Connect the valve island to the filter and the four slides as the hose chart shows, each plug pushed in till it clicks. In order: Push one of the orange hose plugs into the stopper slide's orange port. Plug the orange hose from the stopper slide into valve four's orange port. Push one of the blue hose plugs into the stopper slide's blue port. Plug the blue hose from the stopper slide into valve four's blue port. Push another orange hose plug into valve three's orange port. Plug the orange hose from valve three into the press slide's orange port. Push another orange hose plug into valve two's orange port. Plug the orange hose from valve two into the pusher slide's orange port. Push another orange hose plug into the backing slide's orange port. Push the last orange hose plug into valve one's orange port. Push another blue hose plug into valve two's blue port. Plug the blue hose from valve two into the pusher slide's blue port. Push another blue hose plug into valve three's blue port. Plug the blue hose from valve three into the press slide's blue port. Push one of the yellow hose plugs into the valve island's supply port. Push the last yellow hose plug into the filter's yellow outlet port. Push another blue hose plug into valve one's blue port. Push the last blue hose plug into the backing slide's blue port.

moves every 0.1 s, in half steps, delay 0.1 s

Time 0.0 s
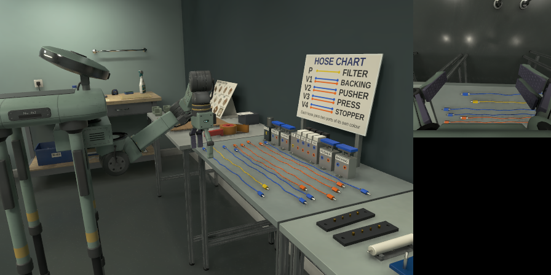C516 R495585507500600500464500593120e473562586

hold
R500496500
R500484500e500484500
R500468500e500466500
R499454498e500454500
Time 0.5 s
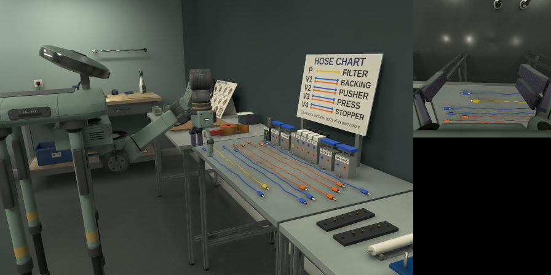C516 R495582507500600500464500593120e473561586

R500446500e498452496
R500448500e498454496
R500456500e500458500
R500458500e500458500
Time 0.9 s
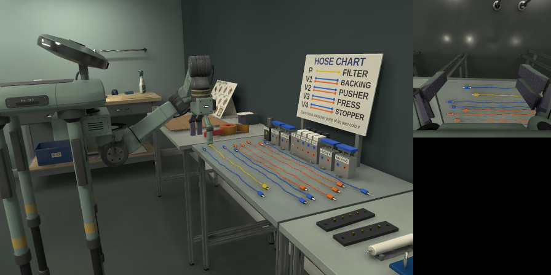C516 R495573507500600500464500593120e473551585

R500460500e500458500
R500460500e500460500
R500460500e500460500
R500462500e501460502
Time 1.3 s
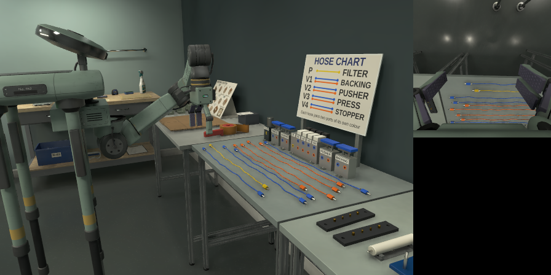C516 R495563507500600500464500593120e473542585

R500470500e503464505
Re503478505
hold
hold
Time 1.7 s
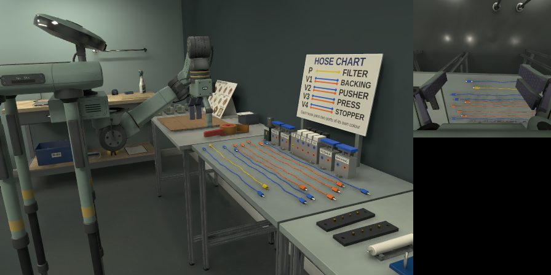C516 R495558507500600500464500593120e473535586

hold
hold
hold
B504497502
B512491505
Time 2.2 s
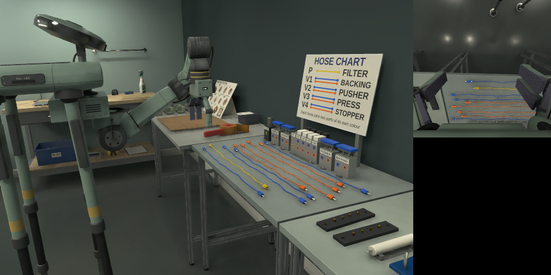C516 R495558507500600500464500593120e473535586

B521484510
B530477514
B537471517
B544467520
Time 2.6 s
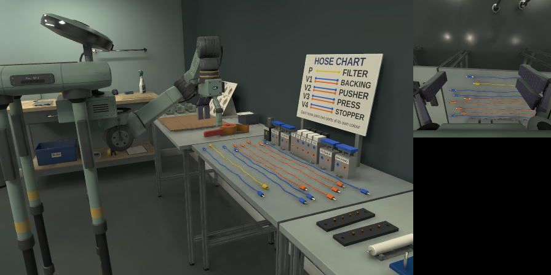C516 R505558508500600500462500592120e481535587

B549463522
B553461524
B555459525
B553461524
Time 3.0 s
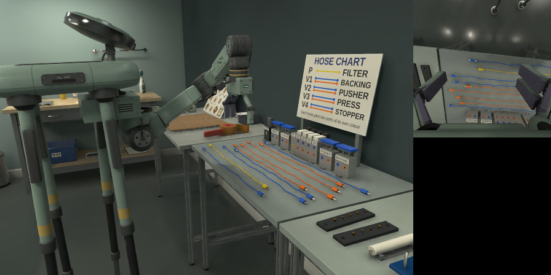C516 R531558512500600500456500590120e502535588

R498498501 B551462523
B548464522
B543467520
B538471518
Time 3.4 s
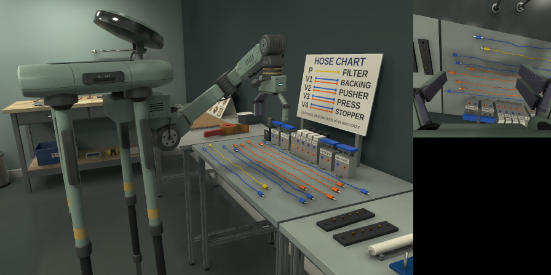C516 R558558517500600500450500587120e524535592

B529478514
B521485510
B511492505
hold
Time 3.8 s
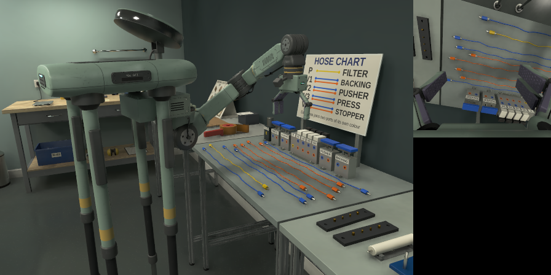C516 R574559521500600500446500584120e538535595

hold
hold
hold
hold
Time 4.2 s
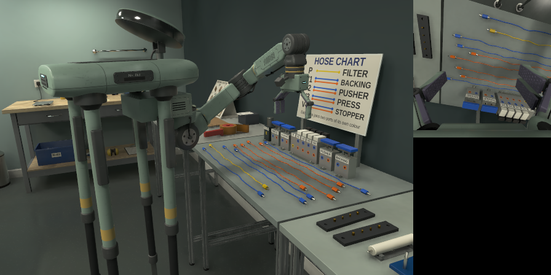C516 R576558522500600500446500584120e539535595

hold
hold
hold
R499502498498500501500
R496502495495500503500
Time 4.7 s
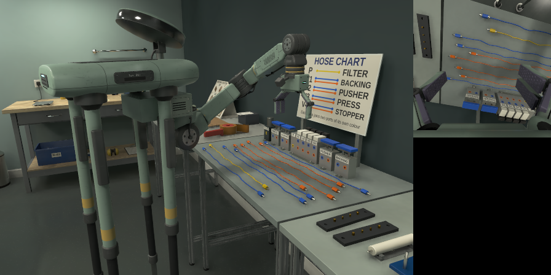C516 R576558522500600500446500584120e539535595

R492504493493498504500e494500510
R488506488489496505500e489498514
R484506486484496508500e488500517
R480504483480496510500e486504522
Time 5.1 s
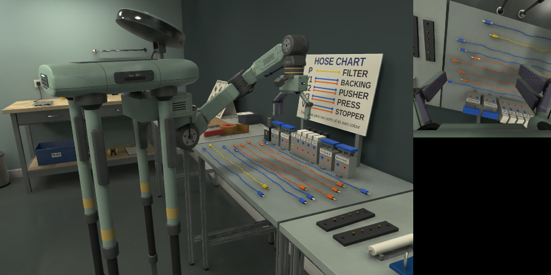C516 R574559520498600495445503583120e538535597

R476504478477494511500e484504526
R472502474473492513500e481504529
R468498471469488518500e478506533
R464492468466486521500e475506535
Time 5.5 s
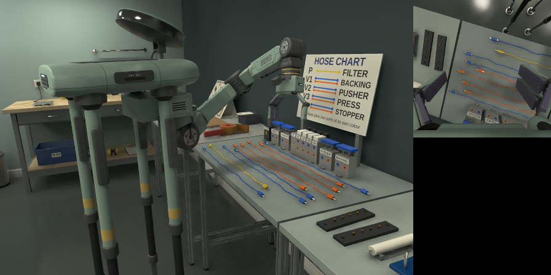C516 R569560516491597479441512580120e534536602

R463484465462484523500e471506536
R459476462459480525500e467508541
R462466463456476528500e463510543
R467456465454472534500e459510544
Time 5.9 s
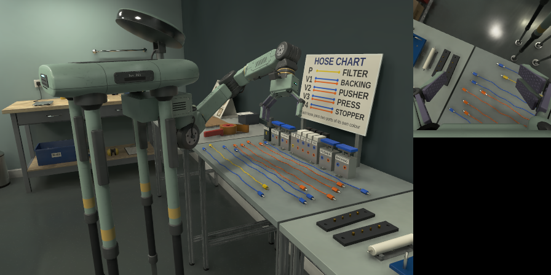C516 R560556507479583449427522565120e528536609

R473446467451468537500e455510544
R481434471451464540500e450510544
R492426479448460543500e446512544
R508418489446456549500e442512544
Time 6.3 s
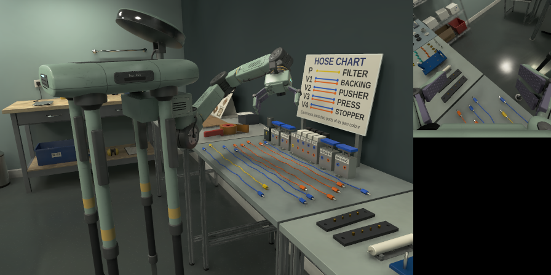C516 R555544501477555419409518537120e519538618

R525414501446452553500e437514544
R541416516447448555500e435514541
R554424529447446555500e434516537
R569436544447444555500e434516533
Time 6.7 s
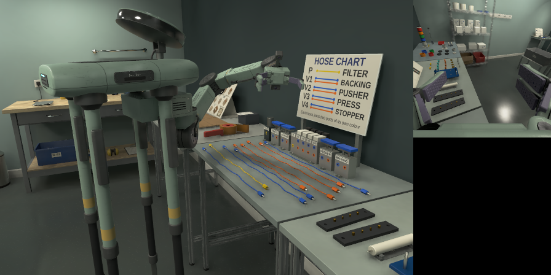C516 R561527502497515401401488501120e506539626

R578454555451444551500e438516528
R581478561458442545500e444514523
R580506563467440541500e453514518
R574540560481444538500e465514515
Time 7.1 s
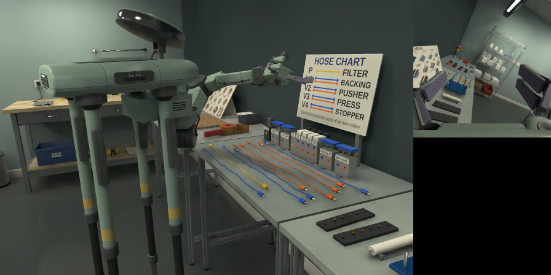C516 R577519513537488408418450473120e492541632

R565572555491446540500e475516512
R549600550501450547500e485518510
R530622543503458556500e491518509
R511640541495464576500e494518510
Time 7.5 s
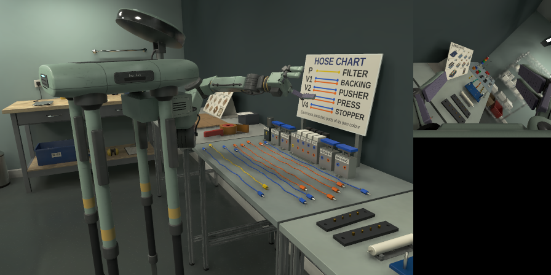C516 R589531523568497426446430454120e487545635

R496640546472466594500e492524511
R484624548448462608500e488526512
R481594543433458604500e489526510
R480570537428456598500e489526510
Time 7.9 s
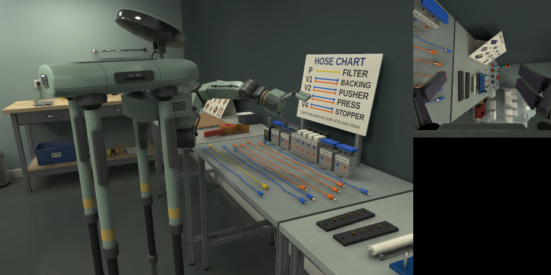C516 R588562534574536442523407472120e485551637

R481552529430458588500e491526509
R481544525432458584500e491524509
R481538520437458580500e493524508
R478534520440456578500e492522506
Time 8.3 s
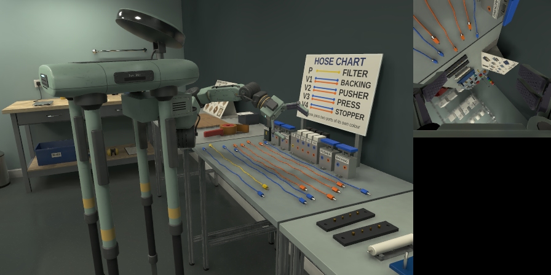C516 R584573540564550441575441531120e483556639

R476532519446458576500e493518504
R475530517454458574500e496510502
R475528517462460572500e499508503
R471528519469460573500e502498499
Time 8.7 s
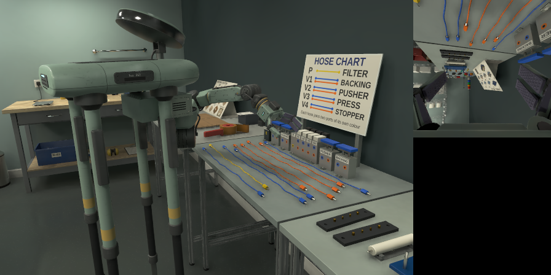C516 R579580544552560439574504567120e481560641

R471526523480462568500e504492498
R471522528491462564500e509482496
R468520534501462562500e512472492
R467518543513462558500e514462488
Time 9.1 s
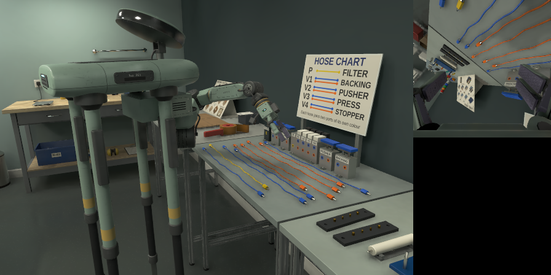C516 R573584548539571441546540579120e481559640

R469510546521466552500e519452484
R474500546526470543500e521452483
R474494546528472535500e520454481
R476490545529474528500e517458480
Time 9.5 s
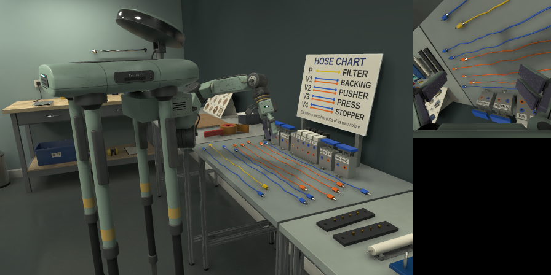C516 R566586559519590462504538592120e484551638

R478484542529476523500e517460480
R483480537528478520500e517462480
R483478533527480518500e515464481
R485480528522482514500e512470483
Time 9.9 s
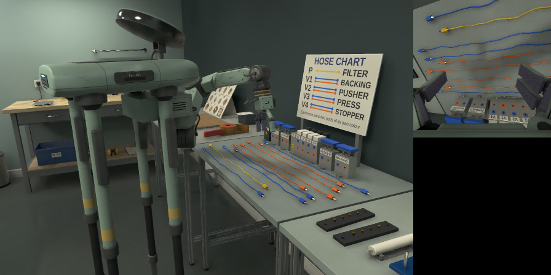C516 R561583567508598483481519596120e487543634

R487480524519486511500e508474485
R490482520515488508500e507478488
R490484516512490507500e508484489
R492490511510492506500e505488493
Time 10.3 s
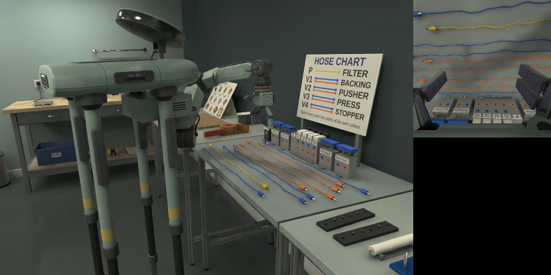C516 R558579572502600496470505595120e489538631

R495492507508494503500e504492494
hold
hold
hold
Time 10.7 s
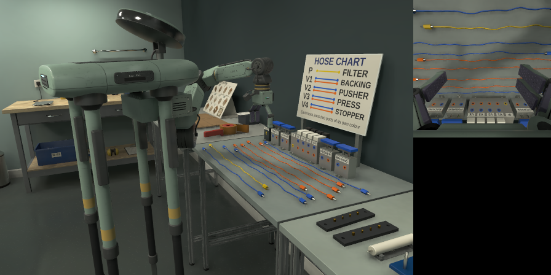C516 R557578573500600500467500594120e489536630

R503506510500494500460e501510506
R505510524500486500460e500522513
R509520547500472500460e492532520
R513528567500460500460e478528518
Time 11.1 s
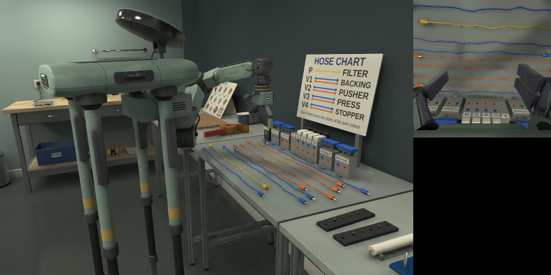C516 R558579577500600500460500592113e489538631

R515534584500450500460e464518513
R517538594500442500460e461512510
R518540600500438500460e464508509
R518540600500440500460e470508508
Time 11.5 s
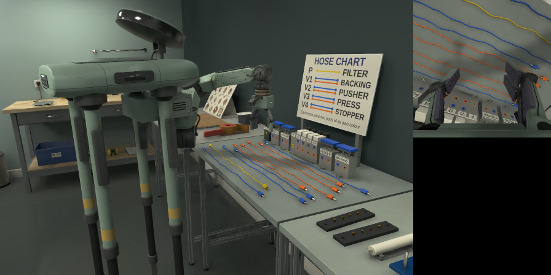C516 R561587595500600500429500570078e483543634

R519540602502438499460e474508506
R520540599502438499460e485510505
R519540602502438499500e491510504
R518540600502440499500e495512504
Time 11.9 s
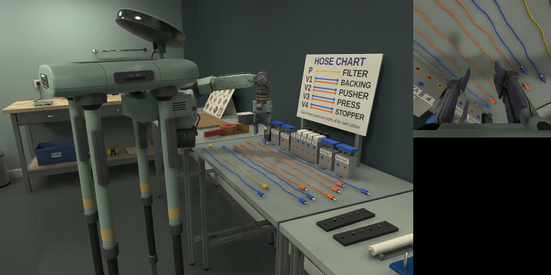C516 R565595616499600499405500532041e478545636

R519542602502438499500e503514505
R521542601502440499500e509512505
R521542597502446499500
R520542595502454499500
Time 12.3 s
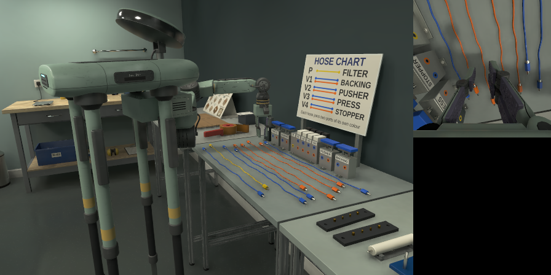C516 R569604637499600499401499489024e479548637

R517540585502468499500
R515536571502480499500
R510526548
R508516530
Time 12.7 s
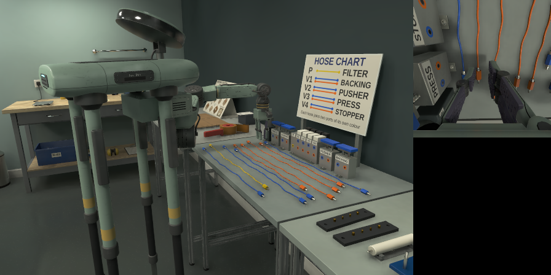C516 R572612654499600499405499467024e483553639

R504506513
hold
hold
hold
R502508499500498500500
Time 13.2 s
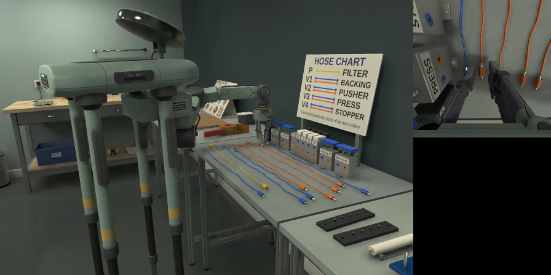C516 R573614657500600500405500468024e484555639

R502520499
R501534497502498499500e499508503
R501540497502496499500e495510503
R499532498e497512504
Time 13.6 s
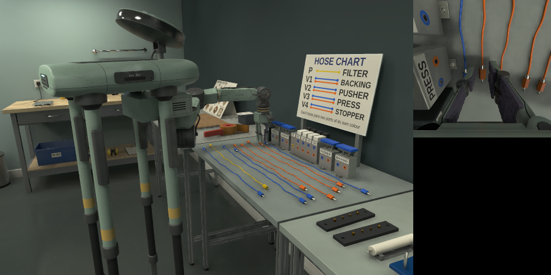C516 R573618657500600500406500467024e484557639

R500522500e499510503
hold
R500502500
R500500500500500500476
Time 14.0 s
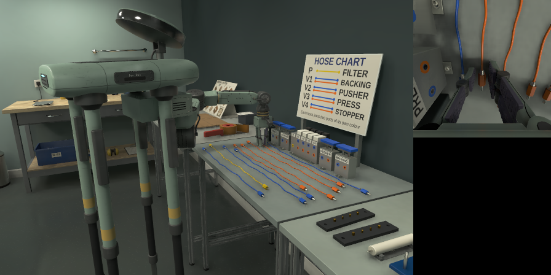C516 R573622657500600500406500465024e484558640

hold
hold
hold
hold
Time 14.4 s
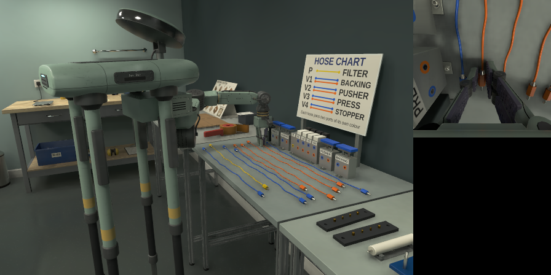C516 R573622657500600500406500465014e484558640

hold
hold
hold
hold
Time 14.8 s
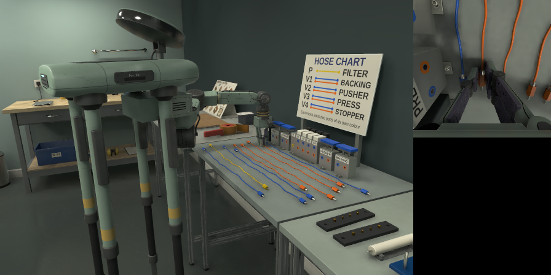C516 R573622657500600500406500465013e484559640

hold
R500492500
R502482499500504500500
R502472495500512500500
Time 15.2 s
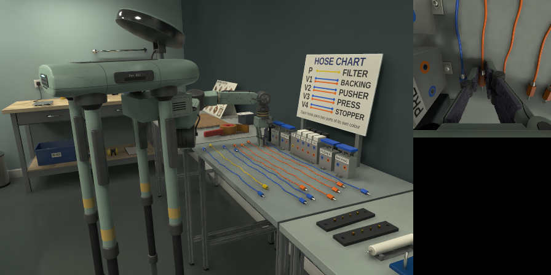C516 R573622657500600500406500465013e484558640

R501468488500520500500
R502466481500534500500
R504466476500546500500e500486496
R506470471500554500500e503488496
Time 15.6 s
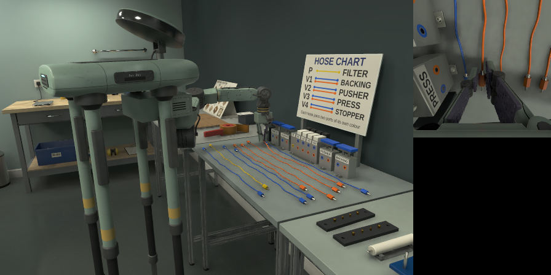C516 R573615654500600501402501480013e484556639

R506474468498558501500e503490496
R505480469498560501500
R506482466500562500500
R506486466500562500500
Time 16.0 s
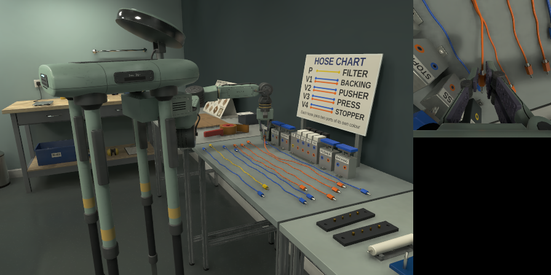C516 R574610648500600500402500521013e484554639

R507488463500560500500e506500499
R507492463498560501500e508500498
R507490461500560500500e511502499
R507492461500560500500e509506500
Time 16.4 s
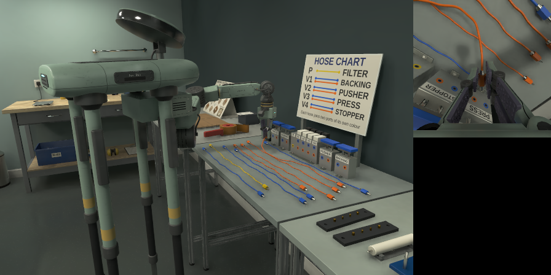C516 R576607641500600500421500561013e485555639

R510496462500558500500e513506500
R518506464498550501500e520510499
R528514471498542501500
R537524480500528500500
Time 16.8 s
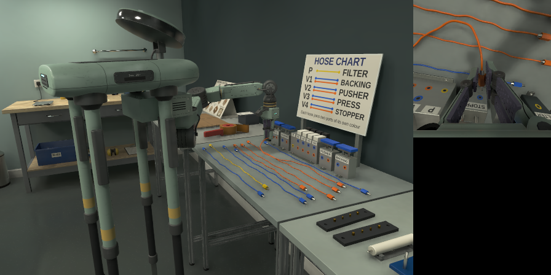C516 R578606633501600500449500586013e488556638

R539528488500516500500
R531524496
R520516499
R510508502
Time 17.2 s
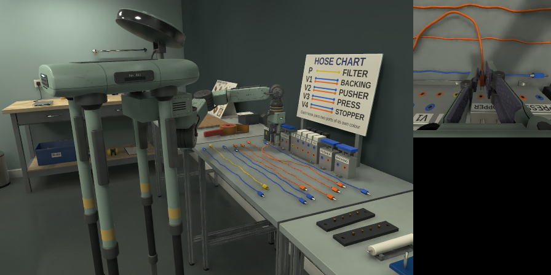C516 R585611629500600499466501594013e496560638

hold
R500500500
hold
R500500500
R506500504
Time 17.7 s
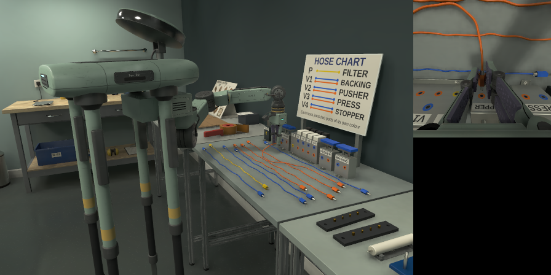C516 R587613630500600499465501594013e497560638

R513502505503500501500
R519502506
R521500506
R521500507
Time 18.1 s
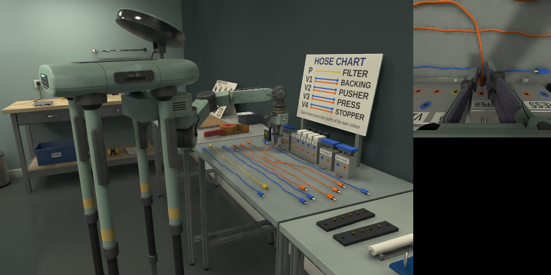C516 R589613631499600500465499594013e500561637

R524500508501502497500e519496493
R524500508
R522500509502500495500
R520500508
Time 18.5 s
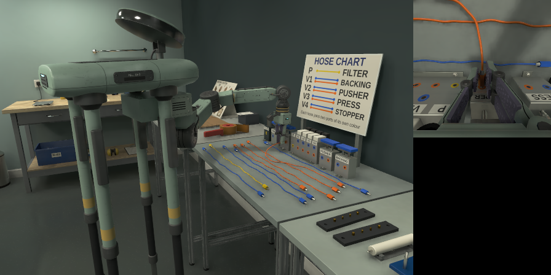C516 R593613632499600500466499594013e504560635

R513500505
R505500502
R497500499501500497500
R497500499500500500500
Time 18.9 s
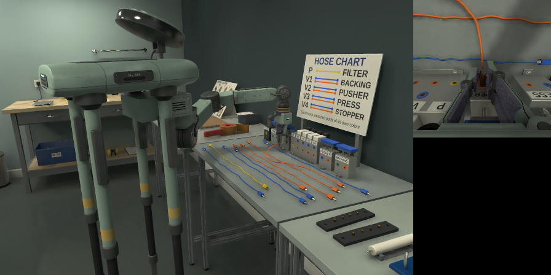C516 R594613632500600501466500594013e504561635

hold
hold
R500500500500500500511
hold
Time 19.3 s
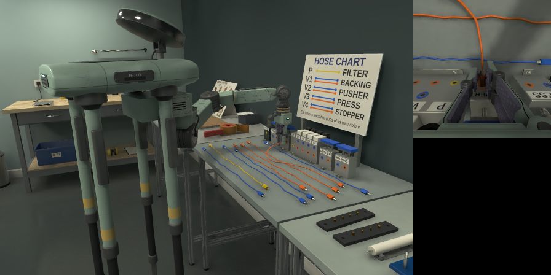C516 R594613632500600501466499594013e504561636

hold
hold
hold
hold
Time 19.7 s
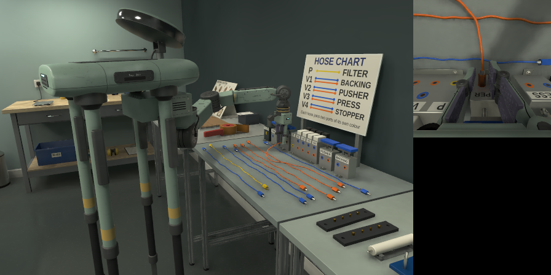C516 R594613632500600501466499594024e504561635

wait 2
R495492498500502500500
R488482493500504500500
R472474478500512500500
R461470461500524500500e465480506
R464474435498538501500e475482503
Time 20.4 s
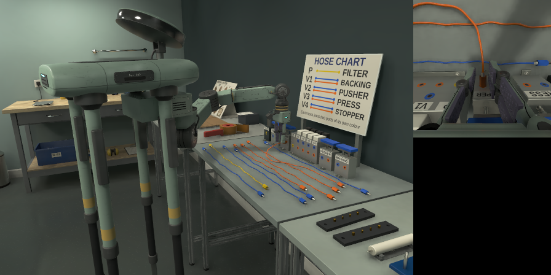C516 R591610630500600501470499595024e501559636

R477482411498548501500e493490499
R506494390498554501500e529498490
R531500373500558500500e561500479
R546502366500558500500e583502468
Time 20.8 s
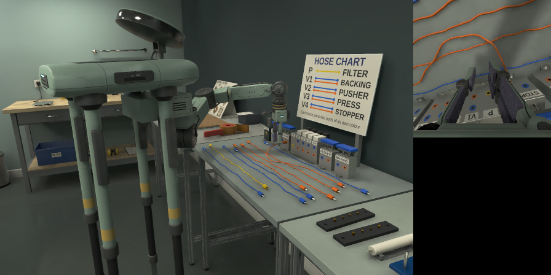C516 R586606613501600500501500600024e499557636

R550504366500558500500e590506460
R554504364498558501500e596506451
R554504364498558501500e596506442
R552504365500558500500e593506434
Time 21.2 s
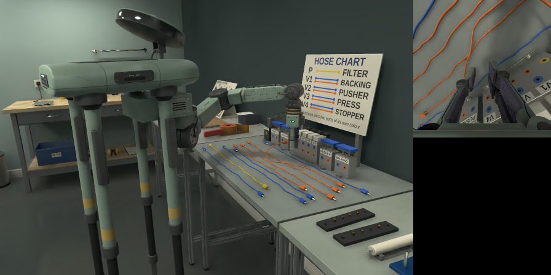C516 R597606585500600500543500590024e518557628

R552504365499558498500e593506426
R552502365499558498500e590506416
R553504367499556498500e581508411
R551510372499550498500e576510405
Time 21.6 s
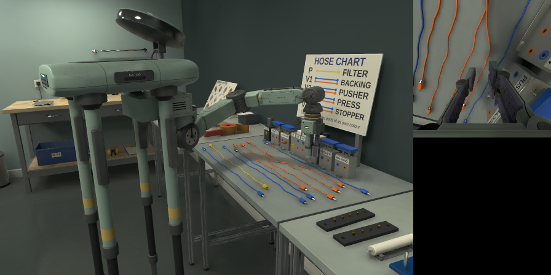C516 R608607556500600500576500565024e538558612

R546514381499542498500e562512409
R540520396499532498500e553512414
R532524420499520498500
R523522447
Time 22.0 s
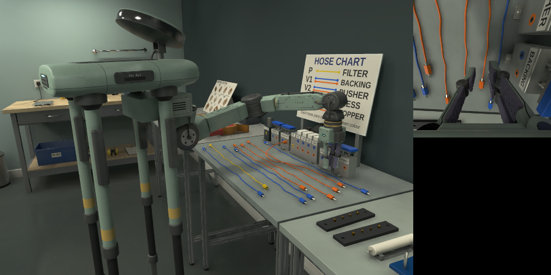C516 R617610531500600500593500538024e552561592

R515516471
R507508488
hold
hold
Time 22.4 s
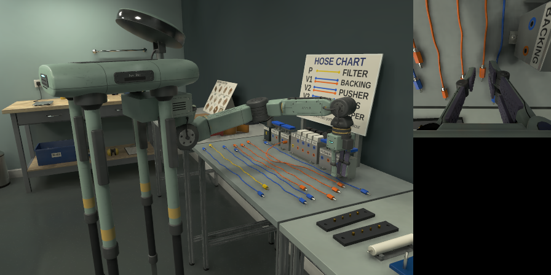C516 R621613523500600500594500534024e555563585

hold
hold
R500510500500504500500
R502520499501510502500
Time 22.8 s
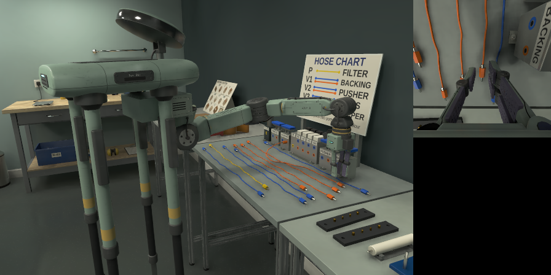C516 R621613523501600500594500534024e555563585

R504534498501512502500
R504540498500512500500
R502534499
R500522500
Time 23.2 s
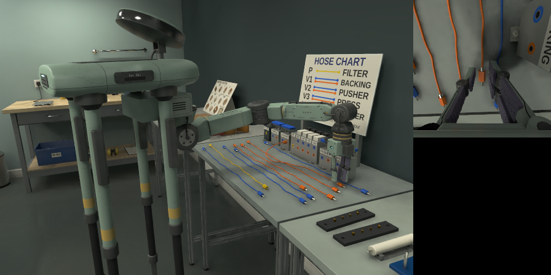C516 R621620523500600500596500527024e556567585

Re500496500
R500504500
R500500500
R500500500500500500476
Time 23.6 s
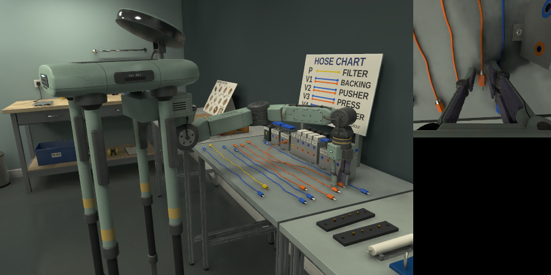C516 R621622523500600500597500526024e556567585

hold
hold
hold
hold
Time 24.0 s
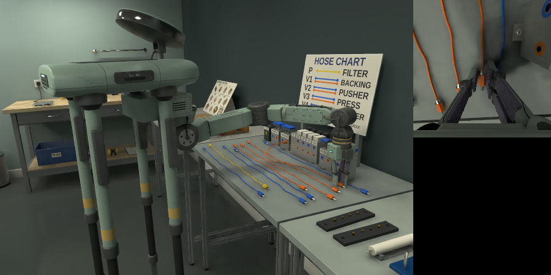C516 R621622523500600500597500526014e556567585

hold
hold
hold
hold
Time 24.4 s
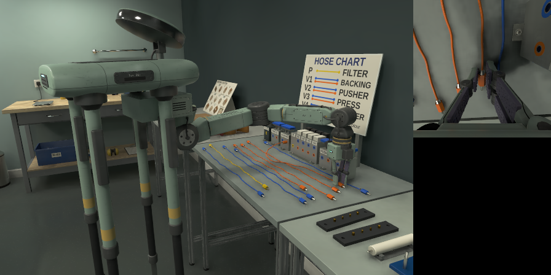C516 R621622523500600500597500526013e556567585

hold
R498492501
R497480504500498500500
R495466512500488500500
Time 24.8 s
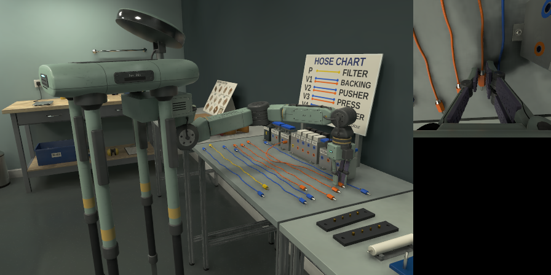C516 R621622523500600500597500526013e556567585

R490460520500476500500
R482456536500462500500
R476456547501450502500e476470538
R474462555501442502500e469470546
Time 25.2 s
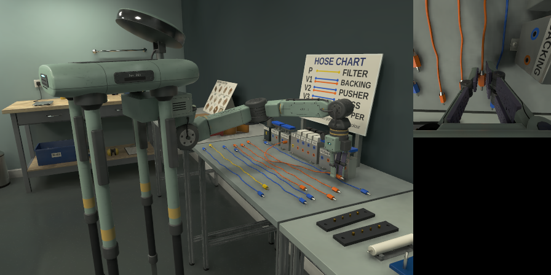C516 R619614527501600500591500541013e554563589

R471474559501438502500e467476550
R470484566500436500500e461482557
R469490569498436501500e459486558
R468492567499436503500e458488554
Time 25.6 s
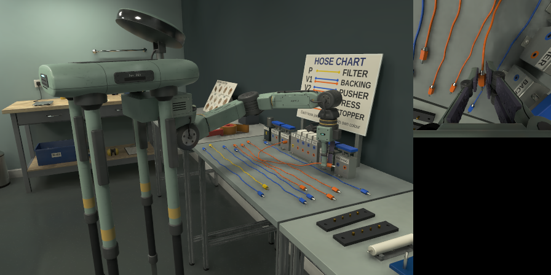C516 R613608540501600500564499576013e547558600

R467494570501436502500e456486551
R467494570501436502500e453488550
R468494571501436502500e451486546
R469494569501436502500e450482543
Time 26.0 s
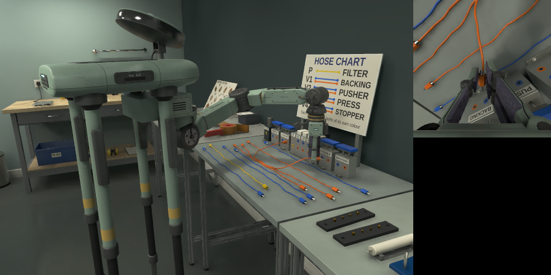C516 R607607552500600500529500596013e537555611

R473498567500440500500
R483508569500446500500
R496518564500458500500
R509530556501470502500
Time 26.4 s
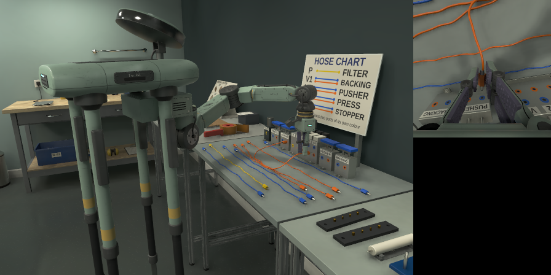C516 R601606568500600500480500598013e527553620

R519534544501484502500
R520530528500494500500e504514503
R516520514e504502498
R510510506e502502499
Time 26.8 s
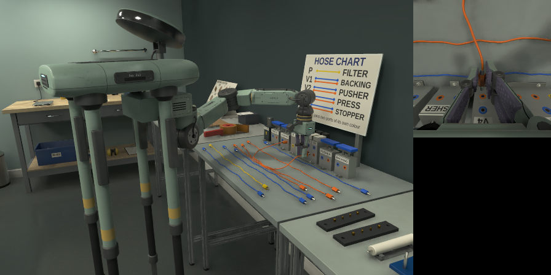C516 R603612578499600500466500594013e525557622

hold
hold
hold
R505498502501498502500
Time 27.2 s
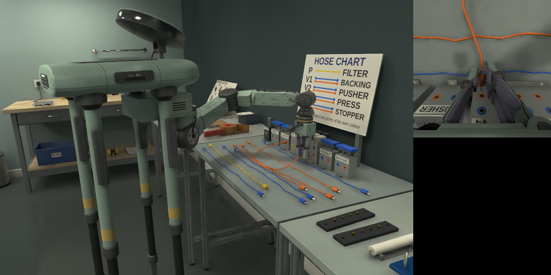C516 R605614579500600500466500594013e526557622

R513498505
R518500505
R521502506
R521500507
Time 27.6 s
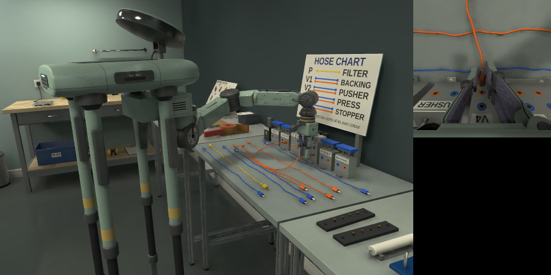C516 R608614580499600500465499594013e528557621

R524500508
R524500508500500496500
R524500508501500493500
R519500506
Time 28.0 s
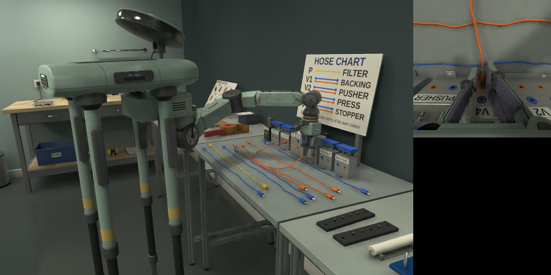C516 R611614581499600500465500594013e530558619

hold
R504498500501500497500
R497498499500500500500
hold
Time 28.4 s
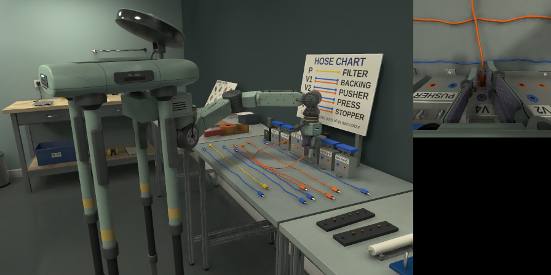C516 R612614581500600500465500594013e530559619

R497498499
hold
hold
R499498498500500500511
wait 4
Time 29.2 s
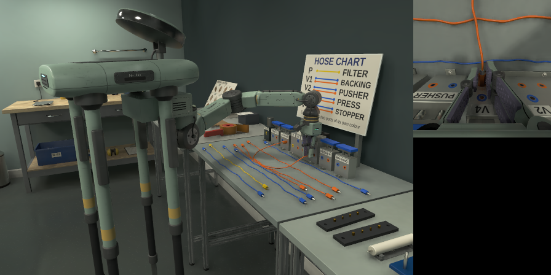C516 R612614581500600500465500594014e530558619

R500500500
hold
hold
hold
R496492500
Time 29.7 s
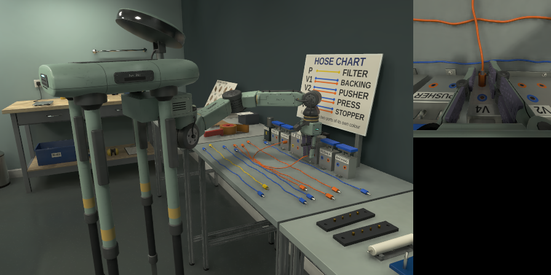C516 R612614581500600500465500594024e530558619

R487484497500498500500e490484503
R471472496500488500500e478478511
R454468498498476501500e465474519
R441470511497464499500e446472531
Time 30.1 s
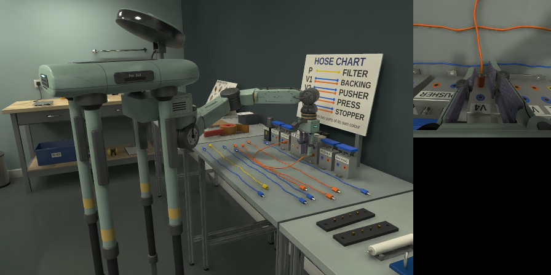C516 R609611580500600500462500593024e528556620

R436476529497454499500e434476537
R441486558497446499500e425482539
R453494581497442499500e425490537
R461502602497438499500e422496536
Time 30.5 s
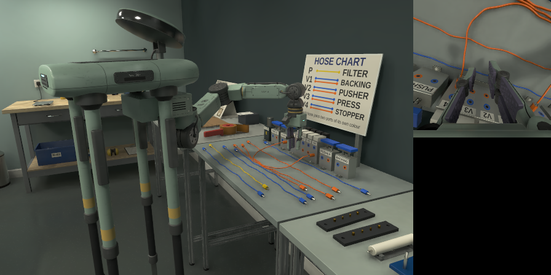C516 R595606589502600499431502572024e515551627

R468502607496440497500e428498531
R470504611498442496500e432496525
R467504614499440498500e436498520
R470504611501442497500e443498515
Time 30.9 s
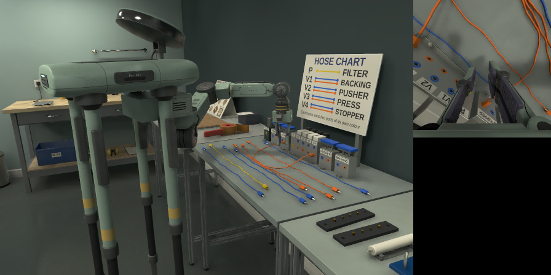C516 R588606611505600498407505536024e499550634

R470504611501442497500e448498512
R470504615501440497500e453498509
R472506612501444497500e461500508
R477510607501452497500e474506506
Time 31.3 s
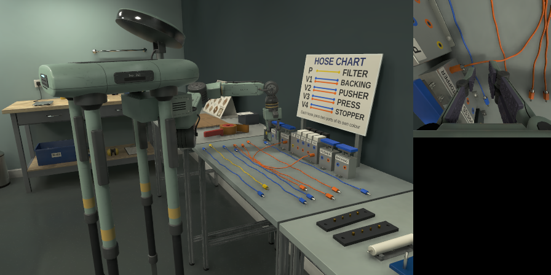C516 R582607635507600500400507493024e488550637

R484516599501460497500e487512506
R494520588502474499500e500516504
R501522575502484499500e509516505
R504518549
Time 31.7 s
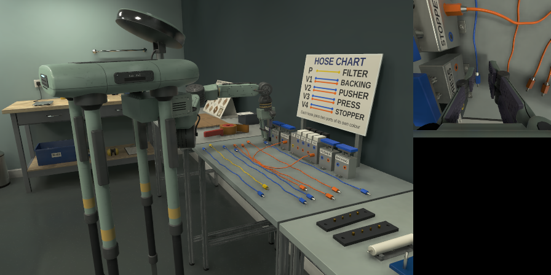C516 R579610654508600502405508470024e485552638

R503514530
R502508513
R502502504
hold
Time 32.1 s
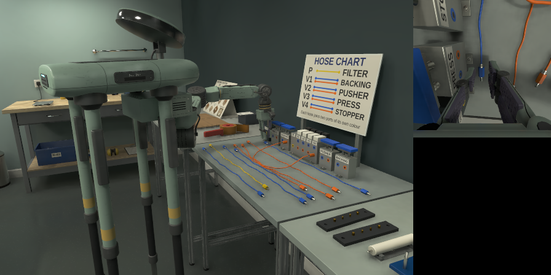C516 R579613661508600503406508467024e487555638

hold
R500510500502500499500
R503520501503498496500
R504534503502498495500
R504540503502498495500
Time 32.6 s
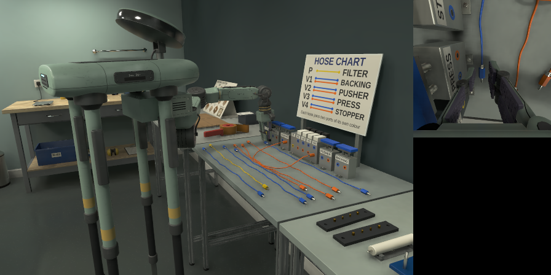C516 R580616661510599504406510467024e486556639

R504534503
R503522501
hold
R500504500
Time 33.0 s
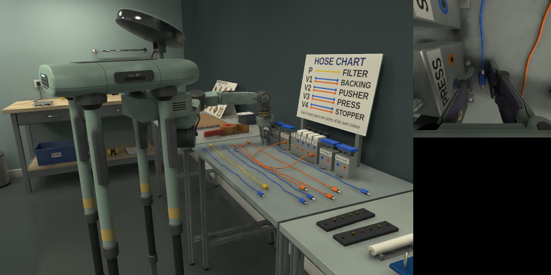C516 R580622662511599505407512466024e485559640

R500502500500500500476
hold
hold
R500500500
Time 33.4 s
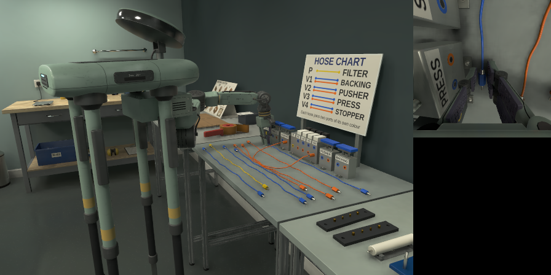C516 R580622662511599505407512466019e485560640

hold
hold
hold
hold
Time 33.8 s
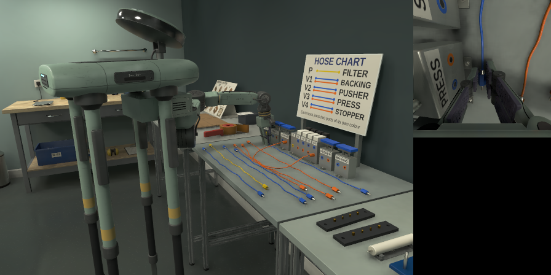C516 R580622662511599505407512466013e485560640

hold
hold
R500492500500502500500
R497484499500504500500e498486496
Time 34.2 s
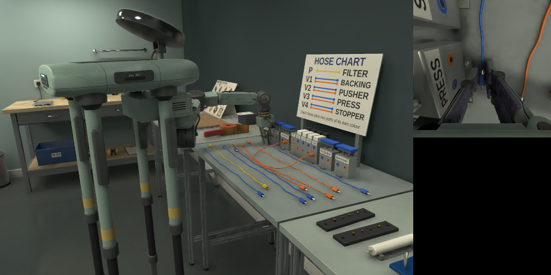C516 R580622662511599505407512466013e485560640

R495472494500510500500
R492468488501520502500
R489466483499534503500
R488470479498546505500
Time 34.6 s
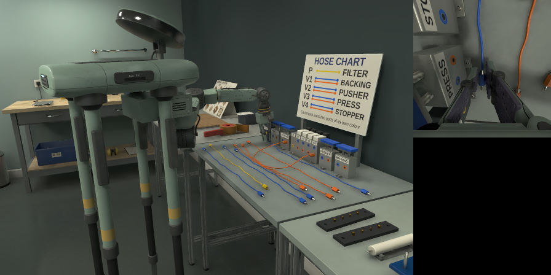C516 R579616660511599504403512477013e484557639

R488476475498554505500e493494499
R489480472500558504500e495492498
R487480473500560504500e497494499
R487480473500562504500
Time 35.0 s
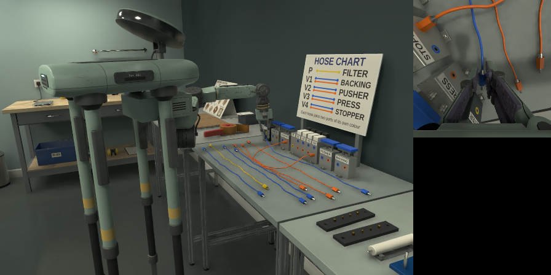C516 R577612655509600500401509510013e482555639

R490484471501560506500
R493488468503560505500
R498488468502560504500e504496498
R499490467502558504500e505494497
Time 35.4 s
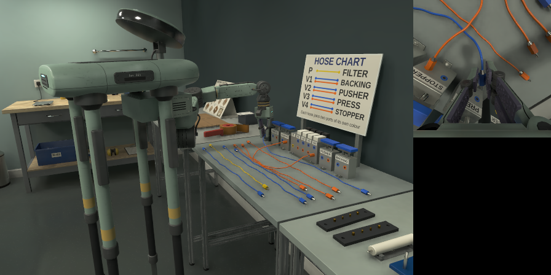C516 R574608648505600498418505557013e482556639

R501492466504558503500e510494497
R505494464504558503500
R514502469502550504500
R523514475502542504500
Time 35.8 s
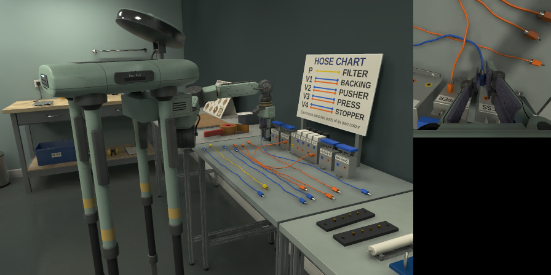C516 R575606641502600499449502586013e484555639

R533524486503528501500
R536528491503516501500
R530522497500506500500
R521516501
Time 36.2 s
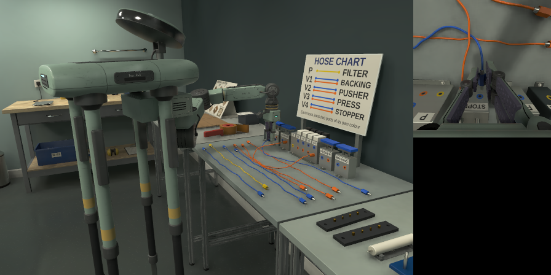C516 R582611638500600500465500594013e491558638

R510508502
hold
R502500499502500499500
hold
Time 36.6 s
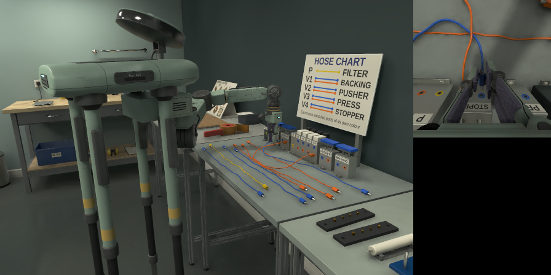C516 R584613638500600500465501594013e493560638

hold
R506500504500502500500
R514500506501502502500
R519500506e523494493
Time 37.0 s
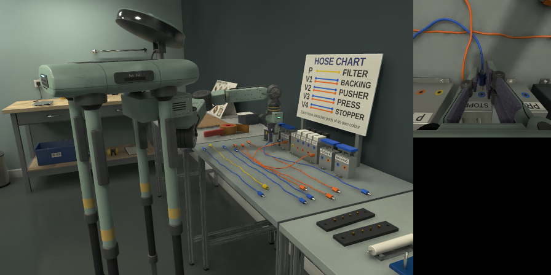C516 R584612639501600500466500594013e494559638

R520500508
R522498509
R524500508501500497500
R524500508502500495500
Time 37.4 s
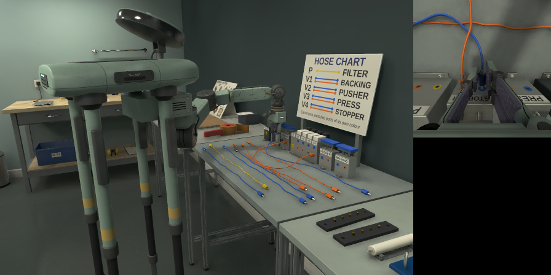C516 R589613640499600500466500594013e499559637

R522500509502500495500
R520500508
hold
R505498502
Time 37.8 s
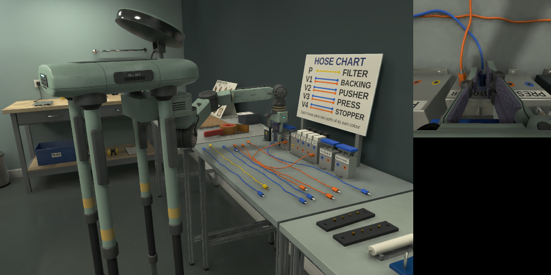C516 R591613641500600500466500594013e501560636

R498498501501500497500
R497498499
hold
hold
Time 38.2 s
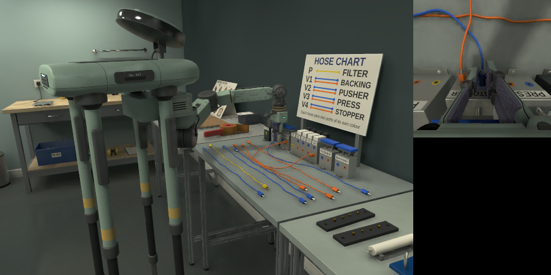C516 R591613641501600501466500594013e500560636

R500498500500500500511
hold
R501500502
hold
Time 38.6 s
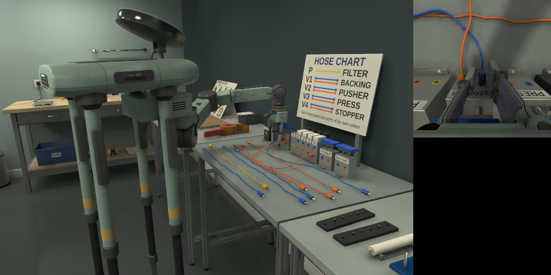C516 R591612641501600501466500594024e500560636

hold
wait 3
R496492497
R488484493500502500500
R473476482500508500500e475480503
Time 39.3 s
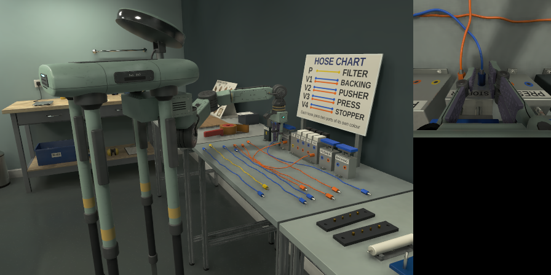C516 R591612641501600501466500594024e500560636

R463472469500516500500e464478504
R463474447500526500500e464482504
R473482422498534501500e479488502
R496490402499538503500e509492496
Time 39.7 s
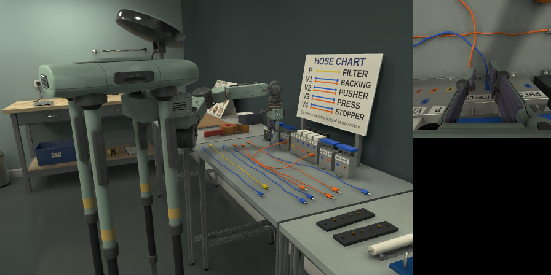C516 R584607634501600501477500597024e494556637

R521496387499540503500e539494488
R538502377500542500500e560498482
R547502372500544500500e574502475
R550502375498542501500e583504468
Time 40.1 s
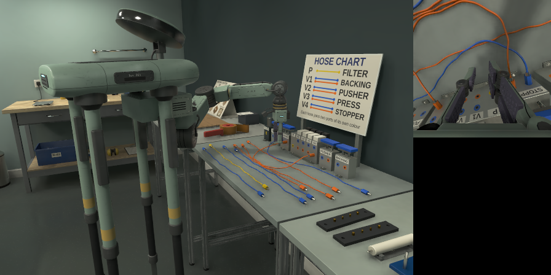C516 R587606611501600501506499600024e500554635

R551502372498544501500e588506461
R551504372500544500500e589506454
R549504378500542500500e585502447
R550502375499542498500e587500437
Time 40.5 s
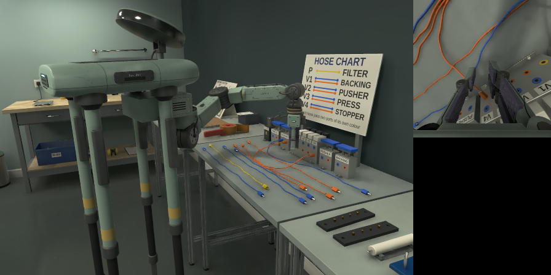C516 R597606585500600501537499593024e518555627

R548502376499542498500e583504433
R548502376499542498500e582508426
R550502375499542498500e581508416
R550504375499542498500e576508409
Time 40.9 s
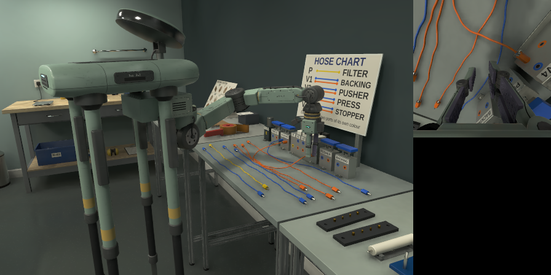C516 R608607559500600500564500577024e536556613

R550504375499542498500e570508401
R550504375499542498500e564510395
R551506377499540498500e558512387
R554510389499534498500e550514384
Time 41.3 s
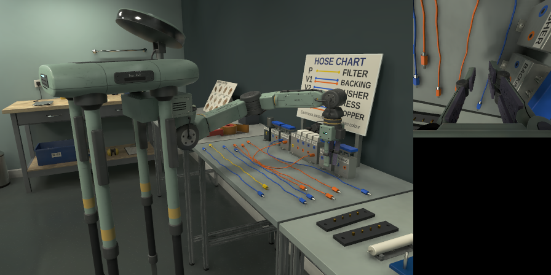C516 R618607532500600500584500554024e551558592

R559516407499526498500e538516388
R556520428499516498500e527516400
R550522448499508498500
R539520470
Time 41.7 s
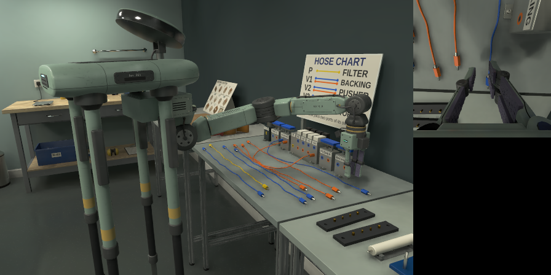C516 R630610511499600500593501536024e560561567

R526514485
hold
R504502500
hold
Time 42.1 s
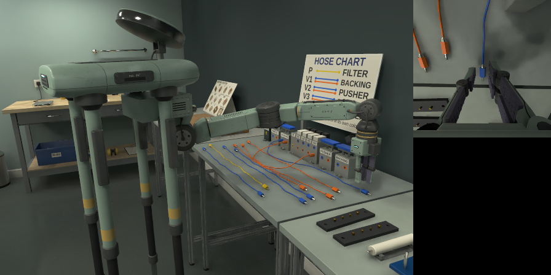C516 R635613507500600500594500535024e561564558

R501500502
R501502502
R502510499502502499500
R503520496
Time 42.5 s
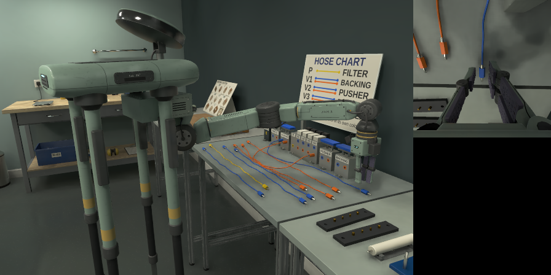C516 R636614507500600500594500535024e561564558

R503532496500504500500
R504540498500504500500
R502536499
R499524498
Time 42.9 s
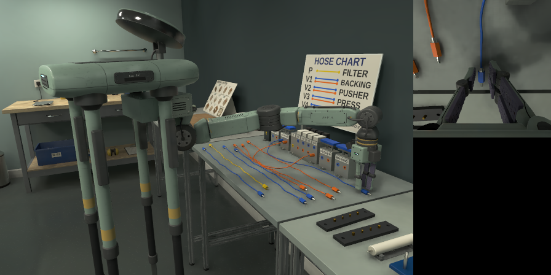C516 R636621506500600500595500532024e562567558

R500508500
hold
hold
R500500500500500500476
hold
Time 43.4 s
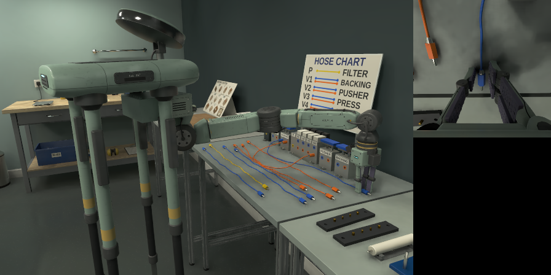C516 R636623506500600500595499532024e562569558

hold
hold
hold
hold
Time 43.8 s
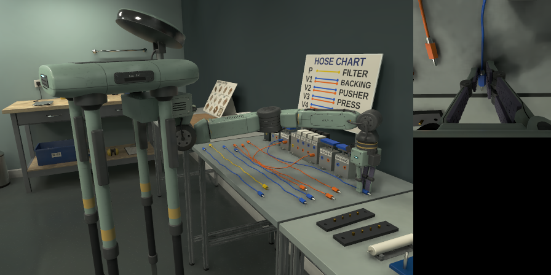C516 R636623506500600500595499532014e562569558

hold
hold
hold
hold
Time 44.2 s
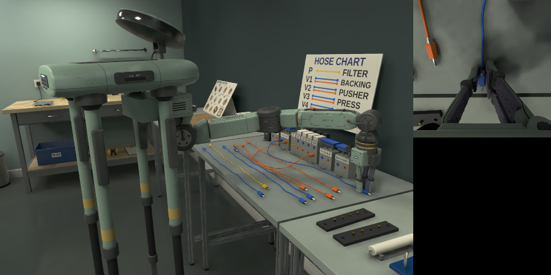C516 R636623506500600500595499532013e562569558

R500492500
R496480502500498500500
R487464509500490500500e495474518
R475450517500478500500e493464535
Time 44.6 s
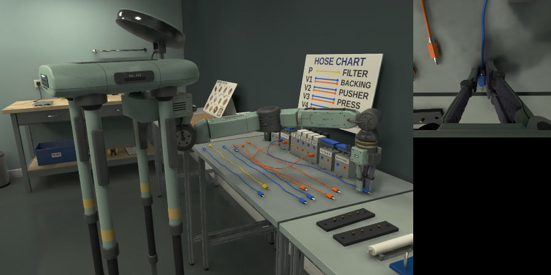C516 R636621506501600500594499533013e562568558

R460438527500464500500e487460555
R447434537498454501500e482460571
R442444555499446503500e475462581
R441456571499440503500e468466589
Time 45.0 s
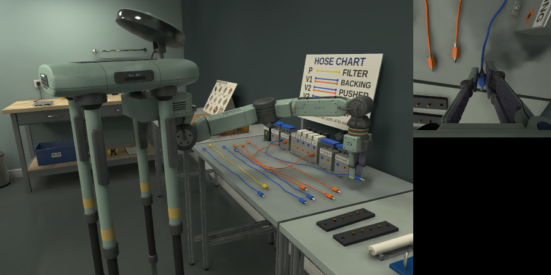C516 R628609512502600500584498554013e559560569

R448472584499440503500e464476591
R453482594499438503500e458480592
R455490600499438503500e453484590
R456494602501438502500e447486586
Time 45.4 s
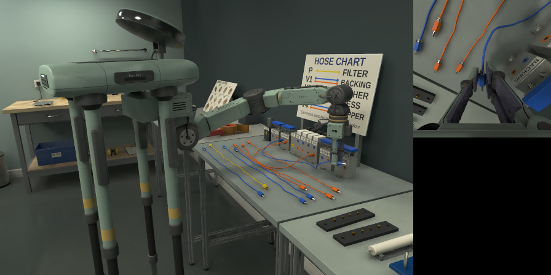C516 R617602528501600500554499584013e551554589

R456496602501440502500e443486579
R458496601499440503500e439486575
R459496603499440503500e434484570
R461496602501442502500
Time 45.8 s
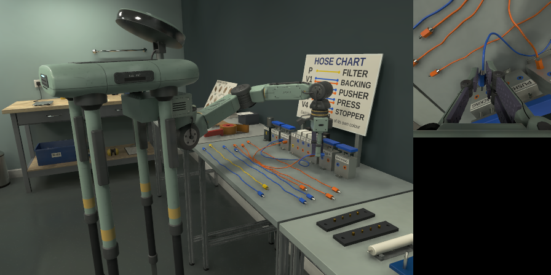C516 R608601550501600500512500599013e539551607

R470502597501448502500
R484510590501456502500
R503518574501470502500e472504525
R517520556500482500500
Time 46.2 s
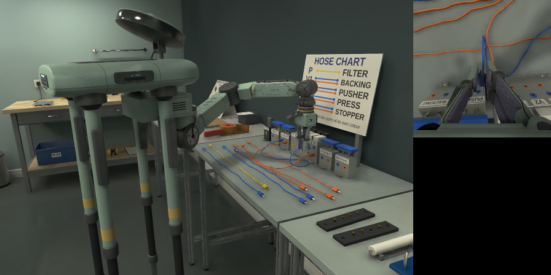C516 R601601570500600500474500596013e526550619

R520518537
R516514519
hold
R503502501
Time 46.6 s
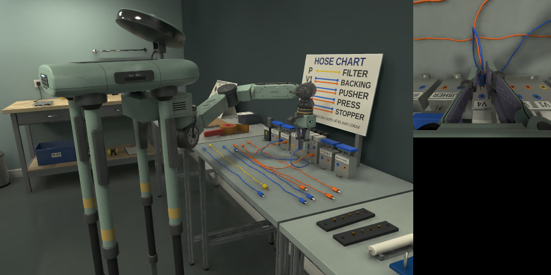C516 R605605579500600500466500594013e525552621

hold
hold
R507500501499498503500
R513500505498498505500
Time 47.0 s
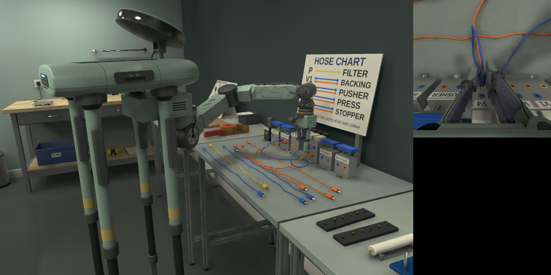C516 R605605579500600500466500594013e525552621

R519502506
R521502507
R521500507
R522498509501500497500
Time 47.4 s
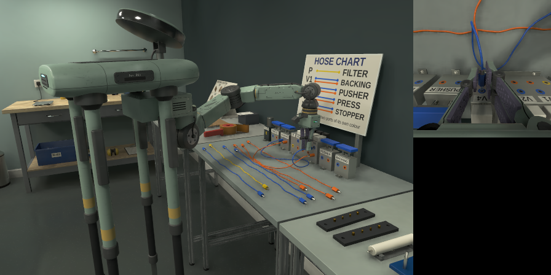C516 R609606580497600499465500594013e529553618

R527500509502500495500
R524502508503500492500
R521502507e501494497
R513500505
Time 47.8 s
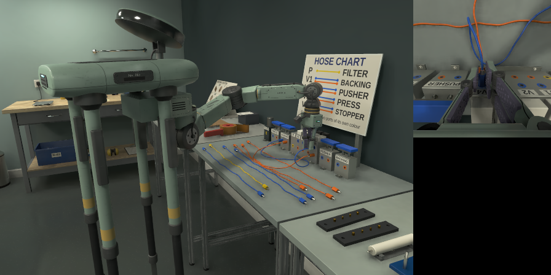C516 R612605581498600500465499594013e531554617

R505500502499500498500
R500500500500500500500
R497500499500500500500
hold
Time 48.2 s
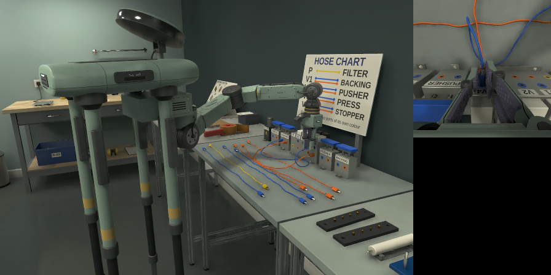C516 R612605581498600500465499594013e530553617

hold
R500500500498500501511
hold
hold
hold
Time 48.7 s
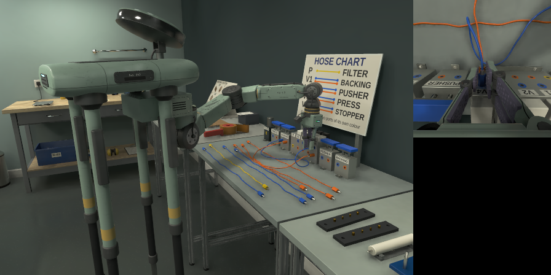C516 R612605581498600499465500594017e530553617

hold
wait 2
R496492497
R491484495500504500500
R477478489502514499500
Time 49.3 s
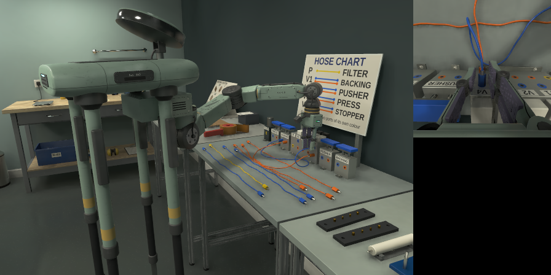C516 R612605581498600499465500594024e530553617

R465478479502524499500
R456482464500538500500e480486510
R457488452498550501500e487492506
R471496441500558500500e506500495
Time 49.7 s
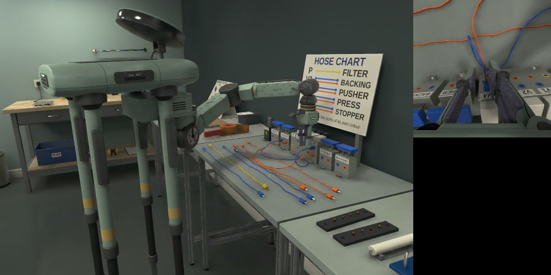C516 R605601576499600500482500598024e527550619

R487502428500562500500e525508483
R502504419500562500500e540510469
R514504415500560500500e547510459
R518504413500560500500e550512453
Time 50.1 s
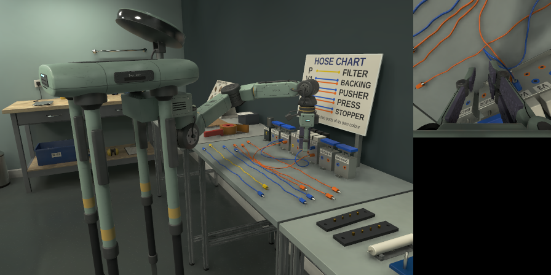C516 R601600564499600501520499598024e531551616

R519504415498560501500e550512451
R518504413497560499500e550510447
R519506412499560498500e548512443
R519506412499560498500e545516442
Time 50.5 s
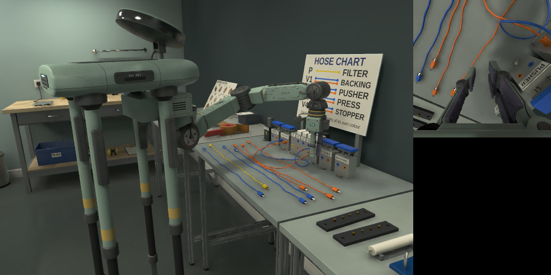C516 R605601544499600501564500577024e541553605

R519510412499558498500e542514439
R517518416499550498500e538514441
R516530423499538498500e533518446
R515540435500524500500e526522454
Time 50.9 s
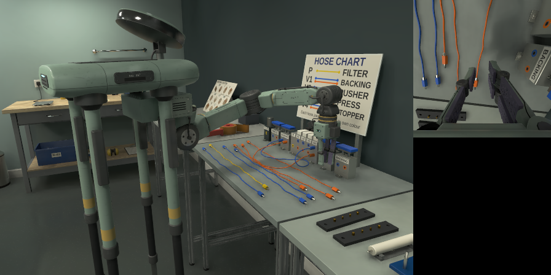C516 R609604526500600501590500544024e550556592

R511546446500512500500e523524460
R508536462e513518476
R505524478
R504510489
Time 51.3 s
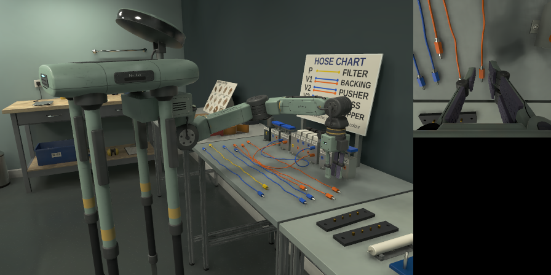C516 R612612514500600501594500533024e556561583

hold
R500500500
hold
R500502500
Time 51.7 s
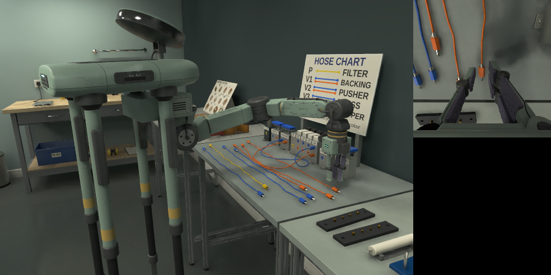C516 R612613513500600501594500534024e556562582

R500510500
R500520500498502501500
R500534500
R500540500500502500500
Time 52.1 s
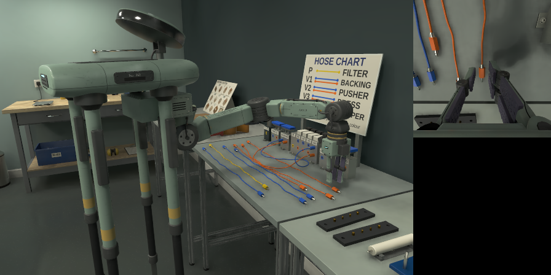C516 R612615512500600500594500534024e556563583

R499534498
R500522500
hold
R500502500
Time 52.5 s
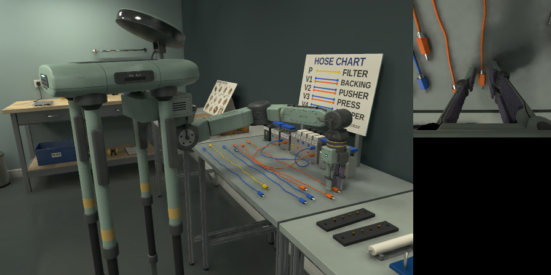C516 R612622512500600500595500532024e557567583

R500500500500500500490
R499500498500500500476
hold
hold
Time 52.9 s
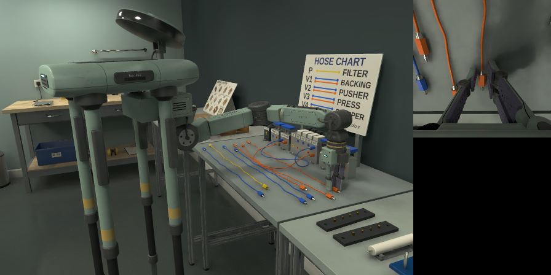C516 R612623513500600500595500533016e557567584

hold
hold
hold
hold
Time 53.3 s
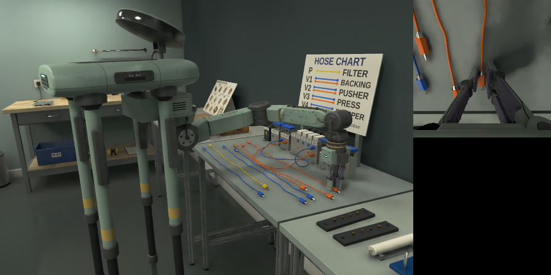C516 R612623512500600500595500532013e557567584

hold
hold
R499492503
R500482504500498500500e495486504
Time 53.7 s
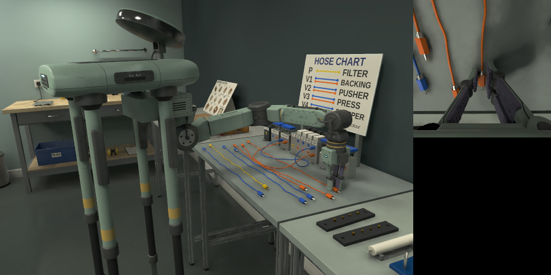C516 R612623512500600500595500532013e557567584

R496466511500490500500e493476508
R494452521500480500500e489472514
R492438538500468500500e479466530
R487436551498458501500e476462536
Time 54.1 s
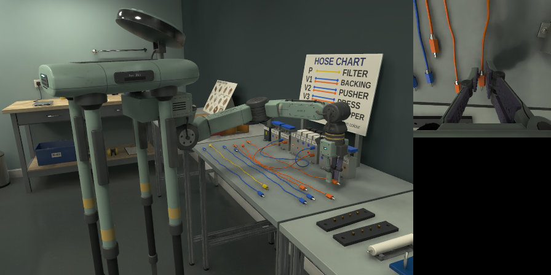C516 R611614516501600500591500542013e555563585

R485444565500450500500
R482456576501444502500
R479472584501442502500
R478484591501442502500e450480567
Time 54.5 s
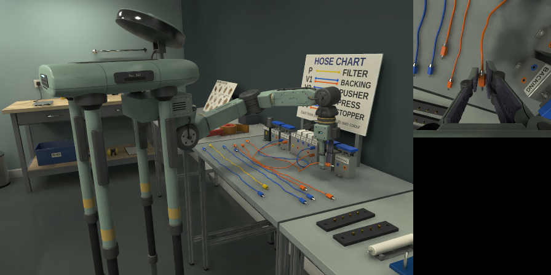C516 R608603530501600500569500573013e549556595

R477492594500442500500e446480567
R476494596500440500500e444484563
R476496596501440502500e442490560
R476494596499442503500e444492554
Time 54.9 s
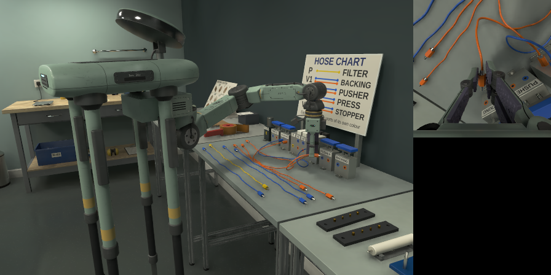C516 R603602550501600500532500595013e538552609

R476494596501442502500e441490551
R476496596500442500500e440486545
R481502592500446500500
R487512587501452502500
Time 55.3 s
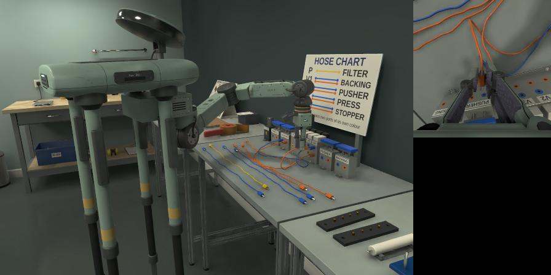C516 R598601570501600500490500599013e525550620

R499528576501464502500
R511544564500476500500
R519552544500488500500e496522511
R523550529502494499500
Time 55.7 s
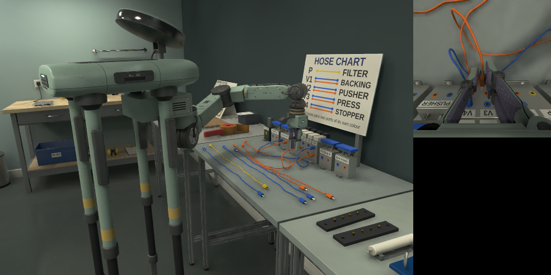C516 R598608585500600499467501594013e518553626

R519536515
R513522509
R505508502
hold
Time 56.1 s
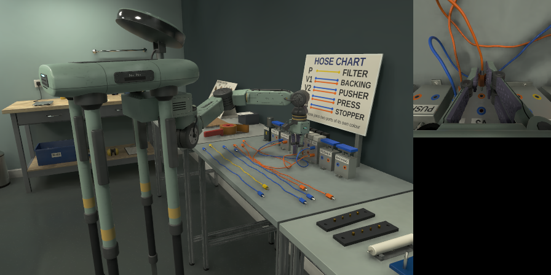C516 R602614588500600500465500594013e520557626

R500500500
hold
R501500502
R506500504
R513498505499502503500
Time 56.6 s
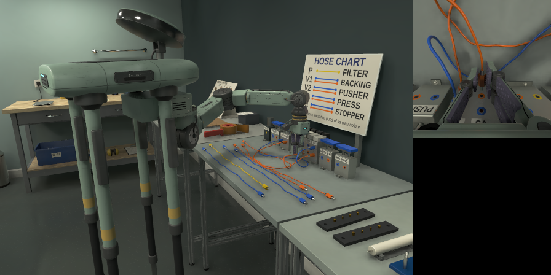C516 R602614588500600500465500594013e520557626

R519500506
R521500507
R521500507
R522500509501500497500
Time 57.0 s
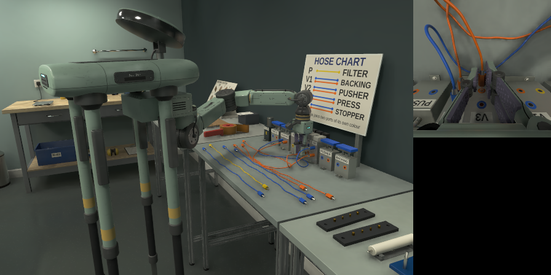C516 R606614590499600500466500594013e523558625

R524500508502500495500
R522500509504498494500
R520500508
hold
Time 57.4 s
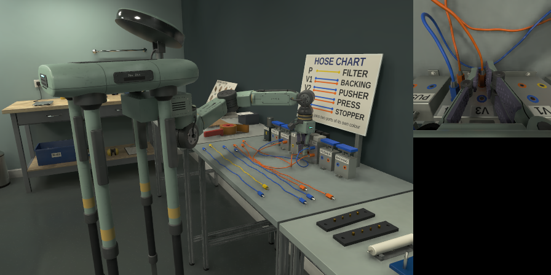C516 R609614591500600501466499594013e525559623

R505500502501500497500e496492500
R498500501499500498500
hold
R498498501
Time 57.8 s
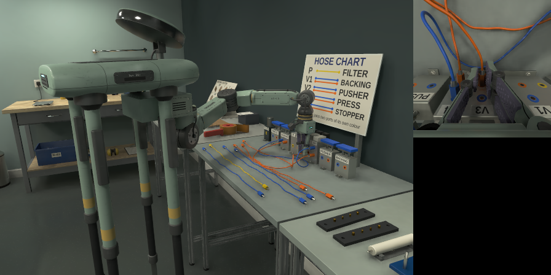C516 R609614591500600500466500594013e524558623

hold
hold
R500500500500500500511
hold
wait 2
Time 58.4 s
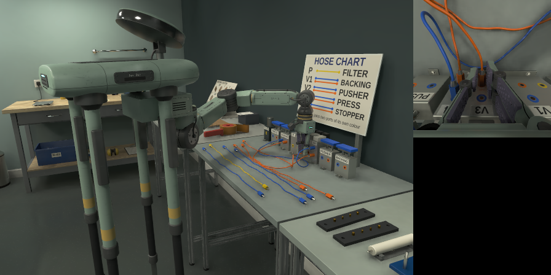C516 R609614591500600500466500594016e524558624

hold
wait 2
R497492499
R488480499500496500500
R471462496500488500500
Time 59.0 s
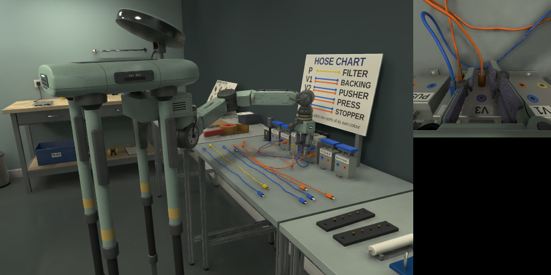C516 R608614591500600500466500594024e524558624

R452452497500478500500
R435448512500466500500e442460522
R423454533499458503500e424456526
R423468565499450503500
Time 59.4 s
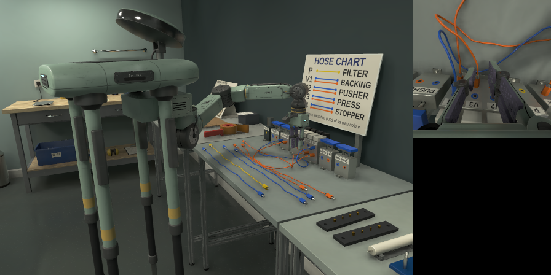C516 R599605591501600500452500588024e516552627

R427482592498444501500
R431496610498444501500e406492531
R434502619499444503500e411494523
R436504623501444502500e418498518
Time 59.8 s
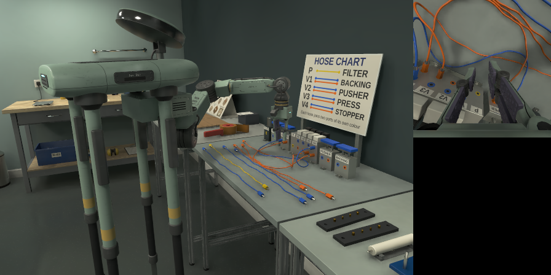C516 R584600608501600500423501564024e497547633

R437506622501446502500e422500514
R436506625501444502500e427500509
R438504624500444500500e436500507
R437506622500446500500e444500503
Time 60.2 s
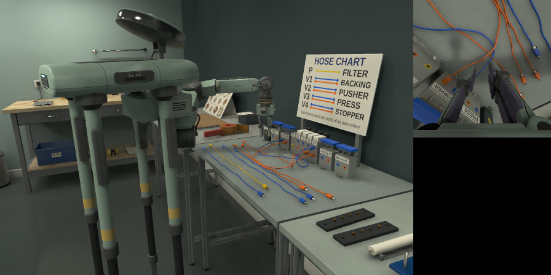C516 R572601630500600500406500533024e480547637

R439510617501450502500
R444520608503458501500
R454532592502470499500
R461542575500480500500e478522506
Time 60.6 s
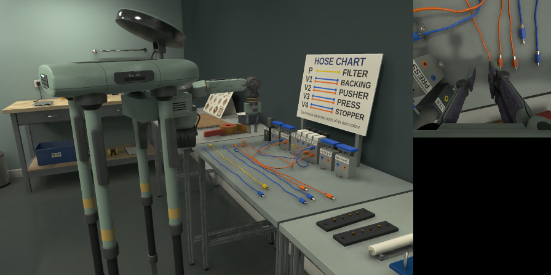C516 R558604658500600500400500492024e470549638

R473544553501490502500e489518505
R484534535e495514504
R490524520
R495512509
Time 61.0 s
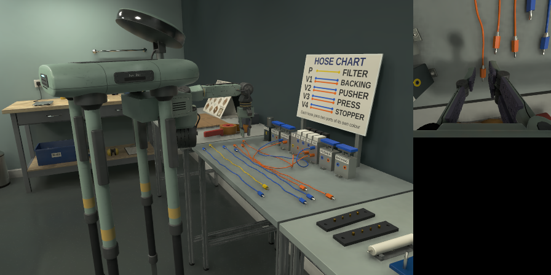C516 R551612671500600499402499482024e467553639

hold
hold
hold
R502508499
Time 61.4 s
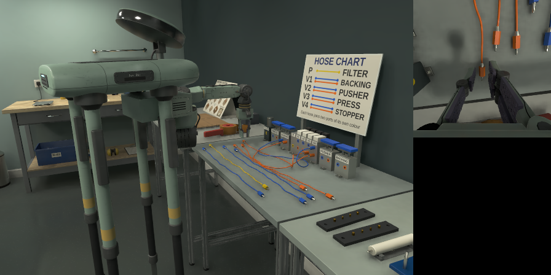C516 R550614672500600500402500482024e466554639

R502520499
R501532497499500498500
R499540498501498497500
R500534500
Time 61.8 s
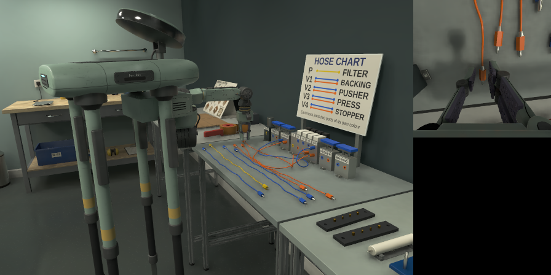C516 R551618672500600500402500482024e466556640

R500520500500500500500
R500510500
hold
hold
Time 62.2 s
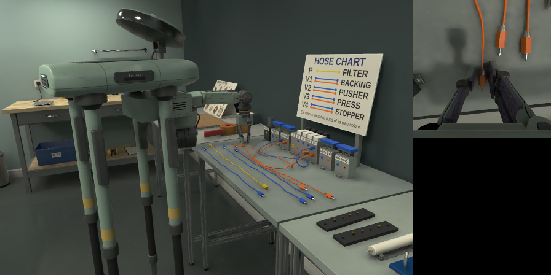C516 R551623672500600500402500482024e465559640

R500498500500500500476
hold
hold
hold
hold
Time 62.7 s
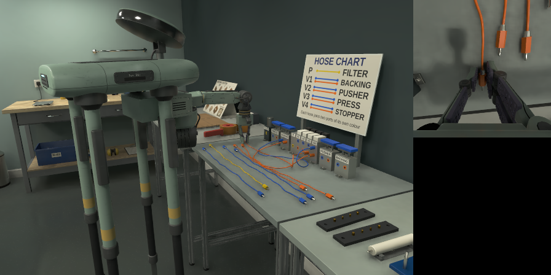C516 R551622672500600500402500482015e466559640

hold
hold
hold
hold
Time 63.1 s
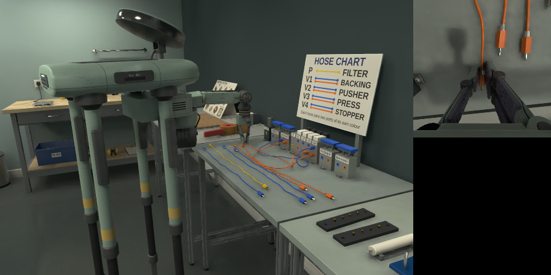C516 R551622672500600500402500482013e466559640

hold
R500492500
R502484499500502500500e500484496
R503472496500510500500
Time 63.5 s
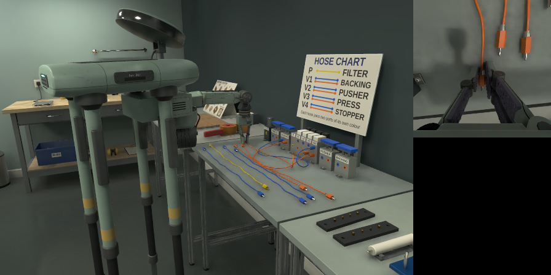C516 R551622672500600500402500482013e466559640

R507464492500520500500
R512456488500532500500
R516454483500542500500
R520458481500552500500
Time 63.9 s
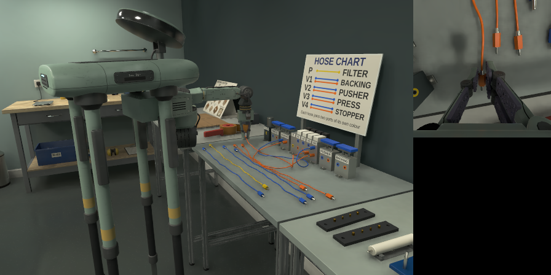C516 R552616671501600500400501492013e466555640

R523462478500558500500e519488497
R523466478500558500500e521490498
R525468474500558500500e521488497
R527472473500558500500
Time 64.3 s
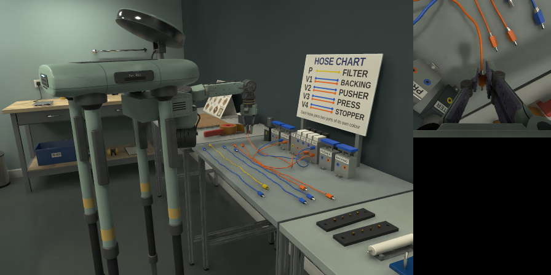C516 R556606666501600500406501535013e470553639

R529480472500556500500
R532486469500558500500
R534490465500558500500
R535496467500554500500e530500498
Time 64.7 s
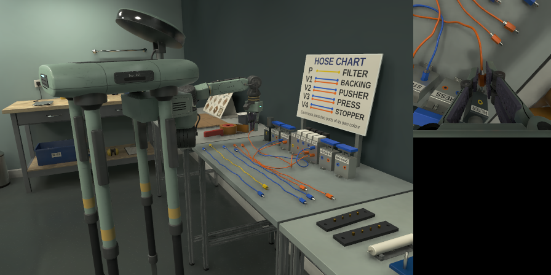C516 R563602660501600500429501571013e475553639

R536506469500550500500
R541520475500540500500
R546534480500528500500
R543546488500516500500
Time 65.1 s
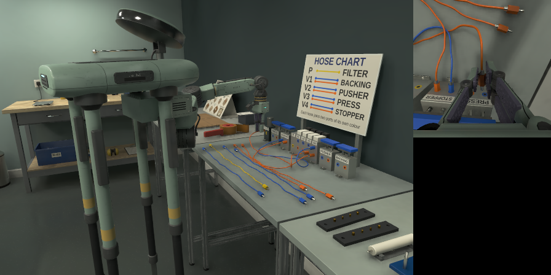C516 R570603653500600500459500591013e482555639

R538546495
R527536500
R514520502
R505510502
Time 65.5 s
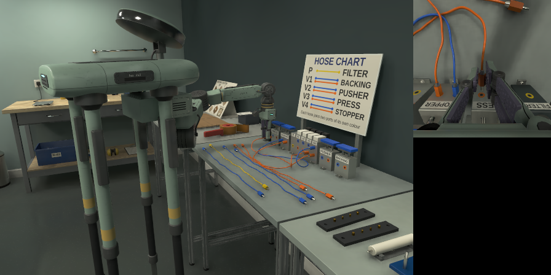C516 R578611652500600499466501594013e489560639

hold
R500500500
hold
hold
R505500502499500503500
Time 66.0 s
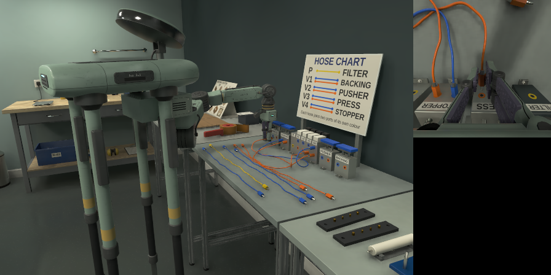C516 R579613652500600500466500594013e490561639

R513500505e522492494
R519500506
R521498506
R521500507
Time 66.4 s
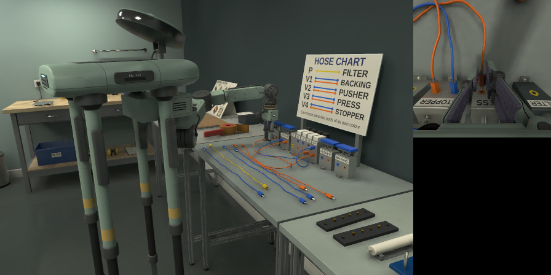C516 R582613653499600499466501594013e493560638

R522500509502500499500
R524500508503500496500
R524500508
R520500508504500494500
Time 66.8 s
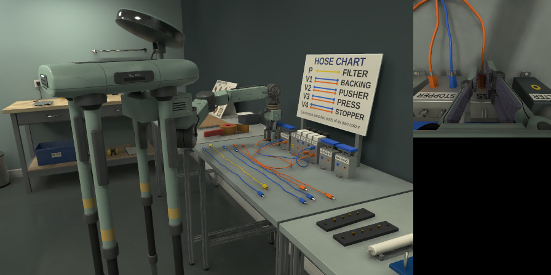C516 R585613654498600499466500594013e498561637

hold
R505500502503500496500
R497498499500500500500
hold
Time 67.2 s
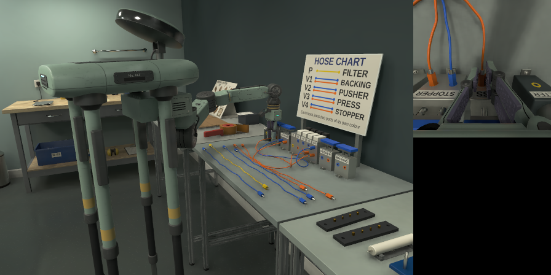C516 R586613654499600500466500594013e498561637

R497498499
hold
hold
R499498498500500500511
R500498500
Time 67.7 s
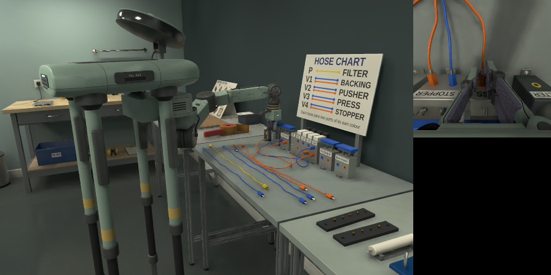C516 R586613654499600500466500594013e498561637

hold
hold
hold
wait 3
R497494499
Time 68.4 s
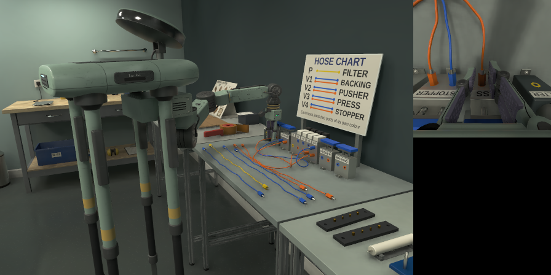C516 R586612654499600500466500594024e498561637

R495484498500496500500
R489476496500486500500
R487474495500476500500e488480499
R482476495500462500500e482478500
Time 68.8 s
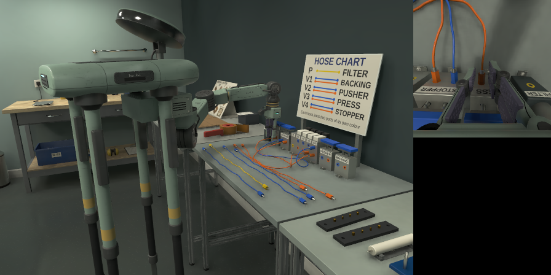C516 R584609654499600500460500591024e497559637

R482478495500450500500e479478499
R482484495499444498500e480484501
R483488497500440500500e482486500
R485490496500440500500e482486500
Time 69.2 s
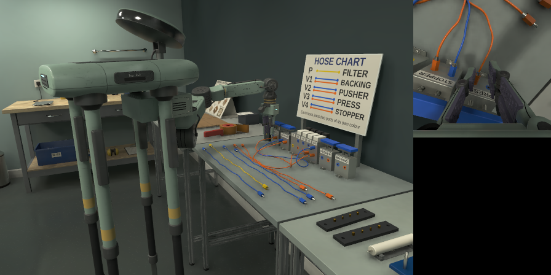C516 R581605653500600500433500575024e493555637

R483490497500440500500e482484500
R482490495500440500500e481482498
R482490495500440500500e481484498
R482490495500438500500e481484498
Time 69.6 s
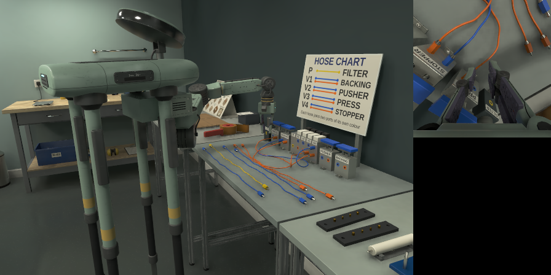C516 R577603652500600500406500534024e489552637

R483490497500438500500e483482497
R480492496500440500500e480482496
R477494498500444500500
R464500500500452500500e464502504
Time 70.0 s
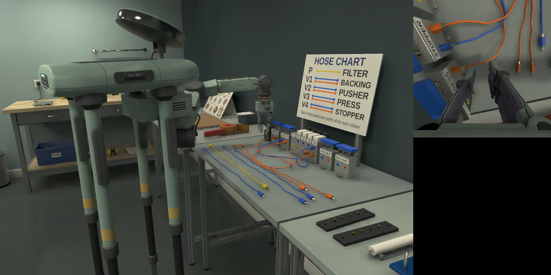C516 R573601651500600501400500490024e485548636

R451508500498464501500e450518511
R432522502498478501500
R418530505500490500500
R409534505
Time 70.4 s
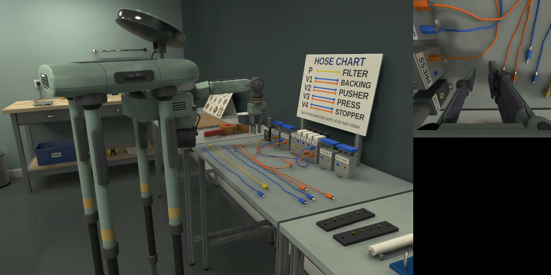C516 R561604652500600500405500468024e475550638

R407534506
R416532506498500501500e418512491
R427528505e429508488
R448520503e453504490
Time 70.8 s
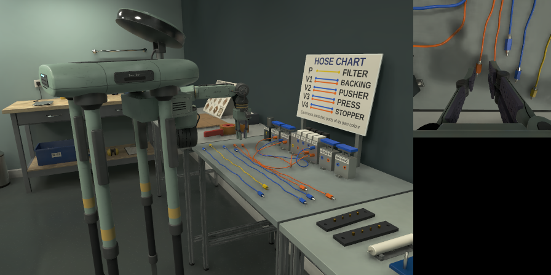C516 R543611653500600500406500467024e455553637

R468514502
R485506501
hold
hold
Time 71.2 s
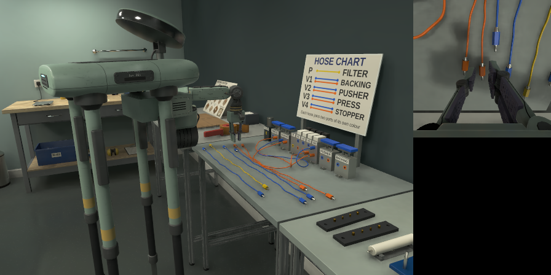C516 R537613653500600500406500467024e448554636

hold
R500510500
R500522500
R502536499500498500500
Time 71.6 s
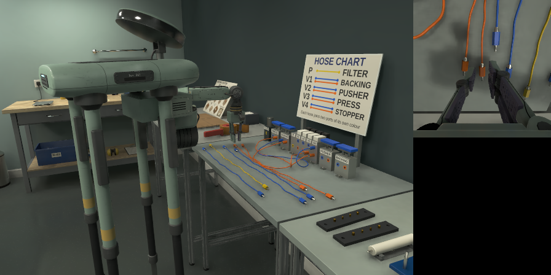C516 R537614653500600500406500467024e448554636

R501542497
R499534498
R500524500
hold
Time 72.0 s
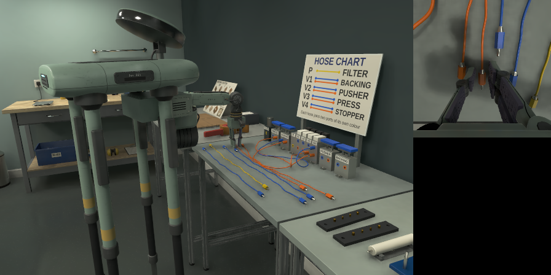C516 R537622653500600500406500466024e448558637

R500504500
hold
R498500501500500500476
hold
hold
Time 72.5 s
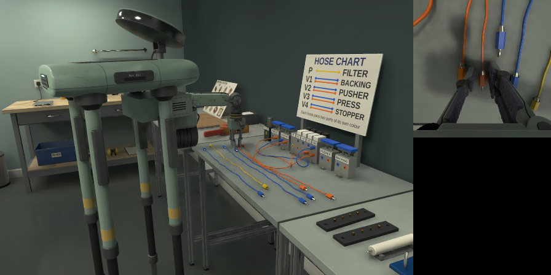C516 R537623653500600500406500466023e448559637

hold
hold
hold
hold
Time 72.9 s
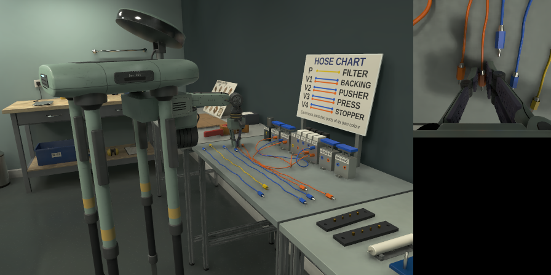C516 R537623653500600500406500466014e448559637

hold
hold
hold
R502492499
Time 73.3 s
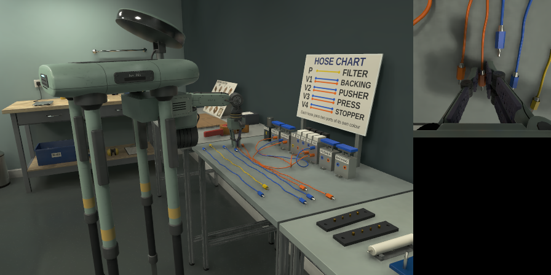C516 R537623653500600500406500466013e448559637

R505480496500504500500
R515468486500512500500e511484499
R526460472500524500500e520478499
R542458455500538500500e535480503
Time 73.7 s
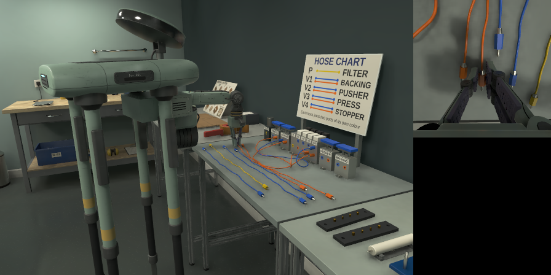C516 R538619652500600500405500470013e449557637

R557456439500550500500e550484507
R565460432500558500500e563490509
R570462425500562500500e571490508
R572466425498564501500e574492506
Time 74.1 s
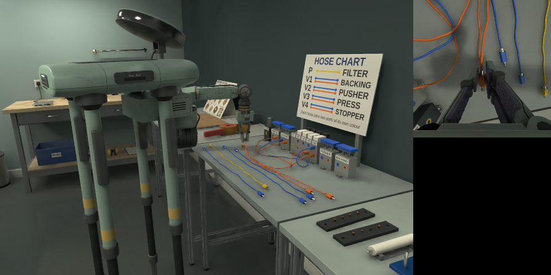C516 R549610640500600501400500503013e459554638

R574468424498564501500e581492502
R574476424499562498500e584496499
R575480421499564498500e587500495
R575486421500564500500e590504492
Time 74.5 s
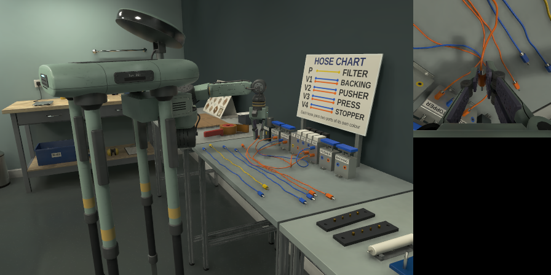C516 R564603624500600500412500548013e476552639

R575490421500562500500e594506487
R576496423499560498500e591504482
R574504428499556498500
R573520440499546498500
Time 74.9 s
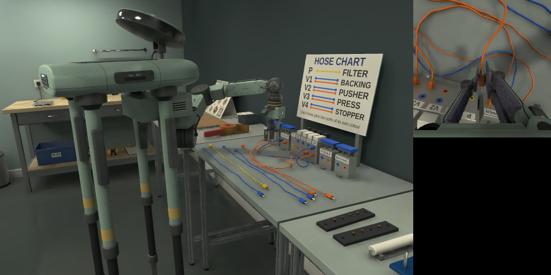C516 R580601608500600500442500581013e495553636

R567538454500532500500
R554550474499518498500
R544554490e535524490
R529542499501500497500
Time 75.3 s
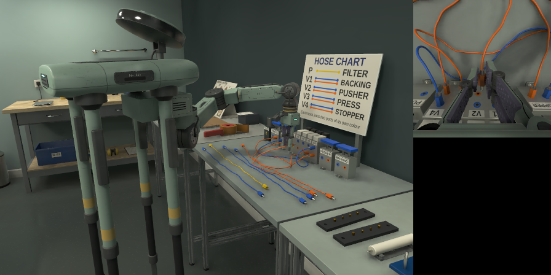C516 R594608597499600499465500594013e511558631

R515526504
R506512504
R501504502500500500500
R500500500
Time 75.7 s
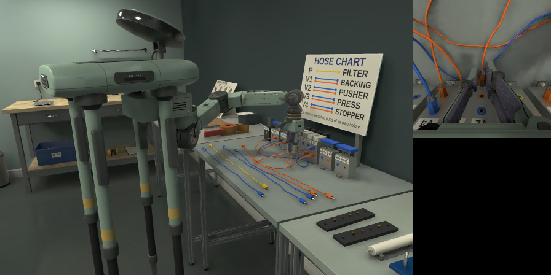C516 R598614598500600500465500594013e514561631

hold
hold
R508500503
R513498505
R519498506
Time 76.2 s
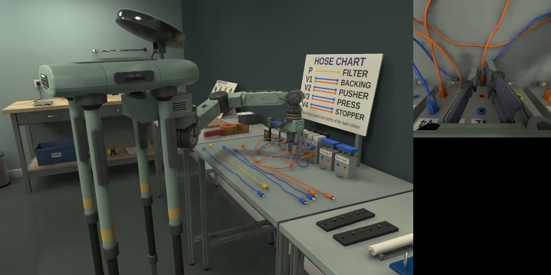C516 R599614598500600500466500594013e515561630

R520500508
R521500507
R523500506
R524500508503500496500
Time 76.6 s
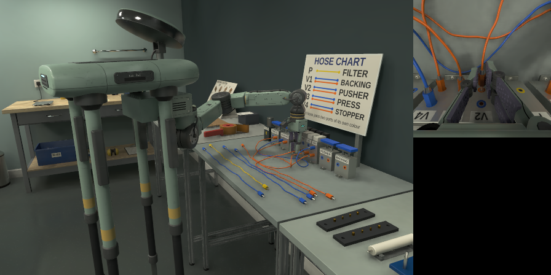C516 R603614599499600499466500594013e518561629

R522500509504500494500
R520500508
hold
R505498502
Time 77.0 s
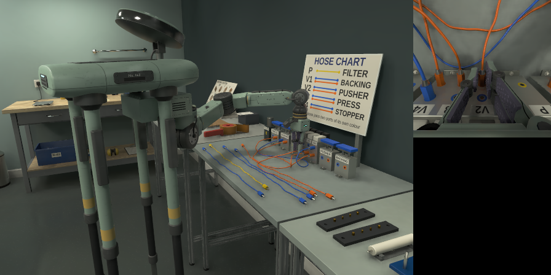C516 R605614600500600501466499594013e520562628

R497498499499500498500
hold
R497498499
hold
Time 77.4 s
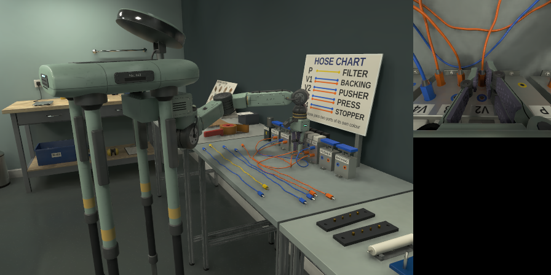C516 R605614600500600500466500594013e519562628

hold
R500498500500500500511
R500500500
hold
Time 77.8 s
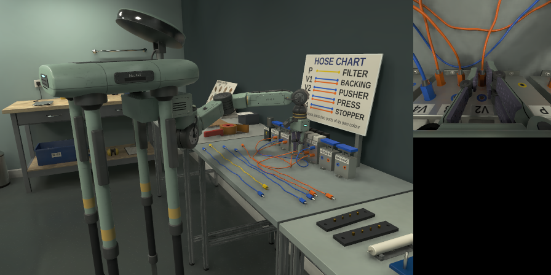C516 R605614600500600500466500594017e519562628

hold
hold
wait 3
R497490499e497488499
R491478495500504500500
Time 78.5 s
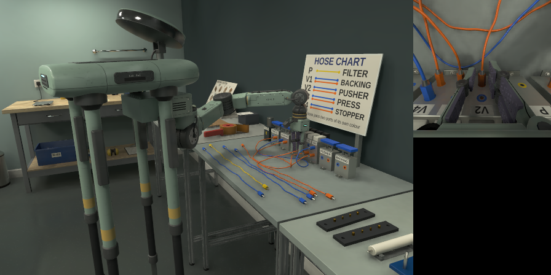C516 R605614600501600500466500594024e519562628

R475462486500514500500
R461452475500526500500
R450450458500540500500
R450458440501550502500e485476501
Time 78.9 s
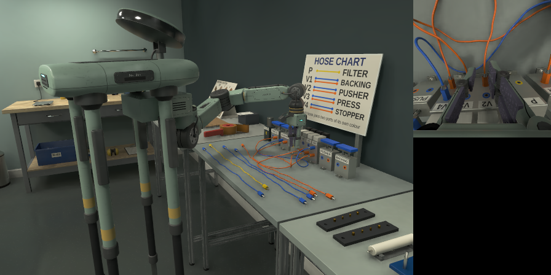C516 R599606596501600500478500598024e516558629

R460474419501558502500e504486494
R477490402498562501500e526498485
R487504388498564501500e544506476
R495510385499562503500e555508466
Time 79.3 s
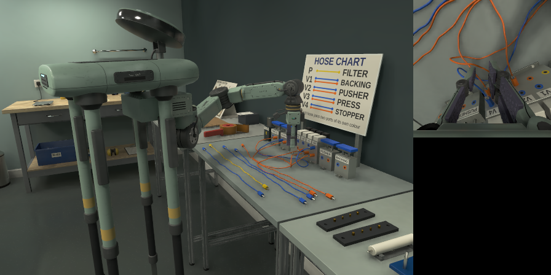C516 R592601578501600500521500598024e516555628

R496512379501562502500e562508458
R496512382500560500500e561512457
R496512382498562501500e561510452
R496514384498562501500e562510445
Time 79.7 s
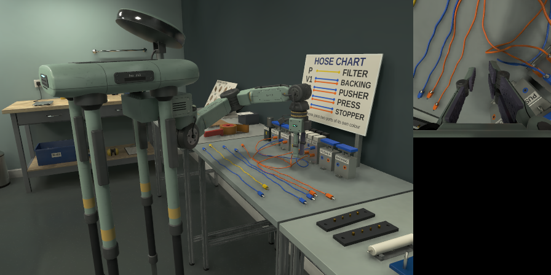C516 R591604553500600500561499579024e529557620

R497514381500562500500e563510438
R496514384500556500500e560512435
R497518385498548501500e560512426
R497524394497534499500e551514431
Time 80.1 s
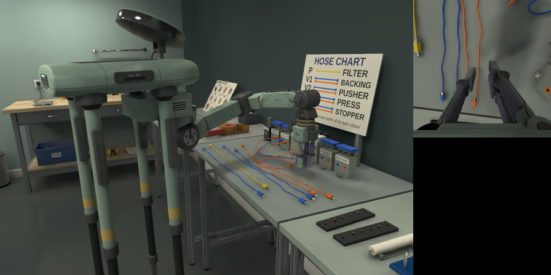C516 R590607528500600501589500546024e542559606

R497526408499520498500e541512438
R496526424499510498500e532508447
R499520447
R499514467
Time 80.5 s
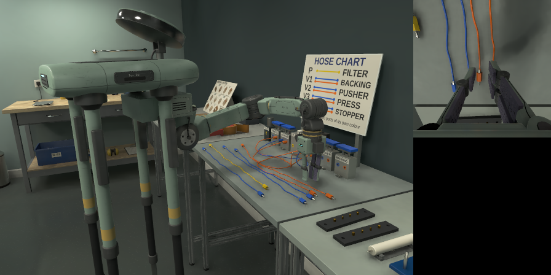C516 R590612510500600500594500533024e552561593

hold
R500502496
hold
hold
R500510500500504500500
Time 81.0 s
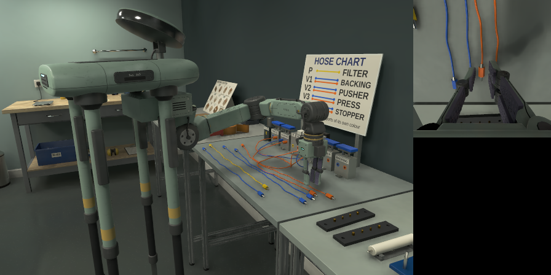C516 R590614507500600500594500533024e553562589

R500520500501506502500
R499532498501506502500
R501538497500506500500
R499534498
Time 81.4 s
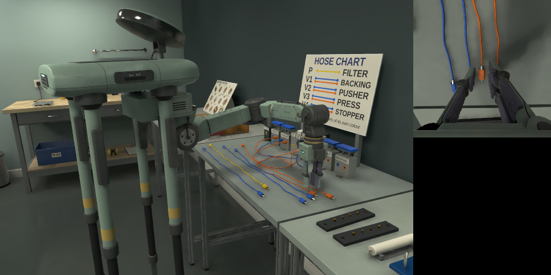C516 R590617507500600500595500530024e554564589

R500522500
R500510500
R500504500
hold
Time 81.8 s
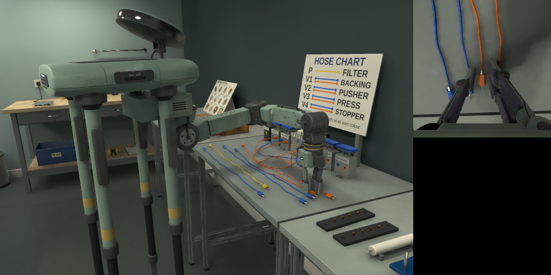C516 R590622507500600500596500529024e554567590

R500502500500500500476
hold
hold
R500500500
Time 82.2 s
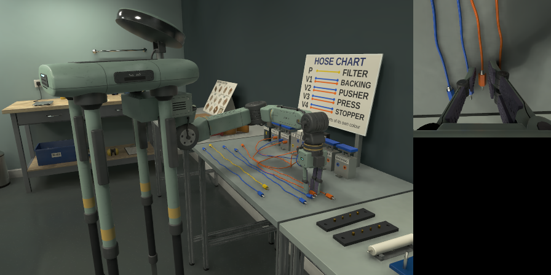C516 R590623507500600500596500529020e554567590

hold
hold
hold
hold
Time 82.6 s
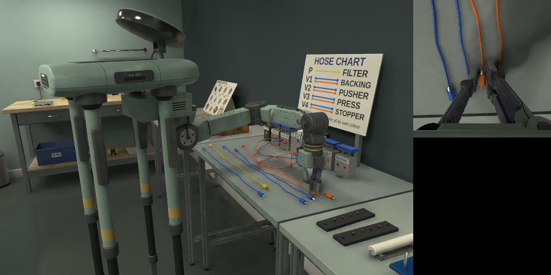C516 R590623507500600500596500529013e554567590

hold
hold
R500492500e499490498
R501482502500498500500e497484499
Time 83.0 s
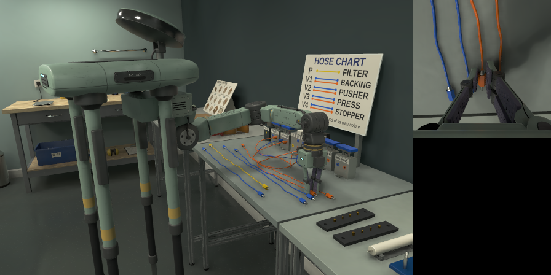C516 R590623507500600500596500529013e554567590

R504472509500490500500e496484502
R506464517500480500500e493480508
R510460529500468500500e486474518
R514460538500456500500
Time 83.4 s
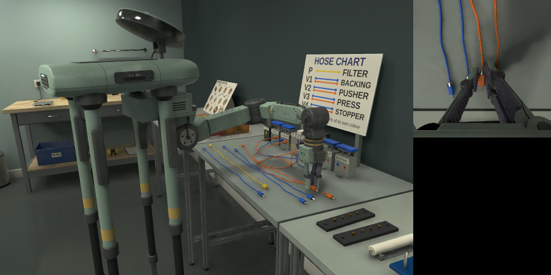C516 R591617509500600500594500535013e553564590

R518464547501448502500
R520468550501444502500
R518468551500442500500e477474527
R518468551500440500500e476472528
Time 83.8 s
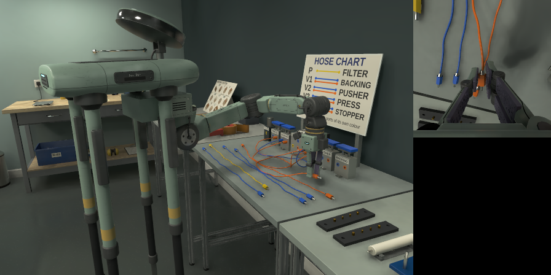C516 R594610518499600500575500566013e550559595

R519472553500440500500e477476525
R521476552500440500500e478480524
R520482555502442499500e479482521
R521486557502442499500e479484521
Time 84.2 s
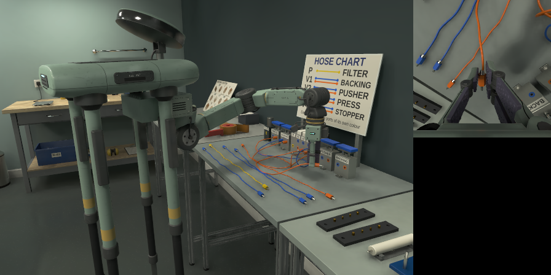C516 R598604529500600499540501591013e545554601

R521490557500442500500e479488521
R523492560500440500500e479488521
R522498558500446500500e483494520
R523506556500450500500e485498519
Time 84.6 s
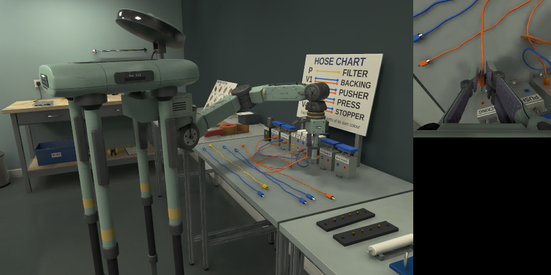C516 R603601541500600500498500600013e540551605

R528522553500460500500e490508516
R531536549502472499500e495512512
R531546540502484499500
R528544529
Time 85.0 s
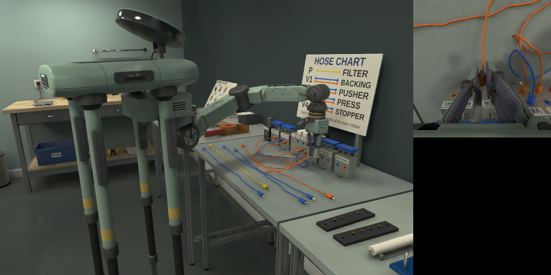C516 R608605552500600500469500595013e538553609

R520534517
R513522509
R505510502
hold
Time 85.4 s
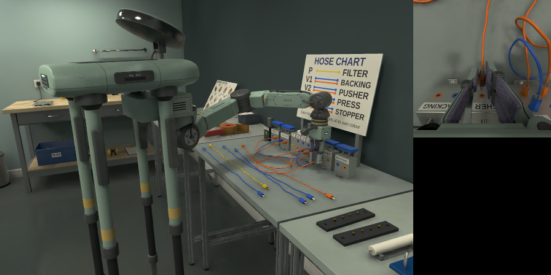C516 R613613557500600500466500594013e539557609

hold
hold
R508500503498498501500
R514498506499498503500
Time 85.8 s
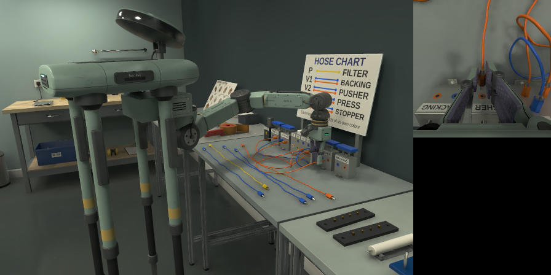C516 R613613556500600500466500594013e539557609

R519500506
R519500506
R521500507
R522500509
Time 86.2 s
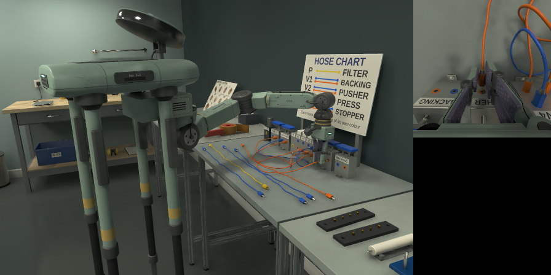C516 R616613558499600500465500594013e541558607

R524500508500500496500
R524500508501500493500
R520500508
hold
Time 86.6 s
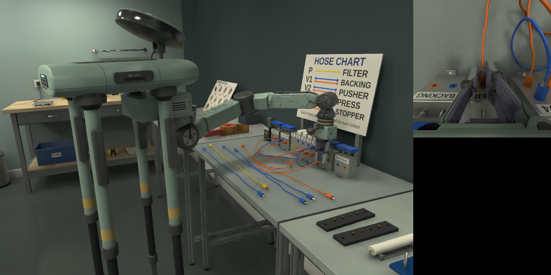C516 R619613559499600499466500594013e543559606

R503498501e498490501
R497498499500500500500
hold
R497498499
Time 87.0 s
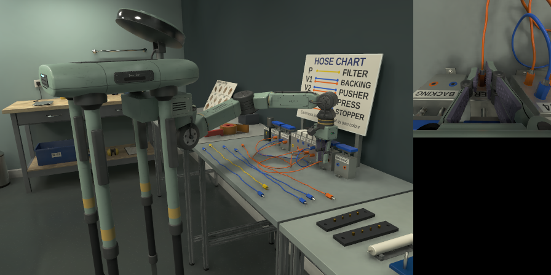C516 R620613559500600500465500594013e543558606

hold
hold
R497498499500500500511
R500500500
hold
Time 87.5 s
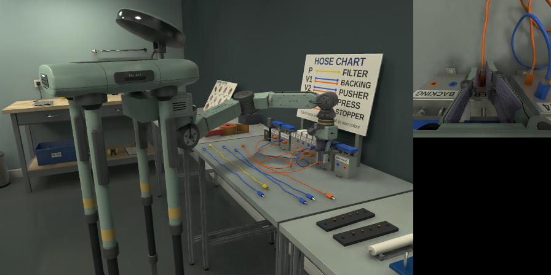C516 R620613559500600500466500594015e543558606

hold
hold
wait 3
R497490499
R491480495500504500500
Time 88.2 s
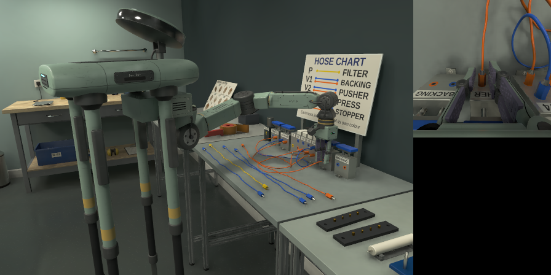C516 R620613559500600500465500594024e543558606

R480470490500514500500
R470464484500524500500
R462460476500538500500e486476507
R456460468500550500500
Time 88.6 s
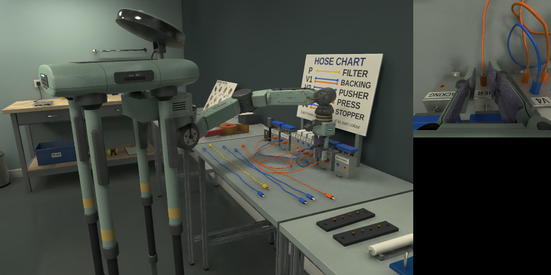C516 R616607557500600500474500597024e541556607

R456468457500556500500
R465480448501558502500
R475490436499562503500e518500478
R485498429499562503500e524500468
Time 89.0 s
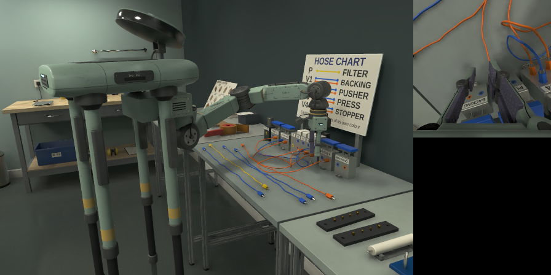C516 R608601549500600500513500599024e540553607

R490502425500562500500
R492506424500560500500
R494506425500558500500
R493506423500560500500
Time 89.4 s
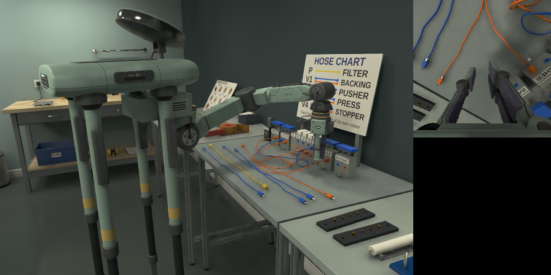C516 R605601533500600500555500583024e546554600

R493506423498560501500e526506454
R493510423498558501500
R492520426499548498500
R492532428499538498500
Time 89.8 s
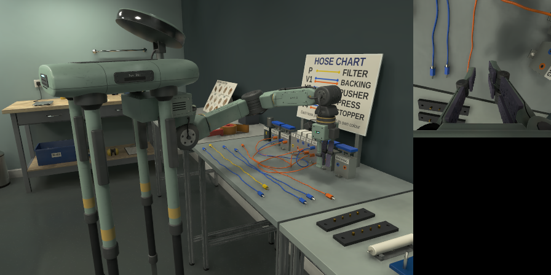C516 R604602519499600500582501557024e552556589

R493542436500524500500
R496544446500510500500
R497536462
R497524477e506508486
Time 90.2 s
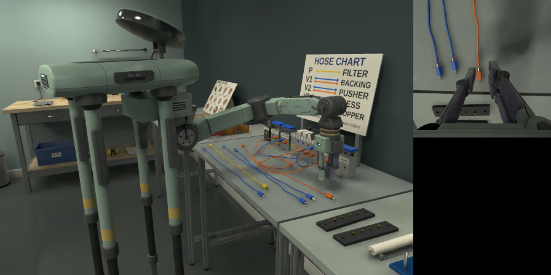C516 R602610504499600501594500535024e557561580

R498512492e501500497
R498504496e500500500
Re500500500
hold
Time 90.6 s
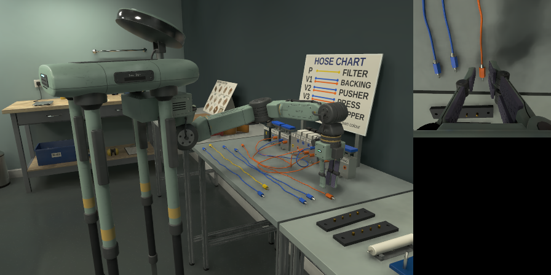C516 R602614500500600500594500535024e558562578

hold
R502508499
R502520499500498500500
R501534497
R499540498499496498500
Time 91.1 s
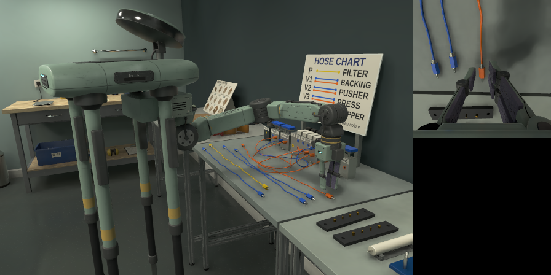C516 R602615500500600500593500536024e558563578

R500532500
R500522500
hold
hold
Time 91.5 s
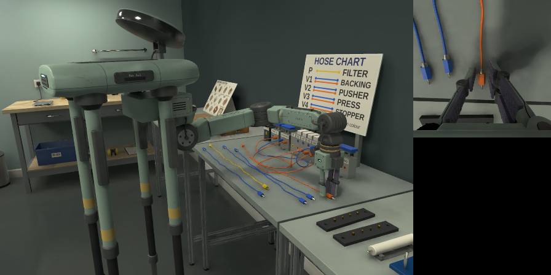C516 R602622500500600500593500537024e558567579

hold
R500500500500500500476
hold
hold
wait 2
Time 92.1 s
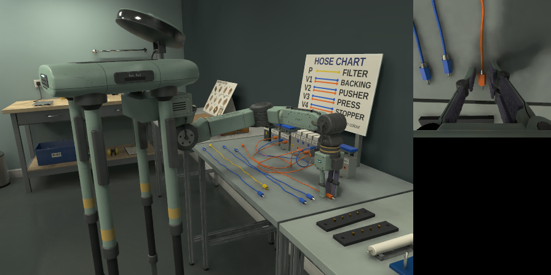C516 R602623500500600500593500537023e558567579

hold
hold
hold
hold
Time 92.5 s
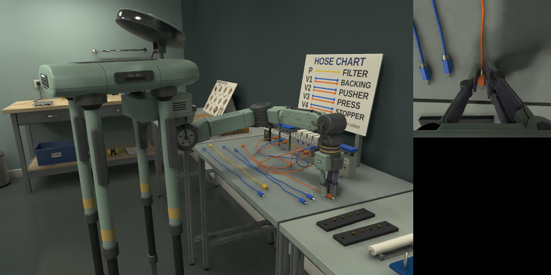C516 R602623500500600500593500537014e558567579

hold
hold
hold
R501492502e498490501
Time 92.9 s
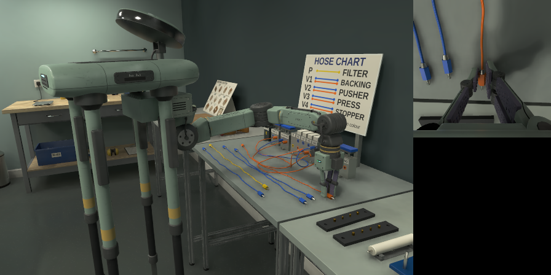C516 R602623500500600500593500537013e558567579

R501482502500498500500e497482499
R503468505500488500500
R505460511500478500500
R508456521500464500500
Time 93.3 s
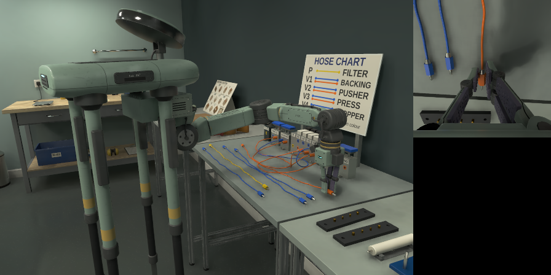C516 R602618501501600500590499543013e558564579

R511456526498452501500
R512458530501444502500e490472512
R513460531501440502500e489468510
R513466531500438500500e488472512
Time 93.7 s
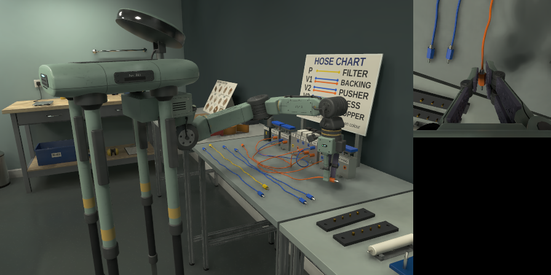C516 R605609506500600500570500571013e556560581

R516470537500436500500e486478518
R517476539500440500500e488482517
R518480540500440500500e488484517
R518486545500438500500e487486520
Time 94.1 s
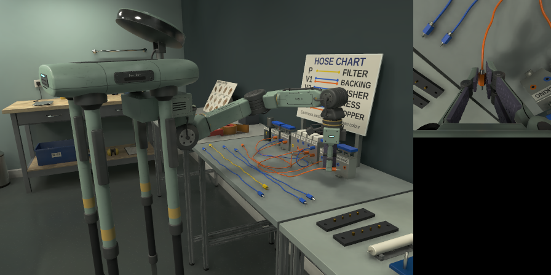C516 R608603514500600500532500595013e553554584

R518490547500438500500e487488520
R520496546500442500500e489490519
R523502547500446500500
R527518545500456500500
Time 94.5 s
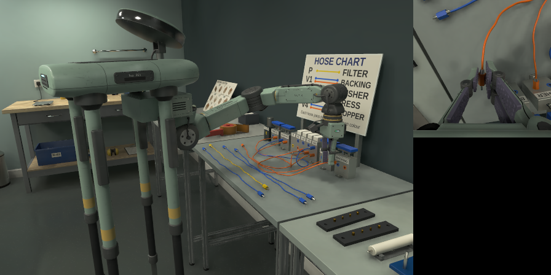C516 R611601523500600500492500600013e551552589

R530534543502466499500
R532546538502480499500
R531548532500490500500
R522538518e504516500
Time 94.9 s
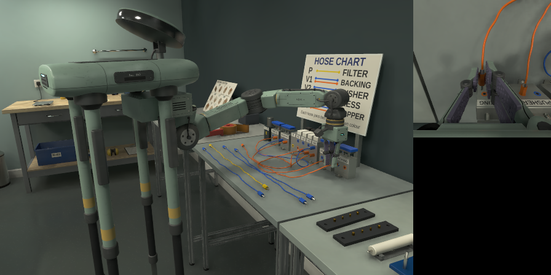C516 R618608532500600500467500594013e551555591

R515524508
hold
R503502501
hold
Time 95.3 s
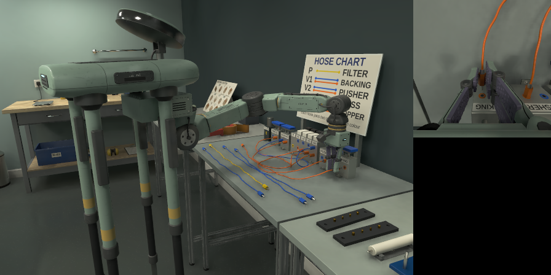C516 R621613534500600500466500594013e551558591

hold
R506500504
R514502506
R520502508
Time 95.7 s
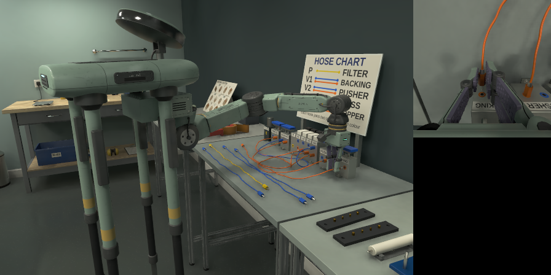C516 R622613534500600500466500594013e551558591

R519500506
R521500507
R522500509
R524500508501498497500
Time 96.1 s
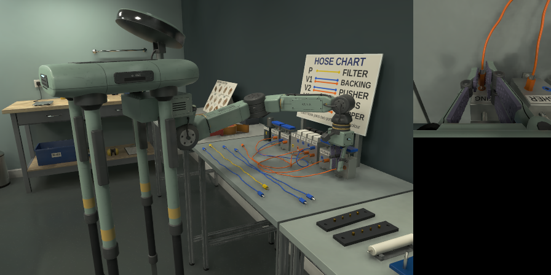C516 R626613536500600500466500594013e553559589

R521500507502498495500
R521500507
hold
R505500502
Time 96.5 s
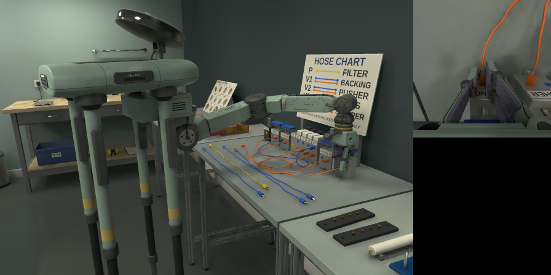C516 R628613537500600500465500594013e554560587

R498500501499500498500
hold
hold
R500500500500500500511
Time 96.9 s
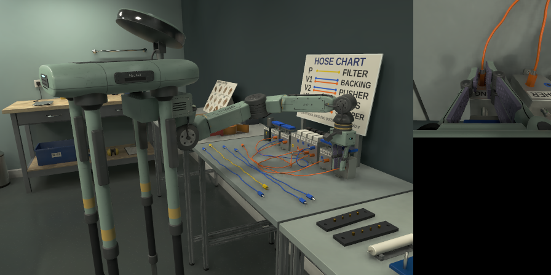C516 R628613537500600500465500594013e554560588

hold
hold
hold
hold
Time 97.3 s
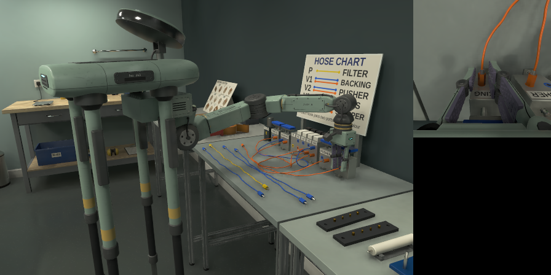C516 R628613537500600500465500594024e554560588

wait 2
R497492499
R489482496500498500500
R471466496500494500500e488472512
R450456498501486502500e476464528
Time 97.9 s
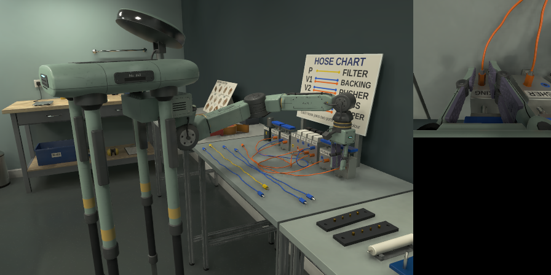C516 R626611536500600500464500593024e553559588

R430452512501478502500e463460547
R420458533500472500500e450466567
R420472564500468500500e436470583
R425486588499466503500e427480587
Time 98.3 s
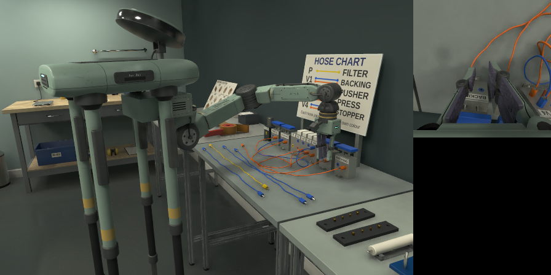C516 R612601540501600500450500586024e545551598

R429496609499464503500e415486591
R430500617499464503500e409492587
R432502620499462503500e403494579
R434502619499464503500e400494569
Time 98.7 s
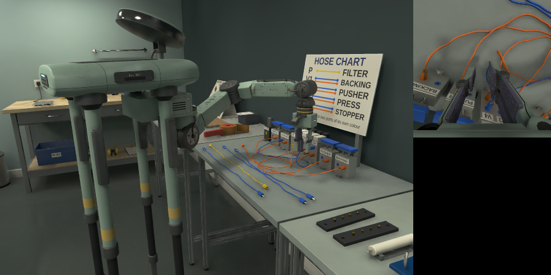C516 R597600563501600500429501571024e528547616

R431504623501464502500e395498563
R433502622501464502500e395498554
R434504619501464502500e396504547
R434504619499464503500e396504538
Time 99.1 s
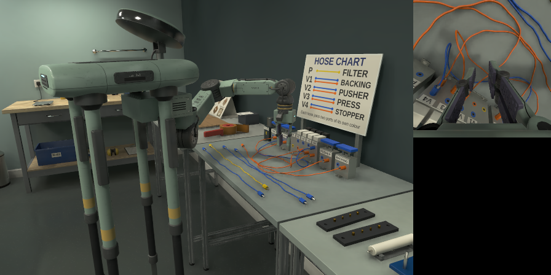C516 R583601588501600500413500550024e506547630

R431504623499464503500e394504530
R433502622500464500500e399506521
R433502622501464502500e405508515
R435504617501464502500e415506508
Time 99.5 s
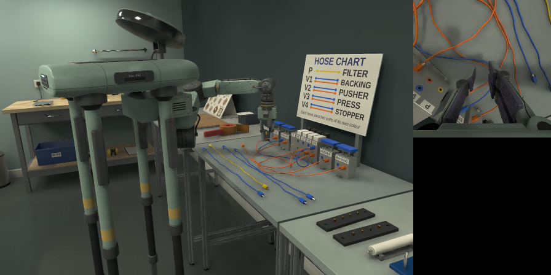C516 R569602613501600500403501526024e484548636

R434506619501464502500e419506504
R437508616503468501500e428510502
R443518602503474501500e440514500
R449530592500480500500e452520501
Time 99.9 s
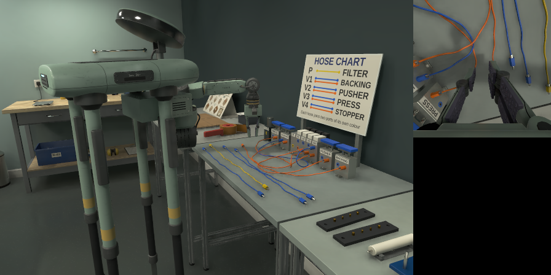C516 R556603635500600500400500504024e466550638

R460540573500488500500e463524502
R469544555501494502500
R481536534503498501500
R489522519
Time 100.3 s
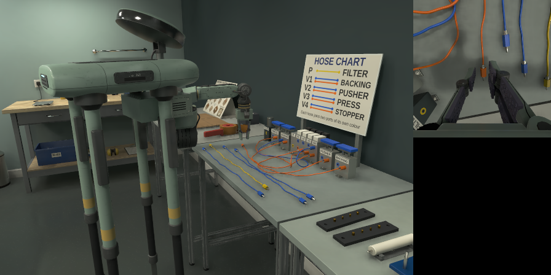C516 R547611652500600500400500493024e458555638

R495510509
hold
hold
hold
R501510497500498500500
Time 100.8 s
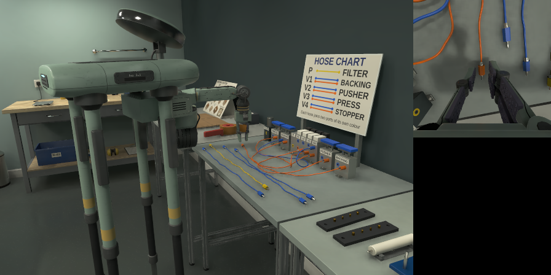C516 R546613654500600500400500493024e457557639

R501520497500496500500
R503534496500496500500
R503538496500496500500
R501534497e499510503
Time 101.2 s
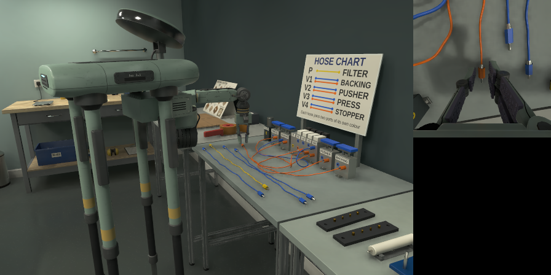C516 R546616653500600501400500491024e457559639

R499522498
R500510500
hold
hold
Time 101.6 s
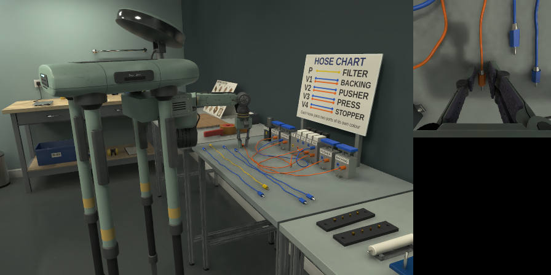C516 R546622653500600500400500490024e457560640

R500500500499500498476
hold
hold
hold
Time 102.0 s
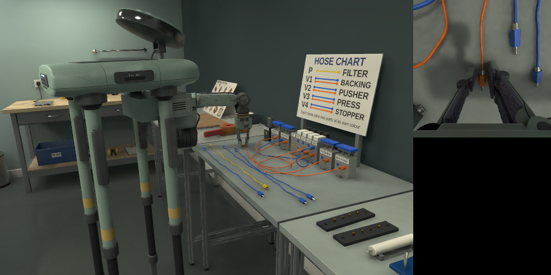C516 R546623653501600500401501490020e457561640

hold
hold
hold
hold
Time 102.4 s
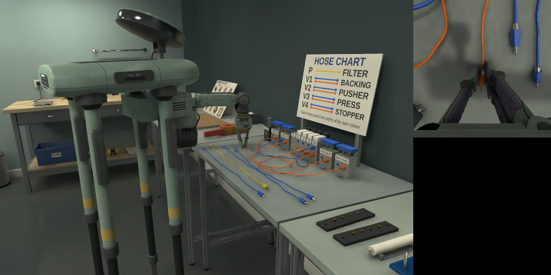C516 R546623653501600500401501490013e457561640

hold
hold
R499490498
R503478496500502500500
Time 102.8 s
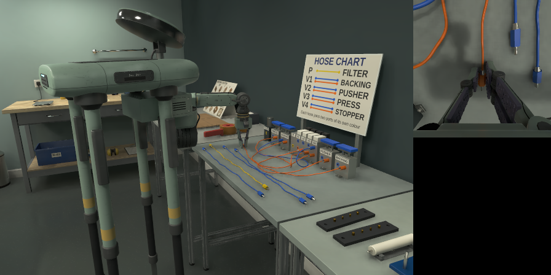C516 R546623653501600500401501490013e457561640

R510460488500512500500
R519446480501524502500
R530436465501538502500e532472498
R543432452498550501500e543470497
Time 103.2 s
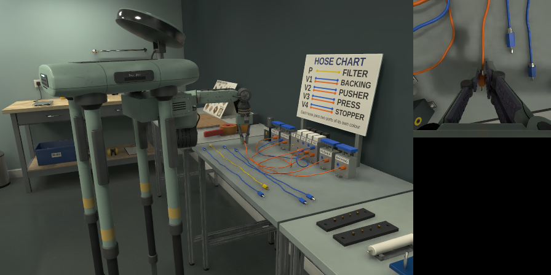C516 R548615651500600500400500499013e458558639

R554444438498558501500e553476499
R560460431500560500500e560484500
R566476425500562500500
R569486422500562500500
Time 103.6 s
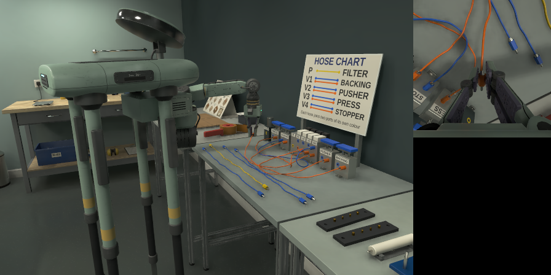C516 R559603638500600500407500538013e469553639

R573492417500564500500
R569496419500562500500e581502492
R571498418499562498500e582502486
R569504426499554498500e579506484
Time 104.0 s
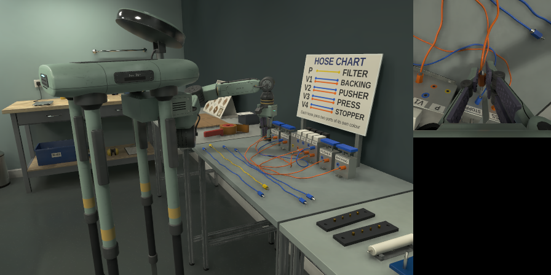C516 R574601621499600500434499575013e486554638

R568522438499544498500e577516484
R565540455500532500500e568522484
R554550474500518500500
R541552489
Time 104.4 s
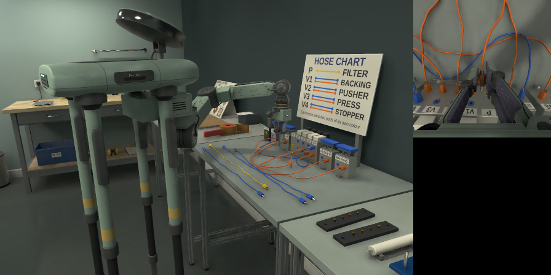C516 R588605608499600500463500593013e503556635

R529542499
R517526503499500498500
R508510503
hold
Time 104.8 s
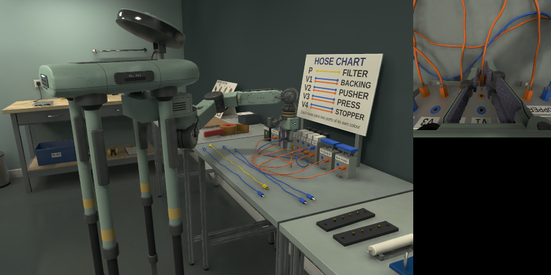C516 R594613607499600500465500594013e509561633

hold
hold
R505500502
R511500504
R516502505
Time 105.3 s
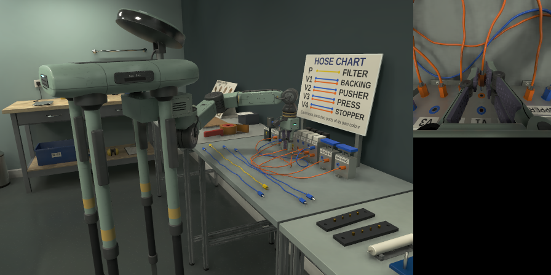C516 R595614607500600500465500594013e509562633

R519502506
R522500509
R524500508502500499500
R524500508503500496500e512492492
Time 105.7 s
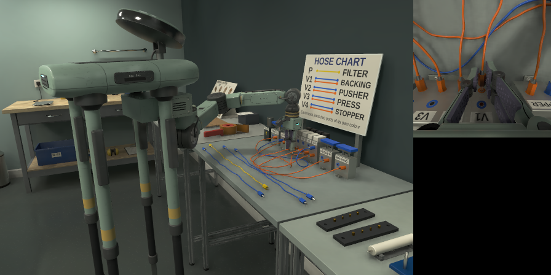C516 R599614609499600500465500594013e513562632

R524500508504500494500
R520500508
hold
R504500503500500496500
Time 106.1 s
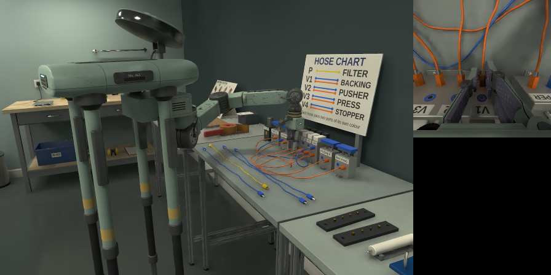C516 R602614609500600501466499594013e515561630

R497500499499500498500
hold
R497500499
hold
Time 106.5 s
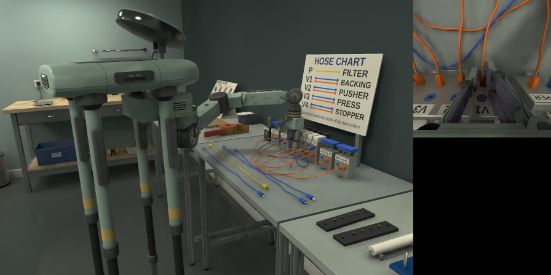C516 R602614609501600500465500594013e514561631

hold
R497500499501500502511
R499500498
R500500500
hold
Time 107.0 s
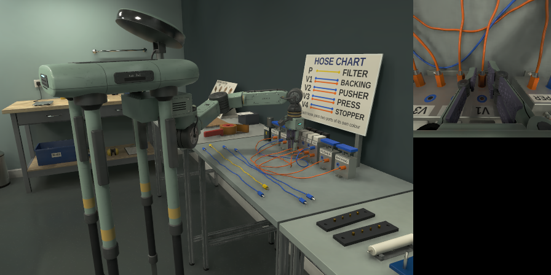C516 R602614609500600501465499594024e514561631

hold
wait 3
R497490499
R492480497500496500500
R478468495500486500500
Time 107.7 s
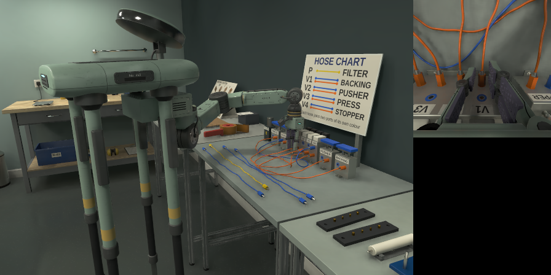C516 R601613609500600501465499594024e514561631

R466460494500476500500
R453456494500460500500e459470511
R442456495498450501500e448464512
R435468503498442501500e440468514
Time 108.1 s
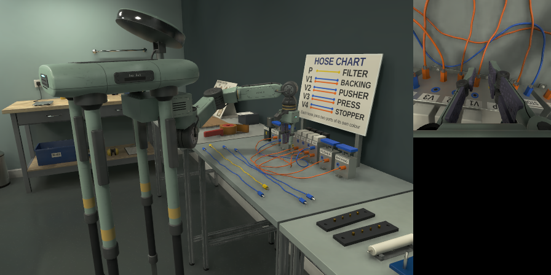C516 R593605608500600501445499584024e509557632

R433480513498438501500e434474515
R433496522498440501500e432484516
R431506532500438500500e425486515
R428512535500438500500e424490513
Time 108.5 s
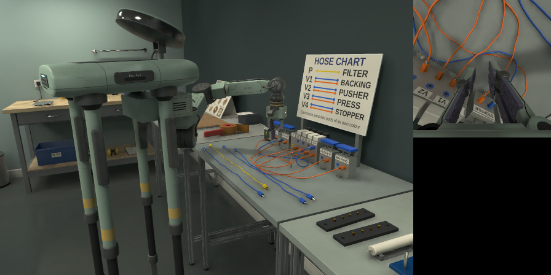C516 R579602611500600501415500552024e495551635

R429512537498438501500e424490508
R430512539498438501500
R430514539499438503500
R429514537501440502500
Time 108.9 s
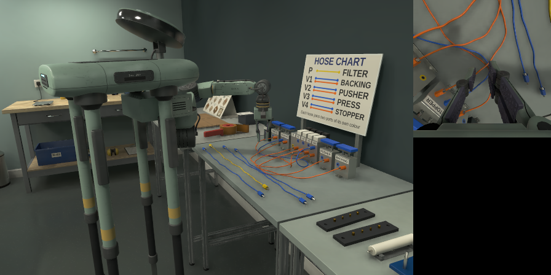C516 R564604619500600500400500510024e478549637

R427516538500444500500e424520504
R425520539500452500500e419532504
R425526541498464501500
R428528540499478503500
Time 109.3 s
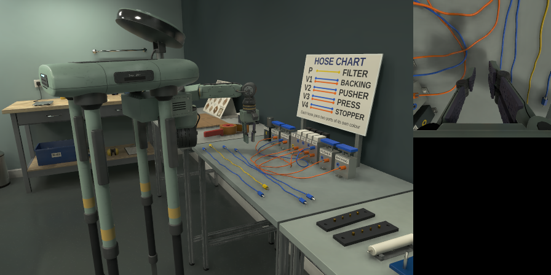C516 R549608627500600501404500472024e461552638

R438526533501490502500
R456520524
R469514515
R486506507
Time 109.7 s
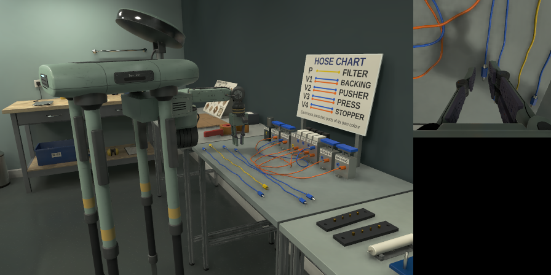C516 R537613633500600501406500465024e448556636

hold
hold
hold
R500510500500504500500
R499520498499508498500
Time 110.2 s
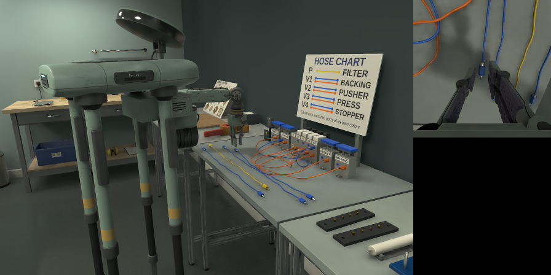C516 R536613634500600501406500466024e446557636

R501534497497510499500e497516504
R501540497498510501500
R502534499500506500500
R500522500
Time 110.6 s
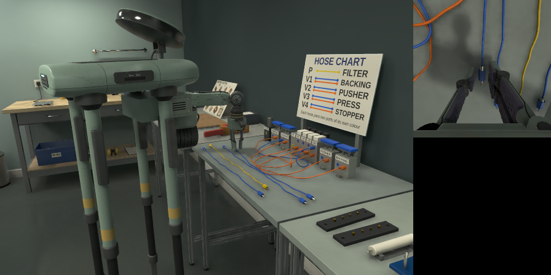C516 R536618633500600500404500471024e446560637

R498510501
hold
R500500500
R500500500500500500476
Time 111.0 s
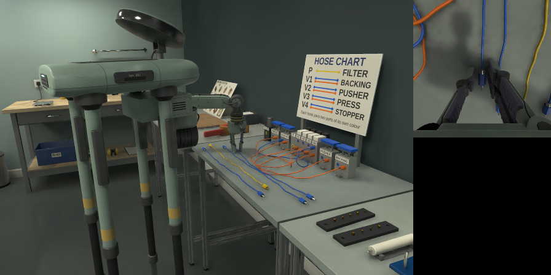C516 R536623633500600500404500473024e446561637

hold
hold
hold
hold
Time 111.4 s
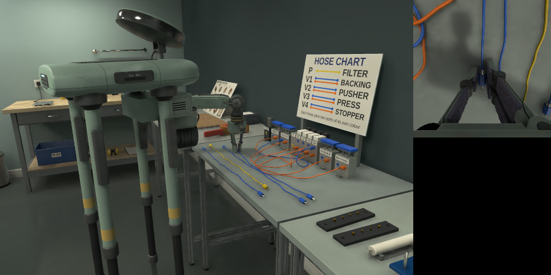C516 R536623633500600500404500473014e446561637

hold
hold
hold
hold
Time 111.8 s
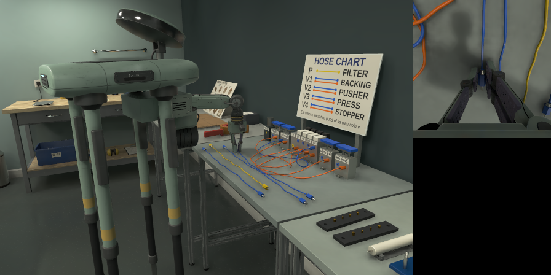C516 R536623633500600500404500473013e446562637

hold
R502492499
R504482498500502500500
R512472492500510500500
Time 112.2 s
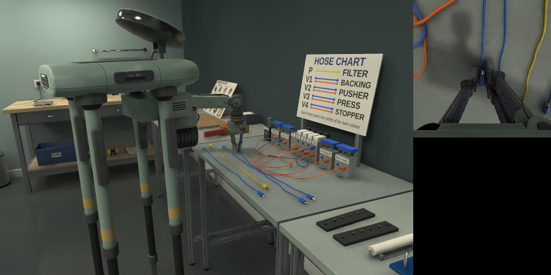C516 R536622633500600500404500473013e446561637

R522464485500520500500
R537460475500532500500
R550458466500542500500e555480508
R562460458500552500500e571482509
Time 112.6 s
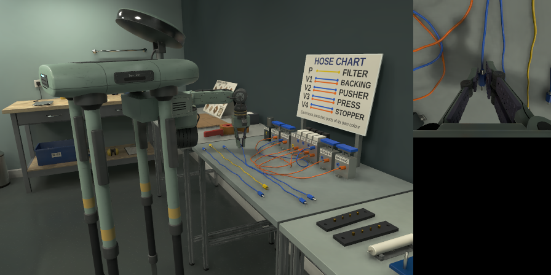C516 R541615631500600500401500486013e450559638

R566464457500554500500e578488509
R568466453500558500500e581492507
R570468452500558500500e582494504
R570474452500558500500e584494499
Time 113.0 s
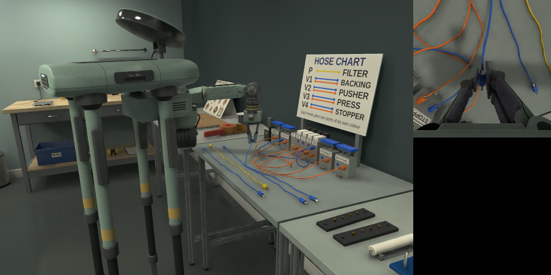C516 R556606620500600500405500531013e466556640

R571480454499558498500
R572484451499558498500
R572488451500556500500
R576490450500558500500
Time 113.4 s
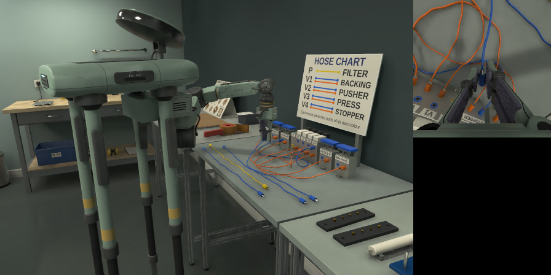C516 R569602611500600500422500563013e484556639

R575494452500556500500e583502479
R576502456501550497500e579500475
R574510464501538497500
R567518474499526498500
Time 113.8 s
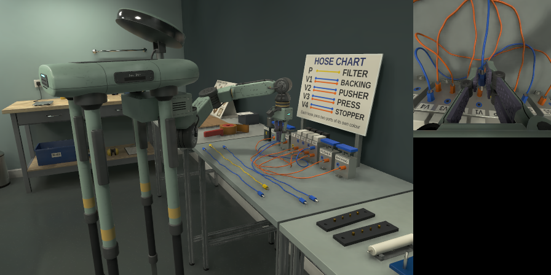C516 R587601600499600500456500590013e503556635

R556520483499514498500
R538518495501506497500
R522512500
R510506502
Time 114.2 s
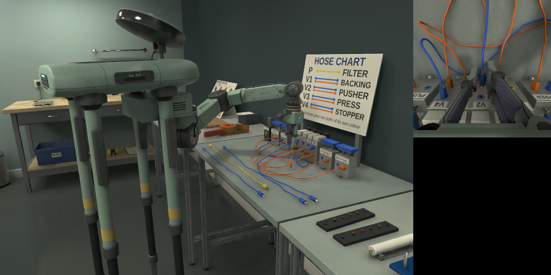C516 R598605598500600500466500594013e514559630

hold
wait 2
R500500500
R503500501
R508500503501500502500
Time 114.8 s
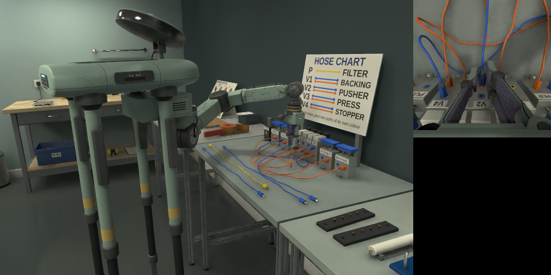C516 R598606598500600500465500594013e515560630

R516500505
R519500506
R521500506
R521500507
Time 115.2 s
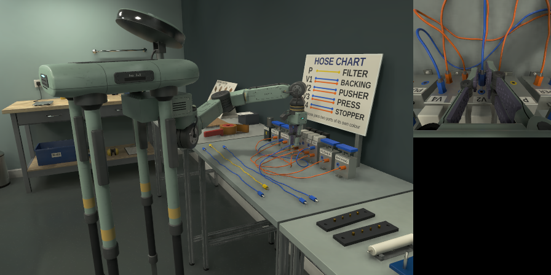C516 R602605599499600500465499594013e518560628

R524500508e513494489
R522500509500500496500
R522500509502500495500
R520500508
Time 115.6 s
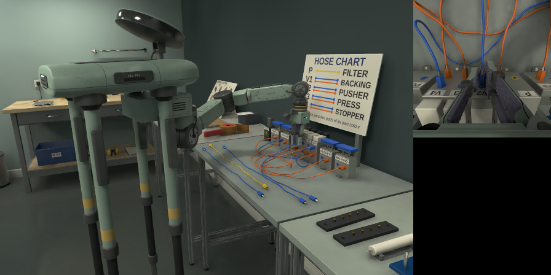C516 R605605600499600500466500594013e520559627

R514500506502500495500
R505500502500500496500
R500500500499500498500
R497500499
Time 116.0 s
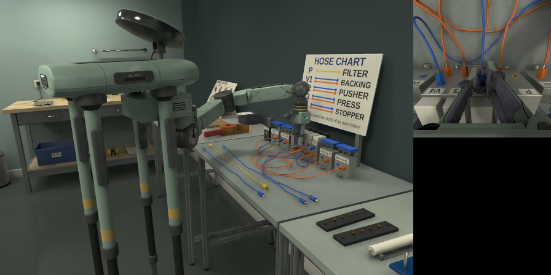C516 R606606600500600500466500594013e521560626

hold
hold
R500500500501500502511
hold
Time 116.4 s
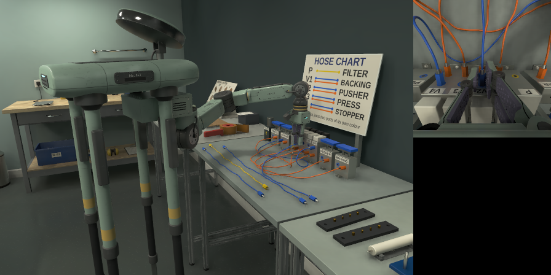C516 R605606600500600500466500594013e520560627

R500500500500500500500
hold
hold
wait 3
R496492497500502500500
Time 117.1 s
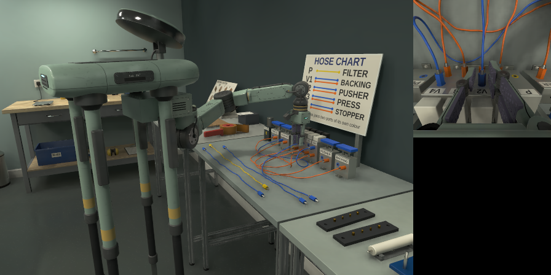C516 R605606600500600500466500594024e521560627

R488484495500504500500
R472478483500514500500
R455478467500524500500
R447482441500540500500e477490511
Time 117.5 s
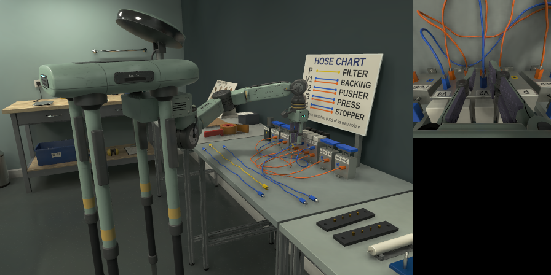C516 R601602597500600500472500596024e519559627

R448492421500550500500e491494504
R461502397501558502500e515498490
R477510384499562503500e539508479
R488510375499562503500e555508466
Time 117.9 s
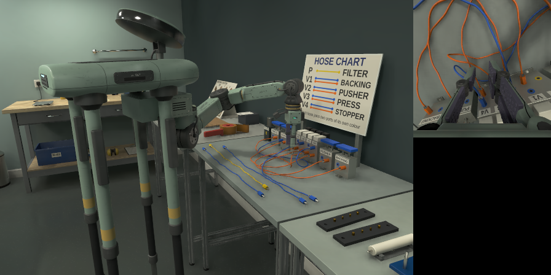C516 R592601580500600501509499600024e517557628

R492512370498564501500e562508458
R492512370498562501500e564508453
R493512372498562501500e568508444
R493512372500562500500e569510437
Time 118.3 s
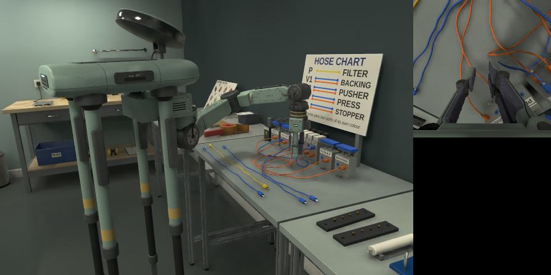C516 R590603556500600501547500588024e529559620

R493512372500562500500e568508429
R494512374498560501500e563506424
R495514376497556499500e561508419
R492520379499546498500e555510417
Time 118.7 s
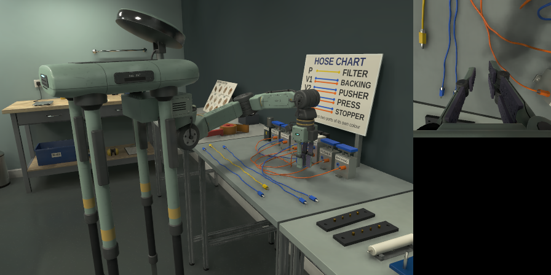C516 R589606526499600501584500554024e544560605

R493524385499536498500e549514418
R494526401498522501500e538512428
R496526424498510501500e527510442
R497520448
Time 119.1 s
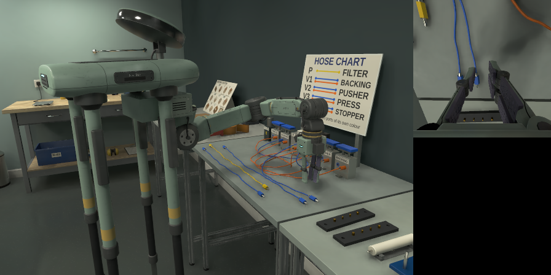C516 R587611503499600501594500534024e554562588

R498512468499500498500
R499506485
hold
hold
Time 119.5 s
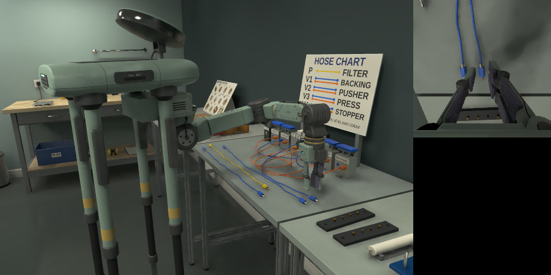C516 R587614497500600501594500533024e557564581

hold
R500508500500496500500
R498520501500492500500
R497534499498492501500
R497538499498492501500
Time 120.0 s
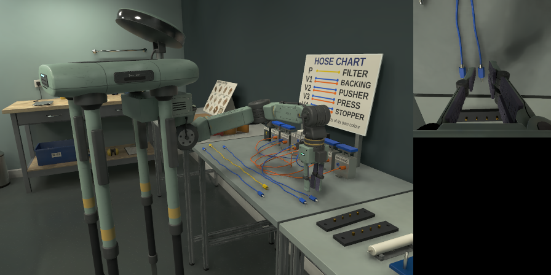C516 R587616497500600501593500536024e557565581

R497534499500494500500
R500522500
R500510500
hold
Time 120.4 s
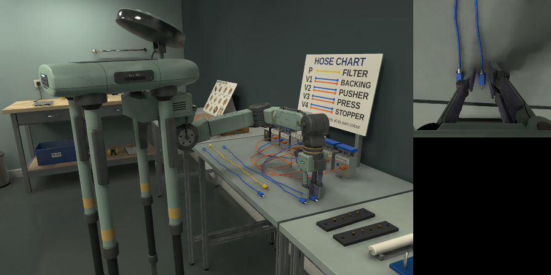C516 R587622497500600500592500540024e557568582

hold
R500500500499500498476
hold
hold
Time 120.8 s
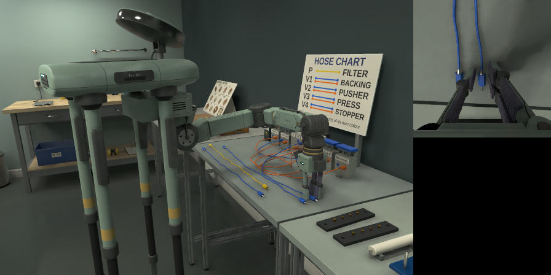C516 R587623497501600500592500539023e557569582

hold
hold
hold
hold
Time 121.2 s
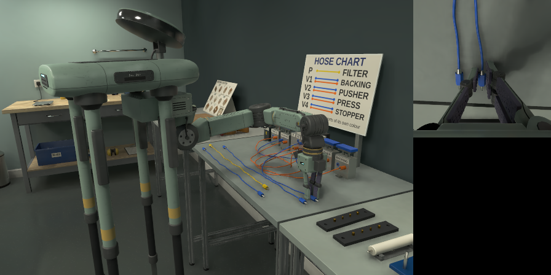C516 R587623497501600500592499540014e557569583

hold
hold
hold
R500490500e498490501
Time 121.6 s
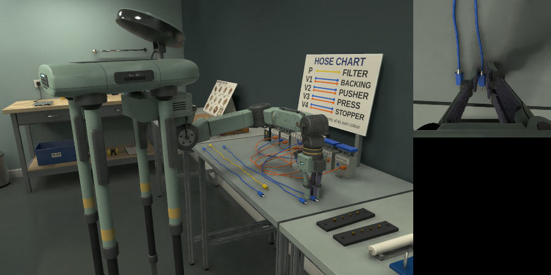C516 R587623497501600500592499540013e557569582

R502480504500496500500e496482502
R503470516500488500500
R508462530501478502500
R513456549501464502500
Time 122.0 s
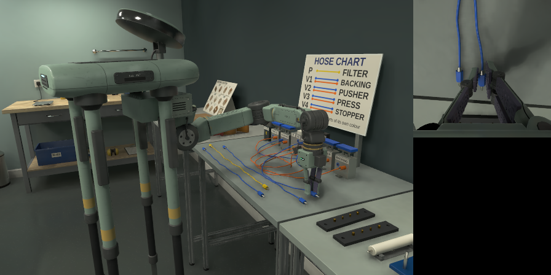C516 R587618499501600500589499545013e557566583

R517458567501452502500
R521460579500444500500e469472555
R521464583500442500500e465468555
R522464585500438500500
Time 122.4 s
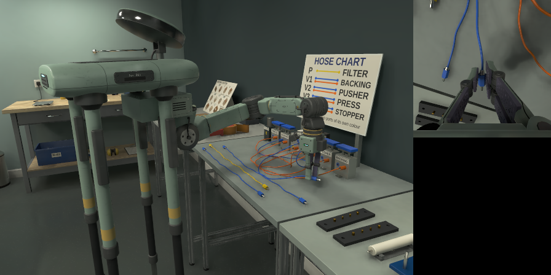C516 R591609513500600500568500573013e552561592

R523468582500440500500
R525472588500438500500
R523480589501440502500
R523486589501438502500e464484540
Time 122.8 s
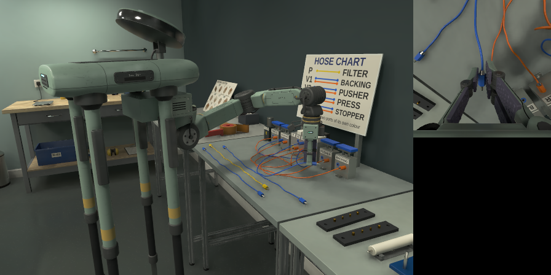C516 R596603531500600499530501595013e544557603

R524490591502438499500e463482538
R523496589502442499500e466488535
R524502586500446500500e470496530
R529518577500456500500e478506524
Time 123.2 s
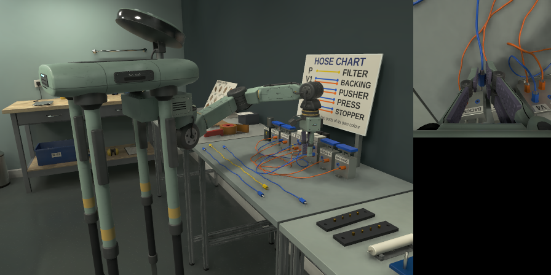C516 R601601551500600500486500599013e537554611

R531532567502468499500
R533546553502482499500
R529548537500492500500
R521540521
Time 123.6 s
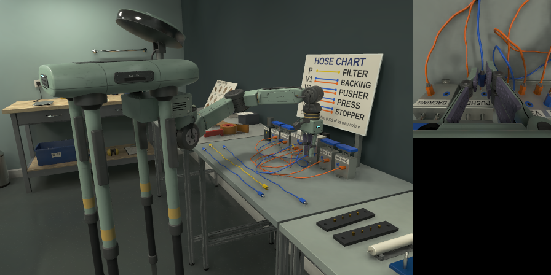C516 R607608564500600500466500594013e534557615

R513524509
R507510501
hold
R500500500
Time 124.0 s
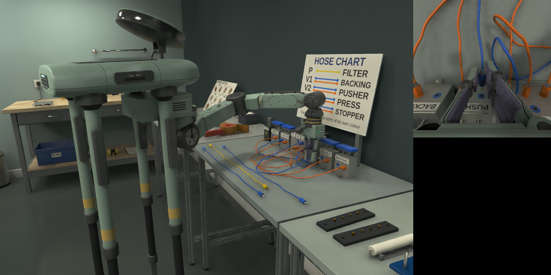C516 R610613565500600500465500594013e535561615

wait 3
R508500503
R514500506501500502500
R519500506
R519500506e510494488
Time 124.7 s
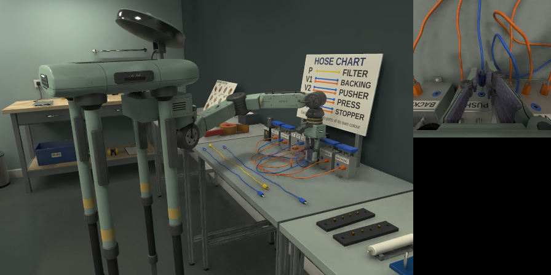C516 R611613566499600500465500594013e536561615

R521500507
R524498508
R525500510500500496500
R522500509501500493500
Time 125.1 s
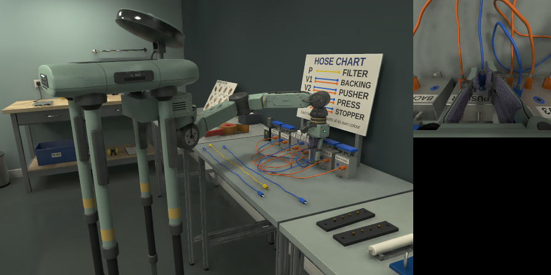C516 R615613567498600500466499594013e538561612

R520500508503500492500
hold
R505500502501500497500
R498498501500500500500
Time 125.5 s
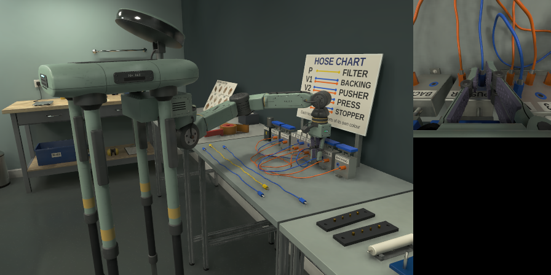C516 R617613568500600500466500594013e539561612

R497498499
hold
hold
R500500500500500500511
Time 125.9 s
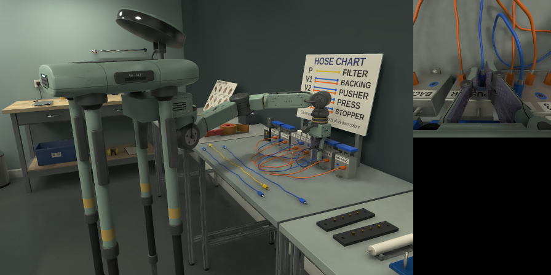C516 R617613568500600500466500594013e538561612

hold
hold
hold
hold
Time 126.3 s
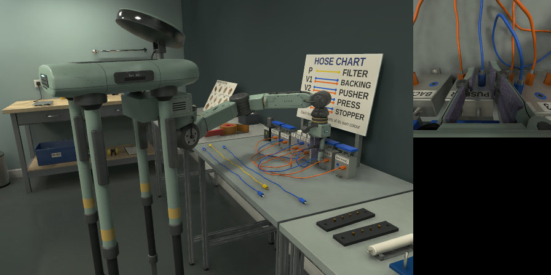C516 R617613568500600500466500594024e538561612

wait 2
R497492499
R491480495500504500500
R476466487500514500500
R463458478500526500500e484474508
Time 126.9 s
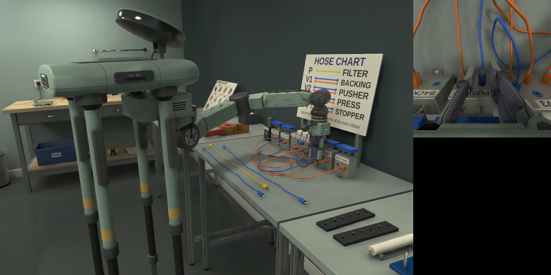C516 R615610567500600500468500595024e538560612

R450456467500540500500e484472508
R444460454500552500500e487480506
R447478437498558501500e499492498
R453492427499562503500
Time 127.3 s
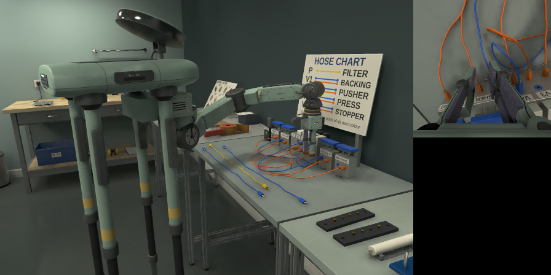C516 R605602559501600501499499600024e535556614

R457502416501562502500
R461508412500562500500
R464512409498562501500e530510470
R463514407498564501500e533508464
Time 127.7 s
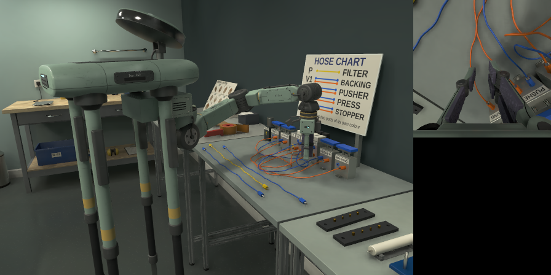C516 R597602544501600501537499593024e538557611

R462514409500562500500e534512461
R462512409500562500500e536512456
R464514409498560501500e536512451
R463514407498558501500e536512447
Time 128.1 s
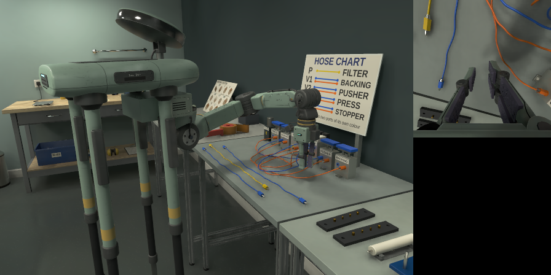C516 R588605522501600500578499562024e545559602

R464520409500550500500e535510440
R465524410500538500500
R467526418498522501500
R472526429498510501500
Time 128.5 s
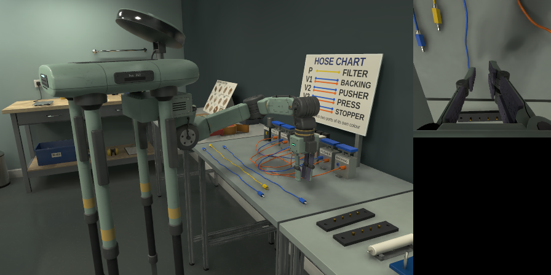C516 R581609503500600500594500533024e553561590

R481520452
R487514469
R494506487
hold
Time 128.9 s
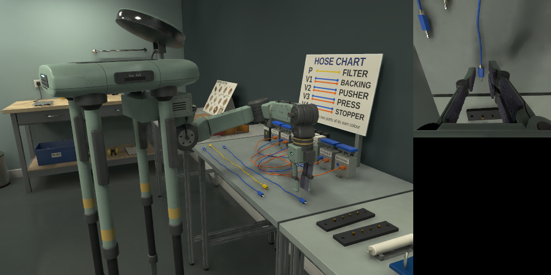C516 R577613494500600500595500531024e557563582

hold
hold
R501508497
R501520497e500500500
R501534497e502508499
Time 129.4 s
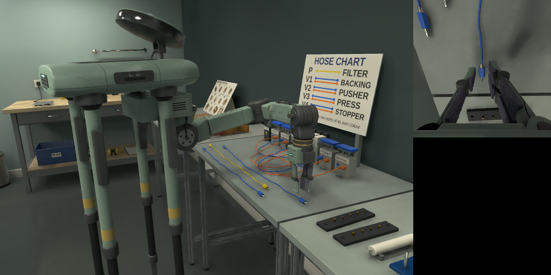C516 R577615493500600500595500531024e557564581

R499540498
R499536498
R500522500
R500510500
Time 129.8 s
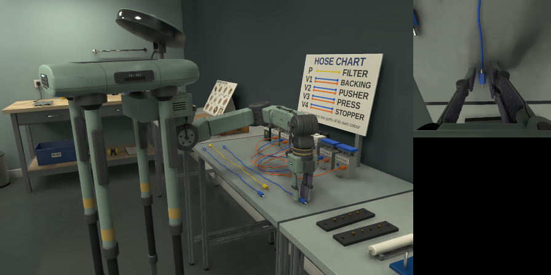C516 R577622493500600500595500531024e557566581

hold
R500500500
R500500500500500500476
hold
hold
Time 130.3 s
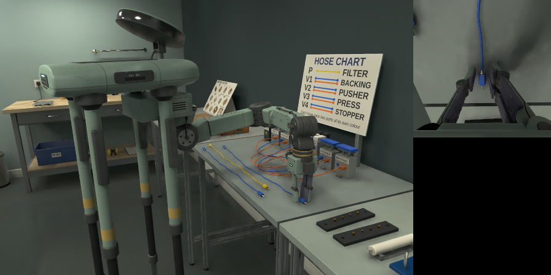C516 R577623493500600500595500531024e558567581

hold
hold
hold
hold
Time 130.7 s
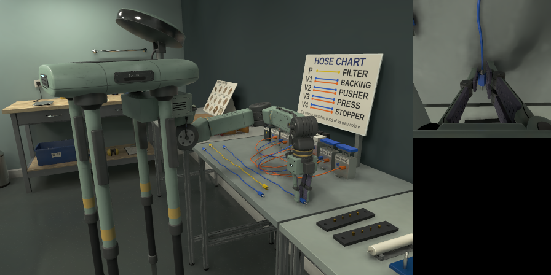C516 R577623493500600500595500531014e558567581

hold
hold
hold
R501490502
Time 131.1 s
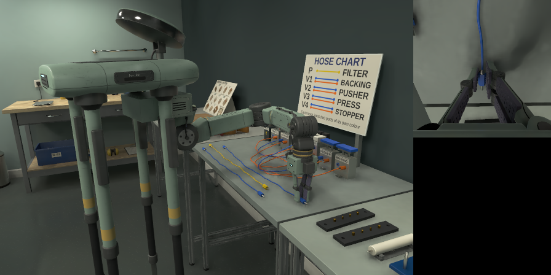C516 R577623493500600500595500531013e558567581

R501480506500498500500
R503470521500490500500
R509464540500478500500
R515458566500464500500e473472553
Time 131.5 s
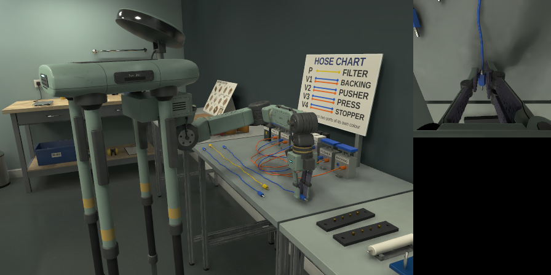C516 R577619495500600500594500534013e557566583

R518458587500454500500e464472567
R521460606501444502500e454474578
R522464612501440502500
R524468613501440502500
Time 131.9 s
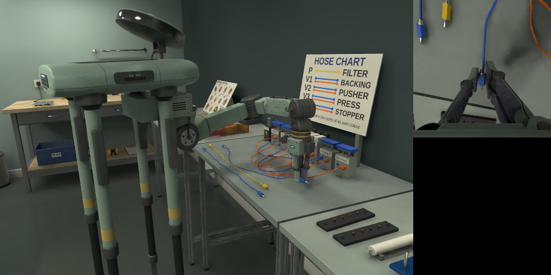C516 R581610512501600499578500562013e549560597

R525470615503440501500
R523474616503440501500e441480562
R524478617502440499500e440480559
R524484617500440500500e441488553
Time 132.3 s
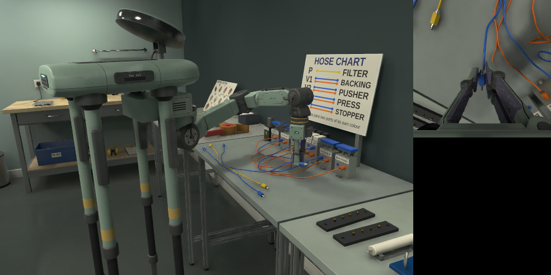C516 R585605533500600500549500587013e537557612

R526490616500440500500e445494547
R525492619502440499500e445494543
R526494616502442499500e453492532
R530500610501448502500e463498525
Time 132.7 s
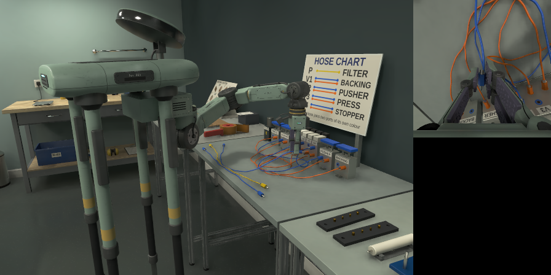C516 R591601562500600500501500600013e525555622

R534508601501456502500e474506519
R535516581502470499500e489506510
R534520559502484499500
R528520535502494499500
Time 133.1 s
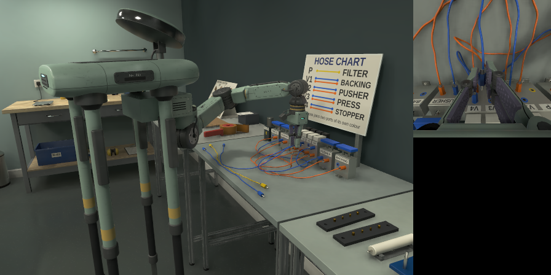C516 R598602583500600499469500595013e520556626

R520514517
R510508506
hold
R502500499
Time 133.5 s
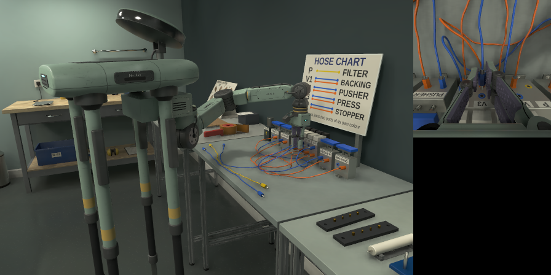C516 R602605588500600500466500594013e521558626

hold
hold
R507500501
R513500505501498497500
R519500506
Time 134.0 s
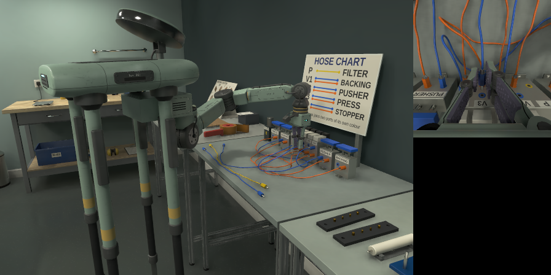C516 R603605588500600500466500594013e521558626

R520500508
R522500509
R524500508
R524500508500500496500
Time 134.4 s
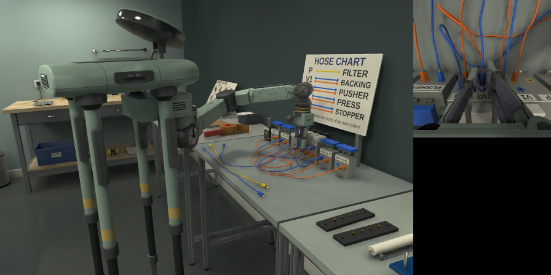C516 R606606590500600500465500594013e524559624

R523500506501500493500
R521500506
hold
R505498502501500497500
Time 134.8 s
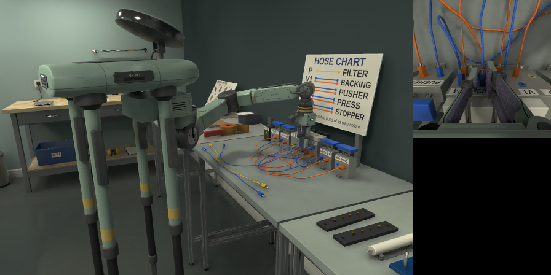C516 R609606591501600500465500594013e525559623

R500498500
R499498498
R499498498e498494501
R499498498500502500500e499492498
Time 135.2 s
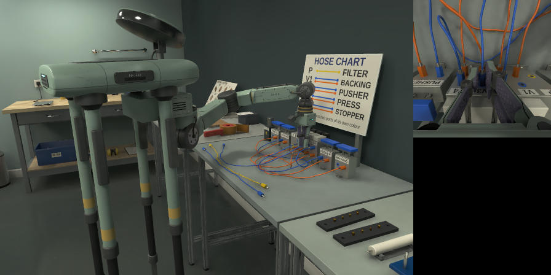C516 R609606591501600501465500594013e525559623

hold
hold
R500498500500500500511
R502500499
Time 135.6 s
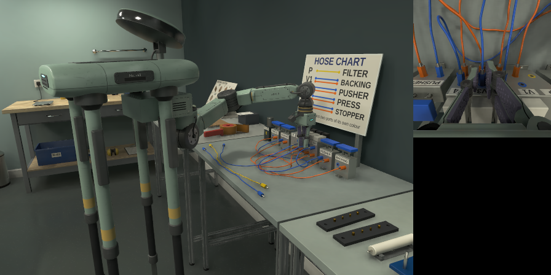C516 R609606591501600501465500594013e525558623

hold
hold
hold
hold
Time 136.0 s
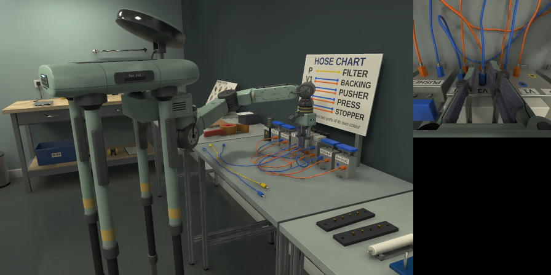C516 R609606591501600501465500594024e525558623

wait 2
R495492498
R486484498500498500500
R465478497500490500500
R442476500500482500500
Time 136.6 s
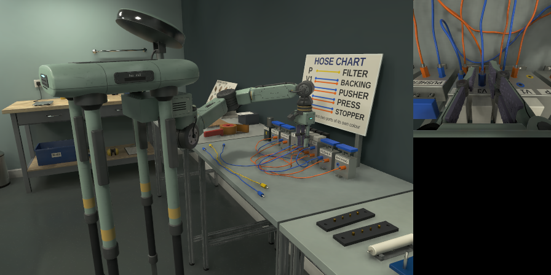C516 R607604590501600501464500593024e524557623

R419484513500474500500e431480536
R400492531498466501500
R394500556498460501500
R395508576499458503500e384502546
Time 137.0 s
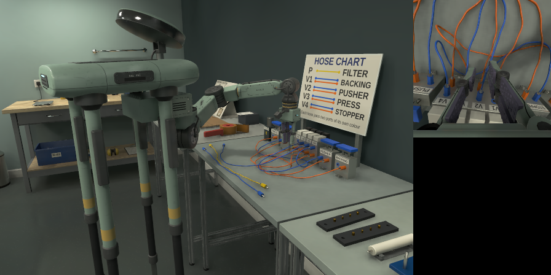C516 R589601594502600501446500584024e510554631

R396512591499456503500e378502538
R399512594499456503500e375504528
R396512598499456503500e376508519
R398512597498456501500e377510509
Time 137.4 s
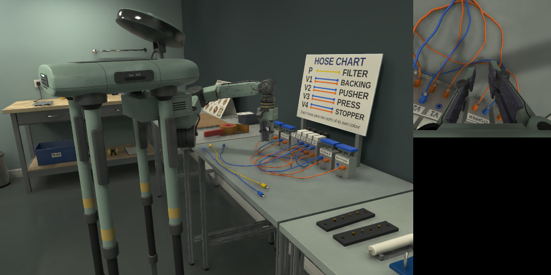C516 R568603613501600501422500563024e485555639

R400512596498456501500e380512501
R400512596499458503500e390514494
R400512596499458503500e395512487
R401514593499460503500e402512481
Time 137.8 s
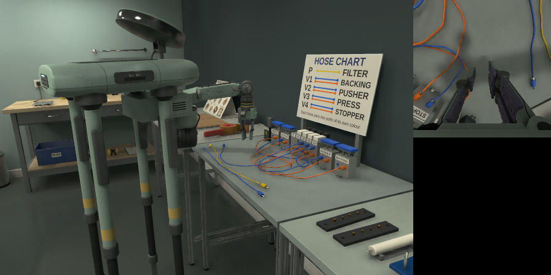C516 R546605633501600500407501536024e460558639

R408520585501468502500e416512479
R416524579501478502500e428518480
R431526567501486502500e443522483
R446526553e458520487
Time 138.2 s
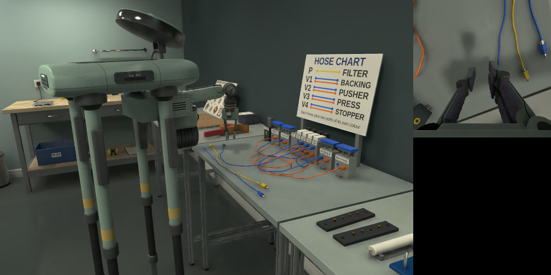C516 R527610651501600500401501515024e441561635

R464520536e473512491
R477512522e484508495
R489506510e492504497
Re497500499
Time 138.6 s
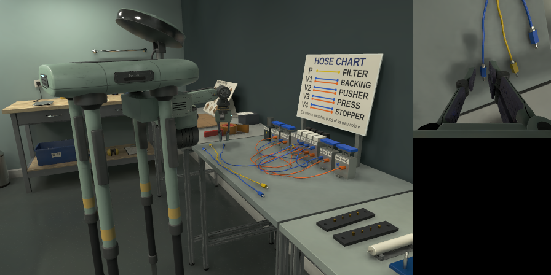C516 R520613658500600500401500514024e434564633

R500500500
hold
R500502500500498500500
R500510500
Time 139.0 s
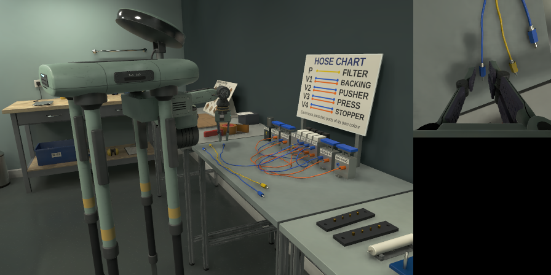C516 R520613658500600500401500514024e434564633

R500520500500496500500
R500532500500494500500
R500538500500494500500
R500532500
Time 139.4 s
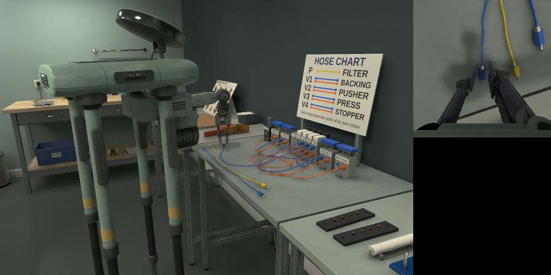C516 R520619658500600500401500510024e434567633

R500522500
hold
hold
R500500500500500500476
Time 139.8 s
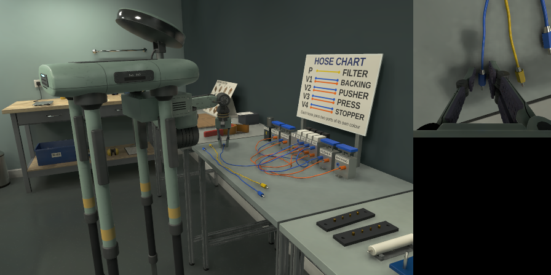C516 R520622658500600500400500509024e433569633

hold
hold
hold
hold
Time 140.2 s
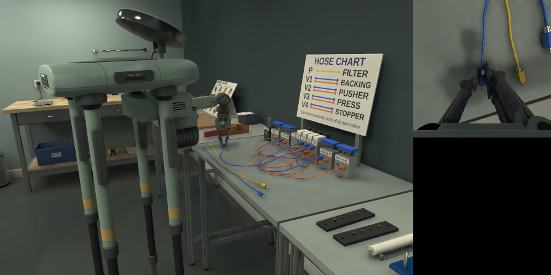C516 R520623658500600500400500509014e433569633

hold
hold
hold
hold
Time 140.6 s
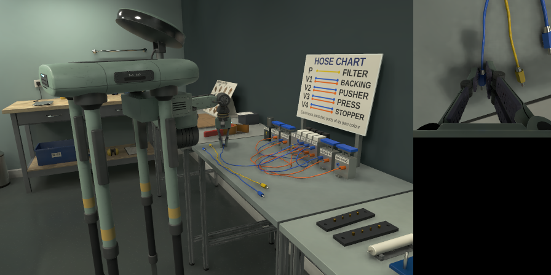C516 R520623658500600500400500509013e433569633

hold
R500490500e499490498
R504480500500504500500e504486500
R516466501500512500500e515478504
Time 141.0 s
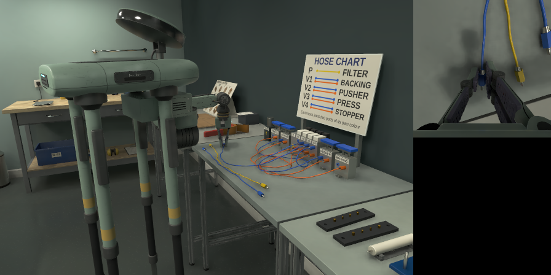C516 R520621658500600500400500510013e433569633

R532456502500524500500
R553448503500538500500
R571448503500550500500
R581450502500558500500
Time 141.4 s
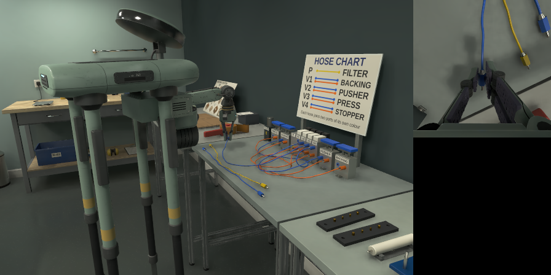C516 R528612658500600500405500531013e440564635

R586456502500560500500e583484519
R589464505502562499500e588482515
R594472505502564499500e593488512
R596484504502562499500e593496508
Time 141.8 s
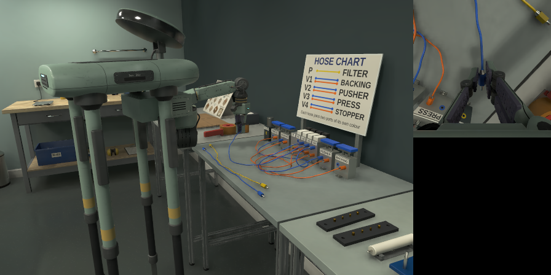C516 R547603659500600500428500569013e458561640

R593494503502556499500e593500503
R589512503502546499500e585508501
R580530505501536497500e578516500
R563546507501522497500e555524500
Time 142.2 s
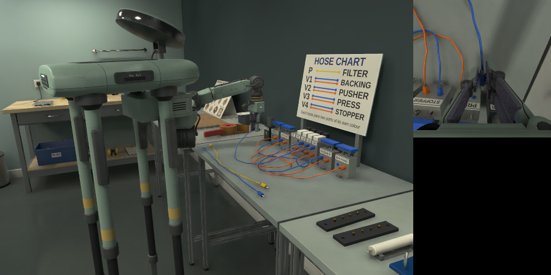C516 R566603660499600500458500591013e478561641

R550554507502510499500e544526499
R532542506502502499500
R518526505
hold
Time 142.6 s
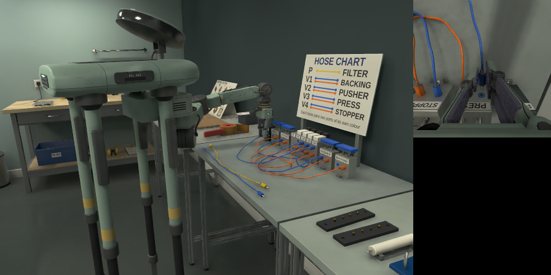C516 R575612661500600500466500594013e489565640

R502504499
hold
hold
R504500505499500498500
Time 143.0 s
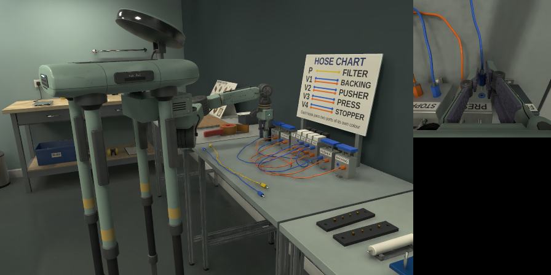C516 R576613661500600500465500594013e489566641

R512500505501500497500
R518500505
R521500506
R522500509
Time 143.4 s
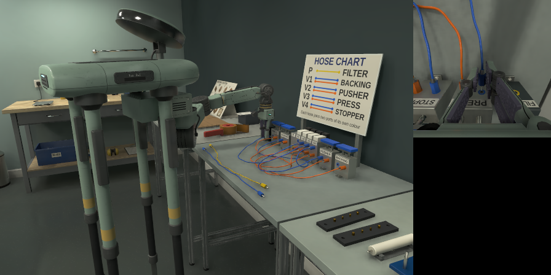C516 R579613662501600500465500594013e491567640

R522502509501500497500
R522500509502500495500
R521500507502500495500
R520500508
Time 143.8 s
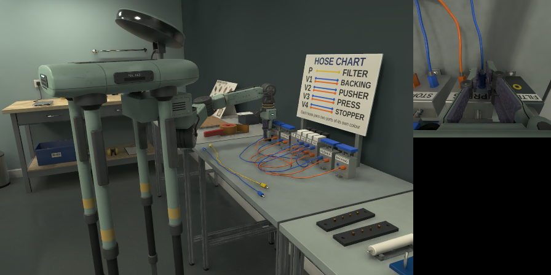C516 R582613663502600500466501594013e495567639

R514500506
R504500503
R497500499502500499500
R496500500
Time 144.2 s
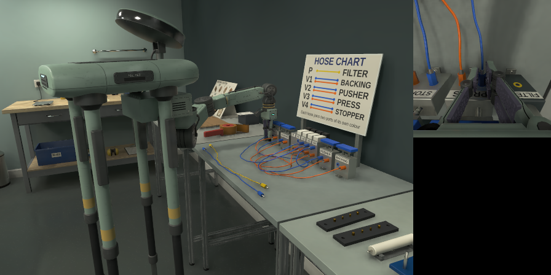C516 R583613664502600500466500594013e496567639

hold
R497500499
hold
R497500499500500500511
R498500501
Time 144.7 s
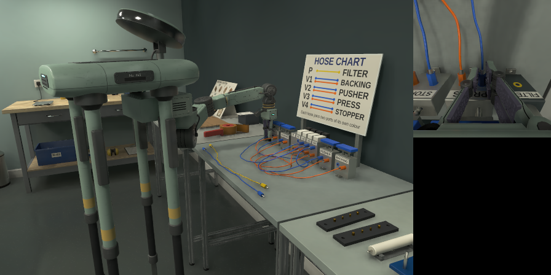C516 R583613664502600501466500594013e495567639

R501500502
hold
hold
hold
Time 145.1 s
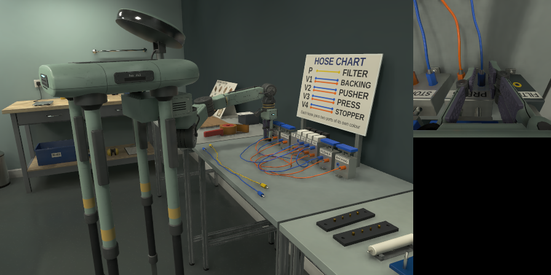C516 R583613664502600501466500594024e496567639

R495490498e496488500
R488480495500502500500
R472464483500510500500
R456454468500518500500
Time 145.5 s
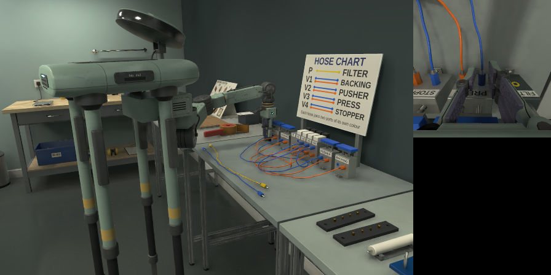C516 R581610663502600501467500594024e494566639

R446454444498526501500e441478507
R443462421498534501500e438480506
R451476395499540503500e442468500
R462492378499542503500e458468496
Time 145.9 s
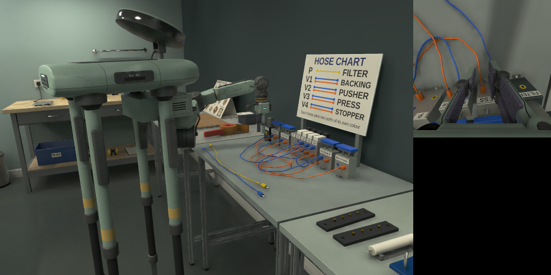C516 R570601650503600501487500599024e482561641

R471504365499542503500e476480496
R476508360496542502500e491498500
R477508358496544502500e504502500
R476508360498544501500e517500498
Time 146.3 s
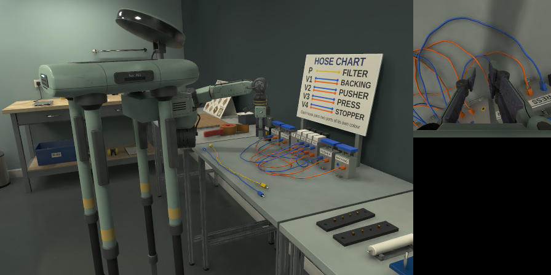C516 R564602622502600500517499598024e476557640

R477510358499542503500e530498498
R477510358499542503500e543498497
R479510361496542502500e554494491
R477510358498544501500
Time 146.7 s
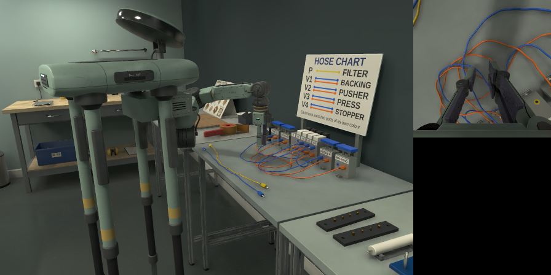C516 R559604592501600501546499589024e481556640

R478508359498544501500
R479510361498542501500
R479510361498542501500
R478512364498538501500
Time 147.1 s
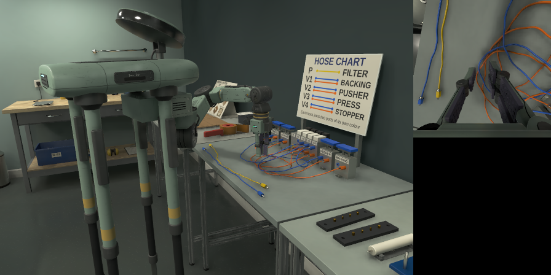C516 R555606563501600501571499570024e498555636

R478516368498532501500
R479522381498524501500
R485526401498514501500
R487526419498508501500
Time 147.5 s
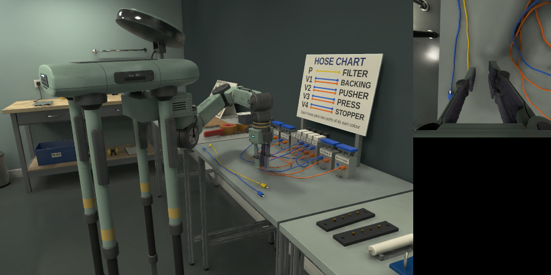C516 R550610537500600501585499553024e520552625

R493520445
R495512467
R498506483
hold
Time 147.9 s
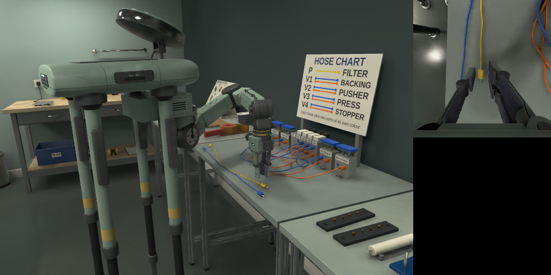C516 R549613527500600500586500552024e531551616

R500500500
hold
R500502500
R502510499
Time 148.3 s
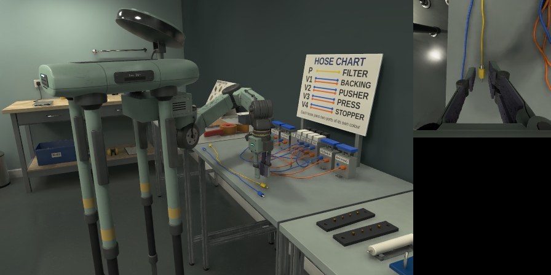C516 R549614527500600500586500552024e531551615

R501520497500502500500
R502532495500504500500
R502538495
R502532499
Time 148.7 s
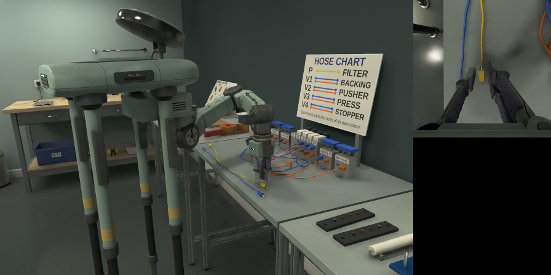C516 R549619526500600500586500550024e533553615

R500520500
R500510500
hold
hold
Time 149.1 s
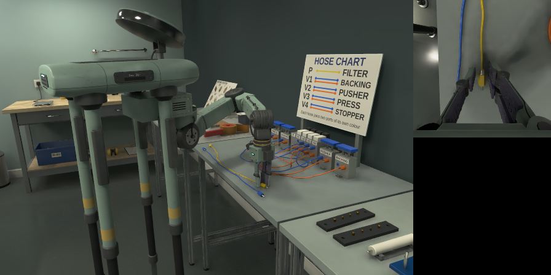C516 R549623526500600500586500550024e534556615

R500500500500502500476
hold
hold
hold
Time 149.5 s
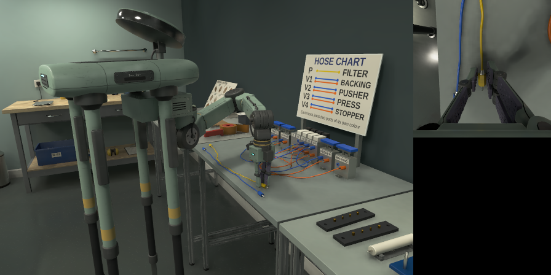C516 R549623526500600500587500550017e534556615

hold
hold
hold
hold
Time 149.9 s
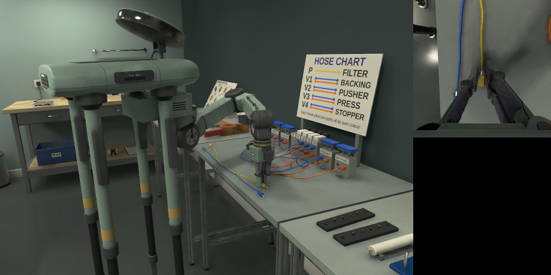C516 R549623526500600500587500550013e534556615

hold
hold
R501492502500498500500
R503482505500496500500
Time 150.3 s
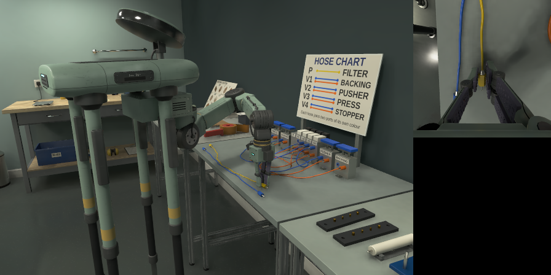C516 R549623526500600500587500550013e534556615

R508470521500490500500e477484516
R518462540500482500500e460482528
R529456568500468500500e438484546
R538456591500456500500e424486553
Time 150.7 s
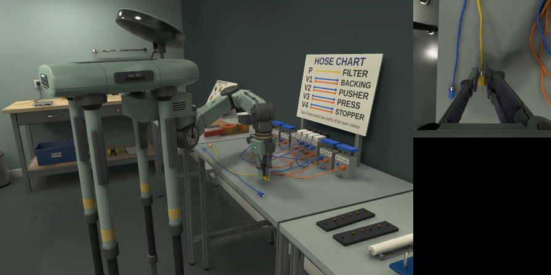C516 R551617530500600500583500556013e529553618

R546458607500448500500e416488552
R551460618500442500500e416490546
R551464622501440502500e424488535
R551468622503440501500e435488525
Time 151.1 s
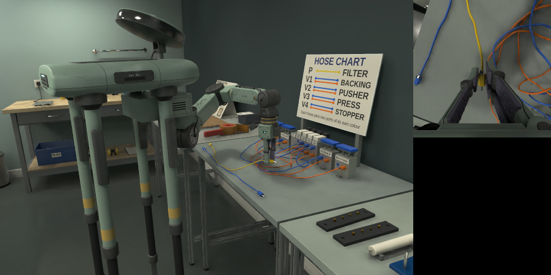C516 R560608552500600499558501582013e512551629

R553476621502442499500e446488517
R555482625502440499500e455492513
R555486627502440499500e466490508
R554492623502442499500
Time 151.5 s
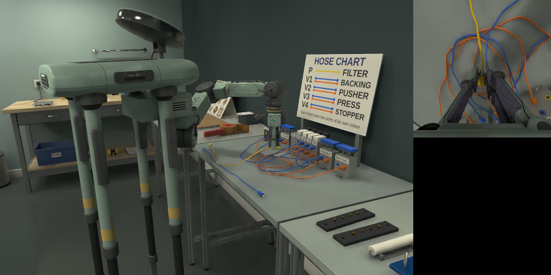C516 R572602581500600499512501599013e500549633

R551498618502446499500
R551508613503450501500
R550526598504462498500e513510500
R547542577504474498500e518516500
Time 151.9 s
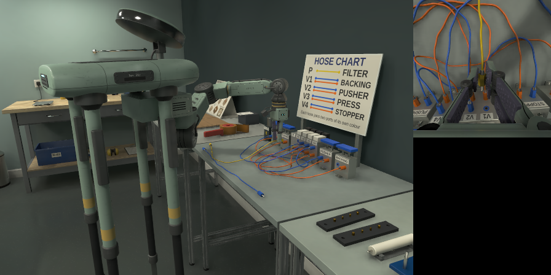C516 R582602603500600499478501598013e498550634

R540552554502486499500e521524501
R531552532
R522538514
R515524504502500499500
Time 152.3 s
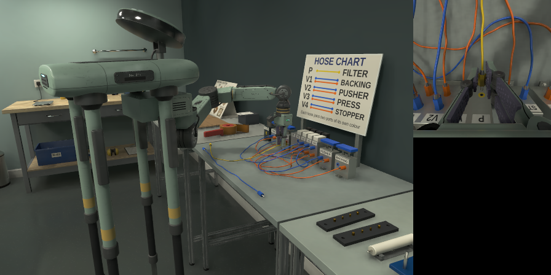C516 R590612616499600499465501594013e502555635

R507510501
hold
hold
hold
R507502501
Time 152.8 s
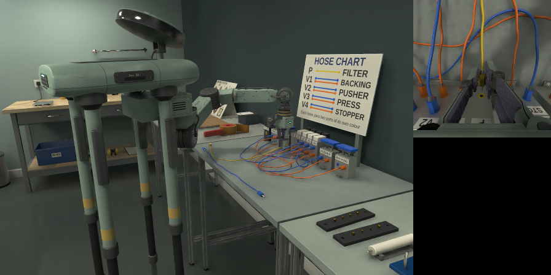C516 R592614616500600500465500594013e503557635

R515502504
R519502506499502503500
R520500508
R521500507502500499500
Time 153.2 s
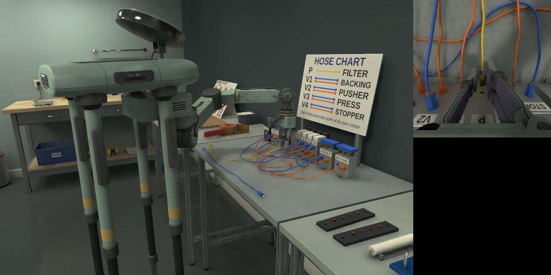C516 R594614617499600499466500594013e506557634

R523500506
R524500508502500495500
R524500508
R521500506501500493500e505498497
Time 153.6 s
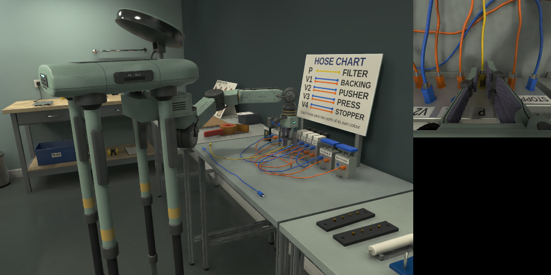C516 R598614619499600500466500594013e509558632

Re501492497
R505500502501500497500
R497500499
R497500499500500500500
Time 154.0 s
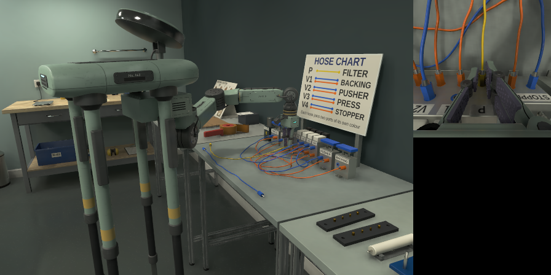C516 R599614619499600500466500594013e510557632

hold
hold
R499500498500500500511
R502500499
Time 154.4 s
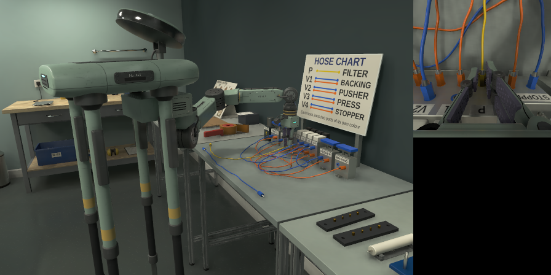C516 R599614619500600500466500594013e509557632

hold
hold
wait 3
R495492498
R487482497500498500500
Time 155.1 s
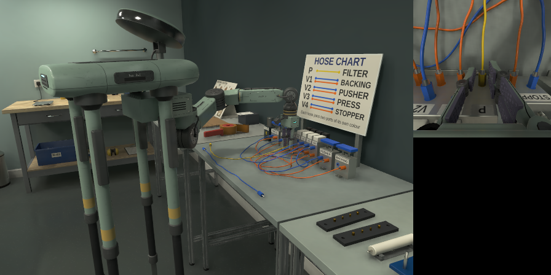C516 R599614619500600500466500594024e510557632

R471466496500490500500
R454454496500482500500
R428450502500472500500e431462514
R408456512500462500500e410460515
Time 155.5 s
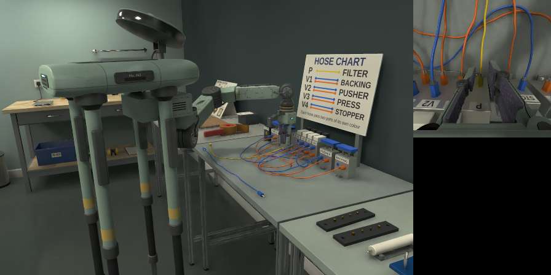C516 R593608618500600500459500591024e504554633

R394472530498456501500e393472517
R386488545498452501500e382482513
R384502555498452501500e379490508
R381510563498452501500e377502504
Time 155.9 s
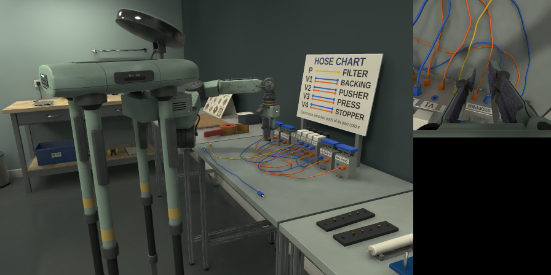C516 R572602623501600500434500575024e482548637

R380512568499450503500e380528505
R380514568499450503500e383534497
R383514566500452500500e387522484
R381514567501452502500e389512474
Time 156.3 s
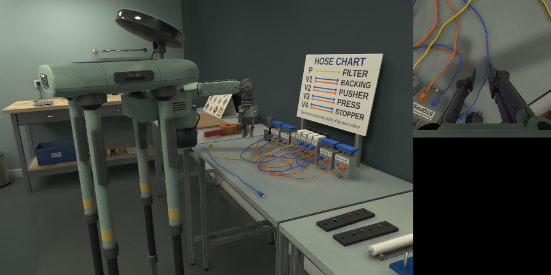C516 R547604637501600500412501548024e457551637

R385514565501454502500e399506467
R388518562499458503500e406506464
R397520557498466501500e420510464
R402524555501474502500
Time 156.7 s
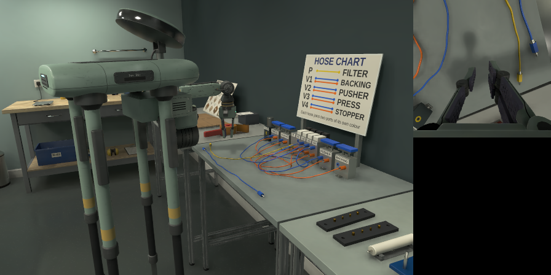C516 R523607650501600500401501516024e435553630

R418526547501486502500
R437524535501494502500
R456520524
R474512515
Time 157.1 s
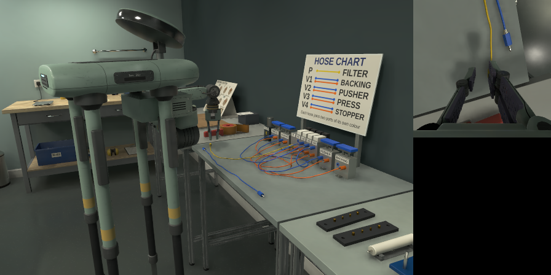C516 R507611659501600500400501504024e422558624

R488506508
hold
hold
hold
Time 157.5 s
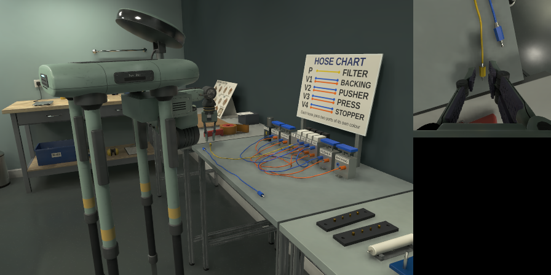C516 R502614662500600501400500503024e420559623

R499508498
R499520498
R500532500499498498500e498510501
R500538500
R497532499
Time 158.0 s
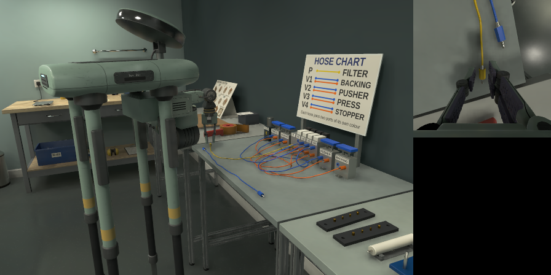C516 R502617662500600500400500503024e420561623

R500522500500500500500
R500510500
hold
hold
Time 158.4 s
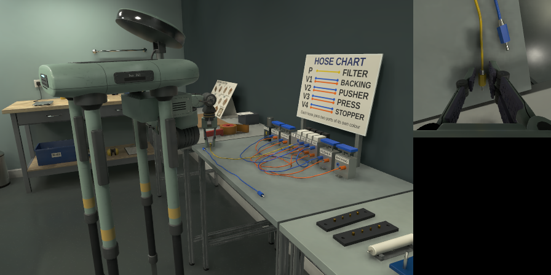C516 R502623662500600500400500502024e419563624

R500500500500500500476
hold
hold
hold
hold
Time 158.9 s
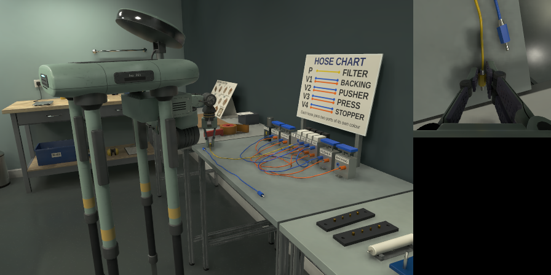C516 R502623662500600500400500502014e419563624

hold
hold
hold
hold
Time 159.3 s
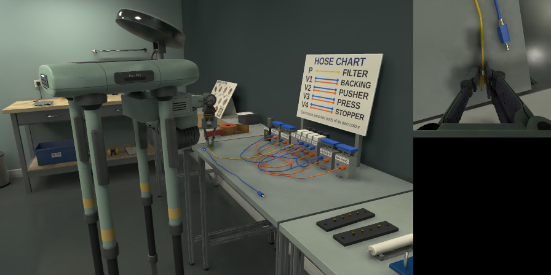C516 R502623662500600500400500502013e419563624

hold
R500492500
R504482500500502500500
R517470503500510500500
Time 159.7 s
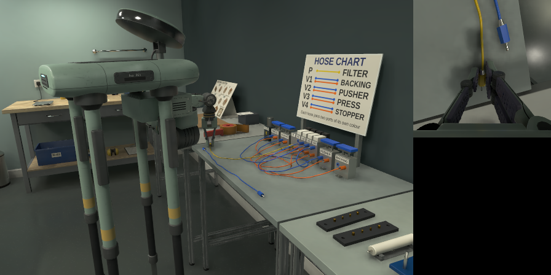C516 R502622662500600500400500502013e419563624

R533462508500520500500
R554454514501532502500
R573452518500542500500e569476535
R588452519500552500500
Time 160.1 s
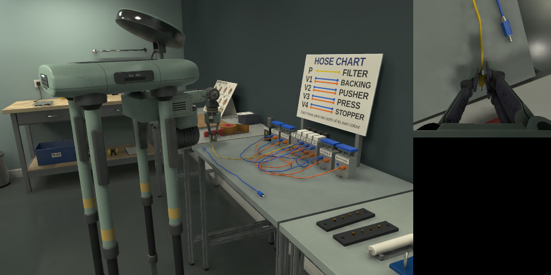C516 R508614663500600500401500516013e425560627

R596456522500556500500
R600462522500558500500
R600470522502558499500e597494530
R603478523502558499500e601494524
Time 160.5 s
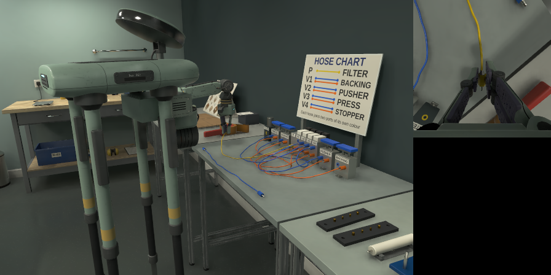C516 R528605668500600499415500553013e445558636

R603484523502558499500e603498519
R604492525502556499500e605506513
R601502524502552499500e604508507
R591520522502540499500e592514502
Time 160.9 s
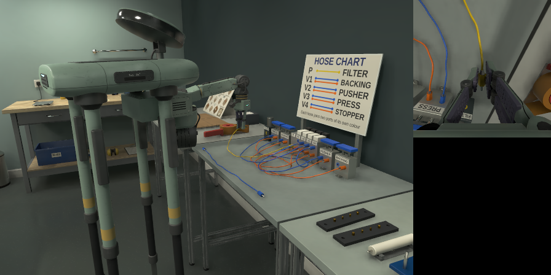C516 R546601672500600499440501580013e467557640

R579536519504528498500e575518499
R561548515504516498500
R541548511502508499500
R524538508
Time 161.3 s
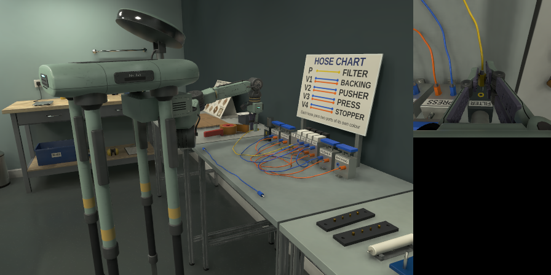C516 R566607676499600499465500594013e485561640

R514522506
R506510504
hold
hold
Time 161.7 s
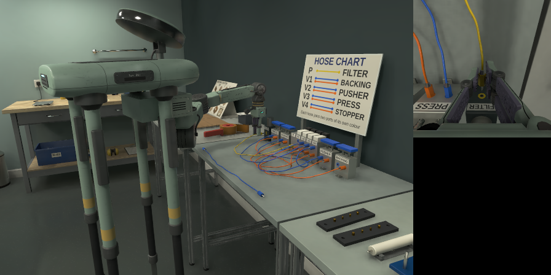C516 R570613678500600500466500594013e489564640

hold
R507500501502498499500
R513500505
R519500506
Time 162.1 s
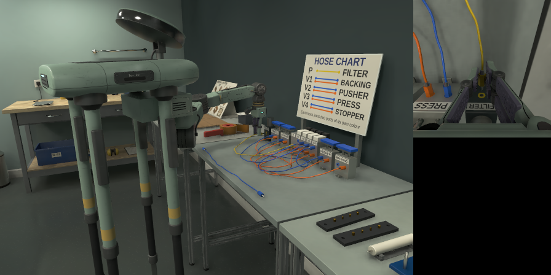C516 R571613678500600500465500594013e489564640

R520502508
R521502507
R522500509501500497500
R524500508502500495500
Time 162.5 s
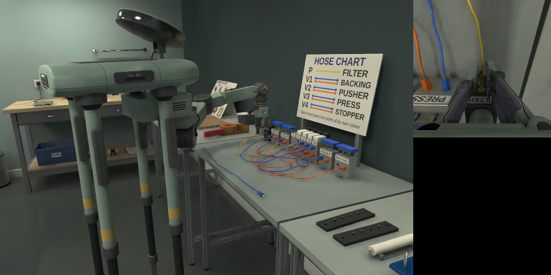C516 R574613679500600500465500594013e494564639

R522500509504500494500
R519500506
hold
R503500501501500497500
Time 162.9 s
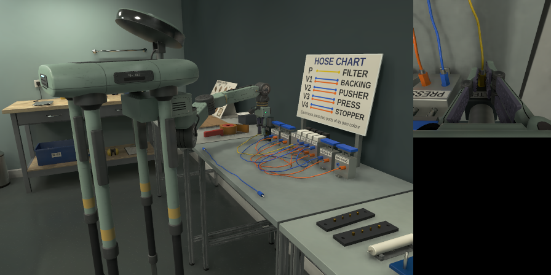C516 R577613680501600501465500594013e497565638

R497500499500500500500
hold
R497500499
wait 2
R499500498500500500511
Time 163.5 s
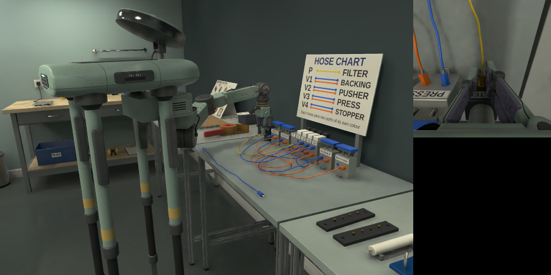C516 R577613680501600501465500594013e497565639

R500500500
R500500500
hold
hold
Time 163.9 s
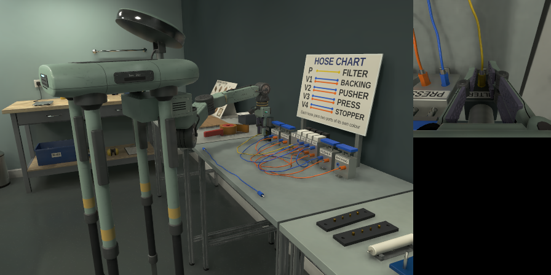C516 R577613680501600501465500594024e497565639

hold
hold
R496492497500498500500
R489480496500496500500e489484501
R475466490500488500500e472474502
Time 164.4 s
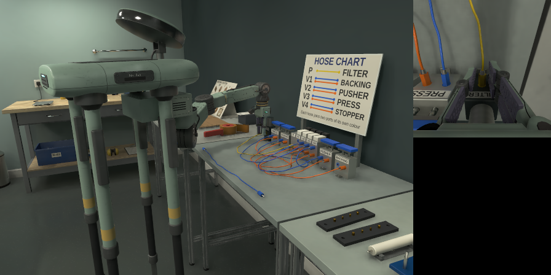C516 R576612680501600501464500593024e496565639

R459456484500476500500
R441456475498460501500
R427460469498450501500
R414476462498442501500e402476504
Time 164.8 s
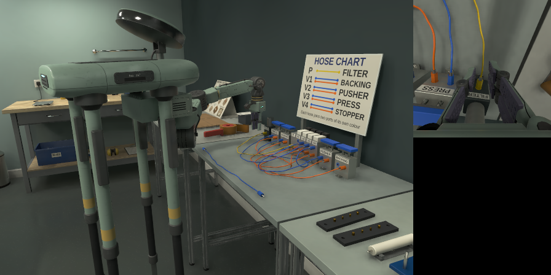C516 R567604676501600501445499584024e487560640

R409490460498440501500e394480498
R404502458498438501500e392486493
R405510455498438501500e394492488
R405512455497438499500e397492481
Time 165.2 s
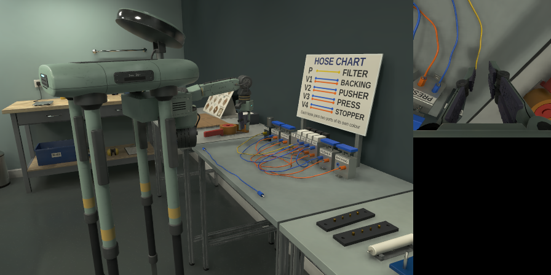C516 R550602668501600502418499558024e465555639

R406512457497438499500e401492475
R403512456496438502500e402492468
R407512456496440502500e408490463
R407512456498440501500e409490456
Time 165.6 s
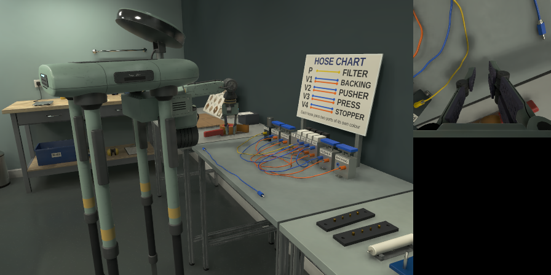C516 R530604659501600502401500516024e443554634

R406514457498442501500e408492449
R407520456498454501500e414498447
R410524457498464501500e416504443
R420526464497478499500e427512447
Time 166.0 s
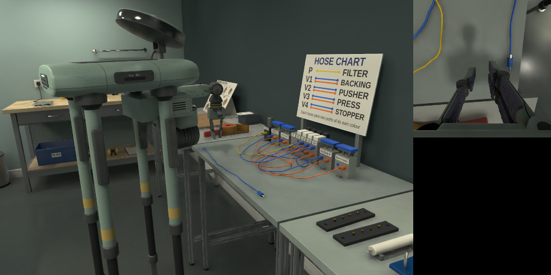C516 R508608648500600502403500474024e424552624

R432526471498490501500
R451522477
R471514485498500501500
R486506494
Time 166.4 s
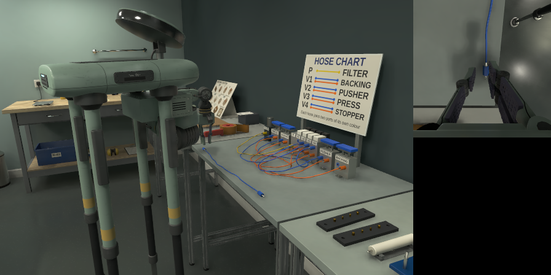C516 R496613643500600501406500467024e411555614

hold
hold
hold
R500510500
R498520501
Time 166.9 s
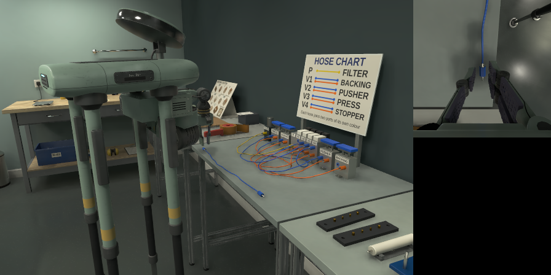C516 R495613642500600501406500467024e409556612

R498534501
R498540501
R500534500498498501500
R499520498e501504502
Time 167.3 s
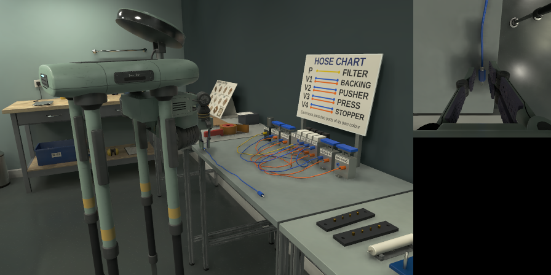C516 R494619642500600500406500467024e409559613

R500510500500500500500e499496498
hold
hold
R500500500500500500476
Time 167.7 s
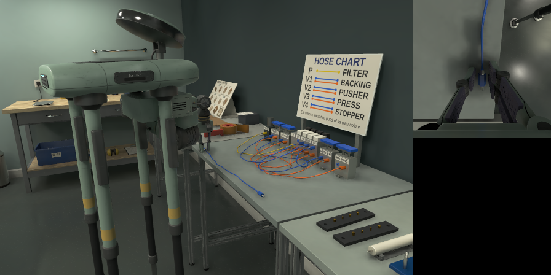C516 R494623642500600500406500467024e409559613

hold
hold
hold
hold
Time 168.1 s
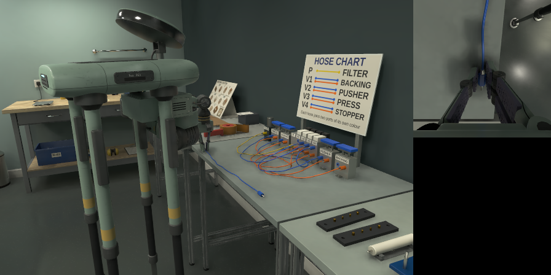C516 R494623642500600500406500467014e409559613

hold
hold
hold
hold
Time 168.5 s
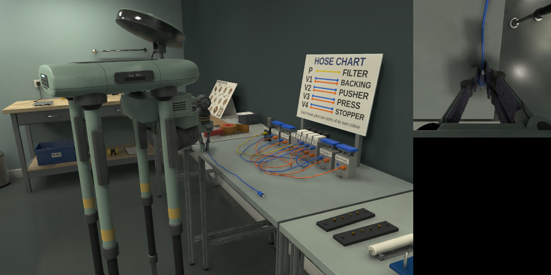C516 R494623642500600500406500467013e409559613

hold
R500492500
R505482497500502500500
R521470492500510500500
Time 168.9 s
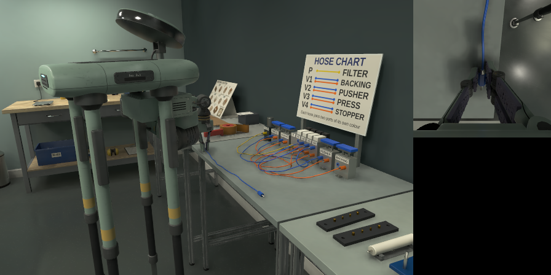C516 R494621642500600500406500467013e409559613

R541464484500520500500
R567460474500534500500
R591458467500546500500
R609460460500554500500e593478562
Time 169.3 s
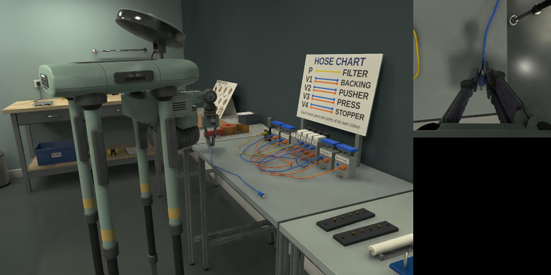C516 R502615639500600500402500480013e415556618

R617464456500558500500e605476560
R622466453499560498500e615484557
R620468454499558498500e618490549
R622472453499560498500e625492541
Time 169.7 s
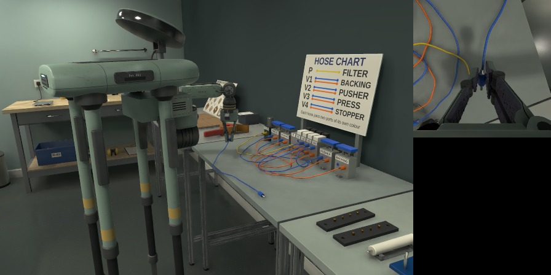C516 R529606629499600500404499526013e436552631

R622478453499560498500e629494530
R624486453499560498500e634502523
R622490453501558497500e631504512
R624492453501560497500e632504502
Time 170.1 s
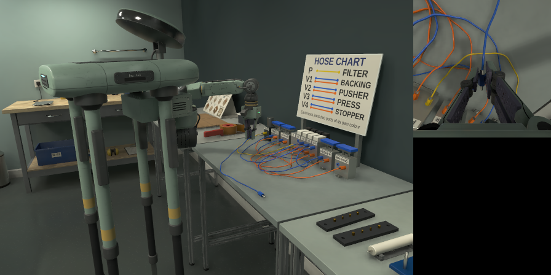C516 R555602619499600499424500565013e464551638

R621494456501558497500e629504490
R618502460499550498500
R611510463501542497500
R591518476501528497500
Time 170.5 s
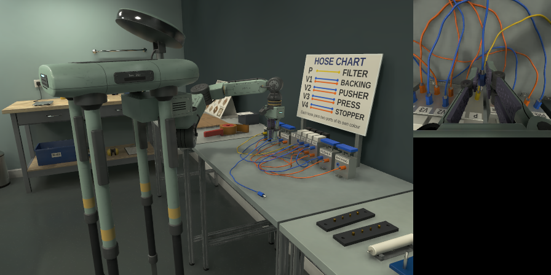C516 R581601610499600499455500589013e493552636

R571520485501516497500
R547520497502506499500
R526514503
hold
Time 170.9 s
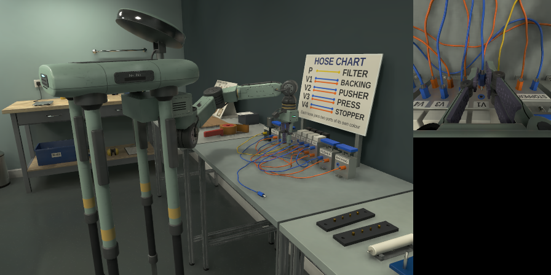C516 R594605607499600500466499594013e508555632

R502502504499500498500
hold
hold
R507502501e505494496
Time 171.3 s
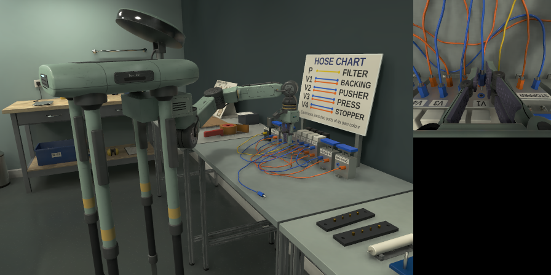C516 R595605607500600500466500594013e509556632

R515502504
R519500506
R520500508
R521500507
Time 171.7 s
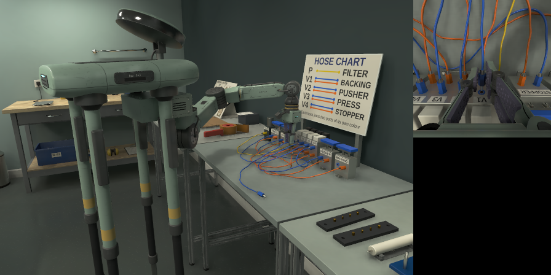C516 R598606608500600500465500594013e511556631

R524500508501500497500
R524500508
R522500509502500495500
R520500508
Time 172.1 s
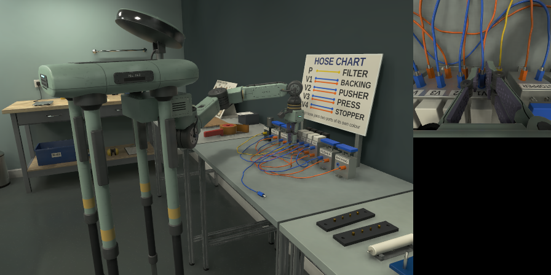C516 R601605609499600500466500594013e514557629

hold
R505500502
R498500501501500497500
R497500499
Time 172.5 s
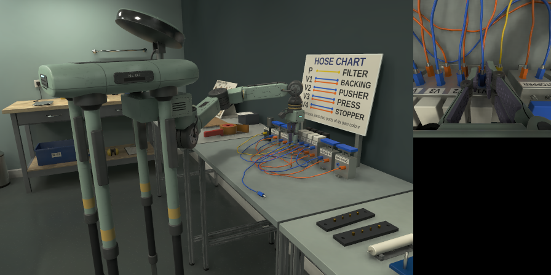C516 R602606610500600500465500594013e515557629

R497500499500500500500
hold
hold
R500500500500500500511
hold
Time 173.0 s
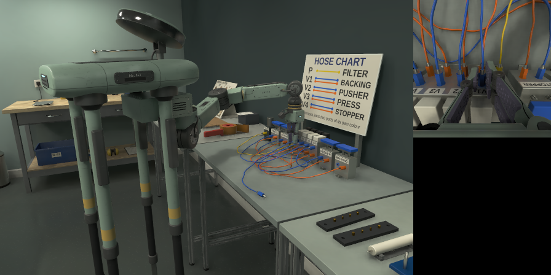C516 R602606610501600500465500594013e514557630

hold
hold
hold
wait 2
R496492497
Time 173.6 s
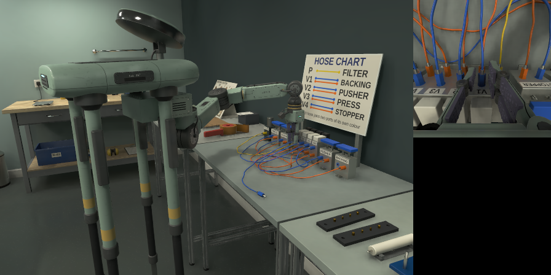C516 R602606610501600500465500594024e514557630

R488484493500504500500
R468478480500512500500e478482506
R449478465500522500500e466482512
R433484441500534500500e461486515
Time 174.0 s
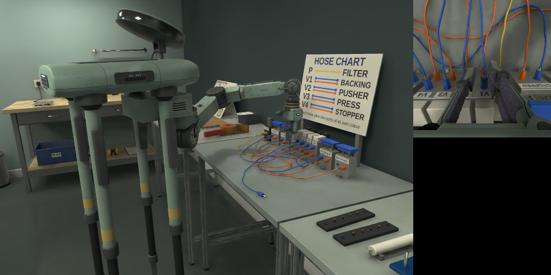C516 R597602607501600500471500596024e512555630

R424492417499544503500e462492514
R426502398499550503500e479500508
R428508381499554503500e496502502
R434512374498556501500
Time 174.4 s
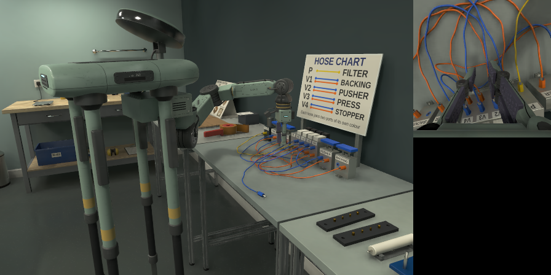C516 R584601592501600500497500600024e505553633

R436512373498556501500
R437512373499556503500e539504485
R438510374499554503500e552498474
R437512371499556503500e562498467
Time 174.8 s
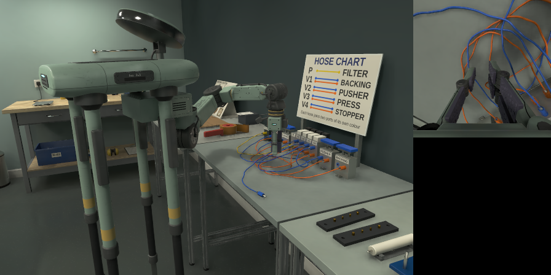C516 R569604562501600501542499591024e509554631

R438512374498554501500e570498457
R438512374498552501500e576496447
R438514374498550501500e582494435
R443518383498542501500e580494427
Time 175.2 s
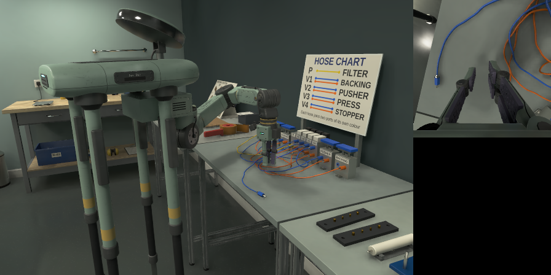C516 R556606536501600501573499569024e524553622

R446524390498532501500e576492423
R455526408498518501500
R464526426498510501500
R474520448
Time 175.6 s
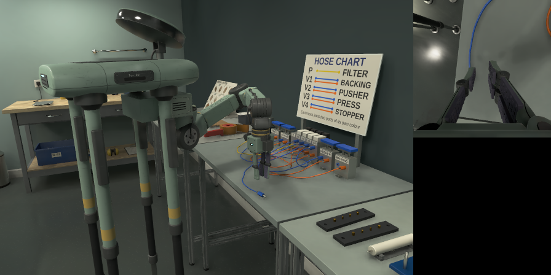C516 R545611515501600501585499553024e539550607

R487512469
R493506486
hold
hold
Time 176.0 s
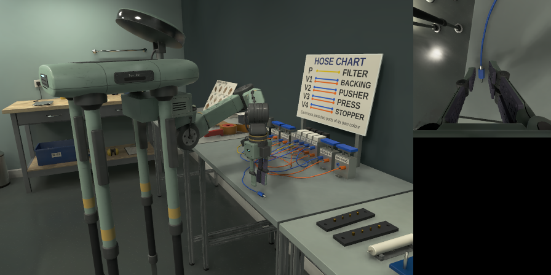C516 R543613509500600500585499552024e544550600

R502500499
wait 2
R501510497
R502520495
R503534492500498500500
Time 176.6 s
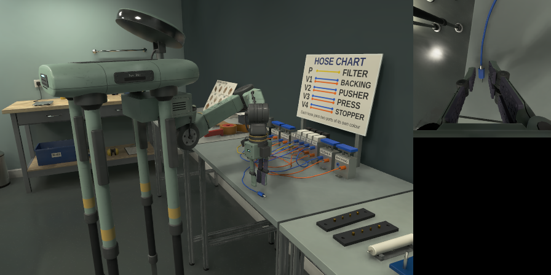C516 R543614509500600500585500552024e544551599

R503540492e509508491
R503532496
R500520500
R498510501
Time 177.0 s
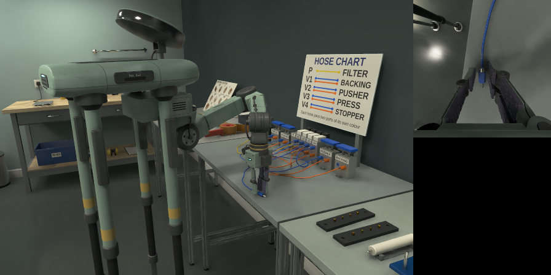C516 R543621508500600500585500553024e546553598

R500504500
hold
R500500500500500500476
R500500500
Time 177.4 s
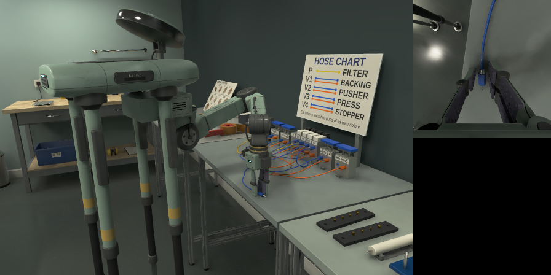C516 R543623508500600500585500553024e546553598

hold
hold
hold
hold
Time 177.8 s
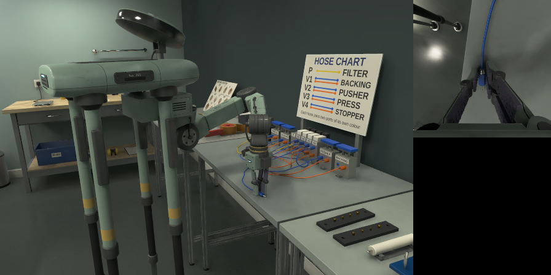C516 R543623508500600500585500553014e546553598

hold
hold
hold
hold
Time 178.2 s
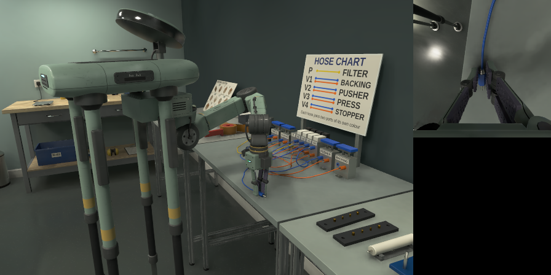C516 R543623508500600500585500553013e546553598

R503490501
R505480502500496500500
R520468510500486500500
R538458519501476502500
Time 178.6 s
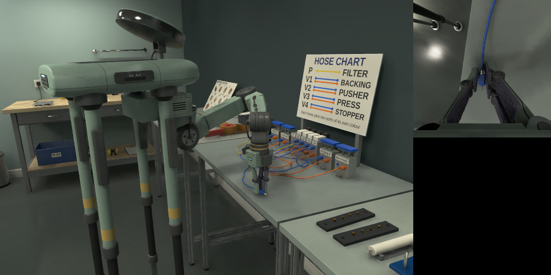C516 R544620508500600500584500555013e546553598

R563454529499462503500e475480526
R583454537500450500500e480498528
R595456545500442500500e487514524
R602460548502440499500
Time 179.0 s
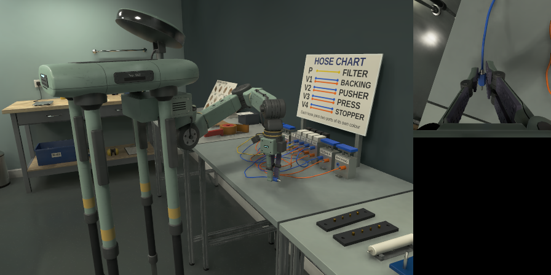C516 R559610515499600499563501577013e542551603

R604466549502438499500
R607470550501436497500
R610478551501436497500e496482495
R610484551501438497500e501482488
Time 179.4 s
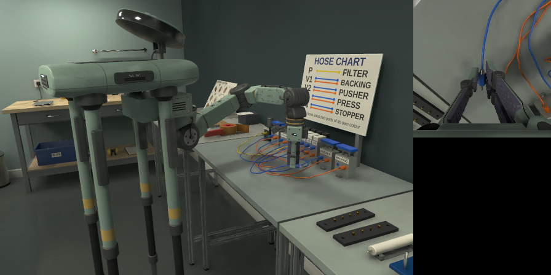C516 R581603525499600499523501597013e540551606

R610490551501438497500e509490482
R610498551501440497500e516498479
R601516546502450499500e519510480
R586534538501464497500e522518480
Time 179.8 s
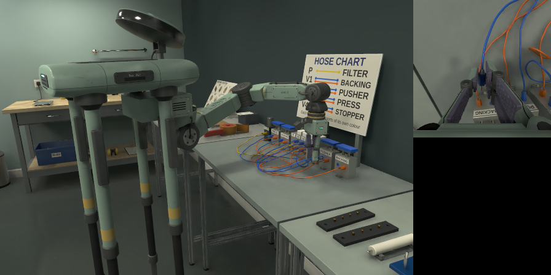C516 R604601536499600499479500598013e541549603

R566548530501478497500
R549550523501490497500
R531542514
R519528506
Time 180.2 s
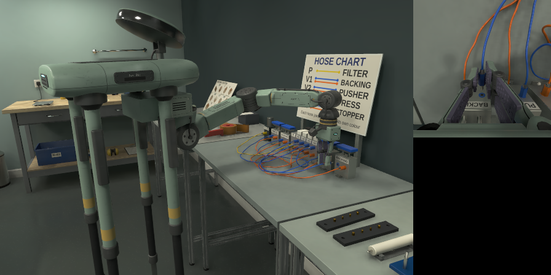C516 R615609542499600499466500594013e546554599

hold
hold
hold
R500500500
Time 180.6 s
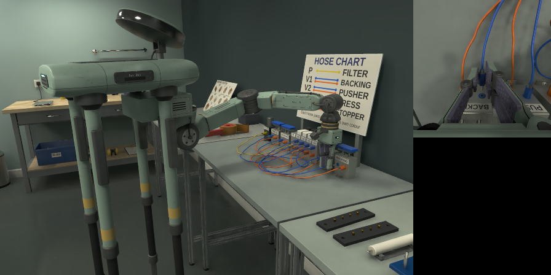C516 R618613543500600500466500594013e547556599

hold
R504502500
R511500504
R517500507501498502500
R520500508
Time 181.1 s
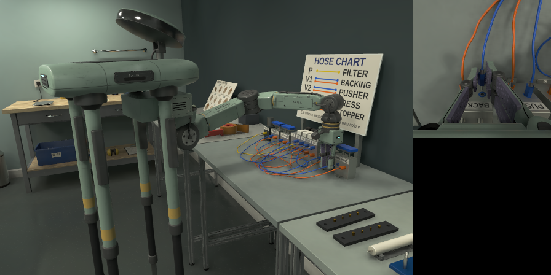C516 R619613544500600500466500594013e547556598

R521500507502500499500
R522500509
R522500509501500497500
R525502510502500495500e503496492
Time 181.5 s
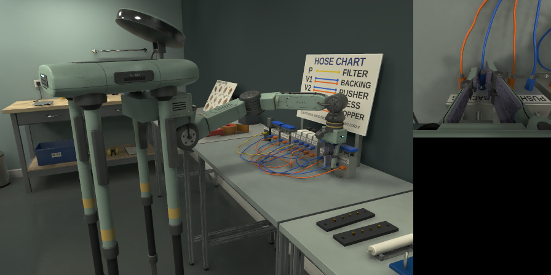C516 R623613545499600500465499594013e549557596

R521502507501500493500
R520502508
R508500503
R501500502501500497500
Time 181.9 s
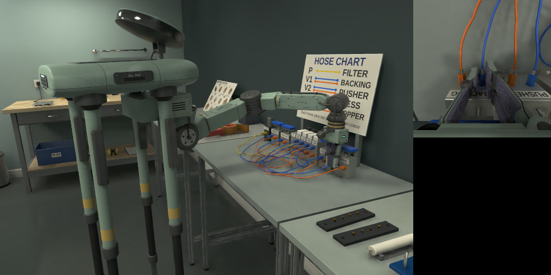C516 R625613546500600500466500594013e549557595

R497500499500500500500
hold
hold
R500500500500500500511
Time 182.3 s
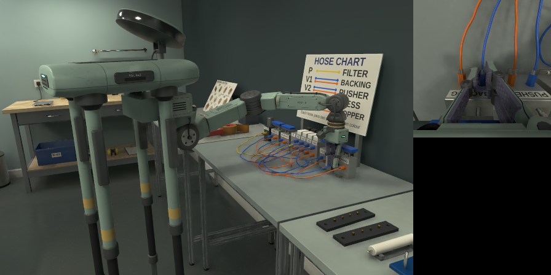C516 R625613546500600500465500594013e549557595

hold
hold
hold
hold
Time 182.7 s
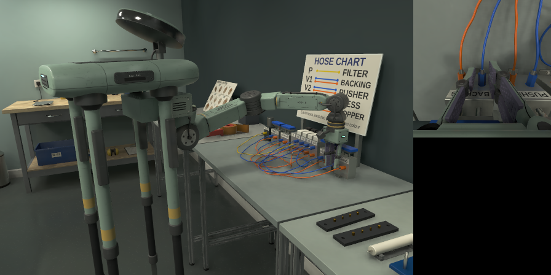C516 R625613546500600500465500594024e549557595

R502500499
hold
hold
hold
R495490498
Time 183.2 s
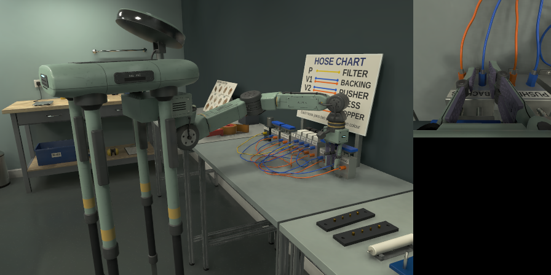C516 R625613546500600500465500594024e549557595

R485478496
R467456492
R447440488500500500540e473460522
R420432497500500500540e457450539
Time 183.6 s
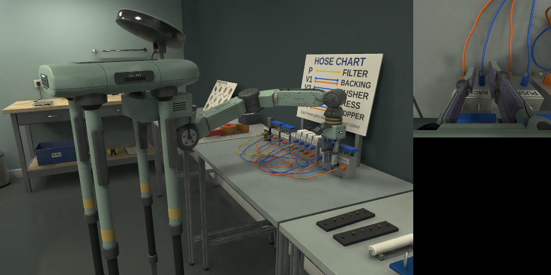C516 R620607544501600500465500594024e548555596

R401432511500500500540e440448554
R386440536499500503540e423458571
R383450557499500503540e411468577
R379456571499500503540e409498587
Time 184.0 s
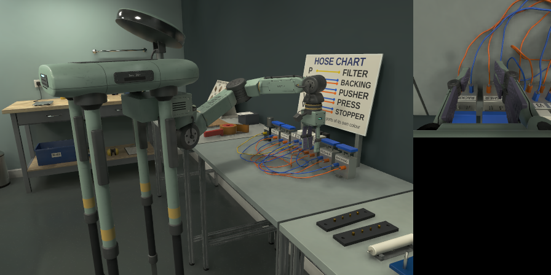C516 R603595547502600501465500594045e536545607

R381458576499500503540e409516583
R394464570500500504540
R406468562500500504540
R433476544500500504539
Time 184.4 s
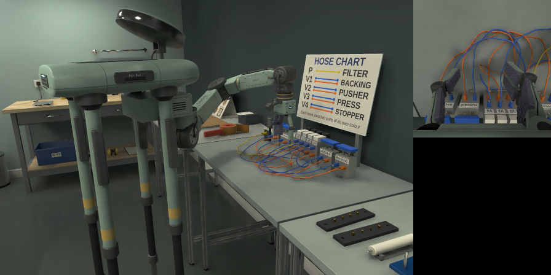C516 R578586562502600500465500594081e515545624

R457486530
R480494514501500502500
R493498504
hold
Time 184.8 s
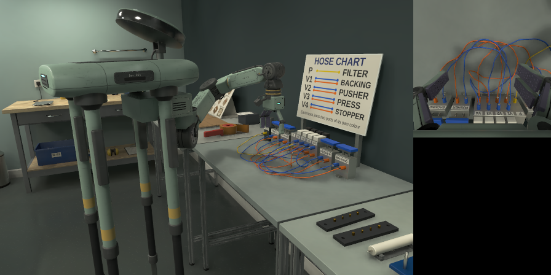C516 R568582568501600500465500594120e506546630

hold
hold
hold
hold
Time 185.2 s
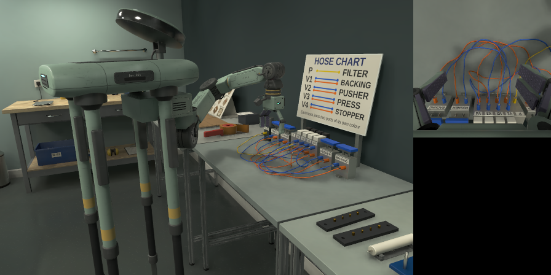C516 R568582568501600501465500594120e506545629

hold
hold
hold
hold
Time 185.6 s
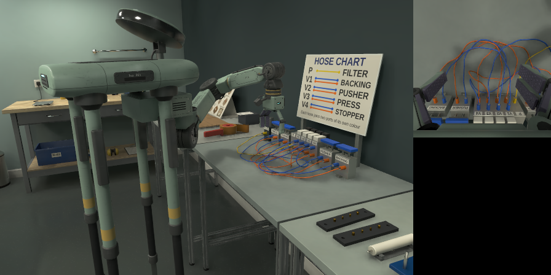C516 R568582568501600501465500594120e506545629

done
